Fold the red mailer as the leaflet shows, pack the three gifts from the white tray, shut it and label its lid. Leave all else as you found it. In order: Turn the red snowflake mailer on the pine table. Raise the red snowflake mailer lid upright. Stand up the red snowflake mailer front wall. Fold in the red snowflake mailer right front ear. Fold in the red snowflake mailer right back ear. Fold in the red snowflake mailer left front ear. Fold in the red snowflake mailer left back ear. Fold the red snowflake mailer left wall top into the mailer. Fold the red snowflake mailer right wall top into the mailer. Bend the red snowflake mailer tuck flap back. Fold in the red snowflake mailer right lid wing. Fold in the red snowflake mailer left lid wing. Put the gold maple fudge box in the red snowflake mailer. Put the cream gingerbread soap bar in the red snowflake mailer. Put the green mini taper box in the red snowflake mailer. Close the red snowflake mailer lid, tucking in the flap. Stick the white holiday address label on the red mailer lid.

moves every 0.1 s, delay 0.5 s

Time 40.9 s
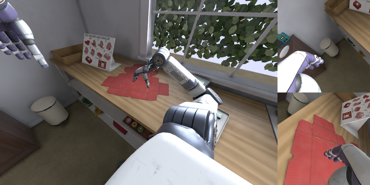C543 R502593375500600500420500560096t515488623i521606624m504606625r487607622l472604602e586587331 L421528320500600500579500439096t515512623i521394624m504394625r487393622l472396602e407504232 E447543

hold
R500498500 L500498500
R500491500e500491500 L500491500e500491500
R500483500e500482500 L500483500e500482500
R500475500e500476501 L500475500e501476500
R500473500e499476502 L500473499e502477500
R500474500e499477502 L500474500e501478500
R500478500e500478500 L500478500e500478500
R500479500e500478499 L500479500e500478500
R500479500e500478499 L500479500e500478500
R500482500e501480498 L500482500e498479500
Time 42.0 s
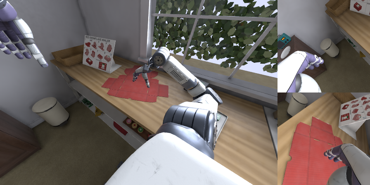C542 R502592375500600500420500560096t515488623i521606624m504606625r487607622l472604602e586586332 L421527320500600500579500439096t515512623i521394624m504394625r487393622l472396602e407504232 E447543

R500489500e501485497 L500489500e497484500
R500496500
hold
hold
hold
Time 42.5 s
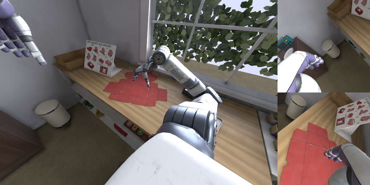C543 R502591375500600500420500561096t515488623i521606624m504606625r487607622l472604602e585586332 L421526320500600500579500439096t515512623i521394624m504394625r487393622l472396602e407503232 E447543

hold
hold
B501500494
B502500482
B503500468
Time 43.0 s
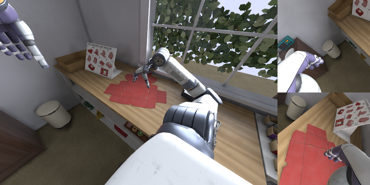C542 R502593375500600500420500560096t515488623i521606624m504606625r487607622l472604602e586587331 L421528320500600500580500439096t515512623i521394624m504394625r487393622l472396602e406504232 E447543

B505500456
B506500445
B507501436
B508501428
B509501426
B509502424
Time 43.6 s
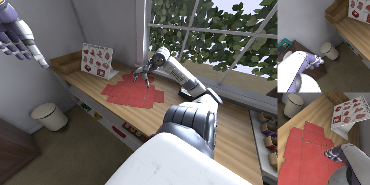C542 R502593375500600500420500561096t515488623i521606624m504606625r487607622l472604602e587587331 L421528320500600500579500439096t515512623i521394624m504394625r487393622l472396602e407504234 E447543

B508503425
B507503428
B506503435
B505502445
B505502454
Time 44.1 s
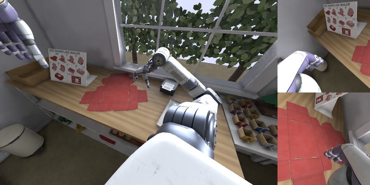C542 R502593375500600500420500561096t515488623i521606624m504606625r487607622l472604602e586587331 L421528320500600500579500439096t515512623i521394624m504394625r487393622l472396602e407504233 E447543

B503502467
B502502480
hold
hold
hold
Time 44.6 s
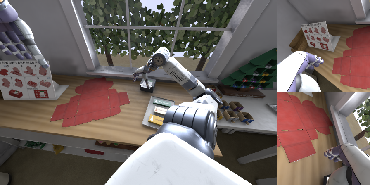C542 R502593375500600500420500561096t515488623i521606624m504606625r487607622l472604602e585587331 L421528320500600500579500439096t515512623i521394624m504394625r487393622l472396602e406504233 E447543

hold
hold
hold
E511501
E536502
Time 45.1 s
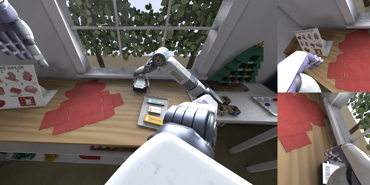C542 R502593375500600500420500561096t515488623i521606624m504606625r487607622l472604602e586587331 L421528320500600500580500439096t515512623i521394624m504394625r487393622l472396602e407504233 E447543

E570504
E603506
E626508
E635508
E628508
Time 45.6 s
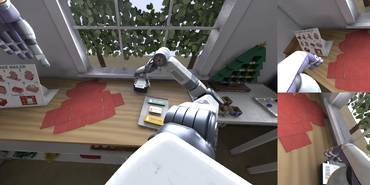C543 R505593375500600500422500562096t515488623i521606624m504606625r487607622l472604602e588587329 L423528321500600500578500438096t515512623i521394624m504394625r487393622l472396602e407504234 E449543

E606507
E572505
hold
hold
hold
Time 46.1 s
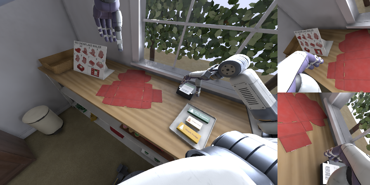C545 R583592348500600500469500595096t515488623i521606624m504606625r487607622l472604602e628586264 L486527348500600500531500405096t515512623i521394624m504394625r487393622l472396602e424503284 E482545

hold
hold
hold
hold
Rm500498500
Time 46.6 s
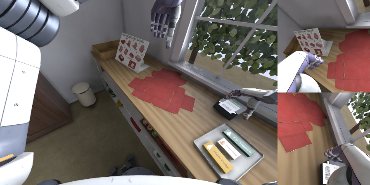C546 R616592315500600500500500600096t515488623i521606624m504606625r487607622l472604602e632586223 L523527346500600500500500400096t515512623i521394624m504394625r487393622l472396602e444503305 E500546

Ri498500500m500481499r500489501l500498501
Ri496500500m500456485r500458494l502476507
Ri495500500m502446462r502437467l506446496
Rm502461457r503451448l507440468
Ri498500500m502484470r502479458l505463455
Rl501490466
Rm500499494
Rm500500496r500500498l500502495
Rm500500497r500500498l500501497
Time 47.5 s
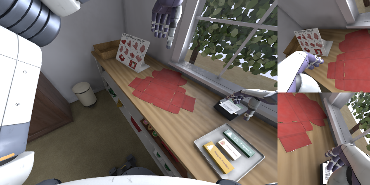C546 R616592315500600500500500600080t515488623i517606624m504560608r488560612l474575609e632586222 L523527346500600500500500400096t515512623i521394624m504394625r487393622l472396602e445503305 E500546

R500501501500500501500r500500498l501500498
R499503503500501502500r500500498
R498504505499501503500r500500498e499504506
R497505507499502504500e499506509
R496507509499502505500r500501499e498508511
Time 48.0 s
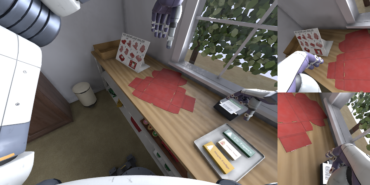C546 R616592315500600500500500600072t515488623i515606624m506544576r490540570l478539562e632586222 L523527346500600500500500400096t515512623i521394624m504394625r487393622l472396602e445503305 E500546

R495509511498503506500e498508512
R494510513497503506500e498507515
R491511515497503507500e497508517
R489512518497503508500e496510519
R488512520497503508500e496509522
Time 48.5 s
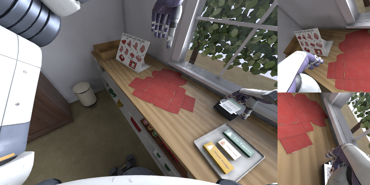C546 R615593317496600499502501600072t515488623i515606624m506544574r490539567l479539560e631587224 L523527346500600500500500400096t515512623i521394624m504394625r487393622l472396602e445503305 E500546

R486512521496503507500e496508524
R484511523496503507500e496507527
R482510525495503507500e495505529
R480510526495503506500e495503531
R479508526495503505500e494501532
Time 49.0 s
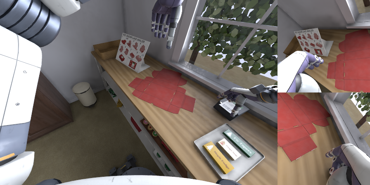C546 R611598324484599495506506600072t515488623i515606624m506544574r490540567l479539560e630591232 L523527346500600500500500400096t515512623i521394624m504394625r487393622l472396602e445503305 E500546

R478507527494503504500e494499533
R479505527494503503500e494495533
R479504527494503501500e494492533
R479502526495503500500e494489533
R481500525495503498500e495486531
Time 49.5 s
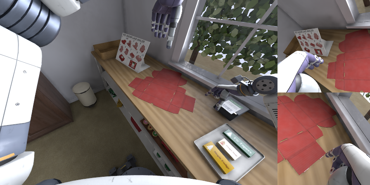C546 R602604335472595488510515598072t515488623i515606624m506544574r490540567l479539560e628594246 L523527346500600500500500400096t515512623i521394624m504394625r487393622l472396602e445503305 E500546

R484498523495503497500e495484530
R487496523496504496500e495482528
R489495522497505495500e495481526
R492494520497505494500e495479524
R495493518497505493500e495478522
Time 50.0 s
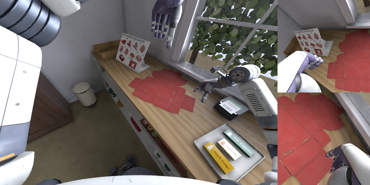C546 R591606349467592480514526595072t515488623i515606624m506544574r490540567l479539560e625591264 L523527346500600500500500400096t515512623i521394624m504394625r487393622l472396602e445503305 E500546

R498492516498506493500e495479519
R500491515499506493500e496479516
R502491514499506493500e496479515
R504491512499505494500e497480512
R504491510500505494500e497483510
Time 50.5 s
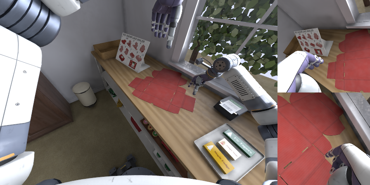C546 R585604360473593475523532592072t515488623i515606624m506544574r490540567l479539560e622581278 L523527346500600500500500400096t515512623i521394624m504394625r487393622l472396602e445503305 E500546

R505491508500504495500e498485507
R505492507500504495500e498486506
R504494505501503496500e499489504
R502496504501502497500
R502498502
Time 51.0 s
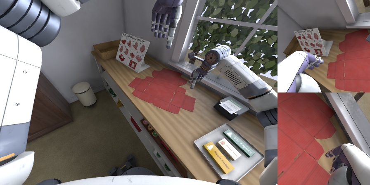C546 R585600368481595474536531588072t515488623i515606624m506544574r490540567l479539560e620571287 L523527346500600500500500400096t515512623i521394624m504394625r487393622l472396602e445503305 E500546

R501499501500501500500
hold
hold
R502516515t500505501i500495501 L505526497506502499500t500495501i500505501m500506500r500506500l500504502
R505532531t500512502i500489502 L509553494512503499500t500489501i500512501m500512500r500512500l500509505
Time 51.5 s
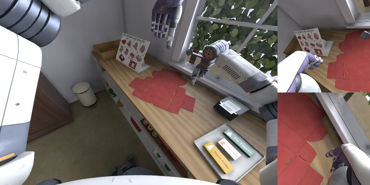C546 R588597371487596476544527586072t515488623i515606624m506544574r490540567l479539560e619565289 L523527346500600500500500400096t515512623i521394624m504394625r487393622l472396602e445503305 E500546

R506542540t500514501i500487501 L512569493514504499500t500488501i500514501m500512500r500512500
R507542540t500511498i500487494 L512570494514504499500t500487500i500511500m500512500r500512500l501506503e498520512
R506538532t500510492i500489489 L512568492514504498500t500488500i500511500m500512500r500512500l501509503e504519510
R504533523t500511485i500490485 L512567490515504498500t500488500i500511500m500512500r500512500l500510502e511521511
R502529514t500508486i500496492 L512567491515504499500t500488500i500511500m500512500r500512500l500512501e518525512
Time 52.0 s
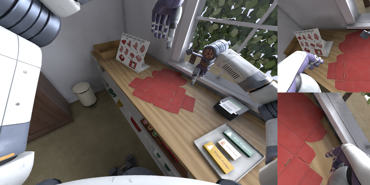C546 R588596372487596476545527585072t515488623i515605624m506544574r490540567l479539560e618565291 L523527346500600501500501400096t515512623i521395624m504394625r487393622l472396602e443504306 E500546

R501527507i500498495 L512568492514505499500t500489500i500512500m500512500r500512500l500512500e523532513
R501525502t499503499i500496498m500500499r500500499l500500499 L512568493514505499500t500491500i500512500m500512500r500512500l500512500e522552517
R501521501t499500500i499500500m500499500 L512568492514504498500t500491500i500513500m500512500r500512500l500512500e521574518
R500514500t500500499i500501499m500499500 L511563493514503498500t500491500i500511500m500512500r500512500l500512500e515583514
Ri500501499e500502500 L510556494512503498500t500490500m500505500r500505500l500505500e511577506
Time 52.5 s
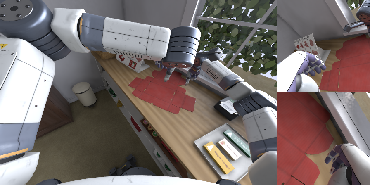C546 R591617390487596475544528585037t516510617i515582614m506544574r490540567l479539560e606571300 L530564343504596528493529404059t515491624i521417626m504416625r488416622l473412609e443515312 E500546

Ri500500499l500500501 L507542496509503499500t500496500i500502500r500504500l500505500e506560500
Rm500501500 L504527497506502500500t501492498i500506498m500504499e501541498
L501516499t500496500i500501500m500503500e497528498
L500512500t500492498i500504499m500502499e497519498
L500509501t499500500i500498500m500500501e497516498
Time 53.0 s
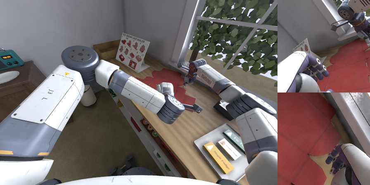C546 R591629392487596475544528585032t515515609i515579610m506543574r490540566l479539559e604575301 L536599340509586550487551415024t515475625i521436626m504435626r488435622l472432609e454544320 E500546

L500509501m500499500e498514498
L500509500t500503501e497514498
L500509500i500499501e498515497
L500509500e497515497
L500509500e497514497
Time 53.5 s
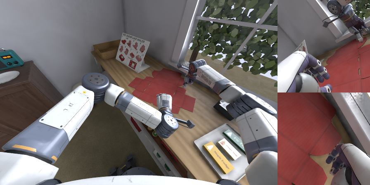C546 R591629392487596476544527585032t515515608i516579609m506544574r490540566l479539560e604575301 L538613339510581558485559421009t516465624i521441625m504440625r488439622l472437609e455565319 E500546

L500509501m500501500e497514497
L500509501e498515496
L500509500e497515496
L500509500e497514496
L500509500e497513496
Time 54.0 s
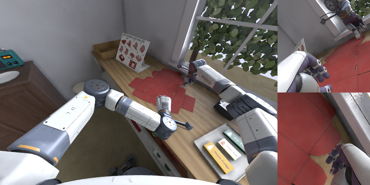C546 R591629392487596476544527585032t515515608i516579609m506544574r490540566l479539560e604575301 L538617339510581558485559421012t515467624i521439626m504439625r488439622l472437609e453572318 E500546

L500509500e497512496
Le499508497
hold
L500500500
hold
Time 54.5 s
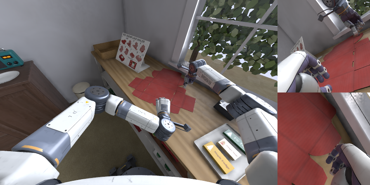C546 R591629392487596476544527585032t515515608i516579609m506544574r490540566l479539560e604575301 L538621339510581558485559421012t515467624i521440626m504440625r488439622l472437609e452579316 E500546

hold
R500501500 L500501500
R500503500 L500503500e499507497
R501505500 L501505500e498512495
R501505500 L500505500e498513495
R500505500 L500505500500499499500e498512495
R500505500 L500505500e498512495
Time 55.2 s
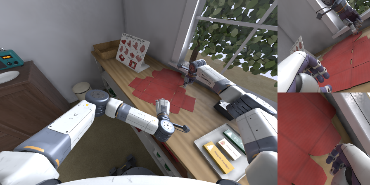C546 R591629392487596476544527585032t515515608i516579609m506544574r490540566l479539560e604575301 L538624339510581558485559421012t515467624i521440626m504440625r488439622l472437609e451583315 E500546

R501505500 L501505500e498511495
R501506500 L501505500e497511495
R500505500 L501505500e498510495
R500505500 L500506500
R501505500 L500506499
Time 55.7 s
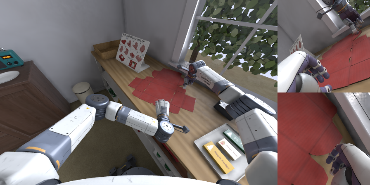C546 R591631392487596476544527585032t515515608i516579609m506544574r490540566l479539560e604576301 L538627339511581558486559420012t515467624i521440626m504440625r488439622l472437609e450588313 E500546

R501505500 L501505500
R500505500 L501505500
R500505500499499500500 L501505500e499507496
R500505500 L500505499e498510494
R500500500500500500500 L500499500e500498501
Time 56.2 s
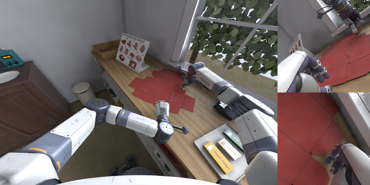C546 R592634392487596476544528585032t515515608i516579609m506544574r490540566l479539560e603577301 L538629339511581558486559420012t515467624i521440626m504440625r488439622l472437609e449593311 E500546

hold
hold
hold
hold
hold
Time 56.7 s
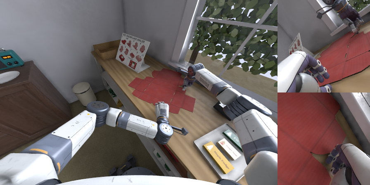C546 R592635392487596475544528585032t515515608i516579608m506544574r490540566l479539560e603578301 L539632339511581558486559420011t515466624i521440626m504440625r488439622l472437609e449596309 E500546

R498499498 L502501503e500503498
R496497495i500501501 L505501507e500506497
R495497494 L505501508e501507496
R495498494499500500500 L505500508e500507496
R496500495i500499499 L504500506e500507496
R495500495 L502501505500501500500e498508495
R494500492500502500500 L494500502500503500500e487509495
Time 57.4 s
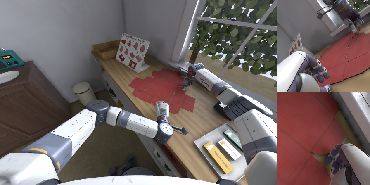C546 R592635392487596475544528585032t515515608i516579609m506544574r490540566l479539560e603578301 L539631339511581558486559420011t515466624i521440626m504440625r488439622l472437609e450594310 E500546

R491500488500505500500 L484500500500505500500
R486500482500508499500 L472500497500508500500
R482499476500511500500 L464500496500511500500
R477500471500513500500 L457500496500514500500e438485502
R474500468500515500500 L454500497500515500500e433479499
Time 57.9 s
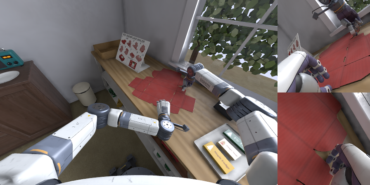C546 R589634389487596475544528585032t515515608i515580609m506544574r490540566l479539560e605578299 L541631343511581558485559420012t515467624i521440626m504440625r488439622l472437609e450598308 E500546

R471500467499515500500 L452500498500515500500e431476493
R471500467499515500500 L452500499500515499500e433475486
R469500467499516500500 L452500501500516500500e435472481
R467500468500516500500 L453500502500516500500e440472476
R465500468500515500500 L454500503500515500500e445473472
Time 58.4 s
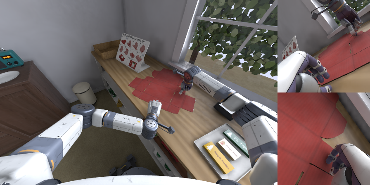C546 R582634379484596478557528577032t515515608i516579609m506544574r490540566l479539560e610580294 L527631341520581555473559424012t515467624i521440626m504440625r488439622l472437609e429597308 E500546

R465500469499515500500 L455501504500515500500e451477468
R466500471499514500500 L458500505500515500500e459482467
R468500475499512500500e487506508 L463501505499513500500e468488469
R475500481499510500500e491497510 L471500504499510500500e478494475
R482500487499507500500e494493509 L480501503499507500500e485499481
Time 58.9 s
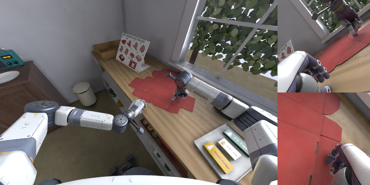C546 R566634362479596483576527559032t515515608i516579609m506544574r490540566l479539560e611584291 L504631341534581548453559434012t515467624i521440626m504440625r488439622l472437609e395583301 E500546

R490500493499504501500e497495506 L489501501500504500500e493501489
hold
R500500500500500500500
hold
R500500500500500500500
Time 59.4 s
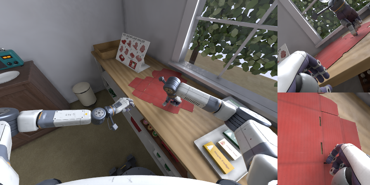C546 R550634349476596488588527540032t515515608i516579609m506544574r490540566l479539560e605587294 L484631343544581539439559446012t515467624i521440626m504440625r488439622l472437609e376575285 E500546

R503496503500499500500 L503495500
R509489509500496500500e508483502 L508487500500498500500
R519487519500492500500e512475502 L520484499500493500500
R530490530500487500500 L534487497500488499500
R538496538500484501500 L546494495500485500500e540507541
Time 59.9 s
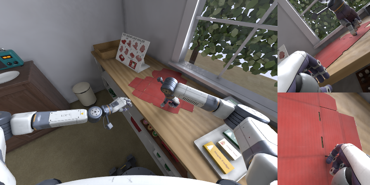C546 R547634347475596489589527537032t515515608i516579609m506544574r490540566l479539560e604586296 L481631343545581537437559449012t515467624i521440626m504440625r488439622l472437609e374575283 E500546

R543498543500482501500 L554498495500482501500e556518546
R544499545501481500500 L559499494500480501500e570526545
R544500544501480500500e502496499 L560500494500479500500e579533537
R544499544501480500500 L560499494500479500500e586535526
R544500545501480500500 L561499494500478500500e591534516
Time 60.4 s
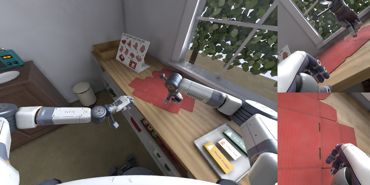C546 R552630352476596487586527544032t515515608i516579609m506544574r490540566l479539560e609579296 L487627343543581540441559445012t515467624i521440626m504440625r488439622l472437609e379572290 E500546

R542502543501482500500 L557502496500480500500e588530505
R538508539501483500500 L553507498500482500500e581525496
R528510528501487500500 L539509499500486500500e560518492
R513507514 L519504499
L504501500
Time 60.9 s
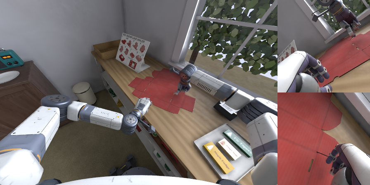C546 R576629376482596478564528571032t515515608i516579609m506544574r490540566l479539560e611575295 L517626340526581553465559427012t515467624i521440626m504440625r488439622l472437609e415585310 E500546

hold
hold
hold
hold
R500503499 L501503500
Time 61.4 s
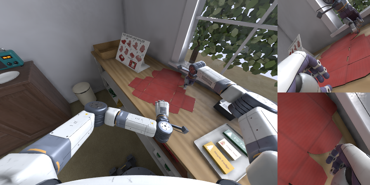C546 R593632392487596475545529585032t515515608i516579609m506544574r490540566l479539560e604573301 L538628339511581557485558420012t515467624i521440626m504440625r488439622l472437609e448596309 E500546

R499506499 L501506501
R499508499 L502507502
R498507498 L502506503501500500500
R498505497 L502504503
R497503496 L502502504
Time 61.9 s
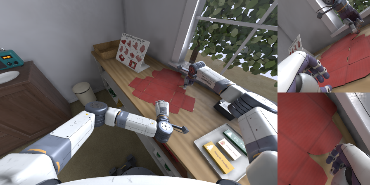C546 R593632392487596475545528585032t515515608i516579609m506544574r490540566l479539560e604573301 L538628339511581557485558420012t515467624i521440626m504440625r488439622l472437609e448596309 E500546

R496501496 L503501505
R495501496 L503501506
R496501496i500501501 L504500506
R496501496 L504499506e502503498
hold
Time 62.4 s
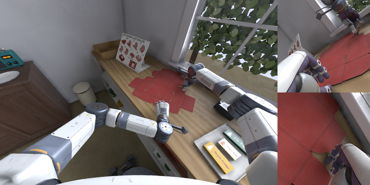C546 R592635391487596475545528585032t515515608i516579609m506544574r490540566l479539560e605575300 L539631340511581558485559421012t515467624i521440626m504440625r488439622l472437609e449597308 E500546

R498501498
R499502499i500498500 L500501502t501498500
Ri500497500 Lt501497500
L500501501
Ri500496500 Lt502496499
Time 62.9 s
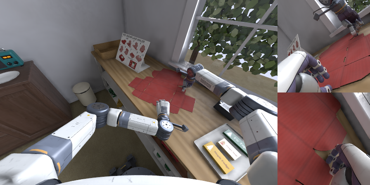C546 R590635389487596476545527585033t515515608i515580609m506544574r490540566l479539560e606575299 L541631343511581558485559421013t515468624i521440626m504440625r488439622l472437609e450597308 E500546

hold
Ri500495500
Lt503496499
Lt503495499
L501502501e500505497
R497502496500501501500i501495500 L496502501500501500500e493510494
R493502491500503501500i501494500 L489502500500503500500t504495499e482510495
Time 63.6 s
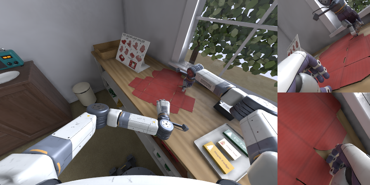C546 R590635389487596476545527585033t515515608i515581609m506544574r490540566l479539560e606575299 L541631343511581558485559421013t514468625i521440626m504440625r488439622l472437609e450598308 E500546

R488502484499506500500 L478501499500506500500t504495499
R482502477499509500500 L469501497500510500500
R477502471499512500500i501493499 L460501497500512500500e443489502
R473502467499514501500i501493499 L456501497501514499500e436483499
R470502465499514501500 L453501498501515499500t504495499e432478495
R468502465499514501500i501492499 L452501499500515500500e432476490
R466502465499515501500 L453501501500515500500e435475484
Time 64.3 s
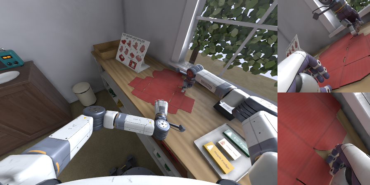C546 R589635387486596477548527584033t515515608i515581609m506544574r490540566l479539560e608576297 L538631343513581557482559421012t514467624i521440626m504440625r488439622l472437609e443601307 E500546

R464502465499515501500 L454501502500516500500t505495499e438472479
R462502466499515501500i501492499 L454501502500516499500e442472474
R461502467499514501500 L455501502500516499500
R461502468498514501500 L456501504500515500500
R463502470498513501500 L460501504500514500500
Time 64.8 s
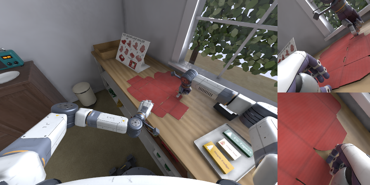C546 R576635371481596481567527569033t515515608i515581609m506544574r490540566l479539560e613578292 L515631341527581553463559428012t514467624i521440626m504440625r488439622l472437609e411592305 E500546

R467501476499511501500i501492498 L468501504499512499500
R474501482499508501500e488506508 L477501503499509499500t505495499
R482501488499505501500 L486501502500506500500
L495500501500503500500
L500500500
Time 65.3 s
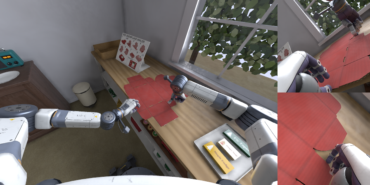C546 R559635355476596487583527549032t515515608i515580609m506544574r490540566l479539560e611582292 L493631342539581544445559441012t514467624i521440626m504440625r488439622l472437609e383579292 E500546

Ri501493499 Lt505494499
R496500500
R496500500
R498500500 L500501498t506493499
R500500501 L498501497
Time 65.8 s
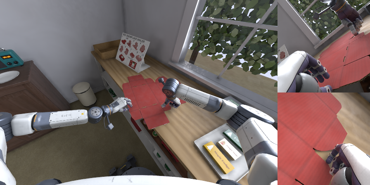C546 R549635347475596490589527537032t515515608i516579609m506544574r490540566l479539560e606585295 L481631343545581538437559449013t515468625i521440626m504440625r488439622l472437609e374576282 E500546

R501499501i501494499 L496500497t505493498
R503497502t500497505i500500508 L496498498
R507486505t500494509i500500510e505489501 L500493499500497499500
R513476510i500502508e509477503 L505488500500493499500t501499499e503487510
R523476520500500501500i500507504e511476501 L510489500500491500500t497504501
R531483530499500503500i499508500e509481500 L513495501500491500500t496505501
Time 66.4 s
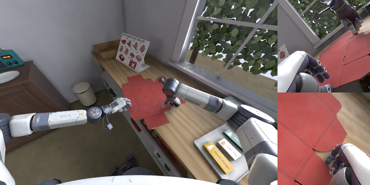C546 R549635347474596489589528537031t515515608i516577609m506544574r490540566l479539560e606585294 L480632342545581538437559449010t517465625i521440626m504440625r488439622l472437609e374576281 E500546

R537490538498500504500 L512503501500493500500t496505501
R541493544498500504500 L509507500500495500500
R544495547499499504500 L505507500
R543496546499499503500
R543496546499500503500 L500500500
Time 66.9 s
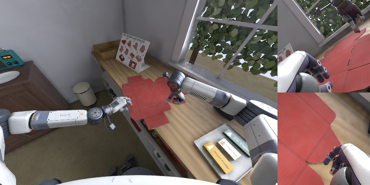C546 R556627353473596489588529537039t515508617i516581619m506544574r490540566l479539560e610578295 L482628342542581542443559443008t518463624i521440626m504440625r488439622l472437609e374573284 E500546

R542496545499500503500
R538501540500500503500
R532506532500500502500
R523512521500500501500
R514515511
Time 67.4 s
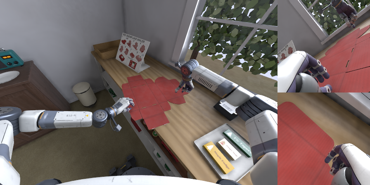C546 R577624375467593485586536537041t515509617i515585618m506544574r490540566l479539560e610573297 L485630343539581544447559440012t515467624i521440626m504440625r488439622l472437609e378576288 E500546

R506516505
R501513502
R500508500
hold
R500501500
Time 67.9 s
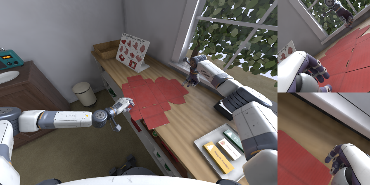C546 R593626391462591483584541536041t515509617i515585618m506544574r490540566l479539560e599570306 L485630342539581544447559440012t515467624i521440626m504440625r488439622l472437609e378576287 E500546

hold
hold
L500502499
L500504499
L500506498499499500500
L500506498
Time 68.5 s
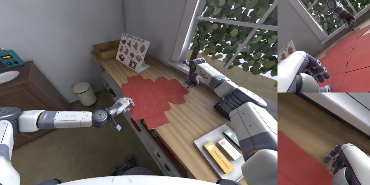C546 R594630391463591484584541536041t515509617i515585618m506544574r490540566l479539560e597572306 L485630343539581544446559440012t515467624i521440626m504440625r488439622l472437609e378576287 E500546

L500505498
L500505498
L500504499500500501500
Lt501504501
Lt501505502
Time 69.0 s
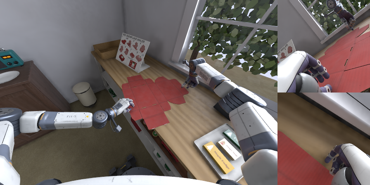C546 R594631391463591484584540536041t515509617i515585618m506544574r490540566l479539560e597572306 L485631342539581544447559439011t515466624i521440626m504440625r488439622l472437609e378577287 E500546

hold
Lt501506502
hold
L500503500t502507502
L500505499
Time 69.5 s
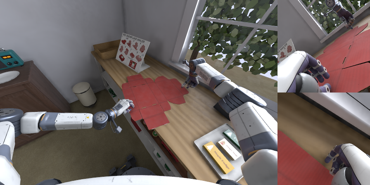C546 R594630391463591484584540536041t515509617i515585618m506544574r490540566l479539560e597572306 L485632342538581544447558439009t514464623i521440626m504440625r488439622l472437609e378577287 E500546

L500505499t502507502
Lt501507501
Lt501507501
L500502500
hold
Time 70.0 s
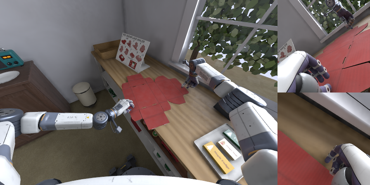C546 R594630391463591484584540536041t515509617i515585618m506544574r490540566l479539560e597572306 L485633342538581544447558439010t515465624i521440626m504440625r488439622l472437609e378577287 E500546

R499499500 Lt500506501
R496496500
R493494499500499500500
R490494498
R489496497
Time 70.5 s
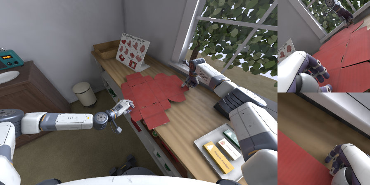C546 R594630391463591484584540536041t515509617i515585618m506544574r490540566l479539560e597572306 L485633341538581544447558439012t516467624i521440626m504440625r488439622l472437609e378578287 E500546

R489498496
R489498496 Lt499505501
R492496497
R494492499
R497490500 L499498500
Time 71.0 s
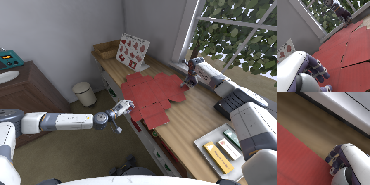C546 R591628391463591484584540537041t515509617i515585618m506544574r490540566l479539560e598572306 L485633341538581544446558439012t516467624i521440626m504440625r488439622l472437609e378578287 E500546

R497490499 L499495500
R498494499 L499492501
L500492501
L501491501t500500501
L502490502501500499500t500497499
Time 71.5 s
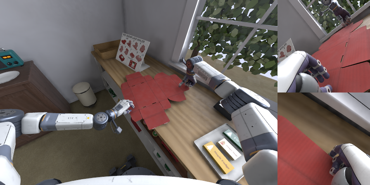C546 R587626390463592484584540537041t515509617i515585618m506544574r490540566l479539560e599572305 L485634341538581544446558439013t515468624i521440626m504440625r488439622l472437609e378578287 E500546

L505488506502500498500t500495499
L510486510503500497500e506500507
L520488517505501495500e514507513
L528493522507501494500e521515517
L535501524507502494500e528522519
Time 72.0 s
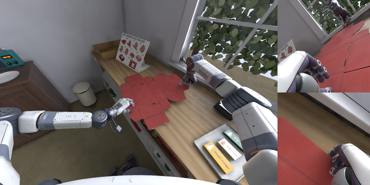C546 R586624389463591484584541537041t515509617i515585618m506544574r490540566l479539560e599571305 L485629341538581544447558439016t515471626i521440626m504440625r488439622l472437609e378576287 E500546

Ri501500499 L536506523507502494500e531526517
L528511517505501495500
L517514510503501497500
L507515504
Ri499500500 L502515501
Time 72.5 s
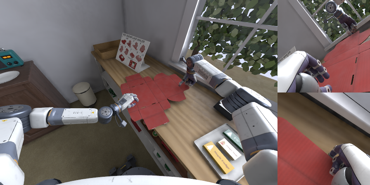C546 R586624389463591484584541537041t515509617i515585618m506544574r490540566l479539560e599571305 L494624349545574550450567445012t515467625i521440626m504440625r488439622l472437609e383578292 E500546

L500515500
Ri499500501 L500514500t500501500
L500511500t500505501
L500508500t500510503
Ri500498500 Lt500513504
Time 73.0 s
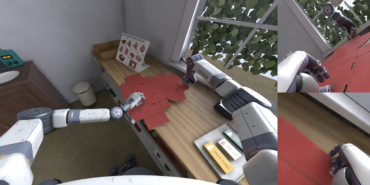C546 R586624389463591484584541537041t515509617i516585617m506544574r490540566l479539560e599571305 L505630356550569553453573450011t515466624i521440626m504440625r488439622l472437609e394589296 E500546

Lt500515504
Lt500518504
Ri500498500 Lt500520504
Lt500521505
R500501501i501497500 Lt500523505
Lt500524505
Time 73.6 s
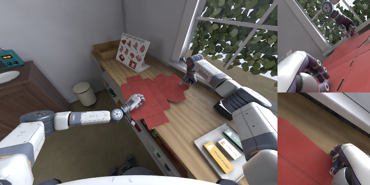C546 R586623389463591484584540537042t515509617i515586618m506544574r490540566l479539560e599571306 L505633356550568554454573450002t515457622i521440626m504440625r488439622l472437609e394592295 E500546

R499501502 Lt500525505
Ri500498500 Lt500526504
R499501501 Lt500527504
Lt500528504
R497494501500499500500i500498500 Lt500529504
R492481502 Lt499530504
R488470503500498501500 Lt499531504
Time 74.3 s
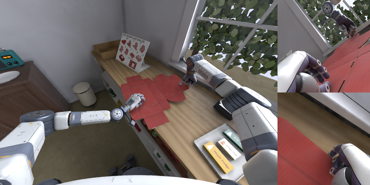C546 R586624390463591484584541537041t515509617i515585618m506544574r490540566l479539560e599571306 L505632356550568554454574450005t515460623i521440626m504440625r488439622l472437609e394592295 E500546

R485466502i500498500 Lt500532503
R484464500499499500500 Lt500533503
R481461498e497481504 Lt500534503
R478459495e498479504 Lt500534503
R475457493500499500500 Lt499535503
R471457491
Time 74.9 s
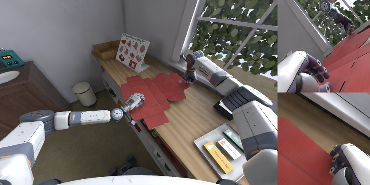C546 R584617390463591484583541538041t515509617i515585618m506544574r490540566l479539560e599568307 L505632356550568554454574451007t515462623i521440626m504440625r488439622l472437609e394592295 E500546

R466456489 Lt499536502
R462458487499498500500e493475506
R459462486499496500500i501495500m500500501e494466502
R457466484500494500500e493462503 Lt499536502
R454469483500493500500i502492500e491464501
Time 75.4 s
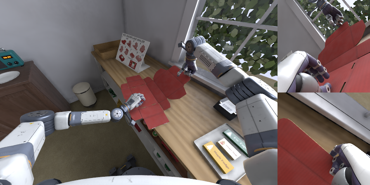C546 R574597388463591483583541539041t515509617i514586618m506544574r490540566l479539560e598560309 L505632357550567554454574451008t516463623i521440626m504440625r488439622l472437609e394592295 E500546

R451473481499492501500i502491499e488462500
R449479480499492501500i501493499m500501501e485464500 Lt500535502
R447484480499492501500e481465500
R447489480500492500500e478469501
R446495479500492500500i500499500e476478503
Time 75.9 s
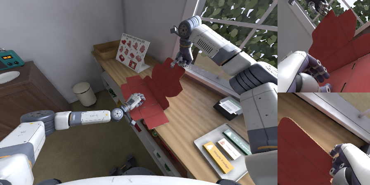C546 R555577380464592481581540543043t515509617i514590618m506542573r490540566l479539560e594547311 L505632357550567554454574451009t515464623i521440626m504440625r488439622l472437609e394592295 E500546

R446500479500492500500e474489506 Lt499536502
R446505480499492500500i499500500m500500499e472497508
R446510480500492500500i499501500e471501508
R447515479501492500500e470502508
R451519480502491498500
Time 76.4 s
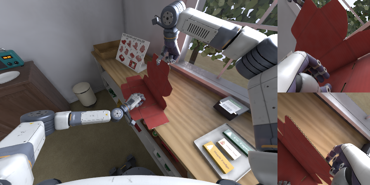C546 R529566369467591476574541554039t515509617i516582618m506544575r490540566l479539560e586528311 L505631357550567554454574451009t515464623i521440626m504440625r488439622l472437609e394592295 E500546

R455522481503490497500i500500501
R459525483505489496500
R464526485506490495500
R470526487506491495500i501500500
R475526489506492496500
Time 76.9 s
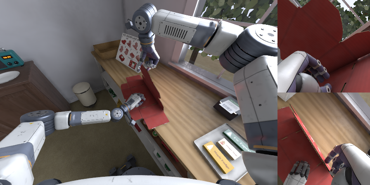C546 R502569358471592473566540564040t515509617i515584618m506544574r490540566l479539560e571526315 L505631357550567554454574451009t515464623i521440626m504440625r488439622l472437609e394592295 E500546

R479524491506493496500e481503501
R495510497505494497500i500500499
R521487508501496499500 Lt499537502
R543469517499497501500
R553464520498497502500
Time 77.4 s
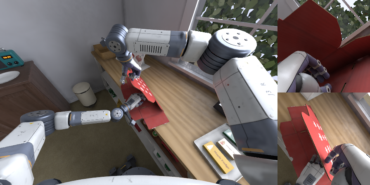C546 R483581349483596477556529578041t515509617i515585619m506544574r490540566l479539560e557528318 L505631357550567554454574451009t515464623i521440626m504440625r488439622l472437609e394592295 E500546

R554467518498497501500e549488488
R556474516498497501500e549490486
R558479513499496500500 Lt500536501
R561484511500495500500
R561488506500494499500 Lt499535502
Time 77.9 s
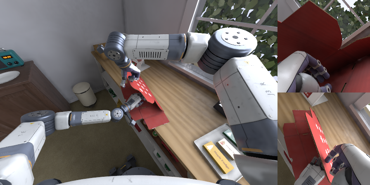C546 R486581349489598481550522584041t515509617i515585617m506544574r490540566l479539560e560527317 L505632357551567554454574451010t516465624i521440626m504440625r488439622l472437609e395592295 E500546

R557493500501493499500 Lt499535502
R555497493501491499500e549506472
R552500487502490499500e548507468
R545502481502489499500e544509467
R534504476503488499500
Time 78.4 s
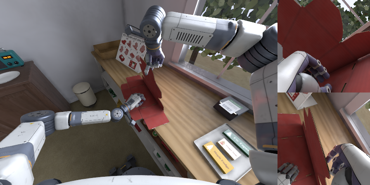C546 R515567356489597479544524587041t515509617i515585617m506544574r490540566l479539560e586524310 L505632357550567554454574451010t516465623i521440626m504440625r488439622l472437609e395592295 E500546

R514507473503486499500
R490511472503484499500
R469518475503482499500 Lt499534502
R456525480503482499500
R456533489503481500500t500495506i500506508 Lt500534502
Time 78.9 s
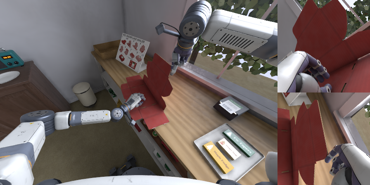C546 R543565351493598480530521593041t515509617i515585617m506544574r490540566l479539560e610527295 L505631357550567554454574451010t515465623i521440626m504440625r488439622l472437609e394592295 E500546

R464544499503480501500t499493507
R475553508503481501500t500494506 Lt500533502
R483559513504482501500t500496502i500503501 Lt499533503
R488562514503484501500t501498501
R493564511502489501500t501498500e500532504
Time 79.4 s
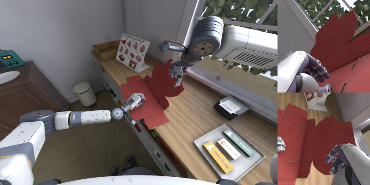C546 R537572338500599486502514599041t515509617i515585617m506544574r490540566l479539560e615531292 L505631357550567554454574451010t515465623i521440626m504440625r488439622l472437609e394592296 E500546

R497567507501494501500t500499500e499532504
R499567504e496534503
R500553502e497526502
R500529501e500515500 Lt499534502
Re499505500
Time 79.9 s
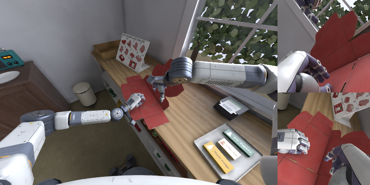C546 R524598340503600492470508595054t515500624i515594625m506544574r490540566l479539560e612545299 L505631357550567554454574451009t516464623i521440626m504440625r488439622l472437609e394592295 E500546

hold
hold
hold
Lt499535502
R501501502
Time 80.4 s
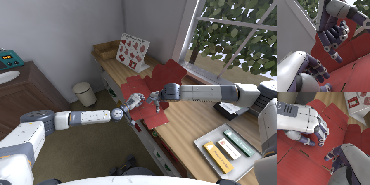C546 R523625341502600493465507593055t515499624i515594625m506544574r490540566l479539560e610558300 L505631357550567554454574451009t515464624i521440626m504440625r488439622l472437609e394592295 E500546

hold
R501501502
hold
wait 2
R499506502
R499512501
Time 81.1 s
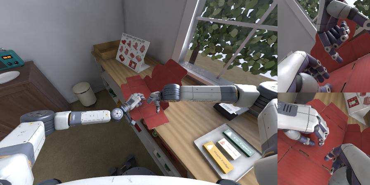C546 R524625342502600493465507593055t515499624i515594625m506544574r490540566l479539560e610559300 L505631357550567554454574451009t515464623i521440626m504440625r488439622l472437609e394592295 E500546

R499515501
R499515501500500500500
R499515501
R499515500 L499512498
R499515501 L499508499
R500517500500500499500 L499503499t498535501
R501517500 L499499499e498492504
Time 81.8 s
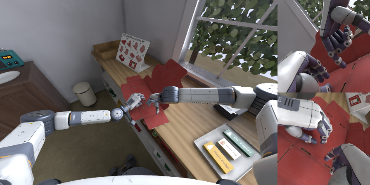C546 R523629342502600493465507593055t515499624i515594625m506544574r490540566l479539560e610561300 L505631357550567554454574451009t515464624i521440626m504440625r488439622l472437609e394592295 E500546

Ri502503500 L499498501t499529501
Ri503503500 L499497502t500523501
L497495502t500523499i500494499m500494500r500494500l500494500
Ri503504500 L487493500t500518499i500494500
Ri503505500 L476493498498501501500t499511499m500495500
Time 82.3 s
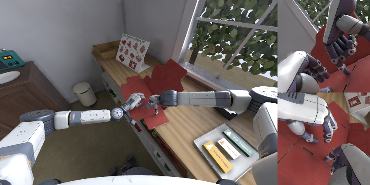C546 R522633343501600498465502593054t515499624i513592625m506544574r490540566l479539560e609564301 L505630357550567554454574451017t514472624i521440626m504440625r488439622l472437609e394592296 E500546

L467495497498502502500t499502500
Ri504506500 L464498496498503502500t500491501e472483481
Ri504507500 L462501496497504503500t501480500e472483478
L461504497496505504500t501480499e473486475
Ri504507500 L461506497496505504500e475491472
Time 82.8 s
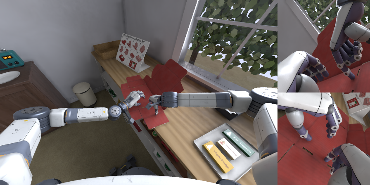C546 R522633343500600499465501594053t515499624i514592625m506544574r490540566l479539560e610565300 L502625356550568553453573450044t515494625i521434625m504435625r488434622l472431609e392587297 E500546

Ri504508500 L463508497496504503500t500494499
Ri504508499 L472512498497504502500
L481516500
R500516501i504509499 L491519503t500499500
L497520504500500499500e506531483
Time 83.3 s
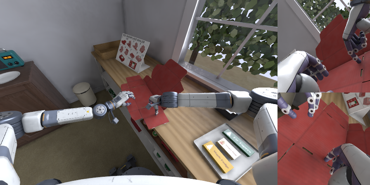C546 R523633343501600499465501594054t515499624i515592626m506544574r490540566l479539560e610565300 L484625353549573547446568450028t515477625i521434626m504434625r488433622l472431609e378580287 E500546

Ri505509499 L503519504501500498500e509529488
Ri505510498 L507513506e509520496
Ri505510498 L513505508e508506509
Ri505511498 L515502509e507496518
Ri505511498 L514500509500501500500e506491520
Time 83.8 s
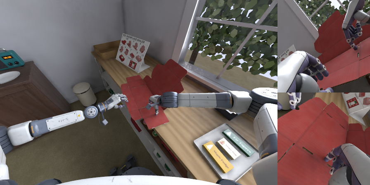C546 R523633343501600499465501594054t515499624i515592626m506544574r490540566l479539560e610565300 L473631351549576543442565451024t515473624i521434626m504434625r488433622l472431609e372585274 E500546

L509491507499503501500e502489514
L505480504499506501500e498485510
R501514499494500498500i503504499 L506475504498507502500e496479512
Ri503503500 L509475506498508502500t501495499e499474517
Ri503501500 L513476507497509503500
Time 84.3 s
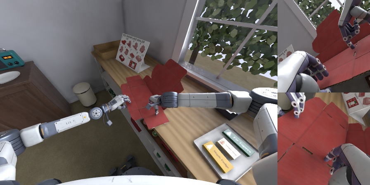C546 R523633343501600499465501594056t515499625i516596625m506544574r490540566l479539560e610565300 L478634353551574544443567452024t515473624i521434626m504434625r488433622l472431609e376592274 E500546

Ri502501501 L515479508497509504500t502492499
Ri502500501 L518483509497508504500t502491499
Ri502499501 L520487510498508503500t502489499
Ri502498501 L523491511498508503500t503488498
Rt500504500i500494501l500500499 L524495511498508502500t503488498
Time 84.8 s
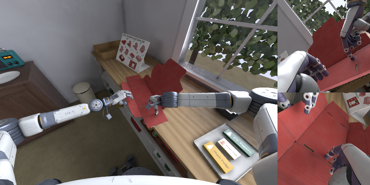C546 R523633343500600499465501594057t515500625i516599624m506544574r490540566l479539560e610565300 L483624354553577536437564457029t514478625i521434626m504434625r488433622l472431609e377585281 E500546

Rt500508501i500489502m500500498r500500498l501501498 L525499512499507502500t503488498
Rt500512501i500485502m500500497r500500497l501500497 L524505511499505502500t502489498
Rt500510501i501486502m500500497r500500497l501500497 L522508510499504501500
Rt500507500i501488501m500500497r500500497 L520511509499503501500t501491498
Rt500504500i501489501m500500497r500500497l501500498 L518513508499502501500
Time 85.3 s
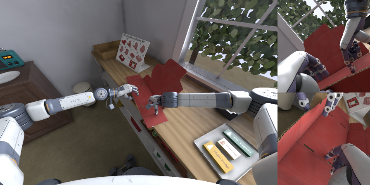C546 R523633343500600499465501594057t515500625i515599625m506544574r490540566l479539560e610565300 L493617358553581526427559465027t514476625i521434626m504434625r488433622l472431609e382577293 E500546

Rt500502500i501490501m500500497r500500497l500500498 L516512507499502503500t500492499i500506500m500505500r500506500l500505500
Rt501500500i501491502m500500497r500501498l500501498 L509510503495502513500t499496500
Rt500499500i501493502 L501507500492502523500i500507499m500505500r500506500l500505500e516437528
R504515498t500497500i501494502m500500501r500501500l500501500 L496506500490502529500t500497500i500507499m500505500r500506500l500505500e522431526
Ri501495501m500500502r500501502l500500502 L492508499488502535500m500505500r500506500l500505500
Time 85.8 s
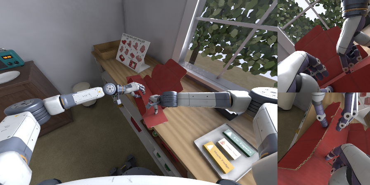C546 R522633343500600498465502594050t515505625i514597625m506544570r490540562l479539556e610565300 L503619361552583520423556470021t516470624i521434626m504434625r488433622l472431609e392580300 E500546

Rt500496500m500500503r500500503 L489507499486502541500t501499501i500504500m500505500r500506500l501505500
Rt500498500i501493501m500500503l500499502 L488507499486502542500t500503501i500499500m500505500l501506500
Rt500499500m500500501 L489507499488502536500i500498500m500505500r500500499l500505500
Rt500499500i501494501 L490504498493502521500t500499500i500499500m500502500r500501499l500505500
L490503497498502504500t501485496i500507498m500501499r500502499
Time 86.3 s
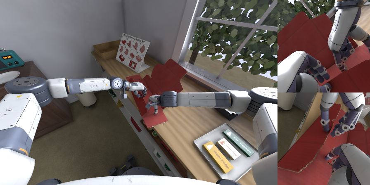C546 R522633343500600498465502594051t515505625i514598625m506544567r490541560l479540554e610565300 L504622361524597508408525469006t515463624i521443625m504441625r487442622l472438609e401561311 E500546

Rt500498500m500500501 L489502497502501491500t503472489i499514495m500504497l500502500
Ri501495501r500500501 L489502497504500484500t505466483i499517493m501507496r501503499
Rt500497499l501500501 L489502498505500481500t505470484m501509495r501503499
Rm500500501 L490502497505500480500i498517492m501510495l500501500
Rr500500501 L490503496505500480500
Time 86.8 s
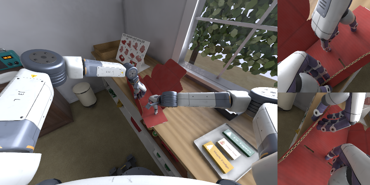C546 R522633343500600498465502594052t515504625i514598625m506544570r490541562l478539557e609565300 L495623358470595491409468473005t515466625i521443625m504447625r487446621l472446609e422542319 E500546

Rm500500501l500500501 L490503496505500481500
Rm500500501 L493502498503500487500t504471485
hold
Ri501496501m500500501r500500501
L501501502500500500500
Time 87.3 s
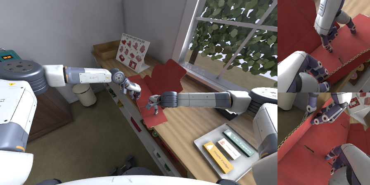C546 R522633343500600499465501594055t515501624i514598624m506544571r490541563l479539557e610565300 L491623357498600500404498472000t515459623i521446625m505447625r488448621l472448609e405547313 E500546

hold
hold
hold
R503511498
R503507498
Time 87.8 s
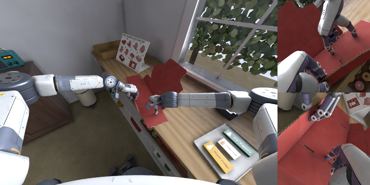C546 R522633343500600499465501594055t515501624i514598624m506544573r490541564l479539558e610565300 L489624356513599504405513472000t514459623i519446624m505447625r488448621l472448609e395554308 E500546

R503504499
R502501499t500498500m500500501r500500501l500500501e497493504
Ri500493501e497493504 L500501501e504486503
R501502499t500499500m500500501 Le509473505
Ri500492501 Le512470506
Ri500493502 Le511472504
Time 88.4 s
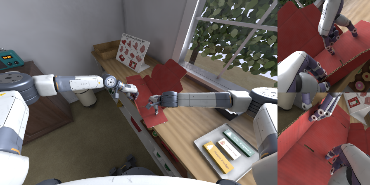C546 R523633342501600497465503594056t515501624i515599624m506544573r491541565l479539558e610565299 L489624356513599504405514472000t514459623i519447624m505447625r488448621l472448609e395554307 E500546

Ri500493502 Le512475504
Ri500493501 Le514476504
Ri500493501 Lt505472486i500518492r500504498e513479503
Le513482503
L500501500e511484502
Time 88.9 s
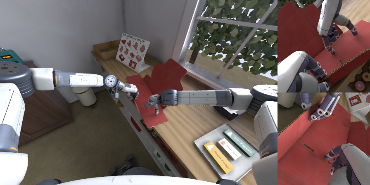C546 R523632342502600495465505594056t515499624i515596625m506544574r491541566l479539559e609562300 L489623355513599504405514472000t515459623i519447624m505447625r488448621l472448609e397546308 E500546

Lt503471485i496515493r500502499e512485502
Le512487502
Le512488502
Lt501470485i493513494m499508496e512488502
Le512490502
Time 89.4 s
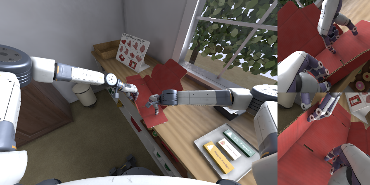C546 R523632342502600495465505594055t515499624i515594625m506544574r491541566l479539559e609562300 L489623356513599504405514472000t517460624i525447625m505448624r488449620l472448609e403535310 E500546

L500501500i493514493e513490502
Ri501496500 Li496516492e512490501
R504504500498498499500 L502501501500498500500
R509503502498496499500 L505501500500495500500i501518492
R515503505498492499500 L510501497499491500500
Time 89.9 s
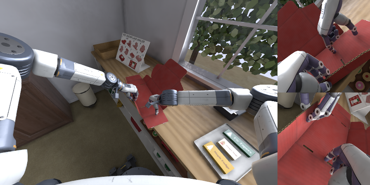C546 R523632342502600495465505594054t515499624i515593626m506544574r491541566l479539559e609562300 L489624355513599504405514472000t517460624i525447625m504448624r487449620l472448609e409528311 E500546

R520504508499489499500 L515502494499488500500
R525504510499486499500 L519502492500485500500t502471485i498516492m501508496r501503499
R527504512498484499500i499499500 L521502492500484500500
R528504515498483499500i499500500 L523502492499483500500
R527504517499483499500i499501500 L524502494499482500500
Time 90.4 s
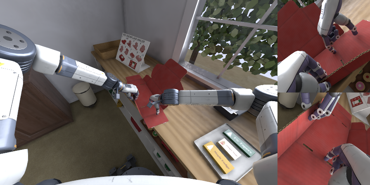C546 R525632342502600495461505592054t515499624i516593625m506544574r491541566l479539559e611562299 L491623355513599505406514468000t516460623i521448625m503448624r487448620l472448609e413524311 E500546

R526504518499483499500i499502500 L524501495500482500500i503517492
R525504519499483499500 L524501496500482500500e516510508
R524504520499482499500i499502500 L525502497500482500500e515515509
R522504520499482499500 L524502498500482500500e516517509
R520504521499482499500i499502500 L525502498500482500500e518521510
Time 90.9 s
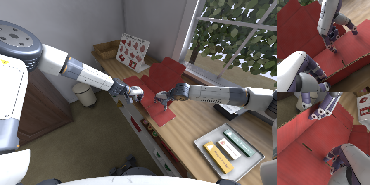C546 R536632348504600496438506578053t515499624i516591625m506544574r491541566l479539559e618558293 L500623351511599507418514445000t514460623i517448624m504447625r488448621l472448609e418523313 E500546

R519504522499483499500 L525501499500482500500e519524510
R517504523499483499500i499501500 L525502501500482500500e521525509
R516504523499482499500 L524502503500482500500e523526508
R514503524499482499500 L525501504500482500500e525527507
R513503524499482499500i499499500 L525501505500482499500e528526505
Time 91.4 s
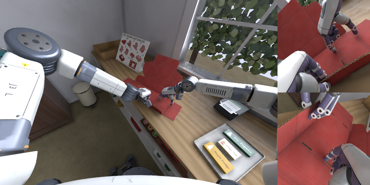C546 R548632358505600497417506556055t515499624i515594625m506544574r491541566l479539559e619556291 L512623350508599511439514422000t514460623i518448624m504448625r488448621l472448609e426528316 E500546

R510503523500483499500 L523501505500483499500t503471486e528522503
R508503520500485499500i500498500 L520501505500485500500e528515501
R506503517500488498500 L516501505500488500500
R504503513500491498500 L512501505500490500500e518510499
R503503508500494499500i500498501e488501509 L507502503500494500500e510509500
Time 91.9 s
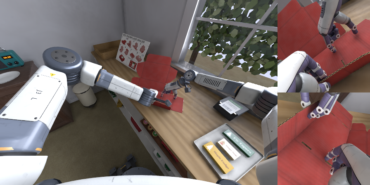C546 R555633369506600499404506528056t515499624i514596625m506544574r491541566l479539559e614561296 L523624350504599513466514407000t514460623i518448624m504448625r488448621l472448609e437541321 E500546

L504501502
hold
hold
Ri500498500
hold
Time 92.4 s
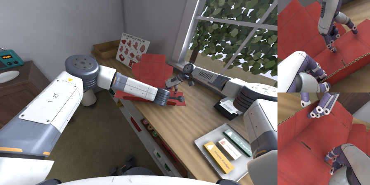C546 R558631378506600500400506506055t515499624i515595625m506544574r491541566l479539559e604563304 L531622352501599514487514402000t514460624i518448624m504448624r488448621l472448609e449546321 E500546

R500504501i501498500 Lt501480492i502512494m501505497r500503499
R500507501 Lt500495498i501503499m500501499r500501500
R501509500 Lt500501500i499498500m500498500r500498500l500498500
R501509500 Lt500503500i498497500m500496500r500496500l500496500
L500502502t500506500i499493500m500493500r500496499l500493500
Lt500519499i500480500m500484500r500480500l500478500
Lt501524500i501480501m500480501r500475501l499476501
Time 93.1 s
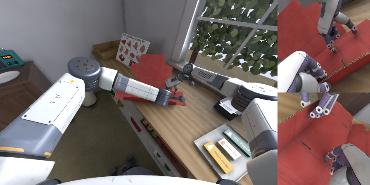C546 R559632378506600500400506505055t515499624i515594625m506544574r491541566l479539559e603564305 L532623352501599514487514402000t514461624i519448624m504447624r488448621l472448609e450549321 E500546

Li502481501
L497500502499500500500t500509501i502490501m500488501r500490500l501489499
L489501504497500500500i502495500
L480501506496500500500m500496500
L476502506495501500500i501499500
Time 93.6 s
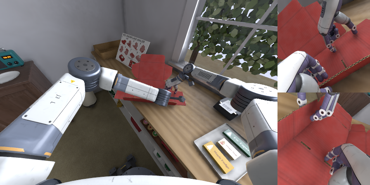C546 R558632378504600501400504505055t515499624i515594625m506544574r491541566l479539559e603565305 L532624352501599514488514402025t514474624i518433625m504434624r487434621l472432610e450549321 E500546

L475502506495501501500
L476503507495500501500e477494499
L478503507495500501500
L480505508495500501500
L481507510496500501500
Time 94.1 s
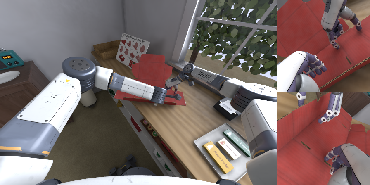C546 R558632378504600501400504505055t515499624i515594625m506544574r491541566l479539559e602565305 L528624353501599511488511401054t515488625i520420625m504419626r487418622l472417609e446549322 E500546

L482510511496500500500
L483511511496500500500
L485511510496500501500
R501507500 L487512508496500501500
R501501500 L491513506497500500500
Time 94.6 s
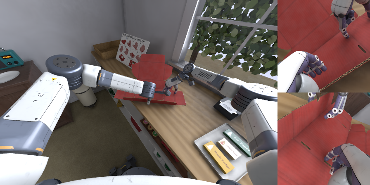C546 R558632378504600501400504505055t515499624i515594625m506544574r491541566l479539559e603565305 L515625356500600502487502401054t515488625i521419626m504419625r487418621l472416609e435547321 E500546

R501495500 L494514505498500500500e499504500
R500487500 L498514503498500501500
R499478499500501498500 L499515500t501499499i500499500
R498469497500503499500i500501500 L499515499
R498462495500504499500e514477492 L498515499t501498499i500497500
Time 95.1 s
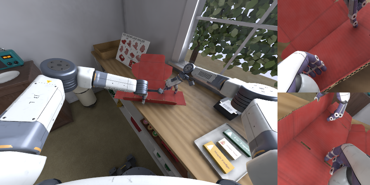C546 R559632378505600501400504505055t515499624i515595625m506544574r491541566l479539559e603565305 L507630360499600495487495401054t515488625i521419626m504419625r487418621l472416609e429550321 E500546

R499459488501504498500e520472486 Lt500499500i500496501m501498501
R501462477502504495500 Li500495501m501497501
R505474464505502491500 Li500494501m501496501
R509487454507499487500 L499514498496500501500
R511496447508498484500 Li500494501m500496501
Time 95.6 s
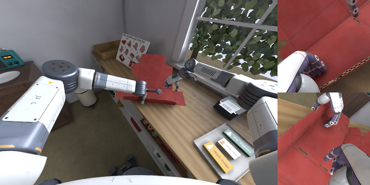C546 R558621377507600500401507508054t515499624i515593626m506544574r491541566l479539559e605560304 L507632362500600496487496401051t515488624i521422625m504421625r487418621l472416609e429551321 E500546

R512500444508497483500e528487462 Li500493502m500496502
R512503441509497482500e524490463
R510503448508497484500e519493468 Li500492501
R506502471504498491500e510497482 Lt500501500
R502502493e503501495 Li500492500
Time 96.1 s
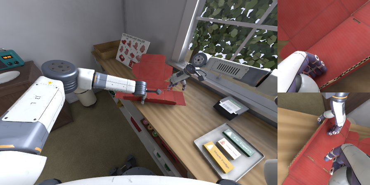C546 R560607363520598507403519512055t515499624i515594626m506544574r491541566l479539559e619548292 L506632362500600496487496401052t515487624i521421625m504420624r487418621l472416609e428551321 E500546

Re500502501 Li500492500m500497501
hold
Li500491500
R500510505 Li501490501
R501522510 Lt500500501
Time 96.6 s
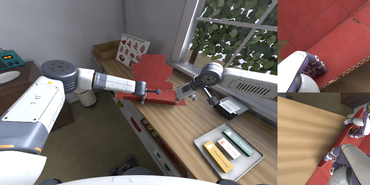C546 R567607338544587523410542513055t515499624i515594626m506544574r491541566l479539559e629544276 L506632362500600496487496401053t515487624i521420626m504418625r487418621l472416609e428551322 E500546

R502531513499500499500
R502533514499501499500 Li501490500
R501522518 Lt500499500
R501506524e492499513 Li501489500
R501497529e490494514
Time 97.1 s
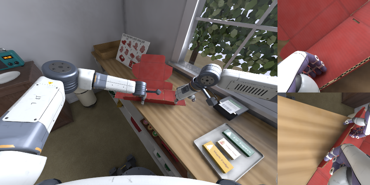C546 R567609338544587522410542513055t515499624i515594626m506544574r491541566l479539559e629545276 L507633362500600496486496401053t515488624i521420625m504418625r487418621l472416609e428551321 E500546

R500496530
R496497530 Li501488500
R492497529i499501499
R486499526
R481500522i499502499 Li501488500
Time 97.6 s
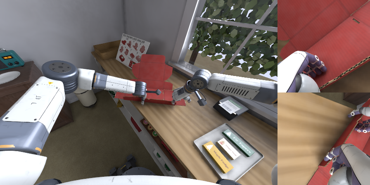C546 R567619346545587521411543513055t515499624i515594626m506544574r491541566l479539559e626549282 L506633361500600496487496401053t515488625i521420625m504418625r487418621l472416609e428552321 E500546

R477500516
R475500511i499503499 Li501487500m499498502
R475501504i499504500
R475502498
R477503494e490496509
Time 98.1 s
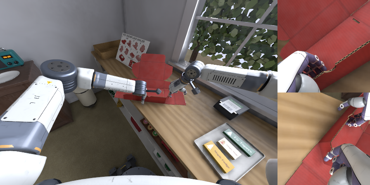C546 R564615358545587521411543513054t515499624i516592625m506544574r491541566l479539559e619546291 L506631361500600496487496401053t515488625i521420625m504418625r487418621l472416609e428551321 E500546

R480504491e492496507 L498515500
R483505489e495496504
R487506488 Li501489500m500497502
R495491496i501500500 Li501490500
R505472506
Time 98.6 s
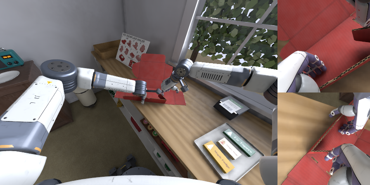C546 R551615360545587521411543513056t515499624i514596625m506544574r491541566l479539559e612546299 L507631361500600496486496401054t515488625i521419625m504419625r487418621l472416609e428551321 E500546

R514461512499503502500i501499500 Lt500500499i501491500
R520462513497508503500i500499500
R523474515495515506500
R525487519493521508500e506497494 Li501492500
R528498522492526510500e505502496 Lt500500501
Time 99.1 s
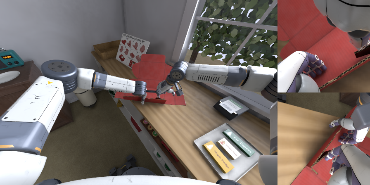C546 R545613356545587521411543513056t515499624i515596625m506544574r491541566l479539559e610544301 L507632361500600496486496401055t515488625i521417626m504419625r487418621l472416609e428551321 E500546

R528502524492528510500e504504497
R529504523491529511500e504506497 Li500493500
R529504523491529511500
R530504523492529511500
R529505523492528510500
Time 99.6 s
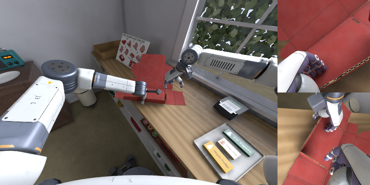C546 R555599361539592505412536531055t515499624i515595625m506544574r491541566l479539559e614540296 L507632362500600496486496401055t515488624i521417626m504419625r487418621l472416609e428551321 E500546

R527511526493528511500 Li500494500
R525520531494528511500
R522532536497527511500
R518541538499525511500e488523513 Lt500499499i500495500m500496502
R513547533500520509500e486522513
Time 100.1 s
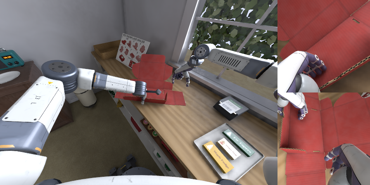C546 R569600370515596476432528568055t515499624i515595625m506544574r491541566l479539559e615543295 L507632362500600496486496401055t515488625i521417625m504419625r487418621l472416609e428551321 E500546

R506546524500513506500e486523511
R496540514500507502500
R487531508 Li500495500m500495502
R483516503
R482505498500499500500
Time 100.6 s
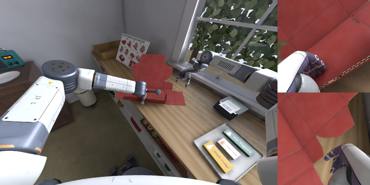C546 R579613386482594470465523591055t515499624i515595625m506544574r491541566l479539559e612552299 L507632362500600496486496401054t515488624i521418625m504419625r487418621l472416609e428551321 E500546

R486494492500496498500 Lt499500501m500494502
R491487487500493497500 Li499496501
R492484484500487494500
R491484482499482492500i501499500 Lm500494502
R488486484500478490500e500485502
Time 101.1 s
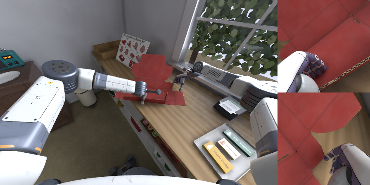C546 R574627390477593471472522594055t515499624i515595625m506544574r491541566l479539559e607560303 L507632362500600496486496401053t515487624i521418625m504420625r487418621l472416609e428551321 E500546

R485489487500474489500e494484504
R482491492501471488500 Lt501499500i500497500
R479493497502471488500
R477496503504471488500 Li499498500m501494502
R476498508505471489500
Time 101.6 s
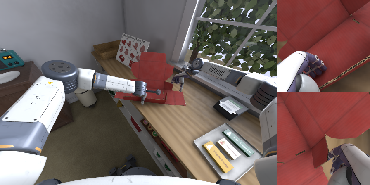C546 R570621383489594469459524588055t515499624i514594625m506544574r491541566l479539559e610555301 L506632362500600496486496401054t514488625i521418626m504419625r487418621l472416609e428551321 E500546

R477501513505472490500 Lm501493502
R478503518506473491500e474499516
R480506520506474492500e474500515
R482508521506476493500i500501500e475501513 Li499499501
R485511520506479494500i500502500 Lt500500499
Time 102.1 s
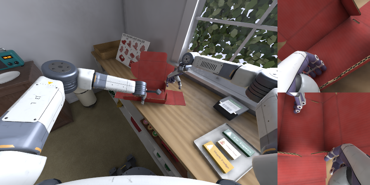C546 R561615379526594478426534558055t515499624i515593625m506544574r491541566l479539559e605549305 L507632362500600496486496401054t515487625i521418625m504419625r487418621l472416609e428551321 E500546

R488512520506481495500
R492512519505483496500 Li499499500
R493512517505484497500
R497502508503490498500 Lt500500501i499499500m500493502
R501488497500498499500
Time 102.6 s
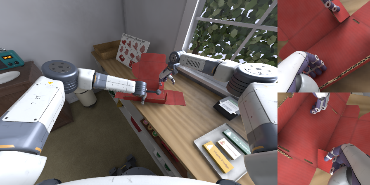C546 R553616387543590501413541528054t515499624i515593625m506544574r491541566l479539559e592549313 L507632362500600496486496401054t515487625i521418625m504419625r487418621l472416609e428551321 E500546

R506475488499504501500 Li499499500
R509472482498507502500e523479489
R513468478497508502500 Li499500500m500492502
R515466476496508501500
R512474482497506501500i500499500
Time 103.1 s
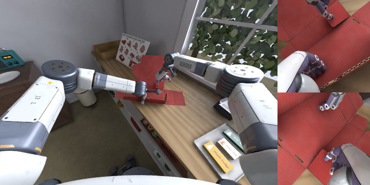C546 R548619394546586522411545506055t515499624i515594626m506544574r491541566l479539559e585553316 L507632362500600496486496401054t515488624i521418625m504419625r487418621l472416609e428551321 E500546

R506489492
hold
Li500501500
hold
Lt500500499
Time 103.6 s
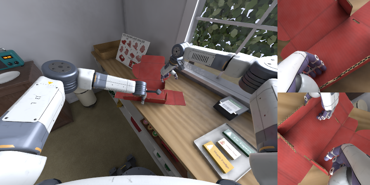C546 R554602382546588514411544515055t515499624i515595625m506544574r491541566l479539559e597543310 L507632362500600496486496401054t515488625i521418625m504419625r487418621l472416609e428551321 E500546

Li499501501
R500504504 Li499502501
hold
hold
hold
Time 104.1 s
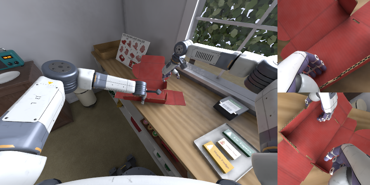C546 R555600381546588513411544516055t515499624i515594625m506544574r491541566l479539559e599541308 L507632362500600496486496401054t515488625i521418625m504419625r487418621l472416609e428551321 E500546

hold
Rt509505501i500505499m500500503 Lm500491502
Rt538527498i503521493m499503521r500498509l500499503
Rt555554483i507534485m498538549r497512539l499501519
Rt544574464i509538477m498591536r494558553l490529543 Li500502500
Rt505577454i508525482m499599505r491600521l482573529
Rt483554464m500564481r495584494l482578503
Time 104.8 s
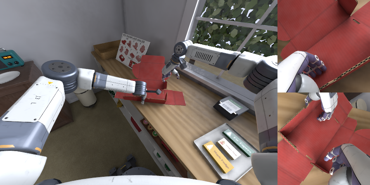C546 R555600381546588513412544516055t515499624i515594625m506544574r491541566l479539559e599541308 L507632362500600496486496401054t515488624i521418626m504419625r487418621l472416609e428551321 E500546

Rt482525484i502506493m501521486r499542481l488550483
Rt490507497m501508491r501511491l499517487 Lt500500501
Rt495502500m500506494r500507493l501505495 Lm500490502
R501505503497503507500
R502509503493507517500l500502499 Li500504500m500495502r500502500l500502500
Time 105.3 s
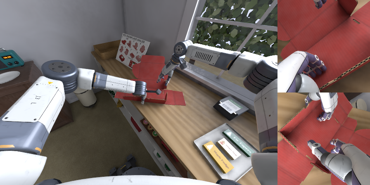C546 R555600381546588513412544516035t572589583i525639602m504639616r482618616l465590604e599541308 L507632362500600496486496401054t515488624i521418625m504419625r487418621l472416609e428551321 E500546

R503512503490510524500 L498515500495500502500i500506500m500503501r500505500l500505500
R503513503490510526500e511522494 L499514501493500502500i500505500m500504500
R503513503490510526500 L498514500492500502500i500505500m500504500r500504500l500503500
R503513503490510526500 L498514499492501502500t501490499m500501500r500503500l500503500
R503514502490510526500 L498514499492501502500t502477496i499510499m500504499
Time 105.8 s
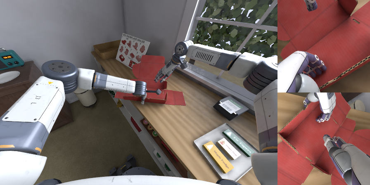C546 R555601381541591509409539517030t555604574i527643597m504654602r482644598l461622586e600542308 L507632362500600496486496401055t515488625i521418625m504419625r487418621l472416609e428551321 E500546

R503514501490511526500 L498514499492500502500t503466491i499517497m500507498
R503514501490511526500 L498514499492500502500t502476493i499515498m500506499
R502515501490510526500 L498513499492501502500t501484496i500515499m500507500r500505500l500505500
R501517502490509523500 Lt500492499i500505501m500503501r500507500l500507500
R500521502491508521500e493536495 Lt499498501i500497502m500500502
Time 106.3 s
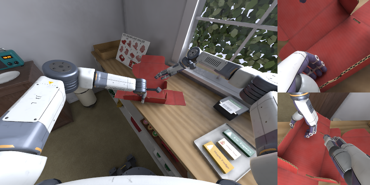C546 R554607380496599489405499530030t555604574i527643597m504654602r482645598l460623585e604554305 L507632363499600492486492401045t516483624i521422625m504424625r487425622l472423609e429551321 E500546

R498525502494506515500e490535496 Lt499501501i500494502m500497502
R496529500496503509500e488529497 Lt499503500i500492502
R495527500e489519499 Lt499504500i500491502m500495502
R496525500499500501500 Lt499499500i500494502m500499502r500504500l500504500
R497518496500500500500 Lt500499501i500494503
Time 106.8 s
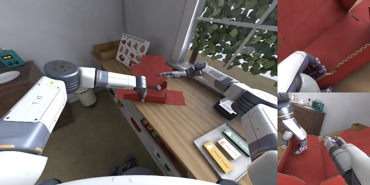C546 R553613380452585478420467549030t555604574i527643597m504654602r482645598l460623585e605570302 L506633363498599485485485402020t516471623i521438623m505433623r487430622l472429609e430552321 E500546

R497510489501500500500 Lt500500501i500493503
R497506485505500499500l500497503
R497508484508500498500l500497503
R496511484510500498500l500498501 Li500493503r500502500l500502500
R496514485512500498500l499501499 Li500493502
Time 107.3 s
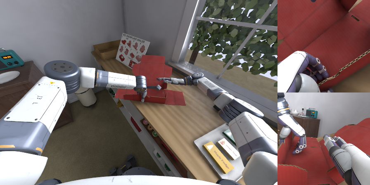C546 R551625379441577476426460554030t555604574i527643597m504654602r482645598l460623585e600583301 L507633363498599484485484402023t515475624i521439622m505434622r487434622l472432609e430552321 E500546

R497515487513500498500l499501499
R497516489513500498500
R497517492510500498500
R498518495507500499500
R499517498504500499500l499498502
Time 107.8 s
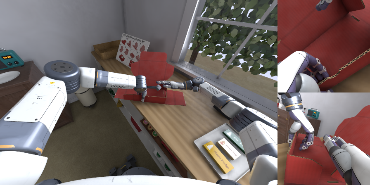C546 R550628373442580485426455550030t555604574i527643597m504654602r482645598l461622586e609586292 L507633363498599484485484402023t515476624i521440623m505434623r487437622l472435609e430552321 E500546

R499518499l499497503e498504499 Lm499499502
R499516500t499501500 L499511499
Rl498497503 Lt500503500i500489502m500494502r500489500l500490500
Rt502499501l497497503 Lt500506500i500483503m500489503r500487500l500489500
Rl496497504 Li501481503m500487503l501489500
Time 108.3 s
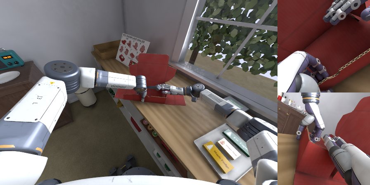C546 R549634368445583505424447539030t555604574i527643597m504654602r482645598l461625582e614591284 L507633363498599485485484402024t515476624i521439623m505434623r487438621l472436609e430552321 E500546

Rt502498502l496496505 Li501479503m500486503r500495500
Rt502498502 Li501478502m500486503l500497500
Rl497495506 Li501477502m500486503
R501504504499500500500t504497502l497495506 L501503504499500500500i501476502m499486504
Rl497494507 Li501476502m499486504
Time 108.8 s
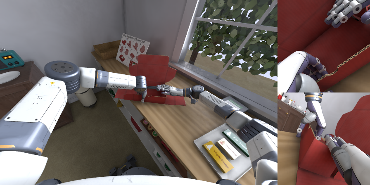C546 R549636368445583507424446538028t554605573i527643597m504654602r482645598l461625581e614592284 L507633363498599484485484402030t515479624i521437623m504432623r487427622l472427609e430552322 E500546

Rl498494507 Li500481501m499489503
Rt502499501 Lm500492502
Rl499496504 L499508502i500491500m500493501
Rl499496504 Li500495500m500495501
Rl500496504 Li500497500m500496501
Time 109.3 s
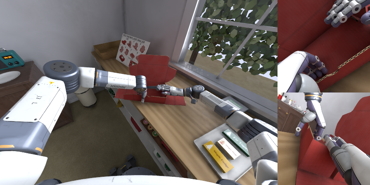C546 R549635368444583508424446537030t555604575i527643597m504654602r482645598l459623584e614592283 L507631363498599485485485402045t515481624i521421625m504422625r487424622l472422609e430551321 E500546

Rl500496503 Li500498501m500497501
R500512501496500499500t499500500 L499513503i500500501m500498501
R500520500493500499500t499501499l499498501 L498521503497499502500i500501500m500499500
R500522500492500499500t498501500 L497524502496499503500i500501500m500499500
Li499500500m500499500
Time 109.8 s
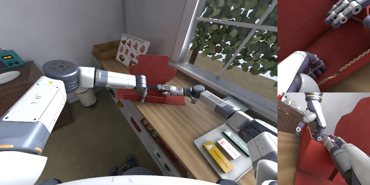C546 R548634368444583508424446536031t558602575i527643597m504654602r482645598l459621587e615592283 L507631363499599485485485402048t515482624i521416626m504420626r487424622l472422609e429551321 E500546

Rl497497503 L497523500i499501501
Rl496497503
Rl495496505 Li499500501m500498501
R500518501 Li499500501
Rt502498502l495494507 Lm500498501
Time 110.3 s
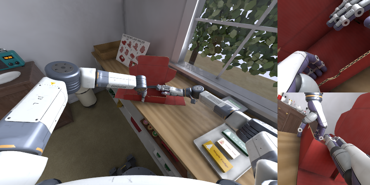C545 R549636369444583506425447538028t554605573i527643597m504654602r482645598l462622585e614592285 L507632365499599487485486402045t515482624i522421625m504423625r487424622l472422609e430552323 E500546

Rl494495506 Li499501501
Rt503497502l494494506 Lt500503500i499498501m500495501r500497500l500497500
Rt505497502l494494506 L496516497t500504500i499496501m500494501r500496500l500496500
Rl494494506 L496507497495500503500m500493501
Rl494493507 L496497498496500502500m500494501
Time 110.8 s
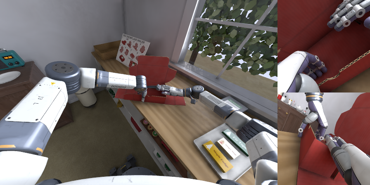C545 R549636369445583507425446538028t553606573i527643597m504654602r482645598l462625583e614592284 L507632366499599487485487402043t515482624i521423625m504424625r487424622l472422609e430553323 E500546

Rt504497502l494492508 L496486499498500502500t500503500i499498501m500495501r500497500l500497500e497484499
L496469500498500501500t500507500i499494500m500494500r500494500l500494500
Rl494491509 L495457500t500506500i500496499m500497499r500494500
Rt504497502 L491457501497504502500m500500499
Rl495491509 L486463502495510503500
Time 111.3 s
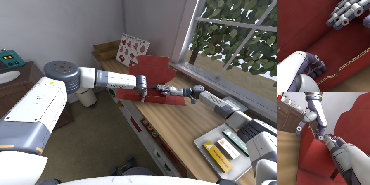C546 R549635368444583507425446538029t555605574i527643597m504654602r482645598l461625582e614592284 L507631364498599486485486402051t515485624i521419626m504419626r487421622l472419609e430552322 E500546

Rt503497502 L481473504494518505500i501500500
L478485505494524506500e483491494
Rt502498502 L477493505494527506500e483495494
Rt502498502 L477496505494529506500
Rl495492507 L476496505494529507500
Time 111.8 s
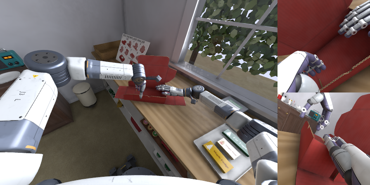C546 R549636368444583507425446537030t556604574i527643597m504654602r482645598l460624584e614592283 L503614362495598483482483403062t515491624i520414625m504414626r487414622l472413609e425542320 E500546

Rt503498502 L475496505495529507500
L476497504494530507500
Rl495493506 L476497504494530507500
L476496504494530507500
Rt503498502 L475496504494529507500e494499497
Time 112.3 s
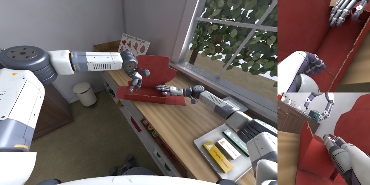C546 R549635368444583507425446537030t555604574i527643597m504654602r482645598l460623585e614592283 L491605362477595480445471422062t515492624i521414625m504414625r487414622l472413609e416538317 E500546

L475496504494529507500e496499498
L476496504494529507500e498499499
L476496504494529506500e498498499
Rl495494506 L476496504494529506500
Rl495494505 L482498504496522505500
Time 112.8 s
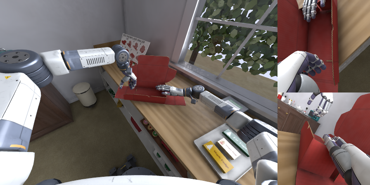C546 R549635368445583507425446537030t556604575i527643597m504654602r482645598l460621587e614592283 L477602363458590489419457461062t515492624i521414625m504414625r487414622l472413609e411540316 E500546

Rl495495505 L492501504
hold
hold
Rt502498501
Rl496494507
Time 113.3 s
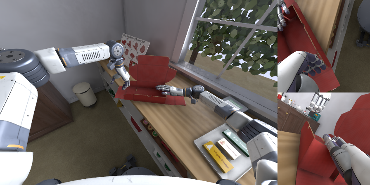C546 R549635368445583508425446537030t556604575i527643597m504654602r482645598l460622586e614592283 L464598364446584505416446508062t515492624i521414625m504414625r487414622l472413609e409539315 E500546

hold
Rt502498502l496492508 L501504505
Rt502498502l496490509 L502505507
Rt503498502l495489510
Rl495489510
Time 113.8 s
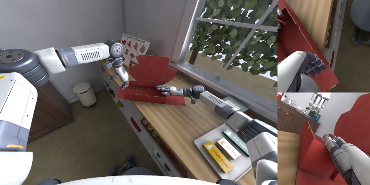C546 R549635368445583508425446537029t555604574i527643597m504654602r482645598l459624584e614592283 L463598364446584507417445513062t515492624i521414625m504414625r487414622l472413609e409539315 E500546

Rt502499501l495493505
Rt501500500l495494504
Rl495494504
Rl495494504
Rl495494504 Lt503498500i500498500
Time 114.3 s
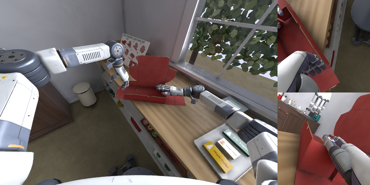C546 R549635369445583509424446536031t557603575i527643597m504654602r482645598l460622586e615592283 L463599365446584507417445512062t515492624i521414625m504414625r487414622l472413609e410540315 E500546

Rl495494504 Lt528484500i501488499m500491501r500497500l500499500
Rl495494503 Lt550460488i503465490m500472500r499483500l498494498
Rt499500500 Lt550438470i504455480m500450490r497466494l493482491
Rl496493504 Lt521429456i504464480m500448478r496453481l491474484
Rt501499502l496495503 Lt491442461i502481486m500464478r496462478l491476482
Rl497495504 L500502503t483467477i501492492r498479484l495486488
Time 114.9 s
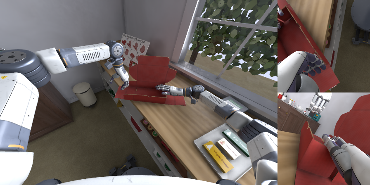C546 R549635369445583509424446536030t558603574i527643597m504654602r482645598l460623586e615592283 L463599365446584507417445512062t518490625i521413625m504414626r487414622l472412609e410540315 E500546

Rt503498503l497496504 Lt492491494i501495495m501500500r500497497l498493493
Lt495502505i501503503m501526517r501509508
Rl498496505 Lt493511514i502514512m501574519r503552521l501514510
Rt501498503 Lt484516517i503520516m501601480r506593496l509559514
Lt475518513i502522514m501577444r506587455l516581483
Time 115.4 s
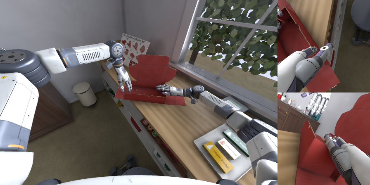C546 R549636368445583507425447538028t554605573i527643597m504654602r482645598l459621584e614592283 L463599365446584507417445512032t566403577i526362603m504350605r483360603l462384592e410539315 E500546

Rl498495506 Lt482512506i500515508m501534448r502545442l514560454
Rt500498503l498495506 Lt489506501i499510505m500505476r501509462l509522458
Rt502497502 Lt498503501m500500493l503501482
Rl498495507 Lt499502501m500499494r500500495l501499495
Rl497494507 Li500501500l500499496
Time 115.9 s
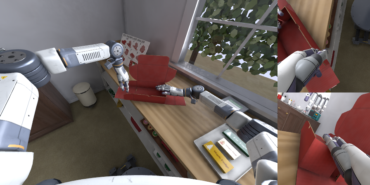C546 R549636368444583506425447538029t556604574i527643597m504654602r482645598l459622584e614592283 L463599365446584507417445512000t548412591i529376615m505446608r489438612l467422605e410540315 E500546

Rt505497502l497494507 Lt500501500
Rt507497502
Rl496493507
Rt503498502l496494507
Rt500498502
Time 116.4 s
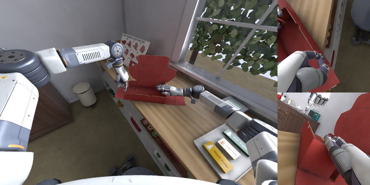C546 R549636368444583507425446538029t553604574i527643597m504654602r482645598l461624584e614592283 L463599365446584507417445512000t533421595i529390622m506460565r490462560l478463557e410540315 E500546

Rl496493507 L501511503
Rt500499501 L501527502500501500500
Rt501499501 L500538502
Rt500499502l496493507 L500540504
Rt502499501 L502530511
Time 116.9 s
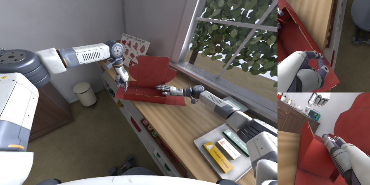C546 R549635369445583507425446538030t558603575i527643597m504654602r482645598l460625583e614592283 L463599365446584507417445512000t533422595i529390621m506460564r490462559l478463554e410540315 E500546

Rt502499501 L506516520e515506506
Rt501499501l497493507 L509505526
Rt502499501 L511502528
L513503526
Rl497493507 L517503524
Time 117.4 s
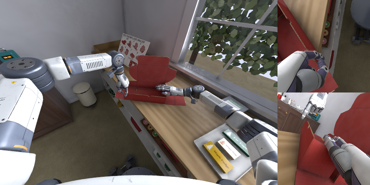C546 R549635369445583507424446538030t554604575i527643597m504654602r482645598l460623585e614592283 L463612365446584508417445513000t533422595i529390621m506460564r490462559l478463554e410546316 E500546

Rt503498501 L521502520
Rt503498500 L524502516
Rl498493507 L526502510
L526502503
Rt505498501 L525502497i499498499e513497500
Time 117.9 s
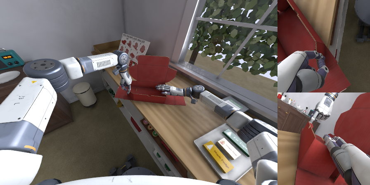C546 R549635369445583508424446537029t555604575i527643597m504654602r482645598l459623585e615592283 L467614376446584508417445513000t533422595i530391621m506460564r490462559l478463554e420549319 E500546

Rt506497501 L524501492e508496500
Rt504498501 L521501488e502495499
Rt500499502l497494506 L517502486e498496499
Rt501498502 L512503485e494498499
Rt499499502 L510502486e494495499
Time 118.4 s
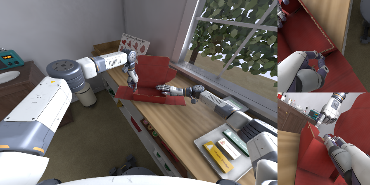C546 R549635368445583507424446538030t555604574i527643597m504654602r482645598l460622586e614592283 L479614380446584508417445513000t533422595i529391622m506460564r490462559l478463554e434551322 E500546

Rl497494506 L505494495i501499500e497492499
L498477511499500499500
Rl497495506 L491467521499498497500
Rt500499502 L486468523500494494500i501500500
L483481521500488489500i500501500
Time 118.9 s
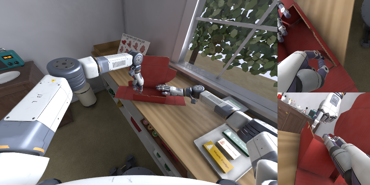C546 R549636368445583507424446538030t557603574i527643597m504654602r482645598l460622586e614592283 L488614372446584508417445513000t533422595i528390621m506460564r490462559l478463554e435549322 E500546

Rl498494507 L481496520500483483500
Rl498493507 L481509520500479480500
L480514519500478478500
L481515519501477477500e459520490
Rl497492508 L480515518501477478500e461519488
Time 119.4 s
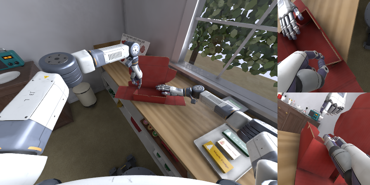C546 R549635369445583508424446537030t556604574i527643597m504654602r482645598l460625583e614592283 L485603376449586507415449510000t533422595i529389621m506460564r490462559l478463554e434544322 E500546

L481515518501477478500
L481516517501477478500
Rl497492508 L481516518501477477500
Rt501498501 L480517517501478477500
L482518516500478478500
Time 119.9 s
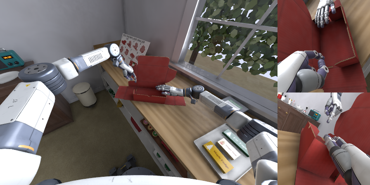C546 R549636368445583507424447538029t554604574i527643597m504654602r482645598l460623584e614592283 L476605384486599494405485473000t533422595i529390621m506460564r490462559l478463554e416552318 E500546

Rt499499501 L484520516500479480500
Rt502499501 L490526516501483483500e492526488
Rt501499502l496493507 L497533516501489489500
Rt500500502 L505537513500494494500
Rt499500502 L513536507
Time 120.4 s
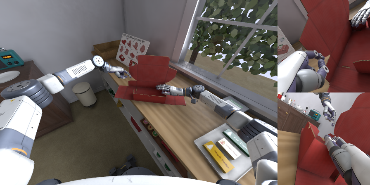C546 R549635368445583507424446538029t553604574i527643597m504654602r482645598l460622586e615592283 L467611392527596499424520438000t533422595i529390621m506460564r490462559l478463554e399564310 E500546

Rt497500501l497493507 L515527499
Rt499499501 L514517490
Rt501499500 L510509483
Rt502499501l498493507 L506504478
Rt501499501 L506502475e479490488
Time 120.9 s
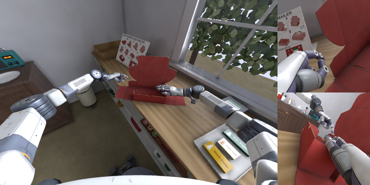C546 R549636368445583507424446537029t552605575i527643597m504654602r482645598l460623585e614592283 L465625398547588507446535423000t533422595i529390621m506460564r490462559l478463554e396578305 E500546

L509501475e482487491
Rl498493507 L514501477i501501501e488486496
L519502481i502501501e494486500
Rt501500501l498493507 L524502486i502502501e501485506
L527502491e507483511
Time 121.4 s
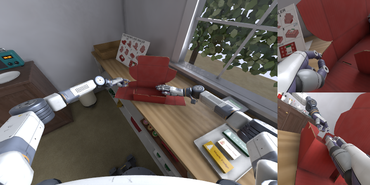C546 R549636368445583508424446537028t551605575i527643597m504654602r482645598l459622585e614592283 L470630390547588508446535423000t533422595i528390621m506460564r490462559l478463554e394581302 E500546

L529502496
L532503501
Rt498500500l499493507 L532504507
L526503513i503500499
Rt500499500 L519503516i502499499
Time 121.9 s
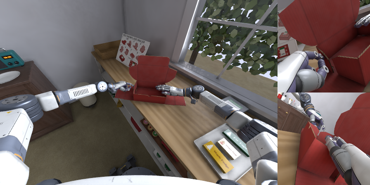C546 R549636368445583508424446537028t551605575i527643597m504654602r482645598l460622586e614592283 L478630380547588508447535423000t533422595i527390622m506460564r490462559l478463554e389573301 E500546

Rt502499501 L515503518i502498499
Rt502499501 L505498510i501499500
L490491494i500498500
Rt501499501 L473481485501500500500e470477486
Rl498493507 L463475485502502501500i499498499e462487476
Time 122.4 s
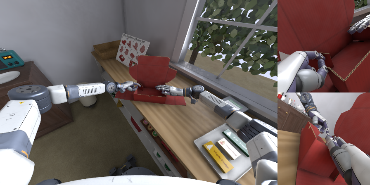C546 R549636369445583508424446537028t550606574i527643597m504654602r482645598l460622586e614592283 L492630381547588508446535423000t533422594i530392622m506460564r490462559l478463554e398568308 E500546

L457476493505506502500i499499499e463509470
L452481502508510502500i498500500e468525467
Rt501499501 L448487509512513502500
Rl498493508 L444490514515516503500
Rt500499501 L443493514517517502500
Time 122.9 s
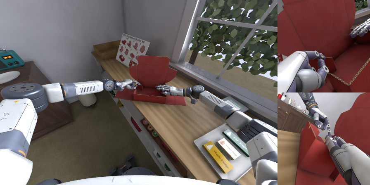C546 R549636369445583508424446537028t551606574i527643597m504654602r482645598l461622586e614592283 L487625379547588509446536424000t533422594i531390622m506460564r490462559l478463554e396565308 E500546

Rl498492508 L446495513517514498500
Rl498492508 L451499510516510492500e498522486
Rt499500501l498491509 L457503505515506485500e502529485
Rl498491509 L467504502513503483500e506532486
Rt498501500l498492508 L483505501507501489500
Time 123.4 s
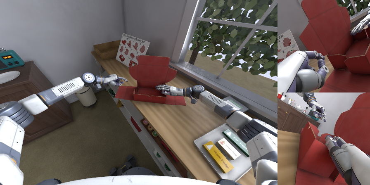C546 R549635369445583508424446537028t551605574i527643597m504654602r482645598l460624585e614592283 L461615381545588516431546445000t533422594i529390621m506460564r490462559l478463554e382575293 E500546

hold
L502502504
hold
hold
Rl499493507 Lt500505505m500501502
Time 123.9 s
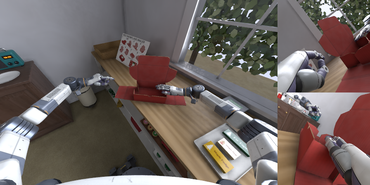C546 R549635369445583509424446537029t550605575i527643597m504654602r482645598l460623586e615592283 L440613383564571531437571469000t533422594i529390621m506460564r490462559l478463554e382589285 E500546

Lt498523521i497502501m500503516r500503509l501501503
Rt500500499 Lt492550531i494503503m499481549r500498535l502504521
Rl499493506 Lt488572524i493505503m499451557r498461560l499486547
Rl499493506 Lt486565508i496503502m499439540r497434550l493448548
Rl499493506 Lt489542497m499459512l493434524
Rl499493506 Lt493519496m500476500l496450499
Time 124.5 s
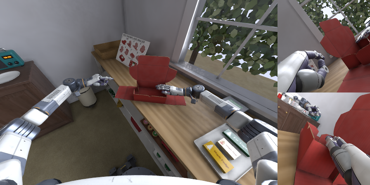C546 R549635369445583509424446536028t549605575i527643597m504654602r482645598l460623586e615592283 L439613383564570531437572469000t533422595i529390621m506460564r490462559l478463554e383591285 E500546

Rt499501500l499493506 Lm500488499r500486498l500480494
Rl499493505 Lt499503499l501494497
Rt499500501 Ll500496498
R499519498t500500501l499495504 Ll499497499
R499514498t502498501l498493504
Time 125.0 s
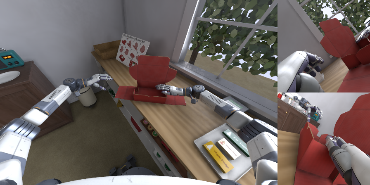C546 R549635369445583509424446537028t549606574i527643597m504654602r482645598l460623585e615592283 L439613383564570531437572469090t518505625i521394624m504406627r487407624l473419610e383591285 E500546

R500512499t503498502l497494504
R500511499t503498502l497495504
R500509499l497497504
R499507499t504498502l497499503
Rt505497501l498497504
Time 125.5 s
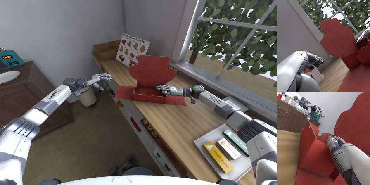C546 R549636368445583507424447538026t548607573i527643597m504654602r482645598l461621586e614592283 L439613383564570531437572469096t515512623i521394624m504394626r487394622l472396602e382591284 E500546

hold
R500509500t504498500
Rt501499501
Rt501499501
Rt500500501l498497503
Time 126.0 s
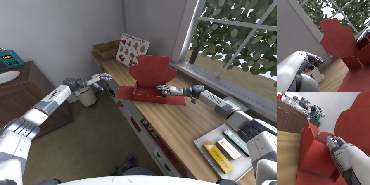C546 R549635368445583505424448539028t551606575i527643597m504654602r482645598l460620586e614591283 L439613383564570531437571469096t515512623i521394624m504394626r487394622l472396602e382591284 E500546

Rt499500501l499498503
Rt497500501
Rt499500501
Rt498500501 L501506501t500495501i500505501m500506499r500505500l500504502
R500512500 L501526499501499499500t500488502i500512501m500512500r500511500l501508504e512522496
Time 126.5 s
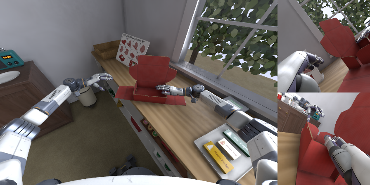C546 R549635368445583505424448539029t554604574i527643597m504654602r482645598l460620587e614591283 L439613383564570531437571469096t515512623i521394624m504394626r487394622l472396602e382591284 E500546

R500513500t499500500 L501547498501499498500t500486501i500514501m500512500r500511500e522535494
R500515500t501499500l498497504 L501559498501499496500t500487500i500511500m500513500r500511500l500505502e527535497
R500517499 L501552501502499496500t500490500i500511500m500512500r500511500l500508503
R500518499t501500500l498497503 L502548502502500495500t500489500i500511500m500512500r500511500l500513503
R500520499 L504543502502500496500t500494500i500501500m500501500l500509502e531518511
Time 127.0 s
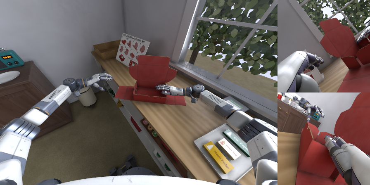C546 R549635368445583505424448539029t552605575i527643597m504654602r482645598l460621586e614591283 L439614383564570531437571469096t515511623i521396625m504396625r487395622l472397603e382591284 E500546

Rt500500501 L509535501502500496500t501483498i499506499m500503499r500506500l500507501
Rt501499501 L515527500t500497500i500503500m500503500l500503500
Rt502498501l497494507 L519516500500500498500t500490499i500508500m500506500
Rl496494507 L521507500500500499500t500505500i501500500m500502500
Rt503498502 L515493500500500500500i500499500
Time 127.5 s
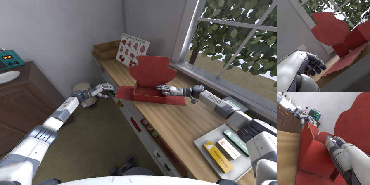C546 R549635368445583507424447538028t550605574i527643597m504654602r482645598l460624584e614592283 L440636382568565534442576471063t515493625i521415626m504415625r487413622l472408608e395605285 E500546

Rt502499502l496494506 L506480502m500499500
Rt502498502l496493507 L503473502499500502500i500498500
L505470502498500503500i500498500e479492491
R499518498t502498502l496495506 L509469500497500504500e477489492
Rt502499502 L512468500497500505500
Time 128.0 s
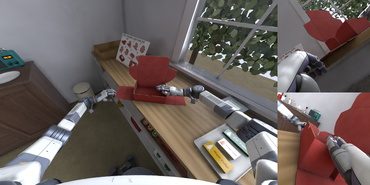C546 R549636369445583507424447538027t548606573i527643597m504654602r482645598l461625583e614592283 L447649381572560536447580473042t515480624i521423625m504421625r487420622l472418609e405611286 E500546

Rt503498502l497494507 L515469500497500506500
Rt502499501l498491509 L517471500497500506500
L517475500497500505500
Rl498491509 L518479500497500505500
Rl498493507 L519480501498501504500
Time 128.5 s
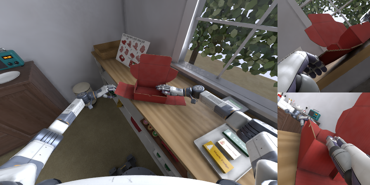C546 R549636369445583507425446538028t548606574i527643597m504654602r482645598l460624583e614592283 L450635381569563535443577471049t515485624i521421625m504421625r487420622l472418609e396609282 E500546

Rl499494507 L522480501499503502500
L525481501500505499500e503492512
Rl500493508 L528482501501507498500
Rl499491509 L528485502500508499500
L529487502500509500500i500498499
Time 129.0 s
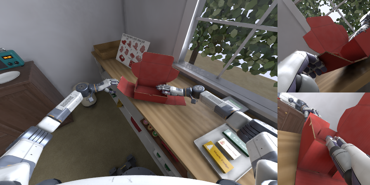C546 R549636369445583507425446538028t550605574i527643597m504654602r482645598l459622585e614592283 L458620379563571532437570468049t515485624i521421625m504421625r487420622l472418609e389602282 E500546

L528490502499510502500
Rl498491509 L528492502498510504500i501497500
L526496503498510506500
Rl498492508 L524500503499509506500
Rl498493507 L522504503499510505500e517489519
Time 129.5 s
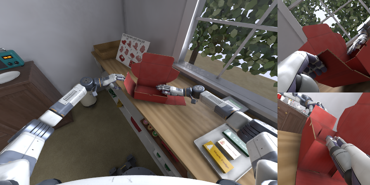C546 R549635369445583508425446538028t549606574i527643597m504654602r482645598l460622585e614592283 L470610378566571526434570474049t515485624i521421625m504421625r487420622l472418609e391598288 E500546

L521507503499511504500i500498501
L521510504499511505500
L522514504499512506500
Rl499493507 L520517504499511509500
L518518504500509511500
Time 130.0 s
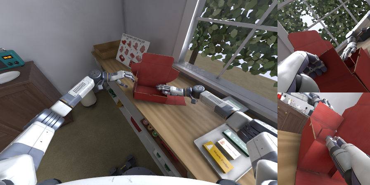C546 R549635369445583508425446538028t549606574i527643597m504654602r482645598l460621587e614592283 L483606377564576514426565485050t515485624i521421625m504421625r487420622l472418609e400594298 E500546

L513516504500508514500i500495500
Rl498494506 L510513504500507516500
L508513504501506517500
L507515504502506517500
L506519504502506516500r500504500l500503500
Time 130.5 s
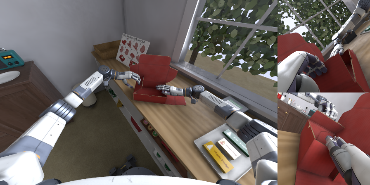C546 R549635369445583508425446538028t549605575i527643597m504654602r482645598l460622586e614592283 L492609377559581502419559498049t515485624i521422625m504421625r487420622l472418609e412589308 E500546

L506522504502506516500t500493500i500503500m500501500l500504500
L504526504502506516500t500491500i500504500
L502525504502505515500t500490500i500504500e518488508
L501520504501503510500t500493500m500501501e511491505
L500512504500501505500m500502501
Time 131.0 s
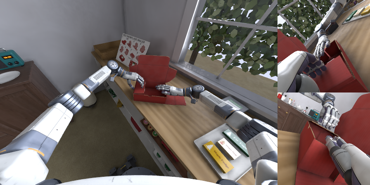C546 R549635369445583507424447537028t549605575i527643597m504654602r482645598l460622586e614592283 L496616378535594497407535511053t516487624i521417626m504421625r487420622l472418609e421581315 E500546

Rt501499500 L499507503500500502500t499493499i500504500m500505500r500502500l500501500
L498506503500499502500t499491499i500505499r500503500l500503500
R499517499 L497506503500499502500t500490499i500505499m500505499r500503500l500503500
R498514499t502500501 L497505503500499502500t500490499i500506499m500506499r500503500l500503500
R497510500t504499501 L497505502t501490499i500506500m500506499l500503500
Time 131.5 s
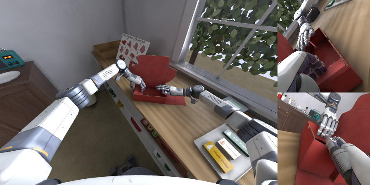C546 R549636369445583507424447537028t549605575i527643597m504654602r482645598l460622586e614592283 L496624378511599498403511521046t516483624i521421625m504421625r487424622l472422609e430575318 E500546

R497507500494500500500t501500501 L497505502500499501500t501489498i500507499m500506499r500503500
R498504501 L497505502500499502500t501488498i500508499m500506499r500503500l500503500
R499499501t499500500l498496504 L498504502t501488498i500508499m500507499r500503500l500503500
R499493501t501500500l499496504e502492504 L498504501500500501500t501488498i500508499m500507499r500503500l500503500
R498486501496501500500t503499500l499499501e505489502 L498504501500499501500t501487497i499508499m500506499r500503500l500503500
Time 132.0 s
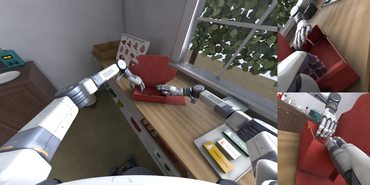C546 R549635369445583507424447538028t550605574i527643597m504654602r482645598l460622586e614592283 L495625378507600499402507520037t515477624i521425625m504425625r487427622l472425609e429575318 E500546

R496478499497504499500t504499500l501500500e511485496 L498503500500499502500t501486496i499508498m500506498r500504500l500504500
R494471495498509498500l501503497e517481490 L497502500t501488496i500509498m500507498r500504500l500504500
R491472490497516495500t501500500l501505495 L497501499501500501500t501490497i500509498m500507498l501503500
R488477488497522494500t499501500l501505495 L496501500501499501500t501491497i500509498m500507498r500502500l501502500
R489484489498519495500l500503497 L497501500t502489496i499509497m500506498r500502500l500502500
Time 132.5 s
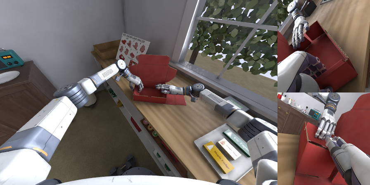C546 R547633368445584505424448539028t552605575i527643597m504654602r482645598l459618591e615590283 L493626378505600499402505519022t516470623i521432625m504433624r488432622l472430609e427574317 E500546

R492489492498514497500 L498501500500500501500t502488496i499510497m500507498r500503500l500503500
R494494494498511498500t501500500 L499501500500500501500t502487496
R494495495499510498500e505473503 Lt502487495i500510497m501507498l500502500
R494495494499509498500 Lt502485494i500511496m501508497r500502500l500502500
R494494494498509497500t501500500 L499501500t503484494i500512496
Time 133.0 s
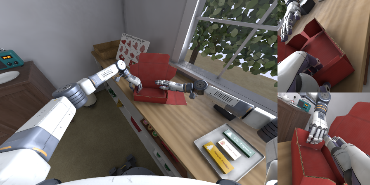C546 R544621365453587511431455557029t556604575i527643597m504654602r482645598l460622586e624579277 L491627378502600500402502518008t515461621i521438624m504438623r488437622l473435609e426574317 E500546

R493494493498510497500 L499501500500500501500t503483493i500513496m500509496r500502499
R493493493498512497500t501500500 Lt503481492i500514495m500510496r500506498l500501500
R493493494498513497500t499500500 Lt503480491i499515494m500511495l500501500
R493493495498513497500 Lt503478490i499516494l500502500
R491492494498514496500t499500500
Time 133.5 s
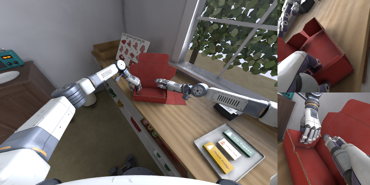C546 R541617362460590519443460571029t556604575i527643597m504654602r482645598l460623585e628565277 L491627378501600500402501518004t515459621i521439624m504440624r488440622l472439609e426574317 E500546

R488488490497520494500 Lt503475488m501511495
R484485487497526492500 Li498517493r501504498
R482482485497530492500 L500505500
R482483485496530492500 L500508501
R482482486496530491500 L500510501
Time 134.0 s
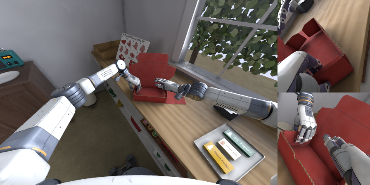C546 R538614359468592522454465582030t556604574i527643597m504654602r482645598l460623585e628567277 L490627378500600500402500518003t516459622i521440624m504441624r487442622l472440609e426574317 E500546

R484486488496525491500e452498546 L499513501
R490492494497515494500 L499515501
R497499499 L499517501t504472486i501515494m500507498
L500517501
hold
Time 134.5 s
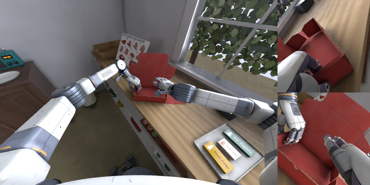C546 R532607353488596526488472595030t555604574i527643597m504654602r482645598l460623585e617572290 L491627378500600500402500518003t515460622i519441624m504442624r487443621l472442609e426574317 E500546

R499502503
hold
hold
hold
Rt501500500i500500501l500502498
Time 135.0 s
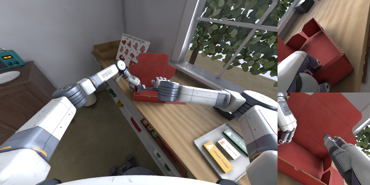C546 R527601349504597524514476596030t555604574i527643597m504654602r482645598l460623585e604572303 L491627379501600501402501518003t516459622i521441624m504442624r488443621l472442609e426575318 E500546

Rt514488507i497494508m500487511r500497504
Rt523462524i493481517m499442524r501470520l501489510
Rt509433540i491472521m501403499r505420515l508449520
Rt470413543i492474517m502413462r507404474l516422495
Rt441421525i496481510m502454454r506435447l516433463
Rt454451508i498489505l518474457
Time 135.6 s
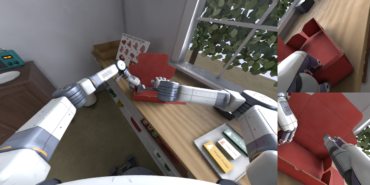C546 R527601349504597523514476596030t557603575i526643597m504653603r482644598l460624585e604572303 L491627379501600501402501518003t516459622i522441624m504442624r488443621l472442609e426575318 E500546

Rt473477497
Rt490492498m500499494r500500496l500500494
Rt494497499l500500498
Rm500500497
R498502503t499504501i500492502 Lt503474487i499514494r500503499
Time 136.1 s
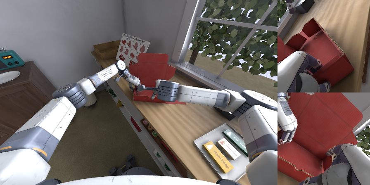C546 R527601349504597523514476596060t533502626i516609622m506545582r490540575l478540574e604572303 L491627379501600501402501518003t516459622i522441624m504442624r488443621l472442609e426575318 E500546

R478506507501500500500t500511501i500490501 L500514501t502478490i499512496m500506498
R454511512t500508501i500492501 L500511501t502480491i499510496m500505498r500502499
R439516514501500500500t500505500i500496500e442512528 L500508501t502482493i499509497
R436518513t500503501i500496501l501500499e439510524 L500504501t502483493
R438520511501500501500t500507501i500491501m500500498r500500498l501500498e439510518 L501501501t501484494i499509497m500504499
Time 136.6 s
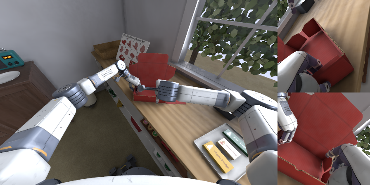C546 R527601349504597523514476596071t515488623i515605624m506544574r490540566l478539560e604572303 L491627379501600501402501518003t516459622i522441624m504442624r488443621l472442609e426575318 E500546

R441520510t500501500i500501500m500499500r500499500l501500500e442509513 L501499502t501485494i499508497r501502500
R461514506i500503499m500500501r500500501 L501499502
R483506502m500500501r500500501 Lt501486494
R499501500 Lt501486495r500503499
L501499500
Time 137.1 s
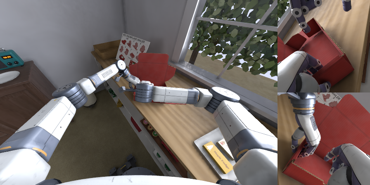C546 R502608353504597525514475596054t516499625i515593626m506544574r490540566l479539560e583576312 L491627378500600500402500518004t516460622i521441624m504441624r487442621l472442609e426574317 E500546

hold
hold
R500500500
R500499499 L499499498
R500499498 L499498497
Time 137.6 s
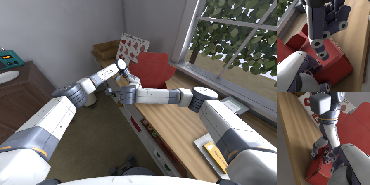C546 R489612355503597525514474596054t516499625i515594625m506543574r490540566l479539560e567579316 L491627378500600500402500518004t516460622i521440624m504441625r488442622l472442609e427574317 E500546

R499499498 L499498497
hold
hold
R501501500
R503507498500497499500
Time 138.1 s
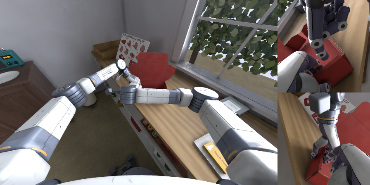C546 R489612355503597525514474596054t515499625i515594625m506543574r490540566l479539560e567579315 L491626378500600500402500518004t516460623i521440625m504441625r487442622l472442609e426574317 E500546

R505514497500494499500
R505517497500494500500 L500500500
R503515498
R502512499500499500500
R502510500 Lm501506498l500501500
R502511500
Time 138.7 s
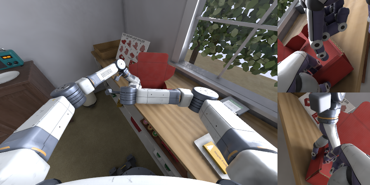C546 R489613354503597525513474596054t515499625i515594625m506543574r490540566l479539560e568579315 L491626377500600500402500518004t516460623i521440625m504441625r487442622l472442609e425574317 E500546

R503512500i500497501
R503514501
R503515501i500494502
Ri500492502
R504514502i500491503
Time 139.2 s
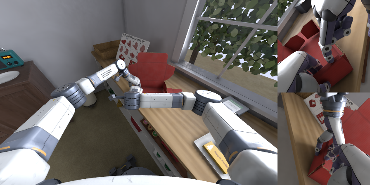C546 R490618353502596527507473596056t515499625i515597624m506543574r490540566l479539560e571582314 L490626378500600500402500518004t515460623i520440625m504441625r487443622l472442609e425574317 E500546

Ri500489503 Lt503485494l500501500
Ri500488502
Ri501487502
Ri501486502
Ri502485502
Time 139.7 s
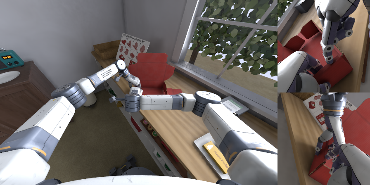C546 R490619353501595530507470595057t515499625i515600624m506543574r490540566l479539560e572583314 L490626378500600500402500518004t515460623i520440625m504441625r487443622l472443609e425574317 E500546

R503514501i502484502 Lt503488495i500508498r500502499
R503516501i502483502 Lt503490497i500506499m500505498r500501500
R503517500i501483502 Lt502492497
R503518500i502482502 Li500505499m500504498
R503518501i502480502 Lt503493498
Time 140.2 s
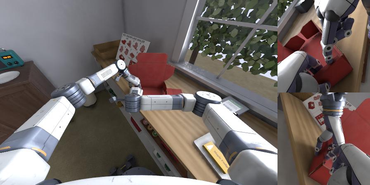C546 R490619354501595531507469595057t515499625i514599625m506543574r490540566l479539560e572583314 L490626378500600500402500518004t515460623i520440625m504441625r487443622l472443609e425574317 E500546

R503518501i502479503
Ri502478503 Lt503494498i500504498
Ri502477503
Ri502475502 Lt502494498
Ri502475502 Lm500503498
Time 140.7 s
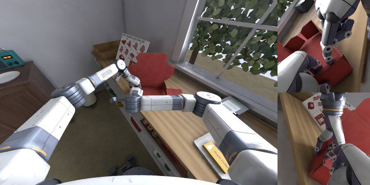C546 R491619354501595532507468595057t515499625i515600624m506543574r490540566l479539560e572584314 L490626378500600500402500518005t515461623i521439626m504441625r487442622l472443609e425574318 E500546

Ri502474502
Ri502473502
Ri502472502
R503515500t499504500i501479501
R503506500t500508495i501482490e501496501
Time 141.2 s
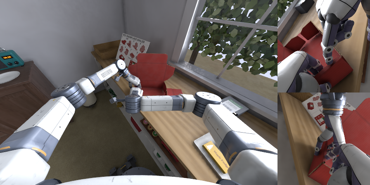C546 R491620354501595532507468594057t515499625i515599624m506543574r490540566l479539560e572584314 L490626378500600500402500518006t516461623i521439625m504441625r487443622l472443609e425574318 E500546

R503494500t500510488i500484490e502491503 L499499500
R506484501494498499500t501508494i500487499e507487503 L499499499m500503499
R511474503496495500500t500505499i500495501m500500498r500500498l500500498e516483502 L500498498t500495499i500502500m500502500
R526474506496488499500t500507498i501493498m500500497r500500497l500500497 L501499498500499500500t500498500i500501500m500501500
R541479510495481498500t499500495i500499494m500500501r500500501l500500501 L503501499t500501500i500499500m500499500r500499500l500499500
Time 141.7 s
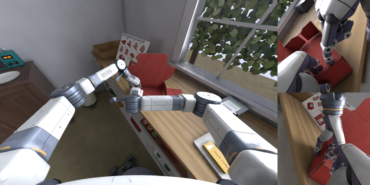C546 R491619354501595532507468595054t515502625i515599624m506543574r490540566l479539560e572584313 L491626378500600500402500518006t516461623i521439625m504441625r487443622l472443609e425574317 E500546

R554483515494475498500t500499498i500503501m500500501r500500501l500500501 L503503500500499501500t500503500i500497500m500497500r500496500l500496500
R560484516494472498500t499496497i499504498m500500502r500500502e576473463 L504503500500499501500t500505500i500495500m500495500r500494500l500494500
R563484516494470498500 L503502500500499501500t500520500i500484500m500484500r500486500l500484501
R563484516494470499500t500499498 L503502500500499501500t499530500i500474500m500478500r500473500l500474501
R560486516494471499500 L502503500500499501500i500479500l500474499
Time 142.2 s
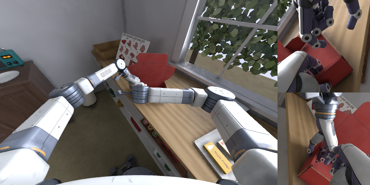C546 R499610355501597524495476597031t516515616i516578616m506544572r490540564l479539558e580577313 L491625377500600500402500517007t516462624i521439625m504441625r487443622l472443609e424574317 E500546

R556489515495473499500e527481473 L503503500500499501500t499515500m500486500r500485499l501486498
R552495513497473500500e519488479 L503502500500499501500r500494499l501494498
R549502511498473501500 L503502500500499501500t500502500
R549510509499471502500 L503502500500499501500
R549515509500470503500 L503502500500499501500
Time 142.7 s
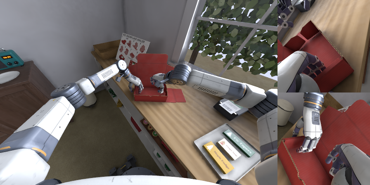C546 R529603362495599512448487585036t515512612i515582613m506543574r490540566l479539559e614564296 L492627377498600500401498516052t515486625i521417626m504421625r487420622l471419611e425574317 E500546

R548519508501469503500 L502502500500498501500
R548521508502469503500 L502503500
R542523506502473504500 L502502500501499501500
R536525505502479503500 L503502500500499501500
R528528503501487501500 L503502500500499501500
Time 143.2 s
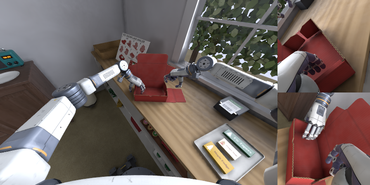C546 R555603368490599505415489552036t515512612i515582613m506543574r490540566l479539559e623561286 L494627377497600500401497514069t515495624i521411625m504411625r487410621l472409608e426574317 E500546

R520531501500494500500 L503502500500499501500
R515533499500498499500e495508503 L503502500500499501500
R513533499 L503502500500499501500
R511526500 L502504500
R506513500 L501507500
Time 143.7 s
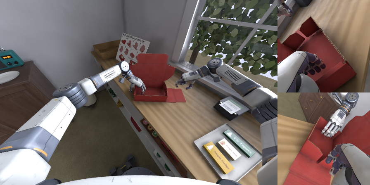C546 R575613371483598502402483512036t515512612i515582613m506543574r490540566l479539559e617569291 L495628377495600500401495512069t515495624i521411625m504411625r487410621l472409608e427574317 E500546

L500510500
L500511499
R499500500 L500511500
L500514500e502503499
L499516500m500498501
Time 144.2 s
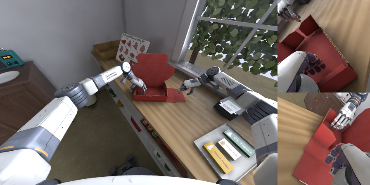C546 R583629371483599501402483506036t515512612i515582613m506543574r490540566l479539559e613574293 L496630377493600500401493510069t515495624i521411625m504411625r487410621l472409608e428575317 E500546

hold
Li500497500m500496501
L499515500500500504500m500495501
hold
Li500496501m500494501
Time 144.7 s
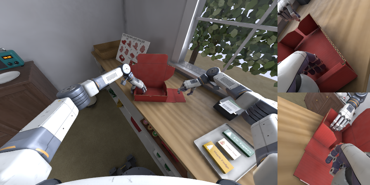C546 R584629371483599501402483506036t515512612i515582613m506543574r490540566l479539559e614574294 L497632378496600501401496510067t515495624i521413625m504413625r487410621l472409608e429576318 E500546

L499515500
Lm500493501
R501502503
R502503504 Li500495500m500495501
hold
hold
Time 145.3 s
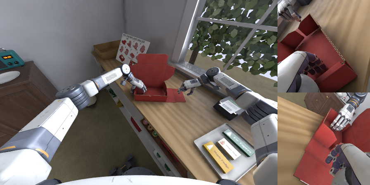C546 R583628371483599501402483506036t515512612i515582613m506543574r490540566l479539559e614574294 L497632378497600501401497510068t515496624i521412626m504412625r487410621l472409608e429576318 E500546

hold
R500507503
R499512504500499501500 Li499494499
R498515505
R498513505499499500500
R497511504499499500500 Li499494500
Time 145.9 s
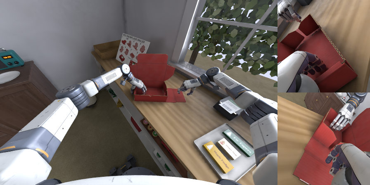C546 R584629372483599501402483506036t515512612i515582613m506543574r490540566l479539559e613574295 L497632378497600501401497510069t515496624i521412626m504410625r487410621l472409608e429576318 E500546

R496509503 Lm500496502
R495506503
R494504503 Li499493500
R493503502
R493501502
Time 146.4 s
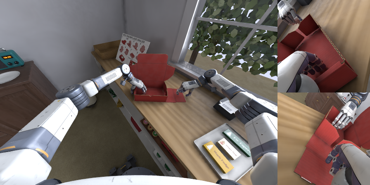C546 R583633373483598501402483505036t515512612i515582613m506543574r490540566l479539559e610576296 L497632378497600501401497510069t515496624i521412625m504410625r487410621l472409608e429576318 E500546

R496496502
R496491503t500501500 Li499492499
R495487503
R494487503t500503499 Lm499496502
R493487502
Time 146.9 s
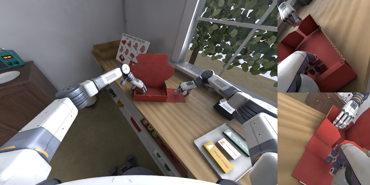C546 R580635373483598501402483505037t515511612i515582613m506543574r490540566l479539559e609577297 L497632378497600501401497510069t515496624i521412626m504410625r487410621l472409608e428576318 E500546

R492487502t499505499 Lm499495502
R489487503 Li500500499
R488488503t500505498e502492501 Li500502500m499493503
R486490503t500506498 Li501503500m499492503
R485491503 Li501505501
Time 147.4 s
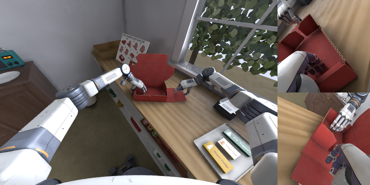C546 R578629373483599501402483505039t515509613i515582613m506543574r490540566l479539559e610575296 L497632378497600501401497510071t515496624i520406625m504412625r487410621l472409608e428576318 E500546

R484493503 Li501505501m499491503
R486494503t499506498 Li500505501
R497491502 Li500506501m499490503
R512490502
R522502502t500498501 Li500506500m499490502
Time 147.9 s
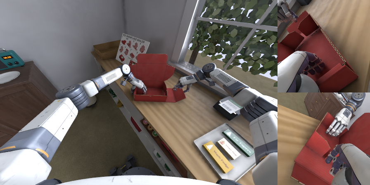C546 R574622373483599501402483505038t515510613i515582613m506543574r490540566l479539559e612572296 L497633378497600502401497510071t515496624i521406625m504413625r487410621l472409608e428576318 E500546

R524521501t501496502 Lm499490502
R523533501 Li500505500m499490502
R521532502 Lm499489502
R514522502
Li500503500
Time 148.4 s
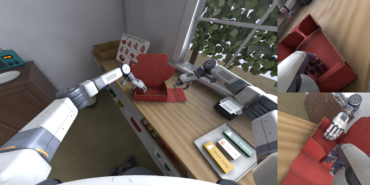C546 R574616373483598501402483505032t514516611i515582613m506543574r490540566l479539559e613570296 L497632378497600502401497510070t515496624i521409626m504412625r487410621l472409608e429576318 E500546

hold
Li500502500m499488502
hold
R500505502 Li500501501
R499511502 Lm499488502
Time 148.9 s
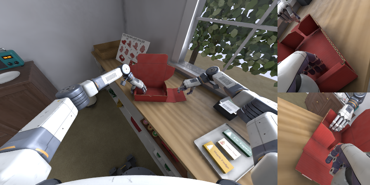C546 R583628373482598501402482505036t515512613i515582613m506543574r490540566l479539559e611574296 L497632378497600502401497510069t515496624i521412625m504412625r487410621l472409608e428576318 E500546

R498516502
R497518503 Li500501500
R495514503500500499500
R491509503e499500501 Li501500500
R488504502e501499501
R487502503e500499500 Lm499488501
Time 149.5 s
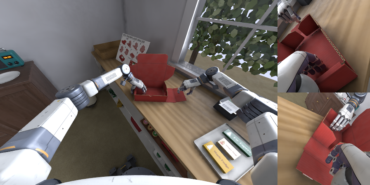C546 R583630373482598501402482505036t515512613i515582613m506543574r490540566l479539559e611575297 L497632378497600502401497510069t515496624i521412626m504411625r487410621l472409608e428576318 E500546

R489499503
R491493503
R493488502 Lm498488502
R493485502 Li499500500
R492483503
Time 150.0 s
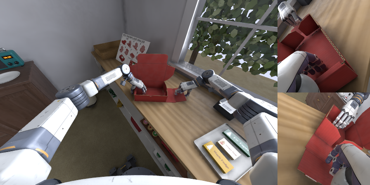C546 R580635373483599501402483505036t515512613i515582613m506543574r490540566l479539559e609577297 L497633378497600501401497510069t515496624i521412626m504411625r487410621l472409608e428576318 E500546

R491481503
R489479503 Li500499500
R486477503
R483476503t499500499
R481477503e501488503
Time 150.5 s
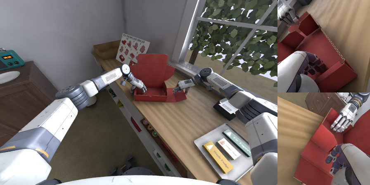C546 R575630373483599501402483505037t515511613i515582613m506543574r490540566l479539559e611575296 L497633378497600501401497510070t515496624i521411626m504410625r487410621l472409608e428576318 E500546

R478479504
R476480504t500501500
R473483504
R471486504 Lm498489501
R469489504t500501500
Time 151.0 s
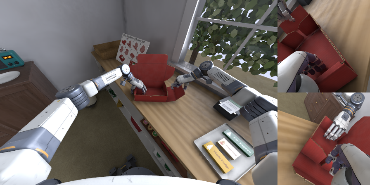C546 R568618373483599501402483505037t515511613i515582613m506543574r490540566l479539559e612572297 L497633378497600501401497510070t515496624i521411626m504410625r487410621l472409608e428576318 E500546

R469492504 Li500498499
R469496504t500502500e490496509 Lm498489502
R470499504
R470502504 Li500499500
R470504504 Li500501501
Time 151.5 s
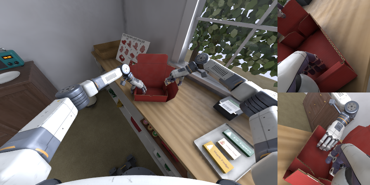C546 R555607374483599501402483505037t515511612i515582613m506543574r490540566l479539559e610567299 L497632378497600501401497510070t515496624i521411626m504410625r487410621l472409608e428576318 E500546

R487503503
R519499502
R544498501t501501499e518497487
R553501500e519497487 Li500502500
R551504500500500501500e517499487 Li500502500
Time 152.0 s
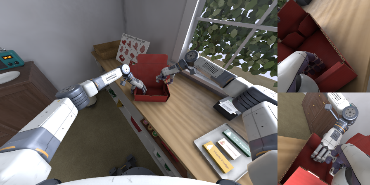C546 R539604375483599501402483505036t515511612i515582613m506543574r490540566l479539559e605566304 L497633378497600502401497510070t515496624i521409625m504411625r487410621l472409608e428576318 E500546

R551506501500500502500t500499500e515500487
R555503501500501505500e515501485 Li500502500
R558497501500503510500e514502486
R562492500500505513500t500500501e513503487 Lm499488502
R563488501501506516500e509502491
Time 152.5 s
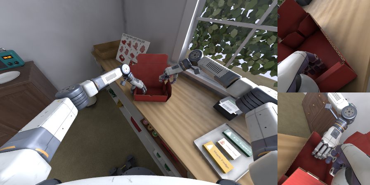C546 R548603374483599501402483505036t515512612i515582613m506543574r490540566l479539559e608566301 L497632378497600502401497510070t515496624i521410625m504411625r487410621l472409608e428576318 E500546

R549489501501505513500e505499496
R525495502500502507500
hold
R499502503 Lm499487502
hold
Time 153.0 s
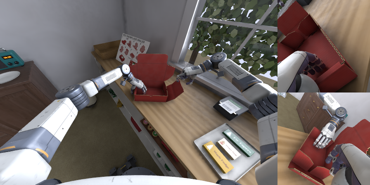C546 R576602373471596503405471508037t515511612i515582613m506543574r490540566l479539559e616567294 L497633378497600502401497510070t515496624i521411625m504411625r487410621l472409608e428576318 E500546

hold
Li500502501
R501503503
hold
hold
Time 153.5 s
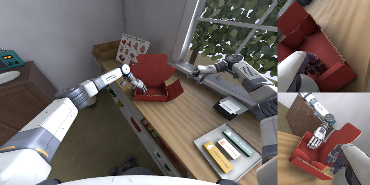C546 R589598373460591506409459512036t515511613i515582613m506543574r490540566l479539559e617566293 L497633378497600502401497510070t515496624i521411625m504411625r487410621l472409608e428576318 E500546

R500503503 Lm498488502
Li500502500
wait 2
Rt500498502i500503504m500500504
Rt502491508i502511509m499504520r500499513l501498505
Rt501484510i503518510m498525542r498511539l501500526
Rt499481507i504521504m498548543r497540553l497524546 Li500502499
Rt500487503i505509502m499556527r496564538l492559538
Ri503500501r499555514l492561514
Rt500499500i502499501m500517500l496535497 Li500498500
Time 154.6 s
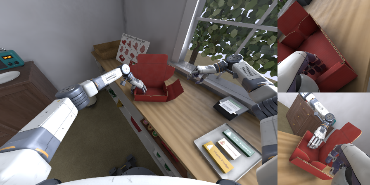C546 R588599373460592505409460512039t515510614i515585616m506543578r490540567l479539560e617566293 L497632378497600502401497510069t515496624i521411626m504411625r487410621l472409608e428576318 E500546

Rt499499500m500506499r501509498l500511496 Lm498487501
Rl501506497
hold
R502504502500501500500t500506501i500495501m500494500r500495500l500495503
R506512500500504500500t500514501i500489501m500488500r500488500l500491504
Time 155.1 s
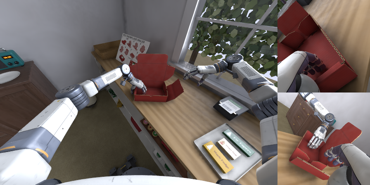C546 R588599373460592505409460512096t516489623i520604625m504603626r487602623l472595607e617566293 L497632378497600502401497510069t515496624i521413625m504411625r487410621l472409608e428576318 E500546

R510520498499507500500t500514501i500486501m500488500r500488500l500492504 Li500500501
R510525498499508501500i500488500m500489500r500489500l500494503
R507526499500507501500i500489500m500488500r500488500l500489502 Lm498488502
R500527500500505500500t500504499i500489500m500488500r500488500
R494526501500503500500t500510500i500496500m500495500r500495500l500494500
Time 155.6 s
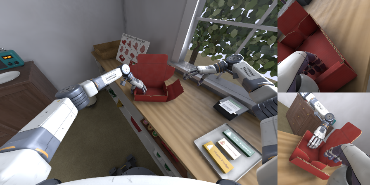C546 R589599373460592506409460513096t515491624i521602625m504603625r487603622l472599605e617567293 L497633378497600502401497510070t515496624i521411625m504410625r487410621l472409608e428576318 E500546

R488526502t500510500i500496500m500495500r500496500l500497500 Lm499489502
R486524503i500496500
R482512504t500501500i500498500
R480497504t500509499i500494499m500496499r500499500e502496499 Li500499500
R477487504t500501500i500501500m500499500
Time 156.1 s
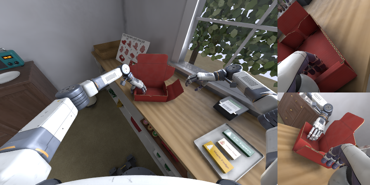C546 R591611371461591510411460523062t515506625i521582626m504583626r487583622l472584609e621572286 L496632378497600501401497510070t515496624i521411626m504410625r487410621l472409608e428576318 E500546

R476486503500500501500m500501500
R474487504500500503500
R472488504500500504500 Li500499499
R470489504501500504500
R468491504501500504500m500501500
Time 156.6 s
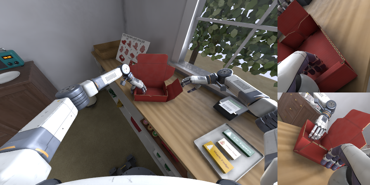C546 R582615372461591511412459523045t515517624i521576625m504578625r488580622l472582609e621575285 L497632378497600501401497510070t515496624i521411626m504410625r487410621l472409608e428576318 E500546

R469495504501500505500
R470499504501500505500e496503504
R471503504501500504500 Li500500501
R472505504500500504500
R475510505500498503500
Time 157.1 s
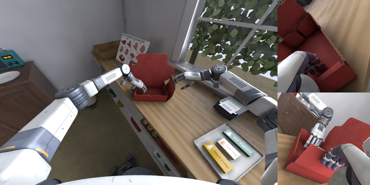C546 R568608372456589512414455523049t515515625i521579626m504579625r488580622l472582609e621574285 L497632378497600502401497510070t515496624i521411625m504410625r487410621l472409608e428576318 E500546

R479514505500495502500 Li500501500m498489502
R485517506500493500500
R489518506499493497500
R492517506499493492500i500502500
R493514505498493488500
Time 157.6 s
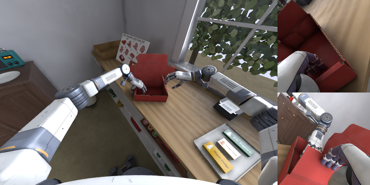C546 R552607373450586513417448522049t515515625i521578626m504580625r488580622l472582609e619576287 L497632378497600502401497510070t515496624i521410626m504410625r487410621l472409608e428576318 E500546

R494513505498494486500
R494514505498494485500e488486516
R495518505498493484500 Li500501500m498488502
R496521505499493484500
R498524504499494484500i500499500m500500501
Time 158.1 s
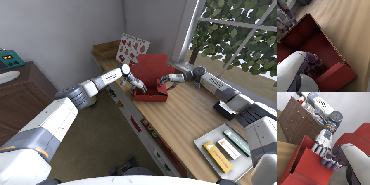C546 R546614375454589507412454512050t515514625i521579625m504580625r488580622l472582609e611579294 L497632378497600502401497510070t515496624i521410625m504411625r487410621l472409608e428576318 E500546

R500524504499495485500t500501500i500495500m500501501r500495500l500495500
R502517503499497490500i500499500r500494500
R503510503500499495500t500508499i500497499m500498499
R504505502500500497500i500498500
R504503502t500507499i500496500m500497499r500498500l500498500 Lm499488501
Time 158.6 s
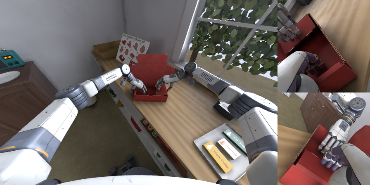C546 R544621376478598501402478502052t515513625i521580625m504580625r488580622l472582609e605574302 L497633378497600502401497510070t515496624i521410625m504411625r487410621l472409608e428576318 E500546

R504503502500501498500i500495500m500497500r500497500l500497500
R504503502t500505499i500495499m500497500l500497500
R503503502499501498500r500498500l500498500 Li500502500
R504503502t501504500i500495500m500498500r500498500l500498500
R504503502500500498500t501504500i500495500m500498500r500497500
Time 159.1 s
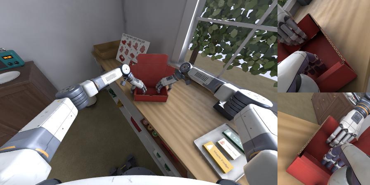C546 R545626376491600500400491499045t515518624i521577625m504578625r488574622l472577609e601573305 L497633378497600502401497510070t515496624i521411625m504411625r487410621l472409608e428576318 E500546

R505503501i500494500m500498500r500498499l500498500
R505503501500501498500t500504500i500495499m500497500r500498499l500498500
R505503502t500504500i500495499m500497500l500498500 Lm498489502
R504503502499501498500m500497500l501498500
R504503502t500503500i500495500m500497500l501497500 Li500503500
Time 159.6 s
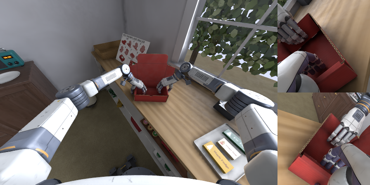C546 R547627375494600500400494500038t515522624i521575625m504575625r488572622l472573609e602572305 L497633378497600501401497510070t515496624i521410625m504410625r487410621l472409608e428576318 E500546

R504502501500500499500i500495500
Rt500502499i500494499m500497499l500498500
R502502502t500502499i500494499m500496499l500498500
Rt500503499i500493499l500498500
Rt500504500m500497500
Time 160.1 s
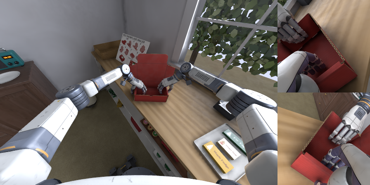C546 R548627375497600500400497501030t515527624i521572625m504572625r487570621l472570609e603572304 L497633378497600501401497510070t515496624i521410625m504410625r487410621l472409608e428576318 E500546

Rt500504500i500494499m500497500l500499500 L501502502500500500500
Rt500505499i500493498m500497499l500499500 Li501502501m499488503
Rt500507498i500493498m500496499l500498500 Li500499500m499491501
R499501500t501509498r500499500l500498500 Li500498500m500497501
Rt501510497i499494499m500497500 Lm500498500
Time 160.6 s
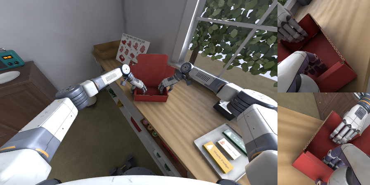C546 R549627375498600500400498501023t516531623i521569625m504569625r488570621l473566609e603571304 L497633378497600502401497510070t515496624i521411625m504410625r487410621l472409608e428576318 E500546

Rt501512497l500499500 Lm500499500
Rt501512496i500494499m500497500r500499500l500499500 Lm501500500
Rt501513496i500493498m500497499l500498500 Lm501502500
R498500499500500500500t501513496i500492498m500496499r500499500l500498500 L500507500m501502499
R498499498500500499500t501513496i499492498m500496499r500498500l500498500 L500509500m500502499
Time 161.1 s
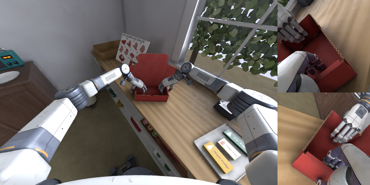C546 R549627375498600500400498501017t516533623i521564624m504565624r488569621l472564609e603571303 L497632377498600502400498510073t515496624i521411625m503403627r487410621l472409608e427577317 E500546

R499499498t501512495i499492498l500498500 L499509500m500501500
R500499499500500499500t502514495i500491498m500497499r500498500l500498500
R500500500500500499500t502515494i500490497m500496499r500498500l500498500
Rt502516494i500489497m500495499 Lm500501501
Rt503517493i499488496m501494499r500498500l500498500 Lm499501501
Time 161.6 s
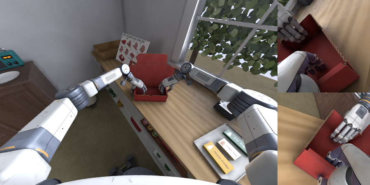C546 R549628374498600500400498501006t516539622i521560624m504561624r488568621l472562609e603571303 L497633377498600502400498510071t515496624i521411625m504409625r487410621l472409608e428577317 E500546

Rt503519492i499487496m501494498r500498500 Lm499502501
R500503501t503521491i499486495m501493497r500498500l500498500 Li499499500
R500505501t503522490i500485495m500493497r500498499
R500508500t503523489i500485494m500492497r500497499
R501511500t503524489i499484494l501498499 Lm500503501
R501513500t503525488m500492497
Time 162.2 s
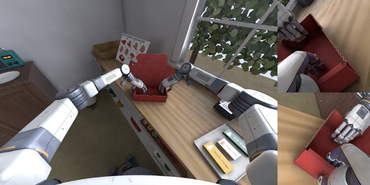C546 R549627374500600500400500501004t515540622i521559625m504559625r488564621l472558609e604571303 L497633378499600502401499510070t515496624i521411625m504409625r487410621l472409608e428577317 E500546

R501515500t504526487i499484494r500499500
R501516501t504527486i499483493l500499500 Lm500504501
Rt504528486i499482493m501492497r500499500 L499508501i501499500
hold
Lm501504501
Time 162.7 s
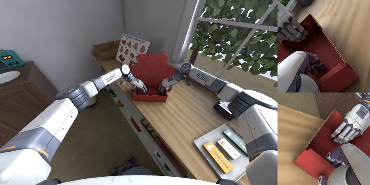C546 R549628374499600501400499501003t516540622i521559625m504558624r488560620l472557609e604572303 L497633378499600502401499510070t515496624i521411625m504409625r487410621l472409608e428577317 E500546

Lm501504501
hold
Li500501500m501505501
Rt503524488i499484493m500493497l501498500 L498507501
Rt502521490i499486494 L498504501
Rt502519492i499487495m500494498 L499501501
Rt502518493i499488496m500495499 L499498502m502504500
Rt502517493i500489496r500500501 L500494502
Rt502516494 L500489502m500499499
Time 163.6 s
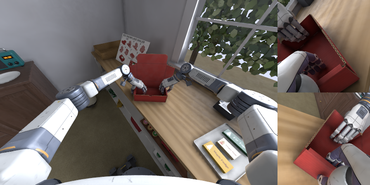C546 R549628375499600501400499501003t516540622i521558625m504558624r488559620l472557609e603572304 L497633378499600502400499510070t515496624i521411625m503410625r487410621l472409608e428577318 E500546

Rm500496498 L500482501499499500500m499497499
Rt501515494i499490496r500499500 L498473501m499497500
R501513500i499490497 L498466500499497499500
R501510500 L499462499499495499500m500499500e486481501
R501506500t501515495i499491497r500499500 L501466496499490499500e481481499
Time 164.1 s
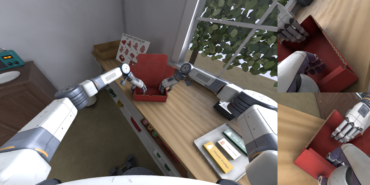C546 R549628374499600501400499501004t516539622i521558625m504558624r488559621l473556609e604572303 L497631377497600502401497510068t515496624i521411625m505414626r487410621l472409608e428576317 E500546

R500504500 L506475493501484498500
R500501500 L511487489502478497500
R499498500r500499500 L515494486504473496500
R499497500 L518498485504470496500
L519499483504469495500
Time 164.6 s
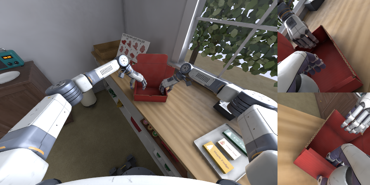C546 R549628374499600501400499501004t516539622i521558625m504558624r488558621l473556609e603572303 L496614376498600501400498504070t515496624i521411625m504411625r487410621l472409608e423570318 E500546

L519499483504469495500
L519499483504469495500
L519498484504469495500
L520499484504469495500
L520498484505469496500
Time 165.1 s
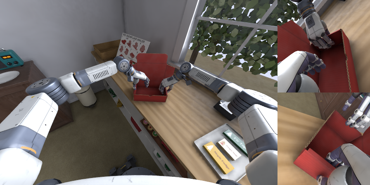C546 R549627373500600500400500501004t516539623i521558625m504558624r488558621l473556609e604571302 L503609369502600507408505462070t515496624i521411625m504411625r487410621l472409608e411565314 E500546

L519498484505468496500
L520499485505469496500
L522500486504470496500e547508508
L528503486503474497500
L537506489503481498500
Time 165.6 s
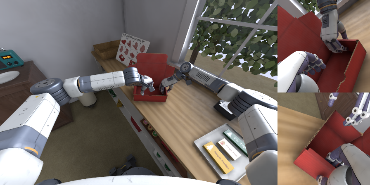C546 R549627374500600500400500501004t516539623i521558625m504558624r488558621l473556609e604571302 L513608361504599516441515421070t515496624i521411625m504411625r487410621l472409608e413566315 E500546

L548512492502488499500
L557516494e563507494
L552514496e553503492
L529507498e527500495
hold
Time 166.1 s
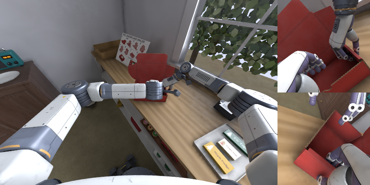C546 R549627374500600500400500501004t516539623i521558625m504558624r488558621l473556609e604571302 L524608354501597524487524404070t515496624i521411625m504411625r487410621l472409608e434572319 E500546

hold
hold
hold
L501501500
R500499499
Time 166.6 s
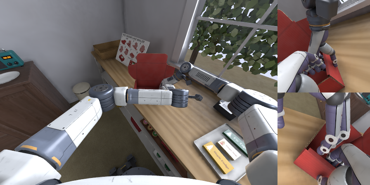C546 R548627374500600500400500501004t516539623i521558625m504558624r488558621l473556609e603571303 L545614352499597526494526404070t515496624i521411625m504411625r487410621l472409608e460575316 E500546

R500498498
R500498498
L500500500
hold
Rt501515494r500498500l499500500
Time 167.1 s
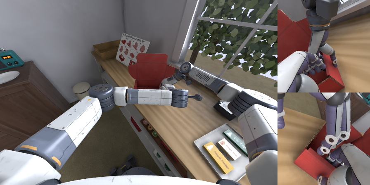C546 R549627374500600500400500501004t516539623i521558625m504558624r488558621l473556609e603571302 L545614352500597526494526404070t515496624i521411625m504411625r487410621l472409608e460575316 E500546

hold
L500501500
L498505501500501499500
L496510502500502498500
L496512502500502498500
L498512501
Rt501516493i500489496m501495498r500498499l501498499 L499511501
L498511501i499500500
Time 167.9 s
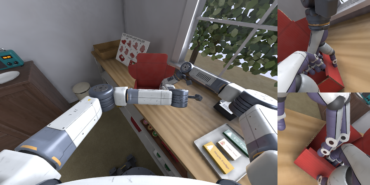C546 R549627373500600500400500501004t516539623i521558625m504558624r487557622l472556609e604571302 L545614352500597526494526404070t515496624i521411625m504411625r487410621l472409608e460575316 E500546

L498512501
L497514501
Rl500500501 L497516502497500501500i500502501
L496517502i500503501
L496517503i501504501
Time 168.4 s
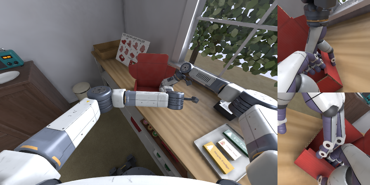C546 R549627373500600500400500501004t516539623i521559625m504558624r487557622l472556609e604571302 L545617352503596527492527404070t515496624i521410625m504411625r487410621l472409608e457578316 E500546

Li501506502
Li501507502
Rt503517493m500495498l500499499 Li501508502
hold
Li501509501
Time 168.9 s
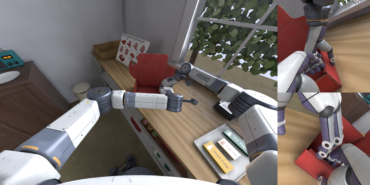C546 R549628373500600500400500501005t515539623i522559625m504558624r487557621l472555610e604571303 L545619352504595529491530405072t515496624i520407624m504411625r487410621l472409608e457579316 E500546

Li501509501
Rt504518493i499488496m500494498l501499500 L497509504i501510501
L497498503i501510501
L495486504494500502500i500510501e497488504
Rt504519492 L491477503495501501500e491484506
R500499499 L479473504497504501500t500494500i499504499m500505500r500506500l500507501e475483508
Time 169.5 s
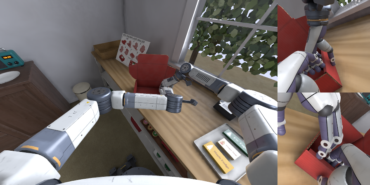C546 R549627373500600500400500501005t515539623i522559625m504558625r487557621l472555609e604572303 L545619353505595531492531405071t515496624i521408625m504411625r487410621l472409608e457579316 E500546

R499505499 L463477506497508501500i499503499e455487507
R500508500 L448480511496512501500t500495500i500503499m500505500r500505500l500506500e436488504
R499510501 L438482512496515501500t500495500m500505500r500505500l500503500e425488498
R500509500 L436484513496516501500t500499500i500500501m500501500e423488491
L437485514496516501500t500494500i500503500m500501500e426487484
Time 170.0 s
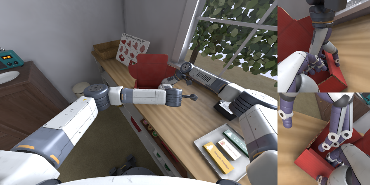C546 R549627373500600500400500501004t516538623i522558625m504557625r487556621l473555609e604571302 L541612353503597526490526404066t515496624i521418626m504411625r487411621l473409609e454575317 E500546

L441489518495519502500t500497500i499500500m500503500e434486480
L447494521494523504500t500493500i500503500m500503500
L454500524494526505500t500501500i500498500
L460503527494529505500t500501500
L463504529494529505500i500498500
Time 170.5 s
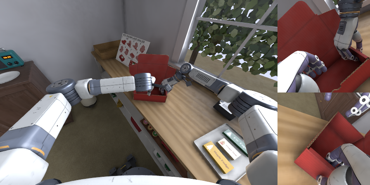C546 R549628373499600501400499501004t516538623i522558625m504557625r487556621l473554609e604572303 L514603358506598519468520408054t515488624i521420626m504418625r487419621l473418609e424569318 E500546

L465504529494527504500t500501500
L469502528494520500500
Rt502519492r500500501 L475500526494508494500
L482497525494494488500
L486495525494483484500
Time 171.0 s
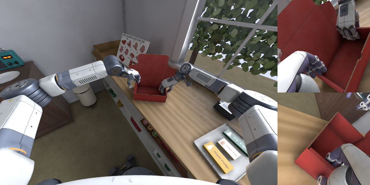C546 R549628373499600501400499501004t516538623i522558625m504557625r487556621l473554609e604572302 L489601369505600507430508429049t515485624i521421625m504420625r487420621l473418609e398563309 E500546

Rr501497499 L489493525493477482500
L489494524493476481500e492506494
L490494524493475481500
L490494523493475481500
L491494524493476482500
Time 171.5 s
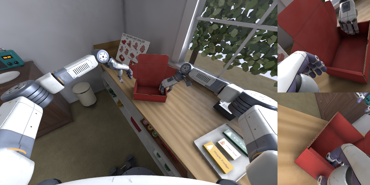C546 R549628373499600501400499501004t516538623i522558625m504557625r487556622l473554609e604572302 L476600382515599496421509439050t515485624i521420626m504420625r487420621l473418609e398564309 E500546

L492495526494478483500
L497498531495483487500
L502500539497488491500
L510504541498494495500
L517507538
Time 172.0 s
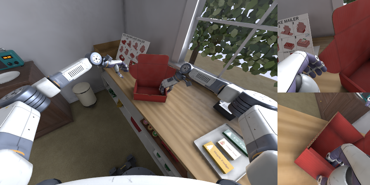C546 R549628373499600501400499501004t516538623i522558625m504557625r488555622l473554609e604572302 L472596394548587498460520411050t515485624i521420626m504420625r487420621l473418609e394568306 E500546

L524510527500499500500
L529511515e528498512
L525510499
L514506483
L504504472
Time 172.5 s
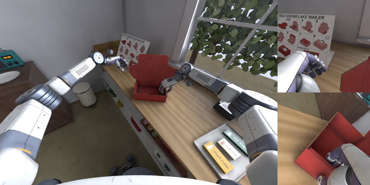C546 R549628373499600501400499501004t516538623i522558625m504557624r488555622l473554609e604572302 L473595411563577505484519403050t515485624i521420626m504421625r487420621l473418609e402571310 E500546

L504503468
L509502470498500497500
L514502475496499492500
Rt504520492m500495497r500498499 L518505480494498487500t501489500i500512500m500512500r500512500l500511500e491508493
L521507486493497484500t502489500
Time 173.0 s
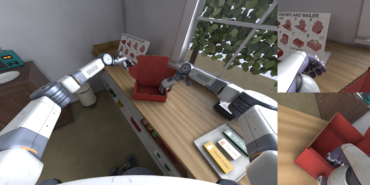C546 R549628373499600501400499501004t516538623i522558625m504557624r488555622l473554609e604572302 L483598412563578505485519403049t514485624i521420626m504421625r487420621l473418609e411571314 E500546

L524507492493497485500t502490501i500513500m500512500r500512500l500510500
L527505498495498489500t502502501i500502500m500501500r500507500l500507500
L527504502497499494500t502496499i500506499m500503499r500507500l500508500
Ri498492497r500498499l501497499 L524504506499499498500t502488496i500510497m500506498
L520504507t503483494i500513496m500508498
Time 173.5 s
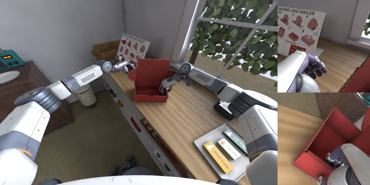C546 R549628373500600501400500500004t516537623i522556625m504557624r488556622l473555610e604572303 L489599398572569503489515402034t513476624i521427626m504427625r487426622l472424610e401573308 E500546

L515503508
L511504507i500505499m500503499
L508503506t500498500i499503500m500501500
L505503505t500506503i500499501m500499501
L505504504t499510504i500497501m500498502
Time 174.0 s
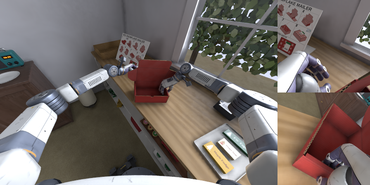C546 R548628373500600501400500500004t515537623i521556625m504557624r487557622l473556610e604572303 L501600398581559501493511401006t515460621i521441624m504437624r487438621l472436610e406577310 E500546

Lt499514505i500495502
L505505503t500514504
Rt506522491i500493497r500499500l500498499 L506505503t500512503
hold
L506506502t500493500i500506500m500504501r500505500l500506500
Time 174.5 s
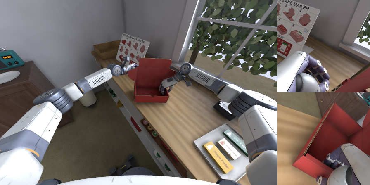C546 R549628373500600501400500500004t515537623i520556625m504557624r487557622l473556610e604572303 L504600400581559501493510401000t515457621i521444624m504440624r487439621l472437610e411577312 E500546

Lt501490499m500504500
Lt501490499i500507500m500505500r500505500l500506500
Lt500494499i500506500m500506500r500505500l500506500
Lt500514499i500488500m500490500r500491500l499489500
Lt500522499i500484500m500487499r500484500l500486500
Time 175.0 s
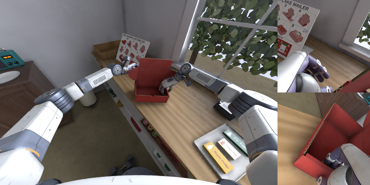C546 R549628373500600501400500500004t515537623i521556624m504557624r487558622l473556609e604572303 L505600400581559501493511401015t514470626i521439626m504439625r487439621l472437610e412577312 E500546

Lt500526498i500484500m500488499
R499508501 Lt500522498i500492499m500492500r500492500l501492499
Lt499516498l501495499
hold
Rt506523491m501496499r500498499l500499500 L504506501l500498500
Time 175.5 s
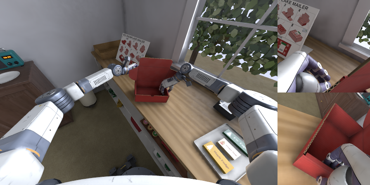C546 R549628373500600501400500500004t515537623i521556624m504556624r487557622l473556609e604572303 L505600400581559501493511401007t515463624i521441626m504440625r487440622l471438610e412577312 E500546

L504506500t498509501
Lt498508501
L503506500t498506501
L502505500t498506501
L500505500t498505502
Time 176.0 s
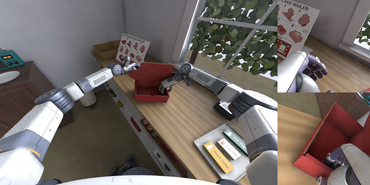C546 R549628373500600501400500501004t516537623i521556624m504556623r487557622l473556609e604572302 L505600400581559501493511401036t516480622i521429625m504429625r487428622l473427609e412577312 E500546

L496504499t498504502
L491504499t498502501
L483503500t498501501
L473501502t498501500e483497493
L463498502t500500501
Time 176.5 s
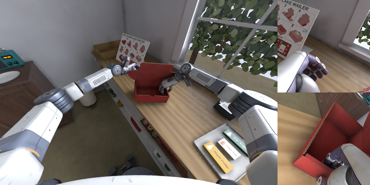C546 R549628373500600501400500500004t516537624i521556624m505557624r487557622l473556609e604572302 L505600399581559501493511401038t515482623i521429625m504429625r487428622l472426609e411577312 E500546

L457494502t500499500
L455490499500500502500t501493500i500505500m500505500r500505500l500505500
L458482497502499505500t501492499
L470476492505498512500t501495499i500501500m500501500
L488471488508497519500t501490498i500504499m500501500
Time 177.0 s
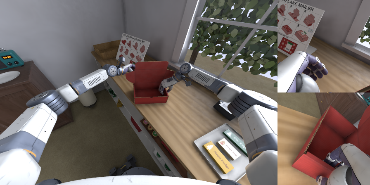C546 R548628373500600501400500500004t516538623i521556625m505558624r487559622l473559610e604572303 L496600399581559501494511401038t513482625i521429625m504429625r487428622l472426609e406577310 E500546

L503470484510495524500t502485496i500507498m500503499
L511470482512494527500t500501500i500499500m499500500
L513470482513494528500t499506501i500497501m500500501e505468508
L514469482513494529500
L515470484513495528500m500501500
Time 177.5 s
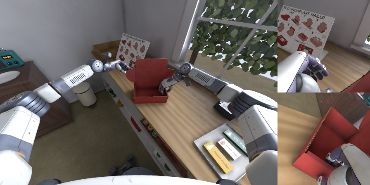C546 R548628373500600501400500500004t516538623i521557625m505558624r487559622l473558610e604572303 L477592396573568506494515401027t515474624i521433625m504432625r487433622l472431609e393573303 E500546

L519471487512495526500t500501501
L516478492509496519500
Rt505522491i500492498m500494498l500496499 L509490497504498510500
L502499501
hold
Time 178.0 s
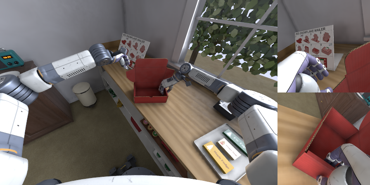C546 R548628373500600501400500500004t516538623i521557625m505558624r487559622l473558610e604572303 L480576387533590529493533406024t515472624i521433625m504433626r487433622l472431609e392556305 E500546

hold
hold
hold
L500502502
L501503503
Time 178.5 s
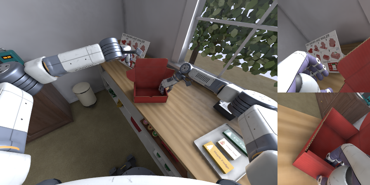C546 R548628373500600501400500500004t516538623i522557625m505558625r487558622l472558610e604572303 L484569384511591540489541410024t515473625i521433625m504434625r487433622l472431609e400547310 E500546

hold
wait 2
L519491508502499503500e518490509
L538481516505499505500e539485518
L554475524506499504500e555483522
L557477528505499501500e560485519
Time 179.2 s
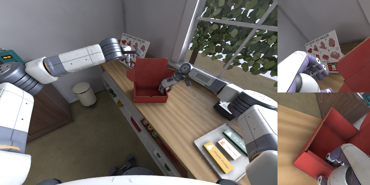C546 R548628373500600501400500500004t516538623i522557625m504558625r487558622l473558610e604572303 L484569385511591540489541410024t515473625i521433625m504434625r487433622l472431609e400548310 E500546

Ri499491497m500493497r500498500l501496499 L557477530504500499500
L554478528504500499500
L535486519
L515495509
Rr501497499l500497499 L500500503
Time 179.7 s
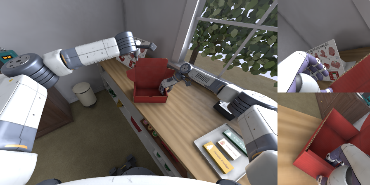C546 R548628373499600501400499500004t516539623i522558626m504558625r487558622l473557610e604572303 L499562391506589545488546412024t515473625i521433625m504434625r487433622l472431609e413543316 E500546

hold
hold
R502509500t505526487i499488495m500492496r500497499 L499501489500498500500
Rt505527486i498487494l501497499 L496501478501496500500
R501510500 L495504476501495501500e490497498
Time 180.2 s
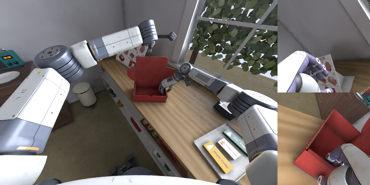C546 R548628373499600501400499500004t516539623i522558626m504558625r487558622l473556610e603572303 L517554400507587549488549414024t515473625i521433625m504434625r487433622l472431609e436539320 E500546

R501511500i499487495 L496511483500496501500e494499499
L498519492e495504500
R502512501 L499526500
L500529504
Rt502524490i499486494m501493498r501495498l500498499 L501527505
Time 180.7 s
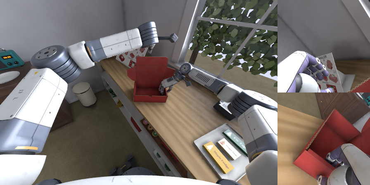C546 R548628373499600501400499500004t516539623i521558625m504557624r487557622l473556609e604572303 L515554394506586550491551414024t515473625i521433625m504434625r487433622l472431609e434539320 E500546

R502512500 L501519504
L501508503
R502512500
Lt500494500i500505500m500505500r500505500l500505500
hold
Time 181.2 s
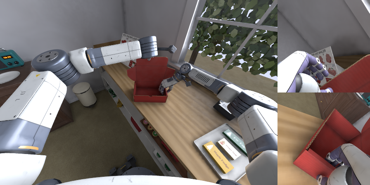C546 R548628374499600501400499500003t516539623i522557625m504557624r487557622l473556609e604572303 L515564391504586550493551414024t515473625i521433625m504434625r487433622l472431609e432542321 E500546

Lt500494500i500505500m500505500r500505500l500505500
Lt500494500i500505500m500505500r500505500l500505500
Lt500495500i500505500m500505500r500505500l500505500
Lt500494500i500505500m500505500r500505500l501505500
Lt500494500i500506500m500505500r500505500l501505500
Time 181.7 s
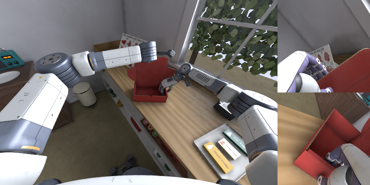C546 R548628374499600501400499500004t516538623i522557625m505557624r488557622l473556609e604572303 L515567391504586550493550414019t515470625i521436625m504437625r487436622l472434609e431545321 E500546

Lt500494500i500506500m500505500r500505500l500505500
Lt500496499i500502500m500501500r500506500l500501500
Lt502485494i500505497m500502498r501503499l501501500
Lt503474489i499510495m501505497r501504498l501502500
Lt504469485i499514493m501507496r501506497l501502499
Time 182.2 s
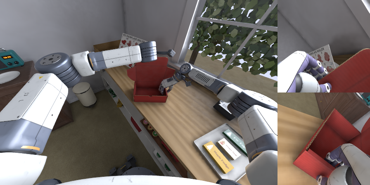C546 R548628374499600501400499500004t516538623i522557625m505557624r488557622l473556609e604572303 L515567391504586550493550414003t515462625i521444626m504444626r487444622l472441609e432545321 E500546

Lr501505498l501503499
Li499514494m500507496
Lr501506498l500502499
hold
hold
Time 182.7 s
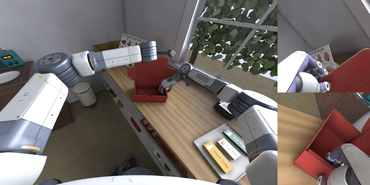C546 R548628374499600501400499501004t516538623i522557625m505557624r488557622l473556609e604572303 L515567391503586550493550414000t515460625i521446625m504446625r487446622l472443610e431544321 E500546

hold
L501502502501499499500
L500503500508499499500
L500504497515499499500
L500506496519500498500
L500507496521500498500m501507497r501507497l501502500e495512500
L500508495520499498500
L500511495520499498500
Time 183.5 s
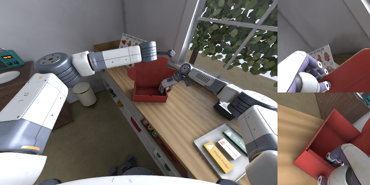C546 R548628374499600501400499501004t516538623i522557625m505557624r488557622l473556609e604572303 L515567391504586551493551414000t515459624i522446625m504446625r487446623l472443609e431545321 E500546

L500515497520500497500
L500520498520500498500r502508496l501505498e503523500
L501525502519499498500t503472487e507523500
L501530505517499498500e511523500
L501532508514500498500l501503499
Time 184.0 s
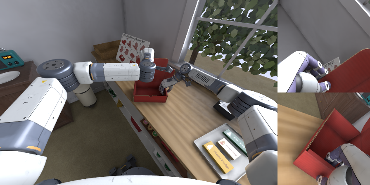C546 R548628374499600501400499501004t516538623i522557625m505557624r488557622l473556609e604572303 L514568389505564577494577436000t515460624i522445625m504446625r487446623l473441610e428550321 E500546

L501530508511500498500
L501521507506500499500r501506497l499499501
L501513505
hold
Lr500504498l500501500
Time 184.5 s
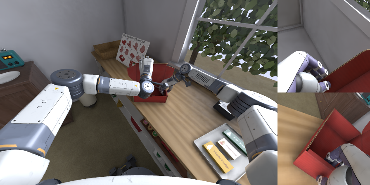C546 R548628374499600501400499501004t516538623i522557625m505557624r488557622l473556609e604572303 L514575388507535593497594465000t515458624i522446625m504446625r488446622l473444608e430560321 E500546

hold
L501503502497500500500t502485495i499507498m500504499r500502499
L501499498493500500500t501500500i500501500m500501500r501500500l500499500
L501494495490500500500t500502500i500498500m500498500r500498500l500497500
L501492493490500501500t500503500i500495500m500495500r500496500l500494500
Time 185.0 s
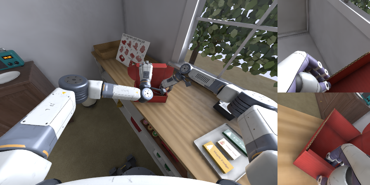C546 R548628374499600501400499501004t516538623i522557625m505557624r488557622l473556609e604572303 L514580389507526596498596474000t515459624i522447625m504447625r488447621l473444609e433566321 E500546

R502510500 L501491491491500501500t500510499i500489500m500488501r500489500l500493500
R501506499 L500489488492499501500t500521499i501477499m500477499r499476500l500482500e496486501
R500502498 L500489485492499501500t500528500i499472499m500475500r501471499l500477501
R499499498 L500491482492500501500t500520500i499480500r500482500
R498497498t501513496i499493498m500497499r500498499l500499500 L500499480488500501500i499492500m500492500r500491500l500491499
Rt499500500i500499500m500499500r500501500l500501500 L501510479481499501500m500497500r500498501l500495499
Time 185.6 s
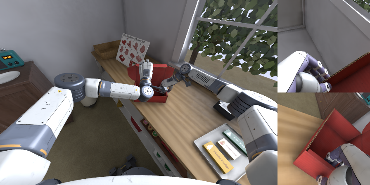C546 R548628374499600501400499501004t516538623i522557625m505557624r488557622l473556609e604572303 L514578386507536593497593464003t515462625i522444625m504444625r488445621l473441609e430563321 E500546

Rt500498500i500501500m500502500r500503500l500503500 L502521478475498501500e502502500
Rt500496499i500503499m500504499r500505500l500505500 L504530477471499501500e504505500
Rt500489500i500510500m500509500r500509500l500511500 L503535478469499502500e505507500
Rt499476500i500522499m500516500r500520500l500521501 L503538479468499502500m500503500e506510500
Rt499481501i499517501m500515501 L504538483468499502500e507512500
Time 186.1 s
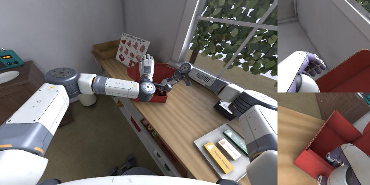C546 R548627372500600500400500501004t516538623i522558625m505557625r487556622l473555609e604571302 L514574376506550586496587450060t515490625i521414625m504416625r488415621l473416610e427558320 E500546

Rt499489500i499509500m500512500l500513500 L504540489468499502500e506515499
R501492500500501500500t500498500l500505499 L504541497469499501500e508515499
R502477499500504500500r500501500 L503540503471499501500
R503465498500506500500m499501500e511482497 L503542504476500501500m500499500
R504461498500506500500 L502542503484500501500
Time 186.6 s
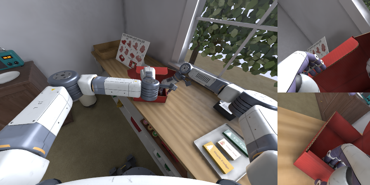C546 R548627372500600500400500501029t516525624i522570625m505568625r487568622l473569610e604572302 L515590364503585553496553415062t515491624i521415625m504413625r488414622l473412609e429561320 E500546

R507464499500508502500 L501543502490500500500
R513469499501512505500 L500542502495500500500
R522473499502516508500 L499538501498500500500e501516496
R530479499504520511500 L500531500499500500500
R534483500504524513500 L500524500
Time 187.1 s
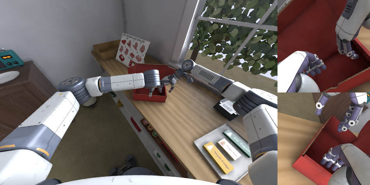C546 R548619372500600500400500506050t515514624i521579625m504579625r487579622l473582609e607568301 L517611360500600504496504400061t515491624i521415625m504415625r488414622l473412609e433569319 E500546

R533486501503525514500 L500520500
R527488505499524514500e520498472 L500515500
R520492511496523514500e512497482 Li500499501
R513495516492524515500 L500514499
R509497518490523515500 Li500498501
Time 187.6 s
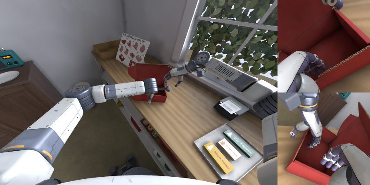C546 R556604371490599504405489529050t515514624i521579625m504579625r487579622l473582609e618563291 L517630360499600493496493400062t515491624i521415625m504415625r488414622l473412609e435578317 E500546

R507496519489523515500 L499514499m501497502
R506496519489523515500 Li501497501
R506496519489523515500 L499514499m501497502
R507497518489523515500 Li501496501m501496502
R507497518489523515500
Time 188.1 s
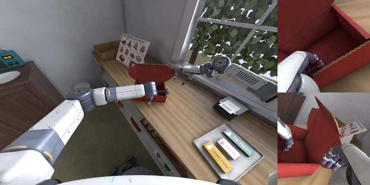C546 R568598375470595510431471566050t515514624i521579625m504579625r487579622l473582609e627563280 L518633361500600497497497400060t515491624i520417625m504416624r488414622l473412609e436580317 E500546

R507497518489523515500e501491500 Li501495501
R505498515491518512500 Lm501495502
R503500509 Li501495500m501495501
hold
R501503503500500500500 Li501494500
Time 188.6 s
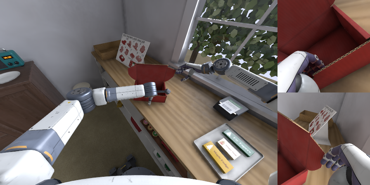C546 R570594383449586510471472592050t515514624i521579625m504579625r487579622l473582609e627563280 L518633362500600497497497400060t515491624i521417625m504416625r488414622l473412609e435580317 E500546

hold
R501503507500501500500
R501506523499503500500 Lm501495502
R501509540499505500500 Li502494500
R495511545499505500500
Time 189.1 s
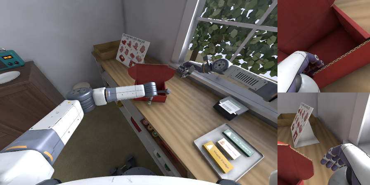C546 R572592388439578514498481598050t515514624i521579625m504579625r487579622l473582609e627560280 L517633361500600497497497400060t515491624i521416625m504416625r488414622l473412609e435580317 E500546

R489513538499504500500
R480514526e480502523 Li501493500m500494502
R476514515e487499513
R481510499
R490506486
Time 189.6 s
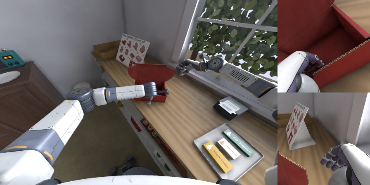C546 R572594398439578517502481598050t515514624i521579625m504579625r487579622l473582609e624561286 L517633361500600497497497400061t515491624i521416626m504415625r488414622l473412609e435580318 E500546

R496503479 Li502492500
R495503478
R493503478 Lm500494502
R491503480 Lm500493502
R494502488t501497501 Li501495500
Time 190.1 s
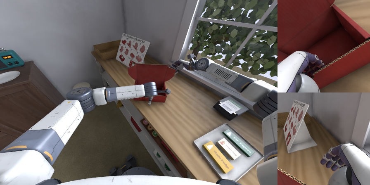C546 R563598404440578518505481598050t515515624i521579625m504579625r487579622l473582609e616562295 L518633361500600497497497400061t515491624i521416625m504415625r488414622l473412609e436580317 E500546

Rt501496501 Li500496500
Rt501494501 Li500497500
Li500498500
Rt502494500 Li500499500
R496503499500501502500t502493500 Lm501492502
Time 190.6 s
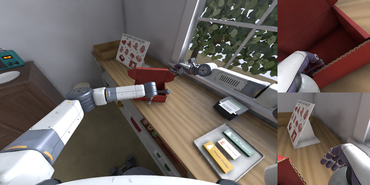C546 R559598393440578518505481598047t514518624i521579625m504579625r487579622l473582609e623559287 L517633361500600497497497400063t515491624i522412626m504415625r488414622l473412609e436580318 E500546

R489503494499501505500 Li499500500
R484504492498502509500t503493500e502500497
R482506494496503515500e501504498 Li499501500m501491502
R480507498495503517500t503509501i500488500m500489500r500488500l500488500e498507502
R480508503496503515500m500488500 Li499502500
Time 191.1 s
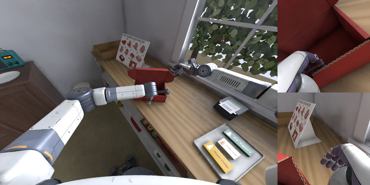C546 R559598392440578518505481598048t514516624i521579625m504579625r487579622l473582609e623558286 L518633361500600497497497400063t515491624i522412626m504415625r488414622l473412609e436580317 E500546

R480506508498502510500t501512500i500488500m500488500r500487500l500488500 Lm502491502
R480506510t501509499i500498500m500493500r500495500l500495500 Li499503500
R481504511499500502500t501507498i499497499m501501500 Li499504500m502490502
R484503512t502514496i499494498m501500499
R487504512t502510497i500495499r500498499 Li498505500
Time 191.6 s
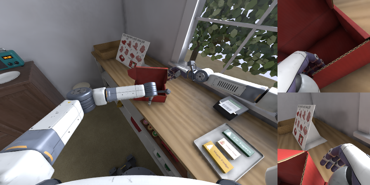C546 R551599388427566518512486598046t514515624i521576625m504577625r487576622l473579609e624560286 L518633361500600497497497400063t515491624i522412625m503415625r488414622l473412609e435580318 E500546

R491504511t502509498i500494499m500496499r500496499l500497500
R493504509t502506499i500494499l500496500 Li498505501m502489503
R496504507t501506499i500493498m500496499l500496500 Li499505501
Rt501507498i500493498m500496499r500498500l500497500
R498504504t501508498i500494499l500497500
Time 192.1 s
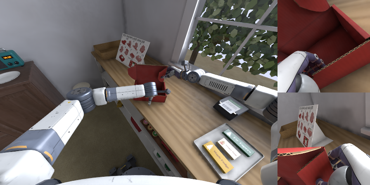C546 R541600392421559518514489598018t514533622i521564624m504567625r487566622l473567609e619562291 L517633361500600497497497400062t515491624i522412625m504416625r488414622l473412609e436580317 E500546

R498504504t501508498i500494499m500497500r500498500 Li500504500
R497504504t501509497i500492498m500497500r501498499l500498500 Lm501495502
R497504504t501510497i499491497m500497500l500498500 Lm500497502
R496504504t501509497i499491497l500498500 Lm500499502
R496505504t501511496i499490497m500497499 Li501503499m500500502
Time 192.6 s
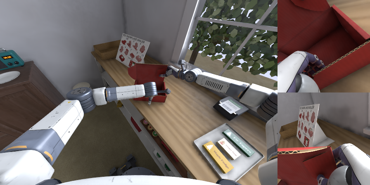C546 R539600394421559518514489598006t515539621i521559624m504562623r487561621l473562609e617562294 L517633362500600498497498400063t515491624i520415626m505411625r488414622l473412609e435580317 E500546

Rm500497499l500498500 Lm499501502
Rt501506498i500495498m500499499l500499500 Li501501500m499503503
R496505502t501500500i500500499m500501500l500501500 Li500497501m499504503
Rt500498500i500503500m500503500r500502500l500503500 Lm500505503
Rt500496500i500504500m500505500r500505500 Li500498500m500506502
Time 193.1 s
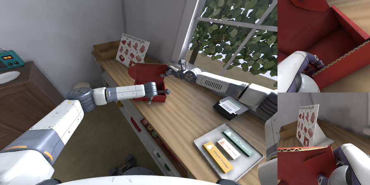C546 R538600395421559518515489598004t515540622i520558624m504559624r488560621l473559609e616562294 L517633362500600498497498400064t515491624i520416626m505409625r488414622l473412609e435580318 E500546

Rt500489501i500510501m500509501r500510501l499513500 Lm499507502
Rt500486502i500510501m500508501r500509501 Li500499500m499507502
Rt501485502m500506501r500506501l500509500 Lm499508502
Rt501488501 Lm499509502
Rr499502500 Lm499510502
Lm499511502
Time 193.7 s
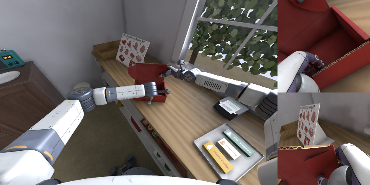C546 R537601395421559518514489598010t514537622i520561624m504562624r488562620l473561609e616562294 L518633362500600498496498400064t515491624i521416626m505409625r488414622l473412609e436580317 E500546

hold
Rt501501500 Lm499512501
R500501501t501503501 Lm499512501
R501501501t501504501 Lm499513501
R502501500t501505500 Lm499513501
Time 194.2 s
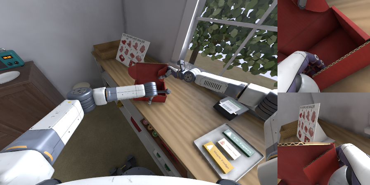C546 R537601395422559518514489598039t515517624i520571625m504571625r488571622l472573610e616562294 L518633362500600498496498400064t515491624i521415626m504410625r488414622l473412609e436580317 E500546

R503501499t501505500 Lm499514501
R506500499t501505500
R509500498t500505500 Lm500515500
R515500497
R523500496 Lm500516500
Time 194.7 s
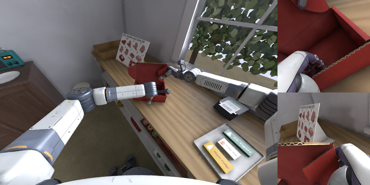C546 R538601394422559518514489598038t515518625i520571625m504571625r487572621l472573610e616562294 L518633362500600498496498400063t515491624i521415626m504411625r488414622l473412609e436580317 E500546

R532498494
R540497493
R546492491t500499499e517504475
R552486489e518498473 Lm500508500
R543485490e515496476 Lm500505500
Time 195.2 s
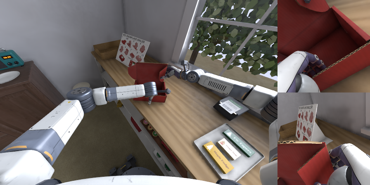C546 R542600393422560518514489598034t516522625i520571625m504571625r487572621l472573610e619562291 L518633362500600498496498400062t515491624i521415626m504413625r488414622l473412609e436580317 E500546

R522493495500500500500e507500488 Lm500503501
Lm500501501
Li499503500m500500501
Lm500498501
Li499504500m500497501
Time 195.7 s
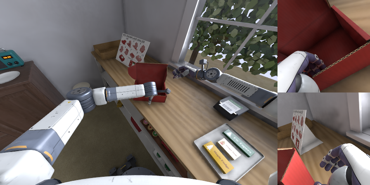C546 R565595387422559518515489598033t515523624i520571625m504571625r487572621l472573610e627564279 L518633362500600498496498400059t515491624i521414625m504422625r488414622l473412609e435580317 E500546

Lm500495501
R500502503 Li500505500m500495501
R500504504 Lm501494502
R500504504 Li500507501m501493502
Lm501491502
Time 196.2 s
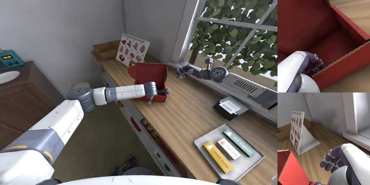C546 R568594386422559518515489598033t515523624i520571625m504571625r487572621l472573610e629564276 L518633362501600497496497400059t515491624i521412625m504421625r488414622l473412609e435580317 E500546

Li499508501m500490502
Li499509501m500490502
Lm500489502
L498511499i499510500m500489502
L498506500i499511500m500489502
L498502501i499511500m500489502
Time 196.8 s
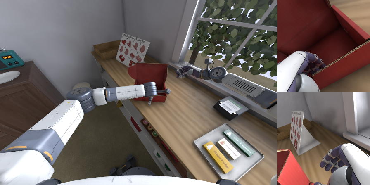C546 R568595387422559518515489598033t515523624i520571625m504571625r487572621l472573610e628565277 L518633361501600497496497400061t515491624i521411625m504419625r488414622l473412609e435580317 E500546

Rt500498500i501502500m500502500r500502500l500502500 L499497501i500508500m500489501
R497500492497500493500t500486500i501514500m500514500r500513500l500514500 L499492502i500501500
R491500478494499481500m500514500r500513500 L500486503i501494500
R488498467492499473500m500510500 L499477502499501500500i501493500m500505500
R487499464491499470500 L498469500500503500500m500508499e496481505
R489501465491499470500 L495462501500504500500m500507499
R488502466491499470500 L491458502500505500500t500499500i500501500m500501499r500501500l500501500
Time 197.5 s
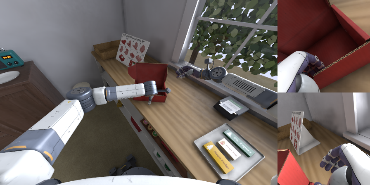C546 R568595387422559518515489598034t515522624i521572625m504571625r487573621l472574610e628565276 L517632361500600495496495400060t515491624i520422625m504411626r488414622l473412609e435579317 E500546

R486502467491499471500 L481461503501508499500t500495500i500505500m500505500r500505500l500505500
R483502468491499471500 L467468504503511499500
R475504474492499476500 L453477505504514499500t500496500m500505500r500504500l499504500e446489489
R466506483494499482500 L444483507505516498500t500499500m499500500e438492482
R455509493496499489500 L440487508506517498500t500493500i500504500m500502500e433495474
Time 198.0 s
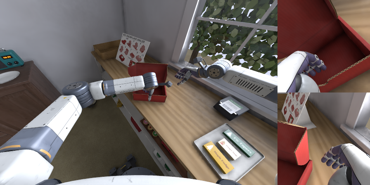C546 R564596373449586508511496599061t515509624i521585625m504585625r487585621l472587610e630552274 L517621361499600494494494400062t515491624i521416625m504412626r488414622l473412609e434572319 E500546

R446510501 L438488508506517498500t500499500i500501500m500501500e435497468
R443512506 L444488512505513495500t500494499i500503499m500503499e447500468
R445515507 L453489518503509491500t500502500i500498500m500502500e460501472
R451521509 L466491527501503485500e474505479
R457526510 L478492536498496479500e487507488
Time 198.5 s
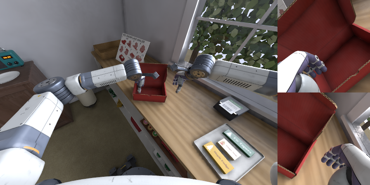C546 R555598357495600495510506599061t515509624i521585625m504585625r487585621l472587610e623546286 L499604364500600499473499404052t515487625i521420625m504418625r488419622l472418609e413566315 E500546

R468533510 L487493541496491475500t500502500e498511496
R479539507 L491493544495489473500e505514501
R491541504 L492494544495489473500
R497542502e493521503 L492494544495489473500
R500537501e494518502 L495496533497491480500
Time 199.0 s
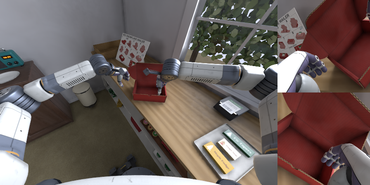C546 R528605359500600493510507599061t515509624i521585625m504585625r487585621l472587610e603547305 L473598372514599506456512411048t515484624i521421625m504421625r488419622l472418609e388566301 E500546

R500532500e496514501 L497499517499495490500
R500524500
R500519499
R501516499
Ri500502501m500502501
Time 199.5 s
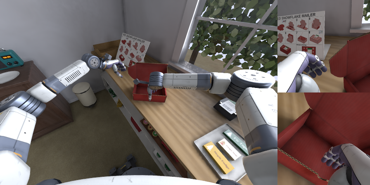C546 R518624362499600493510507599061t515509624i521585625m504585625r487585621l472587610e593556311 L469594394556583504479519404050t515486624i521421625m504421625r488419622l472418609e391572301 E500546

R501515499i500503501
hold
Ri500505501m500504502
hold
Ri501506501m501504502
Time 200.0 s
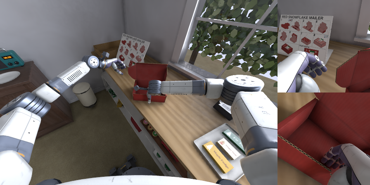C546 R518633364499600496510504599060t515509624i521583625m504584624r487585621l472587610e592561313 L469593399563578506485520403050t515486624i521421625m504421625r488420622l472418609e392574303 E500546

Ri501507500m501504501
Rm501505501 L501502504
Ri501508500
hold
Ri501508501
Ri501509501m500505502
L501503508
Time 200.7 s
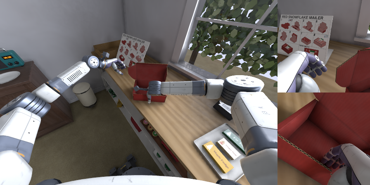C546 R518633364499600497510503599060t515509624i521582625m504584625r487585621l472587610e592561313 L469593398562578506485520403050t515486624i521421625m504421625r488420622l472418609e392574303 E500546

Ri501509500 L504506526499500500500
Ri501509499 L509508543
Ri502509499 L516511544499501500500
Ri502510499 L522512535499500500500
L527513521
Ri501510500m500506502 L527513508
L518510491500500500500
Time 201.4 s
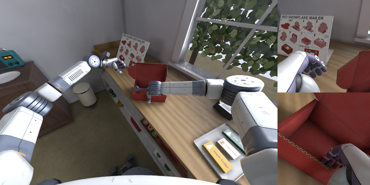C546 R518633364499600497510503599061t515509624i521584626m504586625r487585621l472587610e592561313 L470593402563578506485520403050t515486624i521421625m504421625r488420622l472418609e396574306 E500546

L506506478
Ri500506500 L501503472e468502485
Ri500504500 L503502472
Ri500503500 L508503474499500499500
Ri500501500m501507502 L512504477498500497500
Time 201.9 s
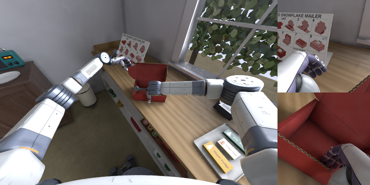C546 R518633364499600497510503599062t515509624i522587625m504585625r487585621l472587610e592561313 L481597415563578505484519403050t515486624i521421625m504421625r488420622l472418609e414574315 E500546

L514505483496499492500
Ri500500501m501508503 L515505489493497487500t502495501i500507500m500507500r500507500l500507500
Ri500499501 L518506494492497484500t502490501i500512500m500512500r500512500l500511500
Ri499498500 L521506499493497485500t502490500i500512500m500512500r500512500l500511500
Ri499497500 L523507503495498489500t502491500i500512500m500512500r500513500l500512500
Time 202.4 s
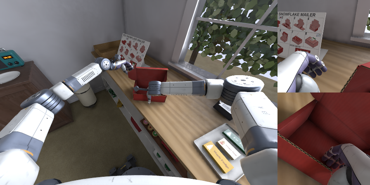C546 R518633364499600497510503599064t515509624i522590625m504584625r487585621l472587610e592561313 L483598403563578505485519403048t514484624i521421625m504421625r488420622l472418609e402576309 E500546

Rm502509502 L524506506497499494500t502495498i500503499m500500499r500505500l500505500
Ri499496500 L524504507t503488496i499505498m500499499
L524504507t503492497i499501498m500498499
Ri499495500m502510503 L520504507t502498500i500502500m500501500r500503499l500502500
Ri499494500m502511503 L514504508
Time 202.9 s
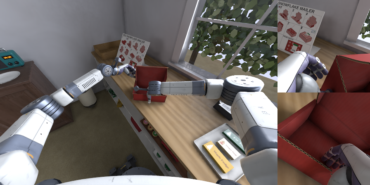C546 R518633364499600497510503599063t515509624i522589626m504584625r487585621l472587610e592561313 L492599395577563502492513401028t513474625i521430626m504432625r488430622l472429609e401582306 E500546

Ri499494500 L509503507t501499501i500503500m500502500e508496505
Ri499494500m501512503 L506503506t501494499i500503499m500502500r500501500
Ri499494500 L504503505t502492498i500503499m500503500l500501500
L503504504t502492498i500504499r500501500l500502500
Ri500495500m501513502 L502503504i500505499m500502499
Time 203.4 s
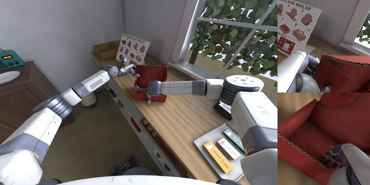C546 R518633364499600497510503599062t515509624i521588625m504584625r487585621l472587610e592561313 L501600396581559501493511401016t514466622i521435624m504433624r488435622l472434609e408584309 E500546

Ri500495500 L502503504t501494499i500506499m500502500
Rm501514502 L503503504t501494498m500502499r500501500l500501500
Lt501493498i500505499m500502500
Rm501514502 Lt501491497i500507498m500503499r500501500l500502500
Rm501514502 Lt501494498i500505498m500502500l500501500
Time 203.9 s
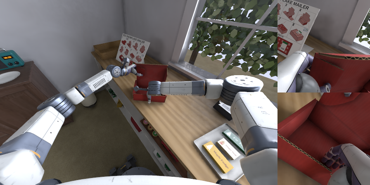C546 R518633364500600497510503599061t515509624i520586625m504584625r487585621l472587610e592561313 L504601398581559501493511401009t515462622i521439624m504437625r488437621l472437609e411584310 E500546

Ri501495500m501515502 Lt500498500i500501500m500500499l500499500
R501515498 L502503502t500502500i500498500m500498500r500498500l500498500
Rm500515502 Lt500504500i500496500m500495500r500496500l500496500
Lt500507500i500495500m500494500r500493500l500493500
Rm500515502 Lt501513502i500491501m500493501r500492500l500489500
Ri500496501 Lt501515502m500495501r500494500
Lt501514501m500496501r500496500
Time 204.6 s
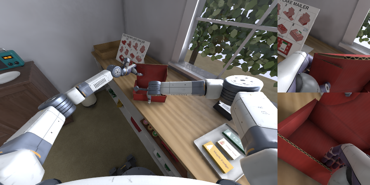C546 R518633364500600497511503599061t515509624i521585625m504584625r487585621l472587610e592561313 L504601398581559501493511401006t515461622i521440624m504439624r488439621l472439609e412584311 E500546

Ri500497501 Lt501510501
hold
Lt501502500
Rm500512502 Lt501499500
Ri501499499m500510502 Lt500497500
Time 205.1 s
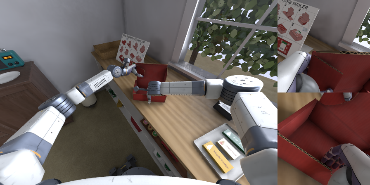C546 R518633364499600497510503599061t515509624i521584625m504585625r487585621l472587610e591561313 L505601398580559501493511401032t515477624i521430625m504430625r488429621l472427610e412584311 E500546

L500502502t500495500
Rm501507503 L499502502t500494500
Ri500502501m501505503 L497502501t501494500
Ri499503501m501504503 L495502501
Ri499502500m501503503 L492502501t500496499
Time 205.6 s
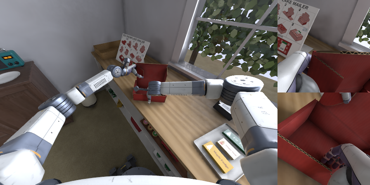C546 R518633364499600498510502599063t515509624i521583626m504591625r487585621l472587610e592561313 L504601398580559501493511401040t515485624i521429625m504429625r488428621l472426610e412584311 E500546

Rm501503503 L488502502t500496499
Rm501502503 L479501502
Rm501501503 L470500502t500498500
Rm501500503 L462499502
L456495502t500501500
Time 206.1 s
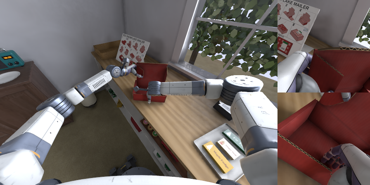C546 R518633364500600498510502599064t515509624i521584626m504590625r487585621l472587610e591561313 L503601397580559501493511401035t516479625i521429625m504429625r488428621l472426610e410584310 E500546

Rm501499502 L450490501
L450486501e473491486
Rm500498502 L468491501
L488497502
Rm501497502
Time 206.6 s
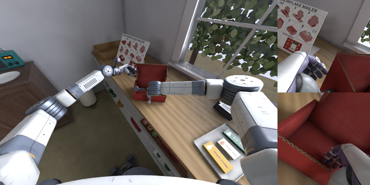C546 R518633364500600498510502599064t515509624i521585625m504589626r487585621l472587610e591561313 L489600397580559501494511401032t516476624i521429625m504429625r488428621l472426610e403584306 E500546

hold
Rm501496503
Rm500495503
R501514496 L497502498499500502500t500508500i500492500m500492500r500493500l500492500
R501510497m501495502 L484503483499499506500t500520501i500480500m500482501r500481500l500484499
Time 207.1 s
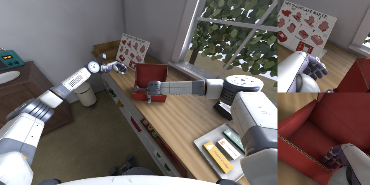C546 R518633364500600498510502599063t515509624i521585625m504589625r487585621l472587610e592561313 L473594396581559501493511401033t515477624i521429625m504429625r488428621l472426610e393581301 E500546

R501505497m501494502 L471505468498499512500t500524500i500476500m500480501r500481501l500481497
R500500498 L466507459496499519500m500483500r500484500
R500495499 L470508458495499525500r500491500
R500489501m500494500 L473510458495498529500t500503500l500498499
R501480501m499499499 L475511458495498531500
R501471499m499503498e504482499 L475510458495498531500
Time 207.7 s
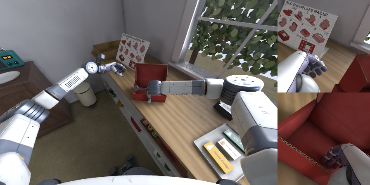C546 R518632364500600497510503599063t515509624i521585625m504587626r487585621l472587610e591561312 L469595391577564501494509401060t515490625i521414626m504416626r488415622l472414609e390580298 E500546

R502463495t500495500i500505500m500508498r500505500l500504499e507477498 L475511457495498531500
R505456491m500507499 L475512458495498531500
R510455484l500503499 L477512461495499529500
R519456476500501500500 L486506476496500518500
R524463472m500501500 L495503491498500508500
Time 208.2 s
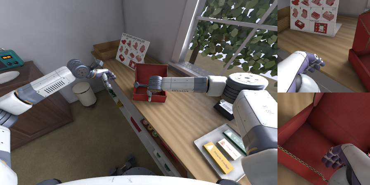C546 R518626363499600493510507599060t515509624i521585625m504582627r487585621l472587610e592559312 L453601369541591497495499400085t515503624i521403626m504403625r487403622l472404606e375569287 E500546

R517479481
R507493492
hold
hold
hold
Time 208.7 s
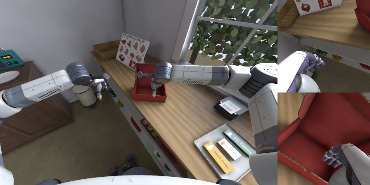C546 R524605356499600494511507599071t515504624i521590625m504589625r487590621l472591609e599547308 L441606352500600491500491400085t515503624i521403626m504403625r487403622l472404606e372564284 E500546

L500500499
hold
R500500499
R500499498
hold
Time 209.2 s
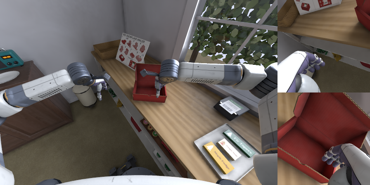C546 R527601352499600493511507599071t515504624i521590625m504590625r487590621l473591609e604545304 L441606352499600491500491400085t515503624i521403626m504403625r487403622l472404606e373564284 E500546

hold
hold
Re499496500
R500498500e499493500 L500497500e500494500
R500492500e499490500 L500491500e500488500
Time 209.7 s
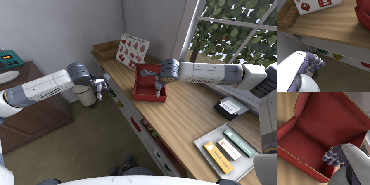C546 R527601352499600493511507599071t515504624i521590625m504590625r487590621l473591609e604545304 L441606352499600491500491400085t515503624i521403626m504403625r487403622l472404606e373564284 E500546

R500484500e500484500 L500484500e500482500
R500477500e500478500 L500478500e500478500
R500471500e500474500 L500471500e500474500
R500471500e500474500 L500471500e500474501
R500475500e500476500 L500475500e500477500
R500477500e500477500 L500477500e500477500
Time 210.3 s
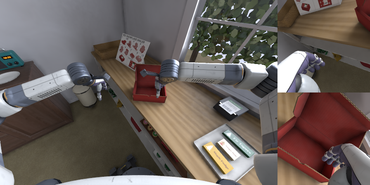C546 R527601352499600493511507599071t515504624i521590625m504590625r487590621l473591609e604544304 L441606352499600491500491400085t515503624i521403626m504403625r487403622l472404606e373563284 E500546

R500478500e500477500 L500478500e500477500
R500477500e500477500 L500477500e500477500
R500477500e500477500 L500477500e500477500
R500479500e500478500 L500479500e500478500
R500484500e499481501 L500484500e500480500
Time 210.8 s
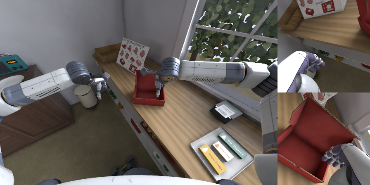C546 R527599352499600493511507599071t515504624i521590625m504590625r487590621l473591609e604542304 L441604352499600491500491400085t515503624i521403626m504403625r487403622l472404606e373561285 E500546

Re499488501 L500491500e499486499
R500498500 L500498500e499495499
hold
hold
hold
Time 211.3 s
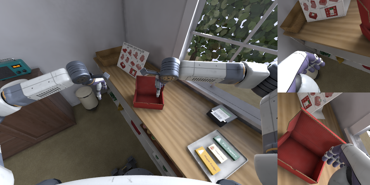C546 R527599352499600493511507599071t515504624i521590625m504590625r487590621l473591609e604543304 L441604352499600491500491400085t515503624i521403626m504403625r487403622l472404606e373562285 E500546

hold
B501500498
B503502487
B506505469
B509507452
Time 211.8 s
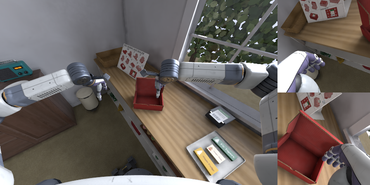C546 R527601351499600493511507599071t515504624i521590625m504590625r487590621l473591609e604544304 L441606352499600491500491400085t515503624i521403626m504403625r487403622l472404606e372563284 E500546

B512509441
B512510438
B511510441
B508508453
R499499499 B505505469
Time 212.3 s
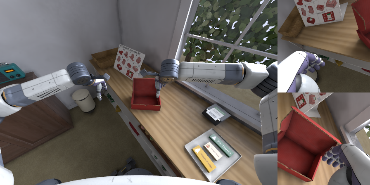C546 R527600352499600493511507599071t515504624i521590625m504590625r487590621l473591609e603544306 L441605353500600491500491400085t515503624i521403626m504403625r487403622l472404606e372563282 E500546

hold
hold
hold
hold
hold
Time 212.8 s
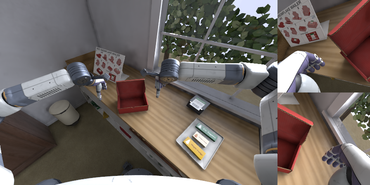C546 R527601351499600493511507599071t515504624i521590625m504590625r487590621l473591609e604543304 L441606352499600491500491400085t515503624i521403626m504403625r487403622l472404606e372562282 E500546

hold
R510508489500488500500
R520516478500477501500
R527521471501470501500
R527520471501470502500
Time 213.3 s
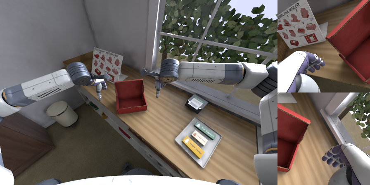C546 R527600352499600493511507599071t515504624i521590625m504590625r487590621l473591609e604544304 L441605352499600491500491400085t515503624i521403626m504403625r487403622l472404606e373563285 E500546

R526520472500470501500
R525521472500470501500e532508455
R524521472501470501500e526505457
R525520472501470501500
R526520472500470501500
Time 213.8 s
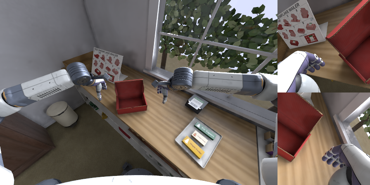C546 R534607343501600494480506598071t515504624i521590625m504590625r487590621l473591609e615547295 L441605352499600491500491400085t515503624i521403626m504403625r487403622l472404606e372563285 E500546

R526521472500471501500
R526520473500470501500
R525520473500470501500
R525520473501470501500
R525521472501469501500
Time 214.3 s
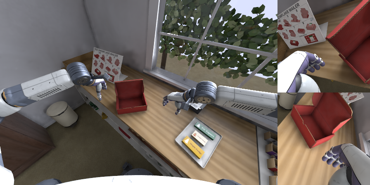C546 R547617329502600495433505574071t515504624i521590625m504590625r487590621l473591609e631552272 L441605352500600491500491400085t515503624i521403626m504403625r487403622l472404606e373563284 E500546

R526521472501469501500
R525520472500469501500
R525520473500470501500
R525520473500470501500
R526521472501470501500
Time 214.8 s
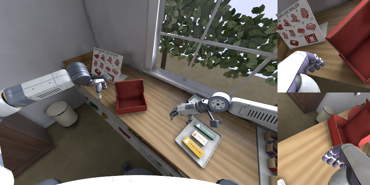C546 R560628315502600497405503531071t515504624i521590625m504590625r487590621l473591609e637555256 L441606352499600491500491400085t515503624i521403626m504403625r487403622l472404606e373563284 E500546

R525520472501469501500
R526520472501469500500
R524519475500472500500
R515513484500482500500
R506505494
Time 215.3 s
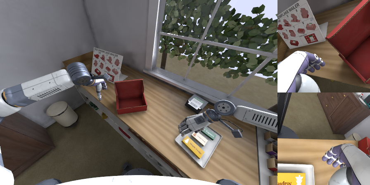C546 R573638301501600499402500479071t515504624i521590625m504590625r487590621l473591609e638556250 L441606352499600491500491400085t515503624i521403626m504403625r487403622l472404606e373563284 E500546

hold
hold
hold
hold
hold
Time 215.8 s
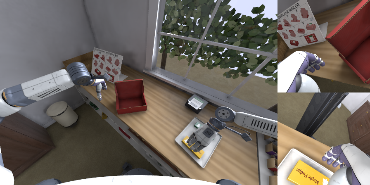C546 R583646289500600500420500440071t515504624i521590625m504590625r487590621l473591609e638558248 L441605352499600491500491400085t515503624i521403626m504403625r487403622l472404606e372563284 E500546

R499500500
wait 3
R500511500500499500500
R500522499e498503513
R500526499
R501524500
R500520499
R500516499500499500500
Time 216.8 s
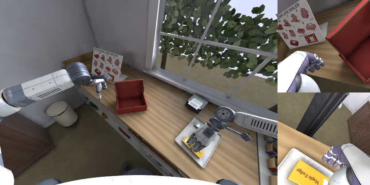C546 R583646289500600500420500440071t515504624i521590625m504590625r487590621l473591609e638558249 L441605352499600491500491400085t515503624i521403626m504403625r487403622l472404606e373563284 E500546

R500509499
R500504500500500500500
hold
Rt500508500i500494500m500494500r500494500l500495501
Rt500514500i500488500m500488500r500488500l500488500
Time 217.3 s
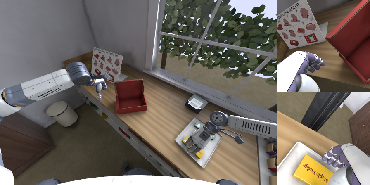C546 R583657289500600500420500440071t515504624i521590625m504590625r487590621l473591609e637560255 L441605352499600491500491400085t515503624i521403626m504403625r487403622l472404606e373562284 E500546

Rt500514500i500488500m500488500r500488500l500490500
Rt500506500l500497499
Rt500504500i500499500m500501500r501500500l499500499
Rt500510499i500498499m500501499r501499500
Rt500515498i500495499m500499499
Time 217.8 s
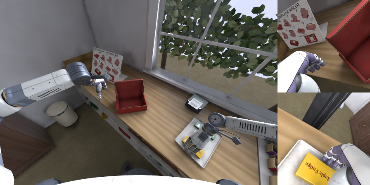C546 R583660289500600500421500439068t515505624i521588625m504589625r487589622l473589609e637561256 L441605352499600491500491400085t515503624i521403626m504403625r487403622l472404606e373562285 E500546

hold
Rt500514498i500491499m500494499l500498500
hold
hold
R500479500
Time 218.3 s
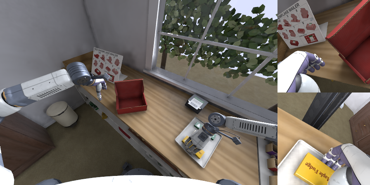C546 R583660289500600500421500439051t516515624i521581625m504581625r488580622l472579609e637561256 L441605352499600491500491400085t515503624i521403626m504403625r487403622l472404606e372562285 E500546

R500459500
R497450503500502500500
R492456505500506500500
R482468514500513500500
R472481523500519500500
R462491530499525500500
R458496534500529500500e495500526
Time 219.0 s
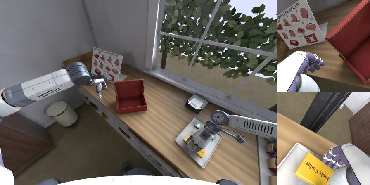C546 R583652289500600500421500439049t516515624i521580625m504580625r488580622l472577609e638558251 L441605352499600491500491400085t515503624i521403626m504403625r487403622l472404606e372562284 E500546

R456499535500530500500
R456498535501530501500
R455499535501531501500
R456499535501531500500
R457499535501530500500
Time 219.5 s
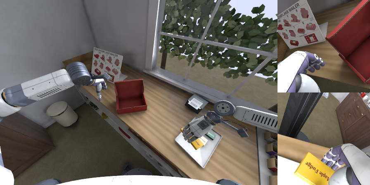C546 R573637297500600500408500461049t516515624i521580625m504580625r488580622l472577609e638557251 L441605352499600491500491400085t515503624i521403626m504403625r487403622l472404606e372562285 E500546

R459499533501529500500
R458499532501529500500e478512537
R458499532501528500500e477524533
R458499534501529500500e472530534
R457499536501531500500e466528537
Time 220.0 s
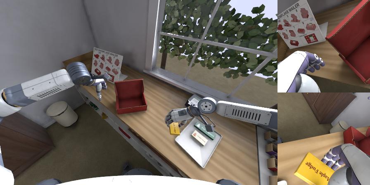C546 R551637315501600499401501514049t516515624i521580625m504580625r488580622l472577609e633558268 L441605352499600491500491400085t515503624i521403626m504403625r487403622l472404606e372562285 E500546

R456499536501531500500e458526539
R454498536502531500500e452524539
R455499536502531500500e447522537
R456499536501531500500e441519535
R458501538501527500500e438514531
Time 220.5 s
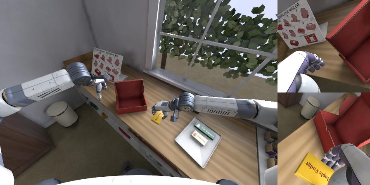C546 R529637332501600499420501560049t516515624i521580625m504580625r488580622l472577609e622565286 L441606352499600491500491400085t515503624i521403626m504403625r487403622l472404606e372563285 E500546

R460503542501521499500t499514498i500492500m501496500r499498499
R462506547501514499500
R466509551501507499500
R477508538
R490504519
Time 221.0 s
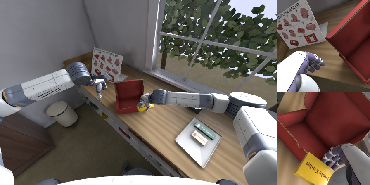C546 R507636350499600499462501593049t516515624i521580625m504580625r488580622l472577609e597576305 L441605352499600491500491400085t515503624i521403626m504403625r487403622l472404606e373563285 E500546

R499501504501500500500
hold
hold
R500500500500500500500
R500501501
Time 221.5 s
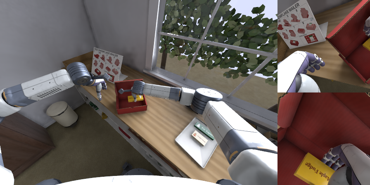C546 R490639372500600499483501599050t515515624i521580626m505580625r487580621l472577609e570580314 L441606352499600491500491400085t515503624i521403626m504403625r487403622l472404606e373562284 E500546

R500513501
R500530502e494511497
R499541502500499500500e491516495
R499539503t501514498m500496499e490516495
R499533502
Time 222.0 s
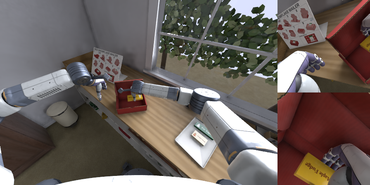C546 R489639373500600500483500599049t515515624i521580626m505580625r487580621l472577609e569580315 L441605352499600491500491400085t515503624i521403626m504403625r487403622l472404606e372563284 E500546

R500526501t501513498i500493499
R500515500t500506500i500497500m500498500r500499500
R500506500t499500500i500501500m500501500r500501500
Rt499498500i500503500m500503500r500503500l500503500
Rt500496500i500505500m500505500r500505500l500505500
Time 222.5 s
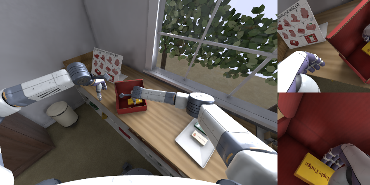C546 R489653374500600500483500598049t515515624i521580626m505580625r487580621l472577609e566586313 L441606352499600491500491400085t515503624i521403626m504403625r487403622l472404606e372563284 E500546

Rt500493500i500506500m500506500r500506500l500511500
Ri500504500m500504500
Rt500497500i500501500m500501500l501504500
Rl500501500
Rr501500500
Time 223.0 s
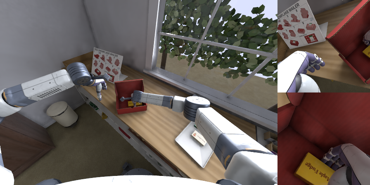C546 R489660374500600500483500598053t515513624i521581626m504581625r487581621l472578609e564590312 L441606352499600491500491400085t515503624i521403626m504403625r487403622l472404606e372563285 E500546

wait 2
R501478499
R503457496t500494500i500506500m500506500r500506500l501503499
R508449488t500483499i500518499m500518500r500514500l500512495e523475507
R514457477t500484499m500517500r500517500l500512495
R524468466499499500500t500489499l500509496
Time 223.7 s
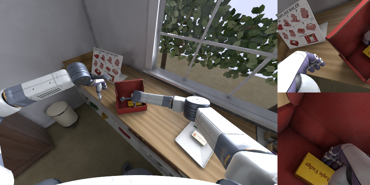C546 R489660374500600500483500598064t515507624i521586626m504586625r488587621l472589609e564590312 L441606352499600491500491400085t515503624i521403626m504403625r487403622l472404606e373563284 E500546

R534478458499498500500r500505500l500504498
R545490457499496499500e555493481
R553498459499494499500e560492474
R558504463499492500500e563491466
R559507464499491500500e562491459
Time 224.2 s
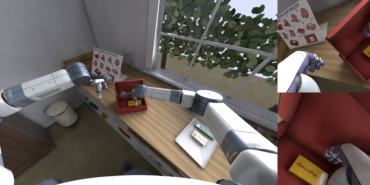C546 R493641368500600501483499598096t515491624i521604625m504603626r488603621l472601604e573582313 L441606352500600491500491400085t515503624i521403626m504403625r487403622l472404606e373563284 E500546

R560507465499491500500e559489453
R559506465499491500500e555485448
R560507465499491500500e551482443
R560507465500491500500e544480439
R559506466500491500500e538477436
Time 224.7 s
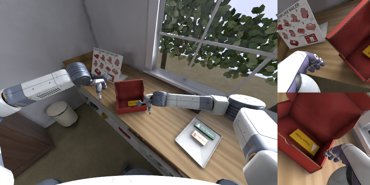C546 R517638348500600500473500596096t515489623i521604625m504604625r488605621l472603603e601578302 L441606352500600491500491400085t515503624i521403626m504403625r487403622l472404606e373563284 E500546

R560506466499491500500e532473434
R560507466499491500500
R560506466500492500500
R558506467500492500500
R556506468499492500500
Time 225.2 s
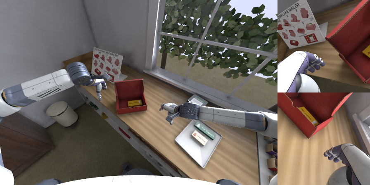C546 R547641330500600500458500591096t515489623i521604625m504604625r488605621l472603603e628570275 L441605352500600491500491400085t515503624i521403626m504403625r487403622l472404606e372563284 E500546

R551506470499492500500
R546505474500493500500
R541504477500494500500
R526502486500496500500
R509501495
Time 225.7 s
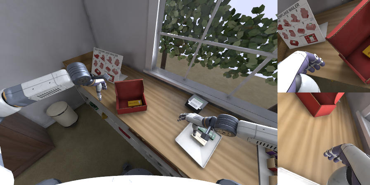C546 R577644312500600500445500584096t515489623i521604625m504604625r488605621l472603603e639557242 L441606352500600491500491400085t515503624i521403626m504403625r487403622l472404606e372563285 E500546

hold
hold
hold
R500511499
R500523498
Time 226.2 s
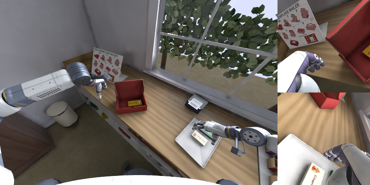C546 R596646302500600500438500578096t515489623i521604625m504604625r488605621l472603603e639548225 L441605352499600491500491400085t515503624i521403626m504403625r487403622l472404606e372563285 E500546

R500528498500501499500
R500525500
R500520499
R500516499
R500510499
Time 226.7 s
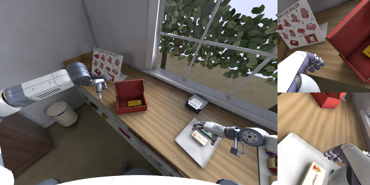C546 R596649301500600500437500578096t515489623i521604625m504604625r488605621l472603603e639549226 L441605352499600491500491400085t515503624i521403626m504403625r487403622l472404606e373563285 E500546

R500504500
hold
Rt500504501i500493501m500494500r500494500l500496502
Rt500511501i500485501m500488500r500488500l500491504
Rt500514501i500487500m500488500r500488500l500492504
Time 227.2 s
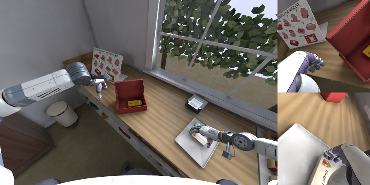C546 R596659301501600500438501579096t515489623i521604625m504604625r488605621l472603603e639553232 L441606352499600491500491400085t515503624i521403626m504403625r487403622l472404606e373563284 E500546

Rt500511500i500503500m500490500r500490500l500495503
Rt500501500i500499500m499500500r500499500l500495502
Rt499507502i500495501m500499500r500499500
Rt499513502i500491500m500498500r500498500
Rt499517502m500496500
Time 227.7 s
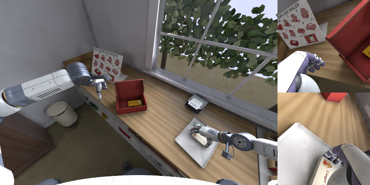C546 R596660301501600500438501578084t515496625i521594626m504596625r488596621l472596606e639553233 L441606352499600491500491400085t515503624i521403626m504403625r487403622l472404606e373563285 E500546

Ri499493500
hold
Ri500492501
Rt499514501r501497501
hold
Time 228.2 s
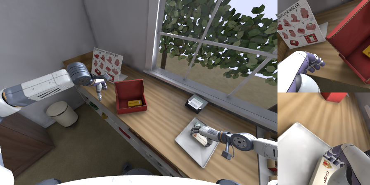C546 R596660301501600500438501578081t515497625i521593626m504594625r487594621l472591609e639553233 L441606352499600491500491400085t515503624i521403626m504403625r487403622l472404606e372563284 E500546

hold
R500479500m501496500r500498500
R499458501e499486470
R495449502500501500500
R487455504
R473470511500503500500
R459482518500505500500
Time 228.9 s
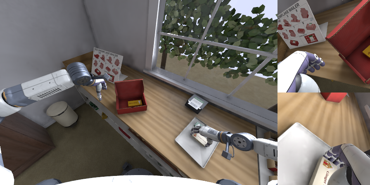C546 R596660301501600500438501579081t515498625i521593625m504594625r488594622l472591609e639553233 L441606352499600491500491400085t515503624i521403626m504403625r487403622l472404606e372563284 E500546

R446492523499506501500
R440496525500507501500
R437498526500508500500
R438499526501508500500
R437499527501508500500
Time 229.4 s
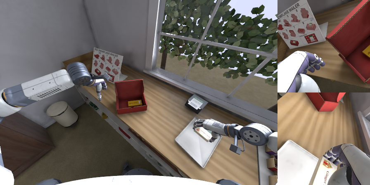C546 R591640303501600500440500580081t515498625i521593626m504594625r488595622l472591609e639548224 L441605353499600491500491400085t515503624i521403626m504403625r487403622l472404606e373563285 E500546

R438499526500507500500e474529573
R438499525500507500500e465526573
R438499525500507500500
R438498525501507500500t501514501i499492501
R437498525501507501500
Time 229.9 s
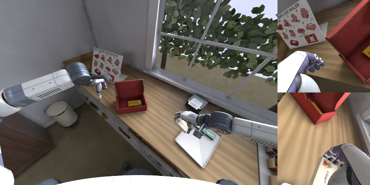C546 R562638315501600499449501586081t515498625i521593626m504594625r488595622l472591609e638560250 L441606352499600491500491400085t515503624i521403626m504403625r487403622l472404606e372563285 E500546

R438499524500507500500e442518551
R437499525500507500500e437514547
R436498526501507500500e435510541
R437499525501507500500e435511532
R437498525500507500500e433508526
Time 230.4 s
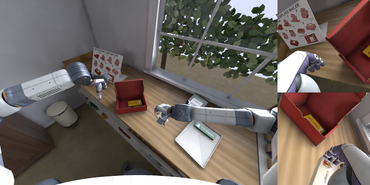C546 R530637328501600499461501592081t515498625i521593626m504594625r487595622l472591609e620574286 L441605352499600491500491400085t515503624i521403626m504403625r487403622l472404606e372562285 E500546

R439499525500507500500e433506520
R443501530501506501500e437502515
R448504536501504501500
R456507545501503500500t499514501
R465509547
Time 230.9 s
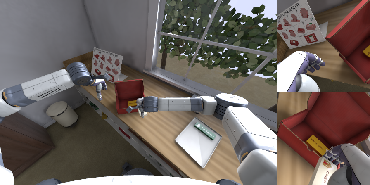C546 R499637342501600500473500596081t516498625i521594626m504594625r487594622l472591609e588581308 L441606352499600491500491400085t515503624i521403626m504403625r487403622l472404606e373563284 E500546

R480506533
R493502514
hold
hold
hold
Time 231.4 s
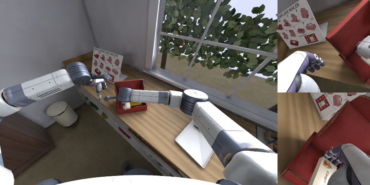C546 R471638359501600499482501598081t516498625i521594626m505594625r487594622l472591609e556582315 L441605352499600491500491400085t515503624i521403626m504403625r487403622l472404606e373562285 E500546

hold
R500518502
R500536503e493513494
R500544503
R499537503
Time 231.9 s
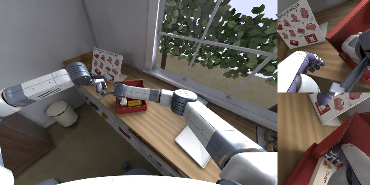C546 R465639367501600500482500598081t515498625i521594626m505594625r487594622l472591609e548582315 L441605352499600491500491400085t515503624i521403626m504403625r487403622l472404606e372562285 E500546

R500530501
R500522500t499510501i500493501m500497500
R500513500t500503500i500498500m500499500r500499500
Rt500499500i500501500m500501500r500501500l500501500
Rt500497500i500504500m500504500r500504500l500503499
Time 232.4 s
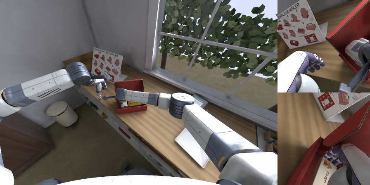C546 R465651368501600500482500598081t515498625i521594626m505594625r487594622l472591609e546587313 L441605352499600491500491400085t515503624i521403626m504403625r487403622l472404606e372563284 E500546

Rt500496500i500504500m500505500r500505500l500504498
Ri500503500r500504500
Rt500499500
Rt500501500m500503500
hold
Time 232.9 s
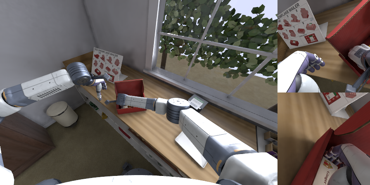C546 R465660369500600500482500598083t515497624i521594626m505595625r487594622l472591609e543592311 L441605352499600491500491400085t515503624i521403626m504403625r487403622l472404606e372563285 E500546

Rm500503500
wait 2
R501480500
R502459499t500506500i500495500m499495500r500494500l499496501e513480511
R505450492499500501500t500512500i500489500m499488500r500488500e520476513
R511456483t500512500i500489500m500488500r500488500
R521466471499498500500t500503500i501500500m500499500r500496500l499504499
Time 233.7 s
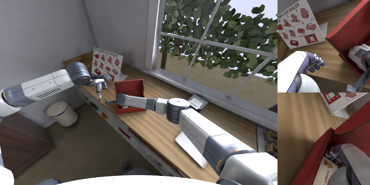C546 R465661368501600500482500598091t515494624i521599626m505600625r487600622l473592608e543592310 L441605352499600491500491400085t515503624i521403626m504403625r487403622l472404606e372563285 E500546

R530475464500496500500t500505500i500499500m500499500r500497500l499503499
R542487464500490500500t500503500i500497500m500495500e558494497
R551494469499484500500i500497500m500495500e567492491
R559501476499478500500i500497500m500496500r500499500e575490484
R563504480499474500500t500505500i500499500m500499500e577487476
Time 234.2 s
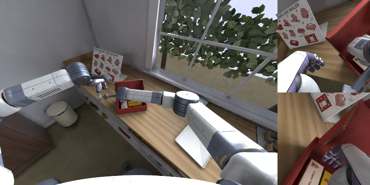C546 R468642364500600500482500598068t515506624i521588626m504590625r487588622l473584610e551584315 L441605352500600491500491400085t515503624i521403626m504403625r487403622l472404606e373563285 E500546

R564505482499472500500t500501500i500498500m500499500e574483470
R564505482499472500500t500504500m500498500e569479465
R563505482499472500500t500498500m500499500e561475463
R563505483499473500500e553472462
R560505484500475501500e542474464
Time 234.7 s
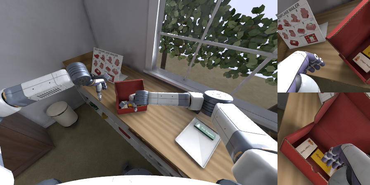C546 R492637349500600500458500591062t515509625i521586626m504586625r487586622l472587610e581580312 L441605352500600491500491400085t515503624i521403626m504403625r487403622l472404606e372562284 E500546

R556505485500476501500e534475467
R553504486499477500500e527479470
R552504487499478500500
R552504487500478500500
R556505485500476500500
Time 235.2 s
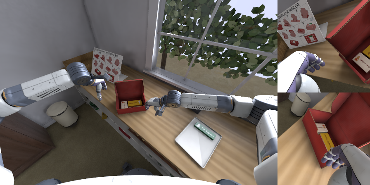C546 R524640339500600499421501561060t515510625i521585626m504585625r487586622l472587610e613570294 L441605352500600491500491400085t515503624i521403626m504403625r487403622l472404606e372563284 E500546

R561505483500473500500
R563505483499472500500
R563505483499472500500
R562505483500472500500
R564505483500472500500
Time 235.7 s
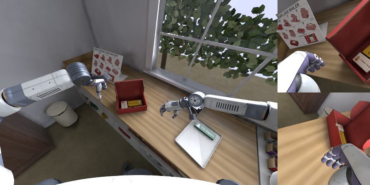C546 R551641332500600500403500526061t515509625i521585626m504585625r487586622l472587610e628562277 L441606352500600491500491400085t515503624i521403626m504403625r487403622l472404606e373563284 E500546

R564505483500472500500
R564506483499473499500e501498498
R564506483499472499500e500497501
R558505485499475499500
R537503490499484499500
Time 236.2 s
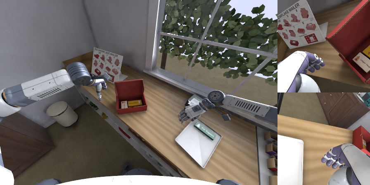C546 R580644324500600500401500483061t515509625i521585626m504585625r487586622l472587610e634563265 L441606352499600491500491400085t515503624i521403626m504403625r487403622l472404606e372563284 E500546

hold
R502501500500498498500
hold
hold
R500507501
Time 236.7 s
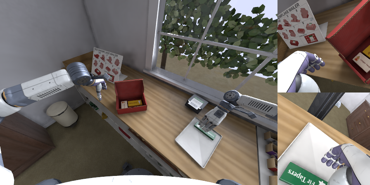C546 R613646314499600500421499438061t515509625i521585626m504585625r487586622l472587610e635562262 L441605352499600491500491400085t515503624i521403626m504403625r487403622l472404606e372562284 E500546

R500519500
R500526500
R500525500
R499522500
R500518500
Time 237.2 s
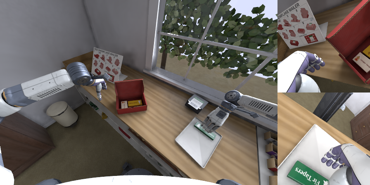C546 R615646314500600500423500436061t515509625i521585626m504585625r487586622l472587610e635562262 L441605352499600491500491400085t515503624i521403626m504403625r487403622l472404606e373562284 E500546

R500512500
R500505500501500500500
hold
Rt500501500m500499500r500499500
Rt500511500i500489500m500488500r500488500l500489500
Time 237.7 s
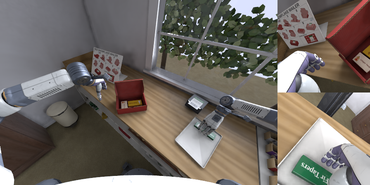C546 R615658314500600499423500436061t515509625i521585626m504585625r487586622l472587610e633566266 L441605352499600491500491400085t515503624i521403626m504403625r487403622l472404606e372562284 E500546

hold
Rt500511500i500489500m500488500r500488500l500491499
Rt500501500i500493500m500501500r500495500l500492499
Rt500502499i500497499m500499499r500499500
Rt500509498i500496499m500498499r500499500
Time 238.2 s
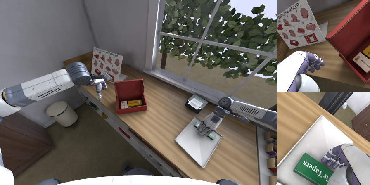C546 R615660314500600500423500436059t515510625i521584626m504584625r488585622l472587610e632568267 L441605352499600491500491400085t515503624i521403626m504403625r487403622l472404606e373562285 E500546

Rt500516497i500494498m500496499
Rm500496499r500498499
Rt500515498i500491499m500495499l500499500
Ri500491499
Rm500495499
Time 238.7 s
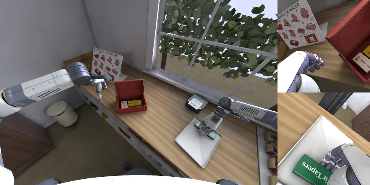C546 R615660314500600500423500436042t515516625i521573626m504574625r487573622l472571609e632568267 L441605352499600491500491400085t515503624i521403626m504403625r487403622l472404606e373562285 E500546

Rr500499500
hold
R500495500
R500477500
R499459500
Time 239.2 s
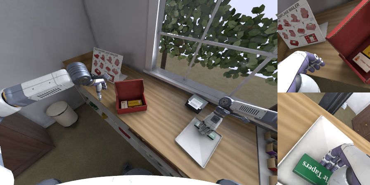C546 R615660314500600500423500436040t515518624i521573626m504573625r487573621l472569609e632568267 L441605352499600491500491400085t515503624i521403626m504403625r487403622l472404606e372562285 E500546

R494452502500502499500e508480485
R487457504500506499500e506483488
R473470510500514500500
R459482515500521501500
R448492519499527501500
R442497521500530500500
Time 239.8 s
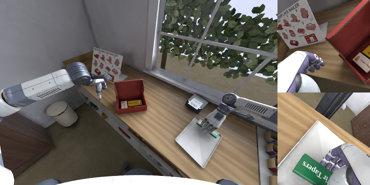C546 R614649314500600500423500436040t515518624i521573626m504573625r487573622l472569609e634564263 L441605352499600491500491400085t515503624i521403626m504403625r487403622l472404606e372562284 E500546

R439499522500531500500
R439500522501531500500e496501511
R439500522501531501500e495499514
R440500522501531501500
R442499521501530501500
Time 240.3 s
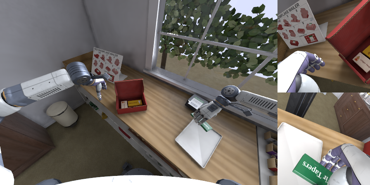C546 R596637321501600500407501464040t515518624i521573626m504573625r487573622l472569609e635560261 L441605352499600491500491400085t515503624i521403626m504403625r487403622l472404606e372562284 E500546

R444499520501529500500
R446499519501527500500
R449500518501526500500
R449500518501526500500e479515531
R447500519501527500500e474528531
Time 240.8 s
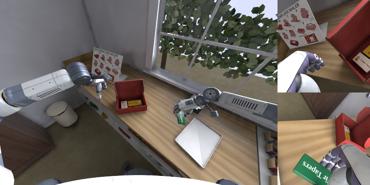C546 R566637332501600499402501518040t515518624i521573626m504573625r487573622l472569609e633561267 L441605352499600491500491400085t515503624i521403626m504403625r487403622l472404606e372562285 E500546

R444500520501529501500
R442499522501530500500
R440499523501531500500
R438499523501532500500
R439500525501531500500e431521539
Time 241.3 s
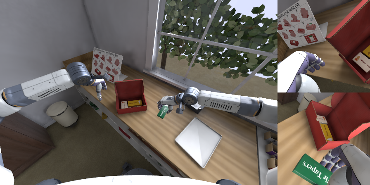C546 R542637341501600499417502556040t515518624i521573626m504573625r487573622l472569609e625563282 L441605352499600491500491400085t515503624i521403626m504403625r487403622l472404606e373562285 E500546

R445502529501525499500
R451505536501519499500
R459508545501511500500
R469510544500505500500
R483507528
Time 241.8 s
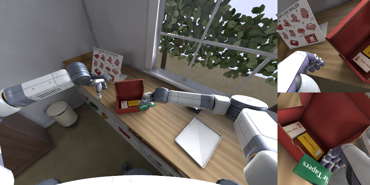C546 R509636352500600499461501592040t515518624i521573626m504573625r487573622l472569609e602578302 L441605352499600491500491400085t515503624i521403626m504403625r487403622l472404606e373562284 E500546

R494503511
hold
hold
hold
hold
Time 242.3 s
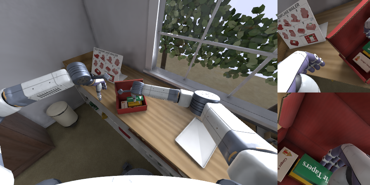C546 R488639372501600499484501599040t515518624i521573626m504573625r487573622l472569609e570583313 L441605352499600491500491400085t515503624i521403626m504403625r487403622l472404606e373562284 E500546

hold
R500501499
hold
hold
hold
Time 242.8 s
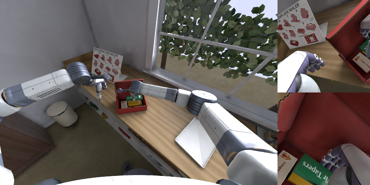C546 R488640373501600500484500599040t515518624i521573626m504573625r487573622l472569609e567583314 L441605352499600491500491400085t515503624i521403626m504403625r487403622l472404606e372562285 E500546

R501514503e498503499
R501528505e496509496
R501534504e494513495
R501528504501500501500e496512495
R501522502
R500516501t501511498i499494499m500496499
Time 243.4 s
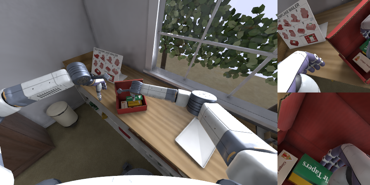C546 R488640373501600500484500599040t515518624i521573626m504573625r487573622l472569609e567583314 L441605352499600491500491400085t515503624i521403626m504403625r487403622l472404606e372562284 E500546

R500509500t500504500i500498500m500499500r500499500
R500503500t500499500i500501500m500501500r500501500l500501500
Rt500497500i500503500m500503500r500504500l500504500
Rt500495500i500505500m500505500r500506500l500506500
Rt500494500i500508500m500507500r500507500l500511500
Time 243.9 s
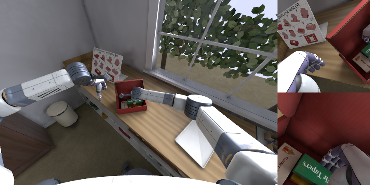C546 R488654375500600500484500599040t515518624i521573626m504573625r487573622l472569609e565588312 L441606352499600491500491400085t515503624i521403626m504403625r487403622l472404606e373563284 E500546

Rt500497500i500506500l501508500
R500500500i500503500l500506500
Rt500501500l500504500
hold
hold
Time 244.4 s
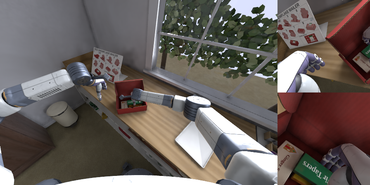C546 R488656375500600500484500599047t515515625i521576626m504576625r487577622l473573609e564590312 L441606352499600491500491400085t515503624i521403626m504403625r487403622l472404606e372563285 E500546

hold
hold
R500499500
hold
Ri500499500
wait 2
R501481497
R503464492t500505500i500495500m500495500r500495500l500494500
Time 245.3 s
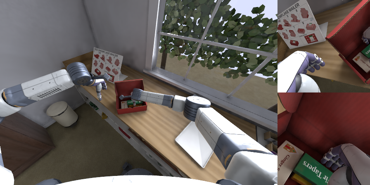C546 R488656375500600500484500599055t515512625i521582626m504582625r487581622l473584609e564590312 L441606352499600491500491400085t515503624i521403626m504403625r487403622l472404606e373563284 E500546

R509457484e522481505
R515466474499500500500t500505500i500494500m500495500r500495500l500495500 L504497500
R522473470498500503500t500504500i500495500m500495500r500495500l500496500 L522485504498497500500
R527482472497501507500t499504500m500496500 L543472509496495500500
R531491485496502514500t500502499i500497499m500499499 L556464513495493500500
R532498499495502521500t500507499i500495499m500498500 L557464515495493500500e549484547
R532501509495502526500t500501500i500500499m500499500 L552468522496494500500e552482542
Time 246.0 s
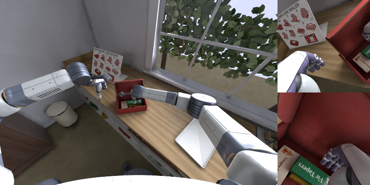C546 R490645372500600501484499599047t515516625i521577626m504578625r487578622l473579609e570585313 L441606352499600491500491400085t515503624i521403626m504403625r487403622l472404606e373563284 E500546

R531502513495502527500i500502500 L546474531496495499500e553482536
R527504513495503524500 L538483543495496499500e553485531
R522506513496503520500 L532491551495497499500e552488524
R514510509497502514500 L525503549496498499500
R509513505499501508500 L518514540496499499500
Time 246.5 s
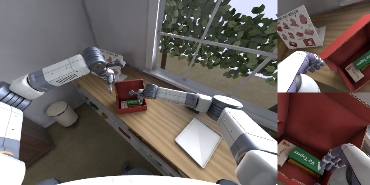C546 R502636362482598496486501599036t515521624i521571625m504573625r487573622l473575609e591584305 L460593356501599485509485402085t515503624i521403626m504403625r487403622l472404606e389559302 E500546

R503514501 L509529525495499499500
R500515500 L502540513495499499500
R499516499 L498548506495500499500
R499515500 L498546504496500499500
R499515499 L499532502497500499500
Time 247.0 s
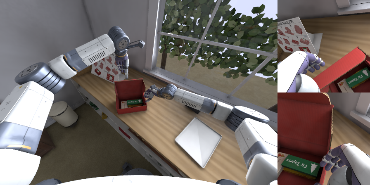C546 R513638367446584491489504599036t515521624i521572625m504572625r487573622l473575609e605587294 L480585377504597476515476404085t515503624i521403626m504403625r487403622l472404606e415551317 E500546

Rt496502500 L499513502499500500500
R497513498499500499500t495501500
Rt496505500i500498500m500499500
Rt497510498i500496499m500498499
Rt497512498i500495499m500497499
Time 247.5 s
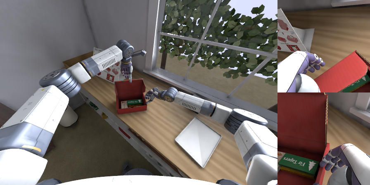C546 R514643369443582492489503599037t518520624i521572625m504572625r487573622l473575609e605590294 L483604384505594467515467407085t515503624i521403626m504403625r487403622l472404606e424560320 E500546

hold
Rt496510499
Rt496509499 L498501503
Rt496507499i500499500m500501500
Rt496505500i500501501
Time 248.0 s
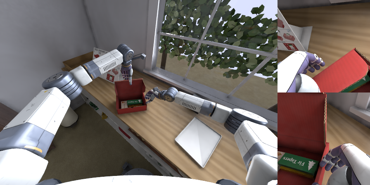C546 R514643369443582491489504599037t519520624i521572625m504571625r487573622l473575609e605590294 L482607384505594467515466407085t515503624i521403626m504403625r487403622l472404606e424562320 E500546

Rt496504500m500502501 L499502502
Rt496503500i500502501
Rt496503500
R496510499t496502500i500504501m500501500
R497506499e499500501
R498502500t496501500
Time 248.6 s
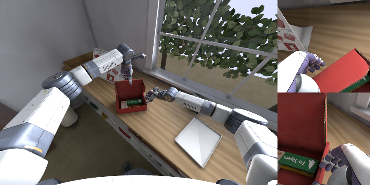C546 R514643369443582490489504599033t520522624i521568625m504570625r487573622l473575609e605590294 L482606384505594467515466407085t515503624i521403626m504403625r487403622l472404606e424562320 E500546

R498498500
R500493500
R503487501
R507480504t499499500i500501500
R510475507
R509473513500499500500
R503476518
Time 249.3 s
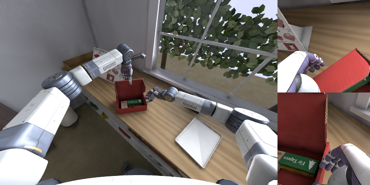C546 R514643368444582490489504599034t517522624i521570625m504572625r487573622l473575609e605588294 L482606384505594466515466407085t515503624i521403626m504403625r487403622l472404606e424562319 E500546

R497481519
R492488514
R490494508
R488497502
R487500499e494499505
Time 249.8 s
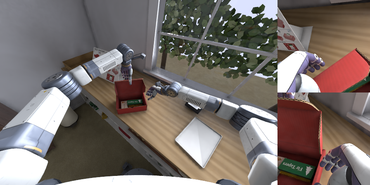C546 R517634370444582491489504599035t515521624i521572626m504572625r487573622l473575609e608584294 L482606384505594466515466407085t515503624i521403626m504403625r487403622l472404606e424562319 E500546

R487500498
R494501498
R507502497
R516505494
R517509488
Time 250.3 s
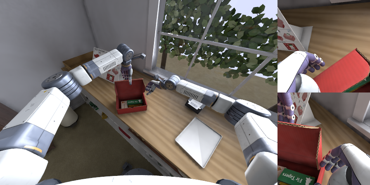C546 R514627377444582490488504599036t515521624i521572626m504572625r487573622l473575609e603582299 L482606384505594466515466407085t515503624i521403626m504403625r487403622l472404606e424562319 E500546

R510515483
R500520482
R493524485
R491523492
R493521497
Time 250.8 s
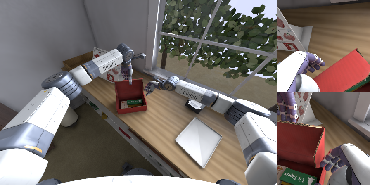C546 R514628375444582490488504599036t515521624i521572625m504572625r487573622l473575609e605581298 L482606384505594466515466407085t515503624i521403626m504403625r487403622l472404606e424562319 E500546

R497519499
R500517500
R500516500e497504500 L500500500
R500515499m500502501e497503500
R499514498e497505499
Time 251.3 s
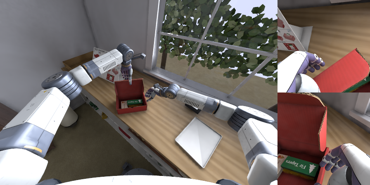C546 R514637368444582490488504599036t515521624i521572625m504572625r487573622l473575609e607586294 L482606384505594466515466407085t515503624i521403626m504403625r487403622l472404606e424562319 E500546

Re498505499
Rt496500501
Rt495501501
L500501500
Rt494501500i499500500 L502502490499500500500
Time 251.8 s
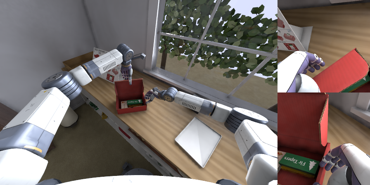C546 R514643369443582491488503599036t518521624i521572626m504572625r487573622l473575609e605589295 L482606384505594467515466407085t515503624i521403626m504403625r487403622l472404606e424562320 E500546

Rt493500500 L503503479498499499500e487501497
L504505473
Rt492500500 L505506471498500499500
L505509471497500500500
Rt492500500 L505509473497500500500i499501500m500501500
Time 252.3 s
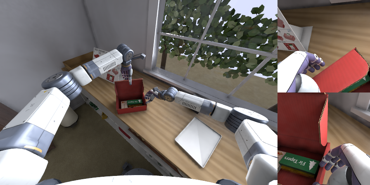C546 R514643369443582490488504599036t518521625i521572626m504573625r487573622l473575609e605588295 L482606384505594467515466407085t515503624i521403626m504403625r487403622l472404606e424562320 E500546

Rt491501500 L503507483i499502500m500502500
L501503494m500503500
Rt490501500 Li500503500
Rt490500499 Lm500503500
Li500503501m500504500
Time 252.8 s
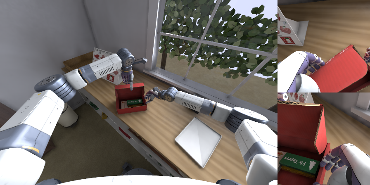C546 R514643369443582490488504599036t517521625i521572625m504573625r487573622l473575609e605588295 L484608371506593465515464408086t515503624i521402625m504402625r487403622l472404606e417564318 E500546

Rt489500499 L500506497
Rt489501499 L502514490
Ri500501500 L502521487500500500500
Rt489501499 L502524490502500500500
L500524498504500501500
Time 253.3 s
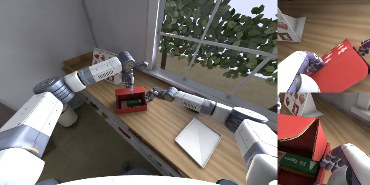C546 R514643369443582490488504599036t517521625i521572625m504573625r487573622l473575609e605588295 L485610366506593463515463408086t515503624i521402625m504402625r487403622l472404606e416566317 E500546

Rt488501500 L499525504505500501500i501500500e497507497
Ri501500500 L499524508507500501500m500500501
L499524510508500501500m500499501
R499515499 L499523511509500501500i500499500
Rt488500499 L498521512510500501500
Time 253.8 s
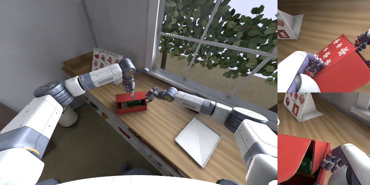C546 R514643369443582490488504599036t516521624i520572625m504573625r487573622l473575609e605588295 L486617361506594466515465407083t515503624i521405626m504405625r487403622l472404606e414570316 E500546

L498519512509500502500i500499499
L497517514507500501500
L497516516t500495501m500499500
Rt487499499 L497514517498499500500t500493501
Rm500499500 L497512515
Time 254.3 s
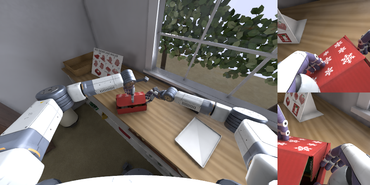C546 R514643369443582490488504599036t516522625i521572625m504573625r487573622l473575609e605588295 L486628365504598480516479403086t515505624i521404626m504404626r487403622l472404606e413574314 E500546

L498510509501500500500t500490502m500501500
L499510503504500501500t500489502i499500501
L499511500506500501500t500488502m500502500
L499510500506500501500t500487502m501503500
Rt487498499i499500500 L499510499506500501500t501486502
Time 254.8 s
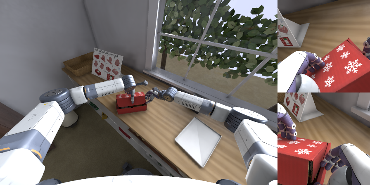C546 R514643369443582490488504599036t516522624i521572625m504573625r487573622l473575609e605589296 L485635371502599486516486402091t515509623i522404625m504402625r487403622l472404606e414578314 E500546

L499509498505499501500t501495503i500492499m501495501r500492500l500494498e498502499
L500509497504499501500m501494500
L500508497504500501500t501497501i500494498m500495500
Ri501500500 L500507496503500500500i500499500m500497500l500497499
L501506493t501497501i500501500
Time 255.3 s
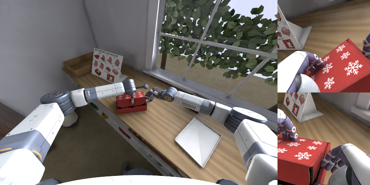C546 R514643369443582490489504599036t515522624i521572625m504572625r487573622l473575609e604589296 L485637370501600496516496401090t515507623i521403626m504401625r487403622l472404606e413580313 E500546

L502505489498500500500t501501500m500500501
L502505487496500500500t499505499m500503501
Rm500501500 L502505485495500499500t499505499i500505502m499506502r500502500
Rt487499499 L503504488495500499500t499504499i501506502m500508501
L502503493m500510501r500501500
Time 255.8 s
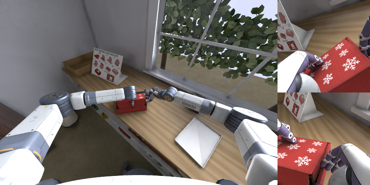C546 R514643369443582490489504599036t515521624i521572625m504572625r487573622l473575609e605588295 L485639367500600505516505401096t516504625i521394624m505393625r487395622l472398603e412581312 E500546

Li500506502m500511502
Li500505502m500510502
L500504501m500510502
Rt487500499 Li500504501m500510501
hold
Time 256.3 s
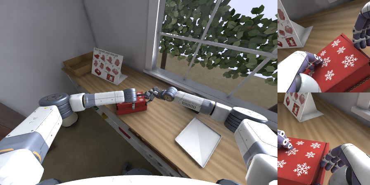C546 R514643369443582490488504599037t515521624i521572625m504572625r487573622l473575609e605588295 L486640361500600501517501401096t515510624i521394624m504390624r487396622l473398604e411582311 E500546

Lm501508501
Ri500500501 Li500501500m501508501
L502501495500499500500
L504498488502497500500
L504497483503497501500i500499500e503500501
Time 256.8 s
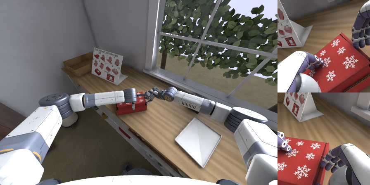C546 R514643369443582490488504599037t515521624i521572625m504572625r487573622l473575609e605588295 L486640360500600501516501401096t515510624i521398625m504395625r487395622l473398604e411582311 E500546

L504499483502497501500i500497500m500503501
L504502486502499500500m500501500
Ri500500499 L503506489501500500500m500499500
L501511493m500499500
L501514497i500498499
L501515499m499501500
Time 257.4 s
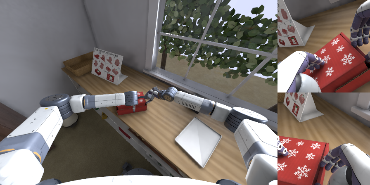C546 R513643369443582490488504599036t515521624i521572626m504572625r487573622l473575609e605588295 L487639356499600504519504402095t515510624i521399625m505401626r487395622l473398604e411583311 E500546

L500515500
Rt488500500 L500513501
Li500496499
Rt489499499
R501515499t492502499i500499500m500498500r500497500l500497500 Lm500502501
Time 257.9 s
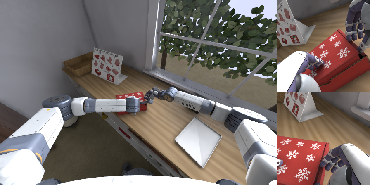C546 R514643369443582490488504599036t515521624i521572625m504572625r487573622l473575609e605588295 L488641350499600507520507402096t515510624i521398626m505396625r487395622l473398604e412585310 E500546

R502499499501500498500t498505500i500496500m500495500r500495500l500495500 L499492504498500500500
R504476499502500498500t499504500 L499479507496500499500t500497501i500502501m500504501r500502500l500502501e497486505
R511462498505503496500t501500500i500501500m501500500 L497471510495503499500t500486501i500512501m500511500r500512500l500510505e492479506
R522463493508509492500t502505499i500498500m500499500 L495471510496508499500l500510505
R532479486510516488500t501501500i500501500m499500500 L490476511497515500500t500490499i500510499m500510499r500511500l500511503
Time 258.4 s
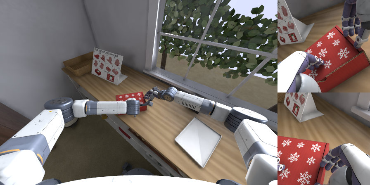C546 R513643369443582490488504599036t515522625i521572625m504572625r487573622l473575609e605588295 L489645350499600507520507402096t515510624i521397625m504396625r487395622l473398604e412587309 E500546

R538489484512521486500t501506499i500497500m500498500 L487482514498522500500t500492499i500509499m500511499r500511500l500511501
R541497484513523485500t501510498i500495499m500497499 L485488517499527500500t500489500i500510500m500512500r500512500l499513500
R542499484513524485500t500498500i500498500m500499500e511507481 L484490518500530499500t500487500i500512500m500512500r500511500l499511500
R542499483513524484500e507507485 L483490518500530499500t500489500i500512500m500512500r500512500l500505500
R542499483513524484500i500502501e503509488 L482490517500530500500t500491500i500506500m500505500r500505500l500503500
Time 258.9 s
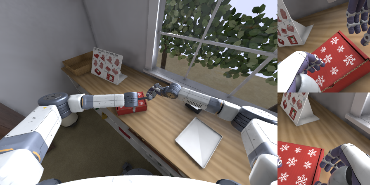C546 R518632366448586497493500600029t515526624i521570625m504569625r487568622l473571609e610584291 L488635352500600501515501401077t515499625i521407626m504406626r487405622l473407608e410580309 E500546

R542500483513524484500e500512491 L483490517500531500500t500498500i500505500m500504500r500505500
R542501484513524484500e498512493 L483490518500531500500t500497500i500503500
R542502485513524484500e495513496 L483490518500530500500
R542502485513524484500e494513497 L483489518501530499500t500499500
R541502485512524484500e493513498 L484490517500530499500t500499500
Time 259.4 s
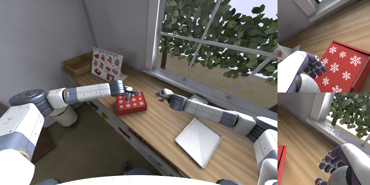C546 R540629360477592532529475592023t515529624i521566625m504567625r487568622l473571609e617587281 L480628360500600499470499405044t515483624i521423625m504424625r487423622l472425609e396572305 E500546

R541502486512525484500e492512499 L484490517500531500500
R540504487512523484500e491516496 L485490517500531500500
R536505490511521486500e488532481 L486492516500529500500
R533510492509518488500e485540470 L489493512500523499500
R530518496506514491500e485536471 L494495506500513499500
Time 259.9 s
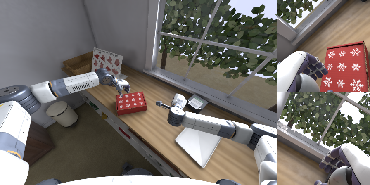C546 R563627352519582554552445565026t515526624i521568626m504567625r487568622l473571609e617593277 L472622369500600499425499433035t515478624i521428625m504428625r488428622l472426609e390564302 E500546

R525527501504509493500e486527478
R518534506e485523482
R513532508e487518485
R506518505500500500500e492510492
hold
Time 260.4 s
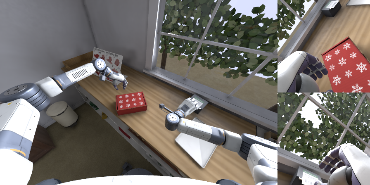C546 R582627347555563555555423533026t515526624i521568626m504567625r487568622l473571609e612605270 L465618377500600499404500473034t515478624i521429625m504428625r488428622l472426609e396566306 E500546

R500500500
hold
R500500500
hold
L500500499
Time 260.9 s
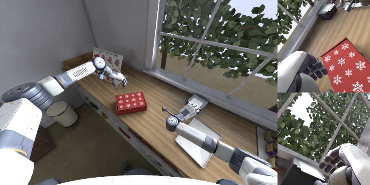C546 R592641348566556551552418523026t515526624i521567626m504567625r487568622l473571609e606615262 L464617378501600499402501480034t515478624i521429625m504428625r488428622l472426609e397566307 E500546

L501500498
hold
L500500500
hold
hold
R506504505e498504497
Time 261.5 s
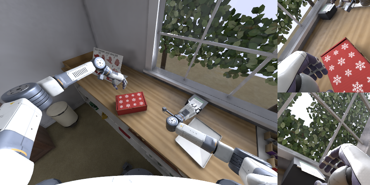C546 R592641349565556551552418523026t515526624i521568626m504567625r487568622l473571609e606615262 L464617377501600499402501480034t515478624i521429625m504428625r488428622l472426609e397566307 E500546

R512508509e496506494
R514509510e496505496
R513507510e499501500
R512504509e501498503
R511502509
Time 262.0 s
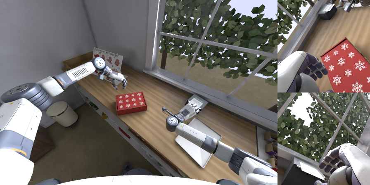C546 R592641349565556551552418523026t515526624i521567626m504567625r487568622l473571609e606615262 L464617377501600499402501480034t515478624i521429625m504428625r488428622l472426609e397566307 E500546

R510501508
R510502507
R506501504
hold
hold
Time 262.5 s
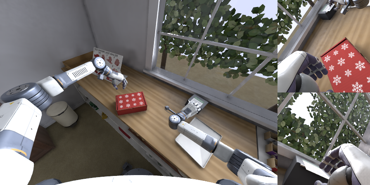C546 R599645354566556551552418523026t515526624i521568626m504567625r487568622l473571609e605616261 L464617377501600499402501480034t515478624i521429625m504428625r488428622l472426609e397566307 E500546

R500500500t500504500i500494500m500495500r500495500l500495500
hold
Rt500504500i500494499m500495500r500494500l500495500
Rt500503500i500494499m500495500r500494500l500495500
Rt500503500i500495500m500495500r500494500l500495500
Rt500503500m500495500r500494500l500495500
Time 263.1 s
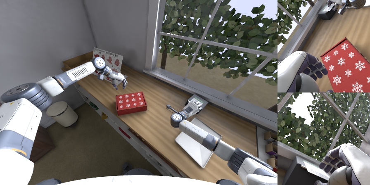C546 R602645356565556551552418523026t515526624i521567626m504567625r487568622l473570609e606616262 L464617377501600499402501480034t515478624i521429625m504428625r488428622l472426609e397566307 E500546

Rt500504500i500496500m500495500r500494500l500495500
Rt500504500i500495500m500495500r500494500l500495500
Rt500504500i500495500m500495500l500495500
Rt500505500i500496500m500500499r501499499l500495500
Rt500504499i500499499m501498498r501497499l500494500
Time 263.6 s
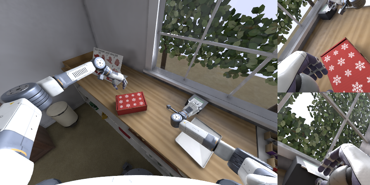C546 R602645356565556551552418523011t515532624i521558625m504558625r487558622l473561609e606615262 L464617377501600499402501480034t515478624i521429625m504428625r488428622l472426609e397566307 E500546

Rt501508497i500497498m501496498
Rt501508497r500497499
hold
hold
Rt501508498
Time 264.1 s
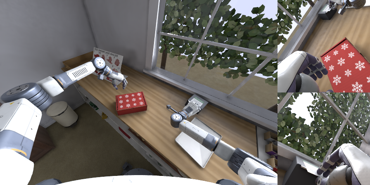C546 R602645356566556551552418524004t515534625i521552626m504555626r487554622l473553609e606615262 L464617377501600499402501480034t515478624i521429625m504428625r488428622l472426609e397566307 E500546

Rt501509497i500497499
Rt501510497m500496498r501497499
Rt501511496i499496498
R500501500
R499495500t501513496i499495498m500494498r500496498
R497489499
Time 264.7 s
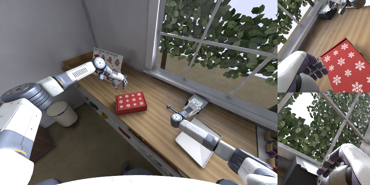C546 R602645356566555551551417523002t515536624i521551624m504554625r487553622l473550609e606615262 L464617377501600499402501480034t515478624i521429625m504428625r488428622l472426609e397566307 E500546

R495483497
R493477495
R492470493t501508497i500492497
R488466493e508492502
R479468495501496500500
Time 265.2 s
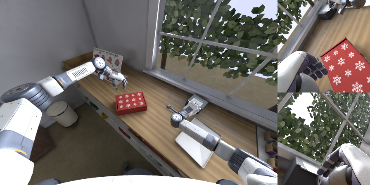C546 R602644356566555551551417523000t515538623i520550624m504554625r487554622l473550609e606615262 L464617377501600499402501480034t515478624i521429625m504428625r488428622l472426609e397566307 E500546

R469474499502491500500
R456483504503484499500
R447491509503480499500e494503506
R441497512503477499500e493503508
R440498513503475499500e492502509
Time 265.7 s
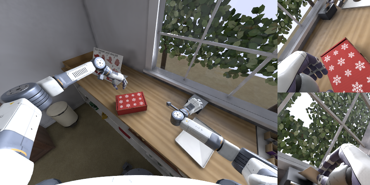C546 R598631354565556551552418524000t515540623i521550625m504551625r488550621l473550609e609613261 L464617377501600499402501480034t515478624i521429625m504428625r488428622l472426609e397566307 E500546

R439499513504475499500e492502510
R440499513504475499500e491502511
R440499514504475499500e491501513
R439499515503474499500e491499515
R439499515503474499500e489498517
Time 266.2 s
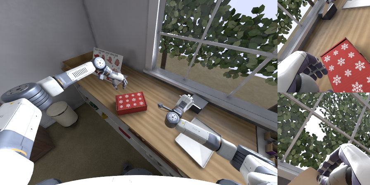C546 R575623357549553569543416533000t515539623i521550625m504551625r488550621l473550609e607613264 L464617377501600499402500480034t515478624i521429625m504428625r488428622l472426609e397566307 E500546

R440500514504475499500e488498518
R440500512503477499500e484499519
R439500509503480499500e478502520
R437500503502486500500e469507518
R436502496501491500500e461512515
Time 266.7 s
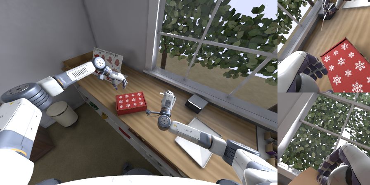C546 R543622364516547587524413543000t515539623i521550625m504551625r488550621l473550609e602614271 L464617377501600499402500480034t515478624i521429625m504428625r488428622l472426609e397566307 E500546

R436503490t500509497i499492497l500499500e454514511
R439503488e452514508
R462501492
R485501497
hold
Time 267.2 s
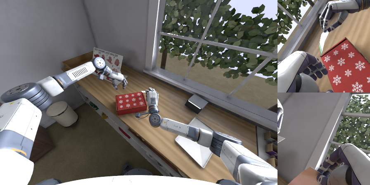C546 R510622369485542589507410544000t515539623i521550625m504551625r488550621l473550609e591615280 L464617377501600499402500480034t515478624i521429625m504428625r488428622l472426609e396566307 E500546

hold
hold
R500506499
R500513498
R501518497
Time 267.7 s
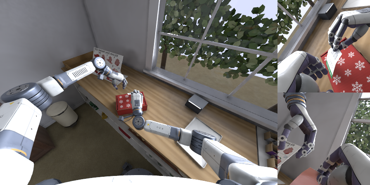C546 R488623366482542589505410544000t515539623i521550625m504551625r488550621l473549609e574620284 L464617377501600499402501480034t515478624i521429625m504428625r488428622l472426609e397566307 E500546

R502517496i499491496 L503501500
R502516495 L517508503501499501500
R501516494 L533516506
R502516493 L542522507
R502515493 L541523507
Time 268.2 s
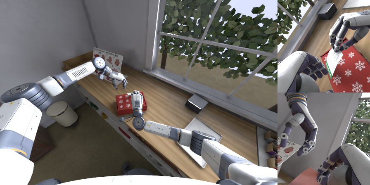C546 R487625365482542589505410544000t515539623i521550625m504551625r488550621l473549609e574621283 L464617377501600499402501480034t515478624i521429625m504428625r488428622l472426609e397566307 E500546

R501509496 L532523505
R500504498 L523523503
Re502497503 L512525500
R500500500 L505525499
L501523499
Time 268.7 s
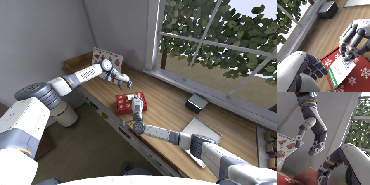C546 R488634363482542589505410544000t515539623i520550625m504551625r488550621l473549609e573623280 L475623379500600500402500479034t515478624i521429625m504428625r488428622l472426609e404569311 E500546

L500521499e503507499
L500518499
L500516499
L500515500
L500513500
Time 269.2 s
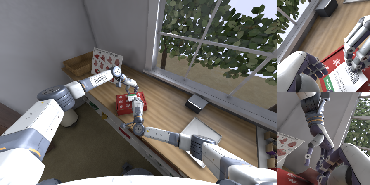C546 R488636361482542589505410544000t515539623i520550625m504551625r488550621l473549609e573623280 L485635380500600500402500479034t515478624i521429625m504428625r488428622l472426609e414575313 E500546

L499514499
Lt498500500
hold
hold
R500501502 Lt497499500
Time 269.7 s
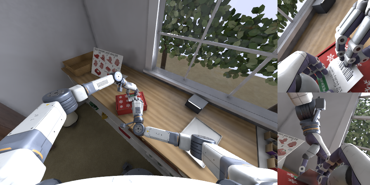C546 R488636362482542589505410544000t515539623i520549624m504552625r488550621l473549609e573623280 L485643380500600500402500479034t516478624i521429625m504428625r488428622l472426609e416579313 E500546

Lt497498500m501499501
hold
hold
R500502502
Lt496498500
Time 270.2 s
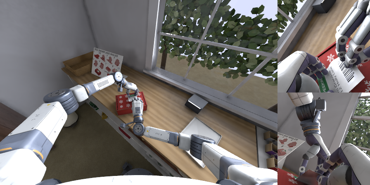C546 R488636362482542589505410544000t515538624i520549624m504552625r488550621l473549609e573623281 L486643381500600501402500479034t516479624i521429625m504429625r488428622l472426609e416579314 E500546

Lt496497501i500499501
R500501502
Lm500498501
Rt500505498i500496498m500498499 Lt496498500
R501500501t500501500i500500501m500499500 Li501499500
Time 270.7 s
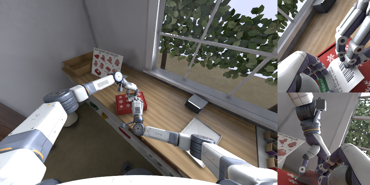C546 R488636362482542589505410543000t515539623i520549624m504552625r488550621l473549609e573623281 L485643381500600501402500479034t516479624i521429625m504429625r488428622l472426609e416579314 E500546

R501500500t500498500i500502500m500502500r500502500l500502500 Lm499499501
Rt500496500i500506501m500505500r500505500l499504500 Lt495498499
Rt500490500i500513500m500512500r500512500l499514501
Rt500488500i500516500m500513500l500518500 Lm500498501
Rt501489499i500512499m500509500r500510501l501513500 Li500499500
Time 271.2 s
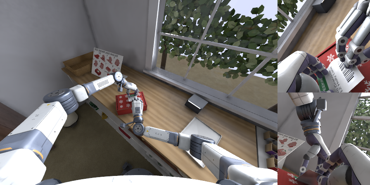C546 R488636362482542589505410543000t515538624i521549624m504552625r488550621l473549609e573623281 L485643381500600501402500479034t516478625i521429626m504429625r488428622l472426609e416579314 E500546

Rt501493499r500507501l501507499
Ri501503500l500502500
Rt502499500
Rt502501500
Rt502502501 Lt495497499
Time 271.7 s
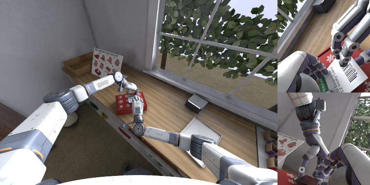C546 R488636362482542589505410543023t514525624i520561625m504564625r488561621l472565610e573623281 L485643381500600501402500479034t515478625i521429626m504429625r488428622l472426609e416579314 E500546

Rt502503501 Li499499500
Lm500497501
R500502500t502502500
R501502498t502502500
R501502496
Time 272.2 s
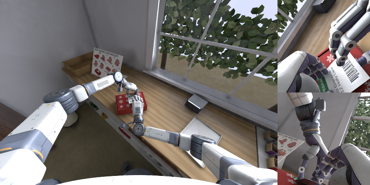C546 R488636362482542589505410543031t514521624i521566625m504566625r487567622l473569609e573623281 L485643381500600501402500479034t515478625i521429625m504429625r488428622l472426609e416579314 E500546

R501502495t501503500 Lt496496500
R501502493 Lm500497502
R502501490
R503502491t499503500
R503502492t499502500
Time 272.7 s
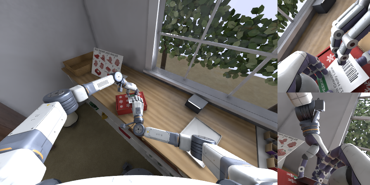C546 R489636361482542589505410543028t516523625i521566625m504566625r487567622l473569609e573623280 L485643381500600501402500479034t515478624i521428625m504429625r488428622l472426609e416579314 E500546

R503502492 Lm501498502
R502501492
R502501494 Li501500500
R501501498
Li500501500
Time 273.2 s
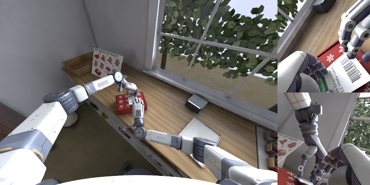C546 R489636356482542589505410543025t516527625i521566625m504566625r487567622l473569609e575624278 L485643381500600501402500479034t515478624i521428625m504428625r488428622l472426609e416579314 E500546

hold
Lt496496499
hold
hold
R500502503 Lt498497499
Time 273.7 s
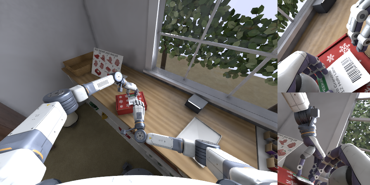C546 R490636352482542589505410543024t515527625i521566625m504566625r487567622l473569609e577625276 L485643381500600501402500479034t515478625i521428625m504429625r488428622l472426609e416579314 E500546

R500503505 Lm500497501
Lt499498500
Li500499500
Lt500499500
hold
L499514500499500501500t501500501m500497502
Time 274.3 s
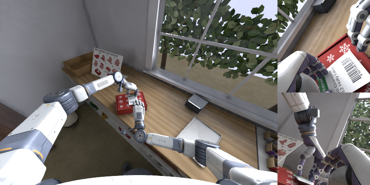C546 R490636352482542589505410543024t515527625i521566625m504566625r487567622l473569609e577625276 L485643381500600501402501479032t513477624i521429625m504429625r488428622l472426609e416579314 E500546

R508499499
R524494491e527493494 Lt502500501
R540490488e542488491 L498510499m499496502
R547488493 L498502499t502501501
R550487500 L499496497
R550485505 L500490495t502502500
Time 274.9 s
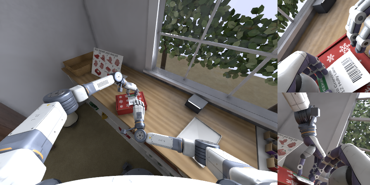C546 R490636353482542589505410543024t515527625i521566625m504566625r487567622l473569609e577625276 L485643381500600501402500479032t513476624i521429625m504429625r488428622l472426609e416579314 E500546

R551484506e544472491 L502488489
R552484506e542469491 L503491483t500501499m500502498
R542487505e532474492 L504497481m500503498
R523493504 L503503483
L503506487
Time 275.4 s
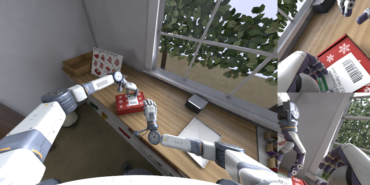C546 R511630348482542589505410544024t515527625i521566625m504566625r487567622l473569609e595619270 L485642379499600500402499479035t515477625i521428625m504426627r488428622l472426609e415578312 E500546

R499501501500500500500 L501510492
L500512497
L501514499
L501508499
L500497498
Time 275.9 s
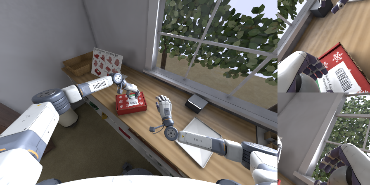C546 R530624351481542589505410544024t515527625i521566625m504566625r487567622l473569609e613606266 L487639372499600501402500479035t515478624i521428625m504428625r488428622l472426609e408577311 E500546

L500490496t500495500i500501500m501500500
L502486492t501491499i500504500m501502500e492489500
L503490486t500500501i501500500m500500501
L503498483i500498500m500499500
L503505485m500499500
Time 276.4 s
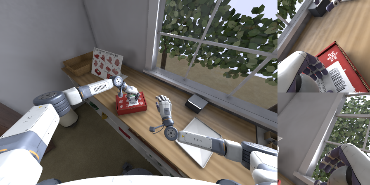C546 R530624351481542589505410544024t515527625i521566625m504566625r487567622l473569609e613606267 L487643370500600501402500479034t515479624i521429625m504429625r488428622l472426609e408579310 E500546

R500500500 L502510491t500502500
L501513496
L500514499
L500508500
L499495500
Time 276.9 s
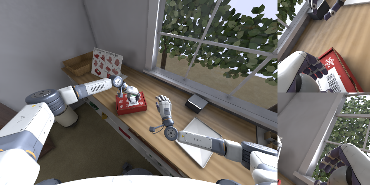C546 R530624351481542589505410544024t515527625i521566625m504566625r487567622l473569609e613606266 L488639365499600501402500479031t515476625i521430625m504429625r488428622l472426609e405576309 E500546

L498484499
L495474498
L488471493e483481496
L479469488e476481491
L470469484e468481484
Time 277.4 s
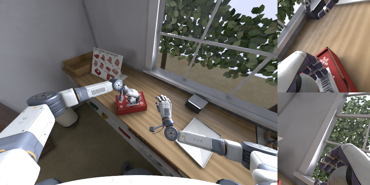C546 R530624351481542589505410544024t515527625i521566625m504566625r487567622l473569609e613606267 L489643363499600501402500479034t515478624i521429625m504429625r488428622l472426609e405578309 E500546

L463468481
L460467480
L458466478
L466473482
L481485490
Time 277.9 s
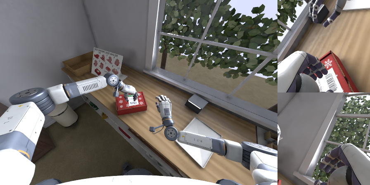C546 R530624351481542589505410544024t515527625i521566625m504566625r487567622l473569609e613606266 L482630359499600501402500479034t515478625i521429625m504429625r488428622l472426609e398571307 E500546

hold
hold
hold
hold
hold
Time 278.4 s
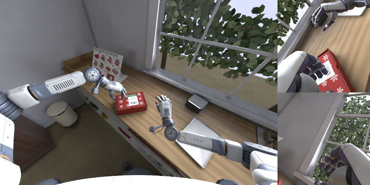C546 R530624351481542589505410544024t515527625i521566625m504566625r487567622l473569609e613606266 L464615350500600501402500479034t515478625i521429625m504429625r488428622l472426609e380564294 E500546

R500500499
R500499498
R500499498
hold
hold
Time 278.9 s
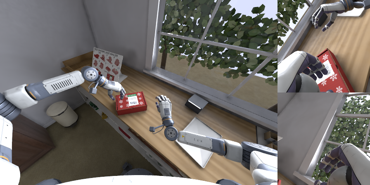C546 R530624351481542589505410544024t515527625i521566625m504566625r487567622l473569609e613606266 L464615349500600500402500479034t515478625i521429625m504429625r488428622l472426609e379563293 E500546

hold
R500500500
hold
hold
hold
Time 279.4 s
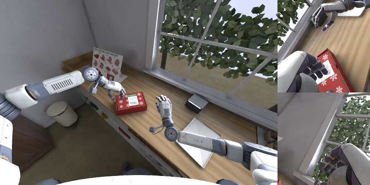C546 R530624350481542589505410544024t515527625i521566625m504566625r487567622l473569609e613606266 L464615349500600500402500479034t515478625i521429625m504429625r488428622l472426609e379563293 E500546

hold
hold
hold
hold
hold
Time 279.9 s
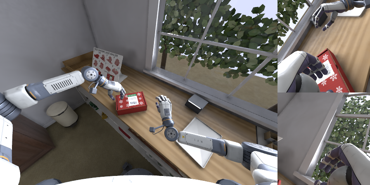C546 R530624350481542589505410544024t515527625i521566625m504566625r487567622l473569609e613606266 L464615349500600500402500479034t515478625i521429625m504429625r488428622l472426609e379563293 E500546

done
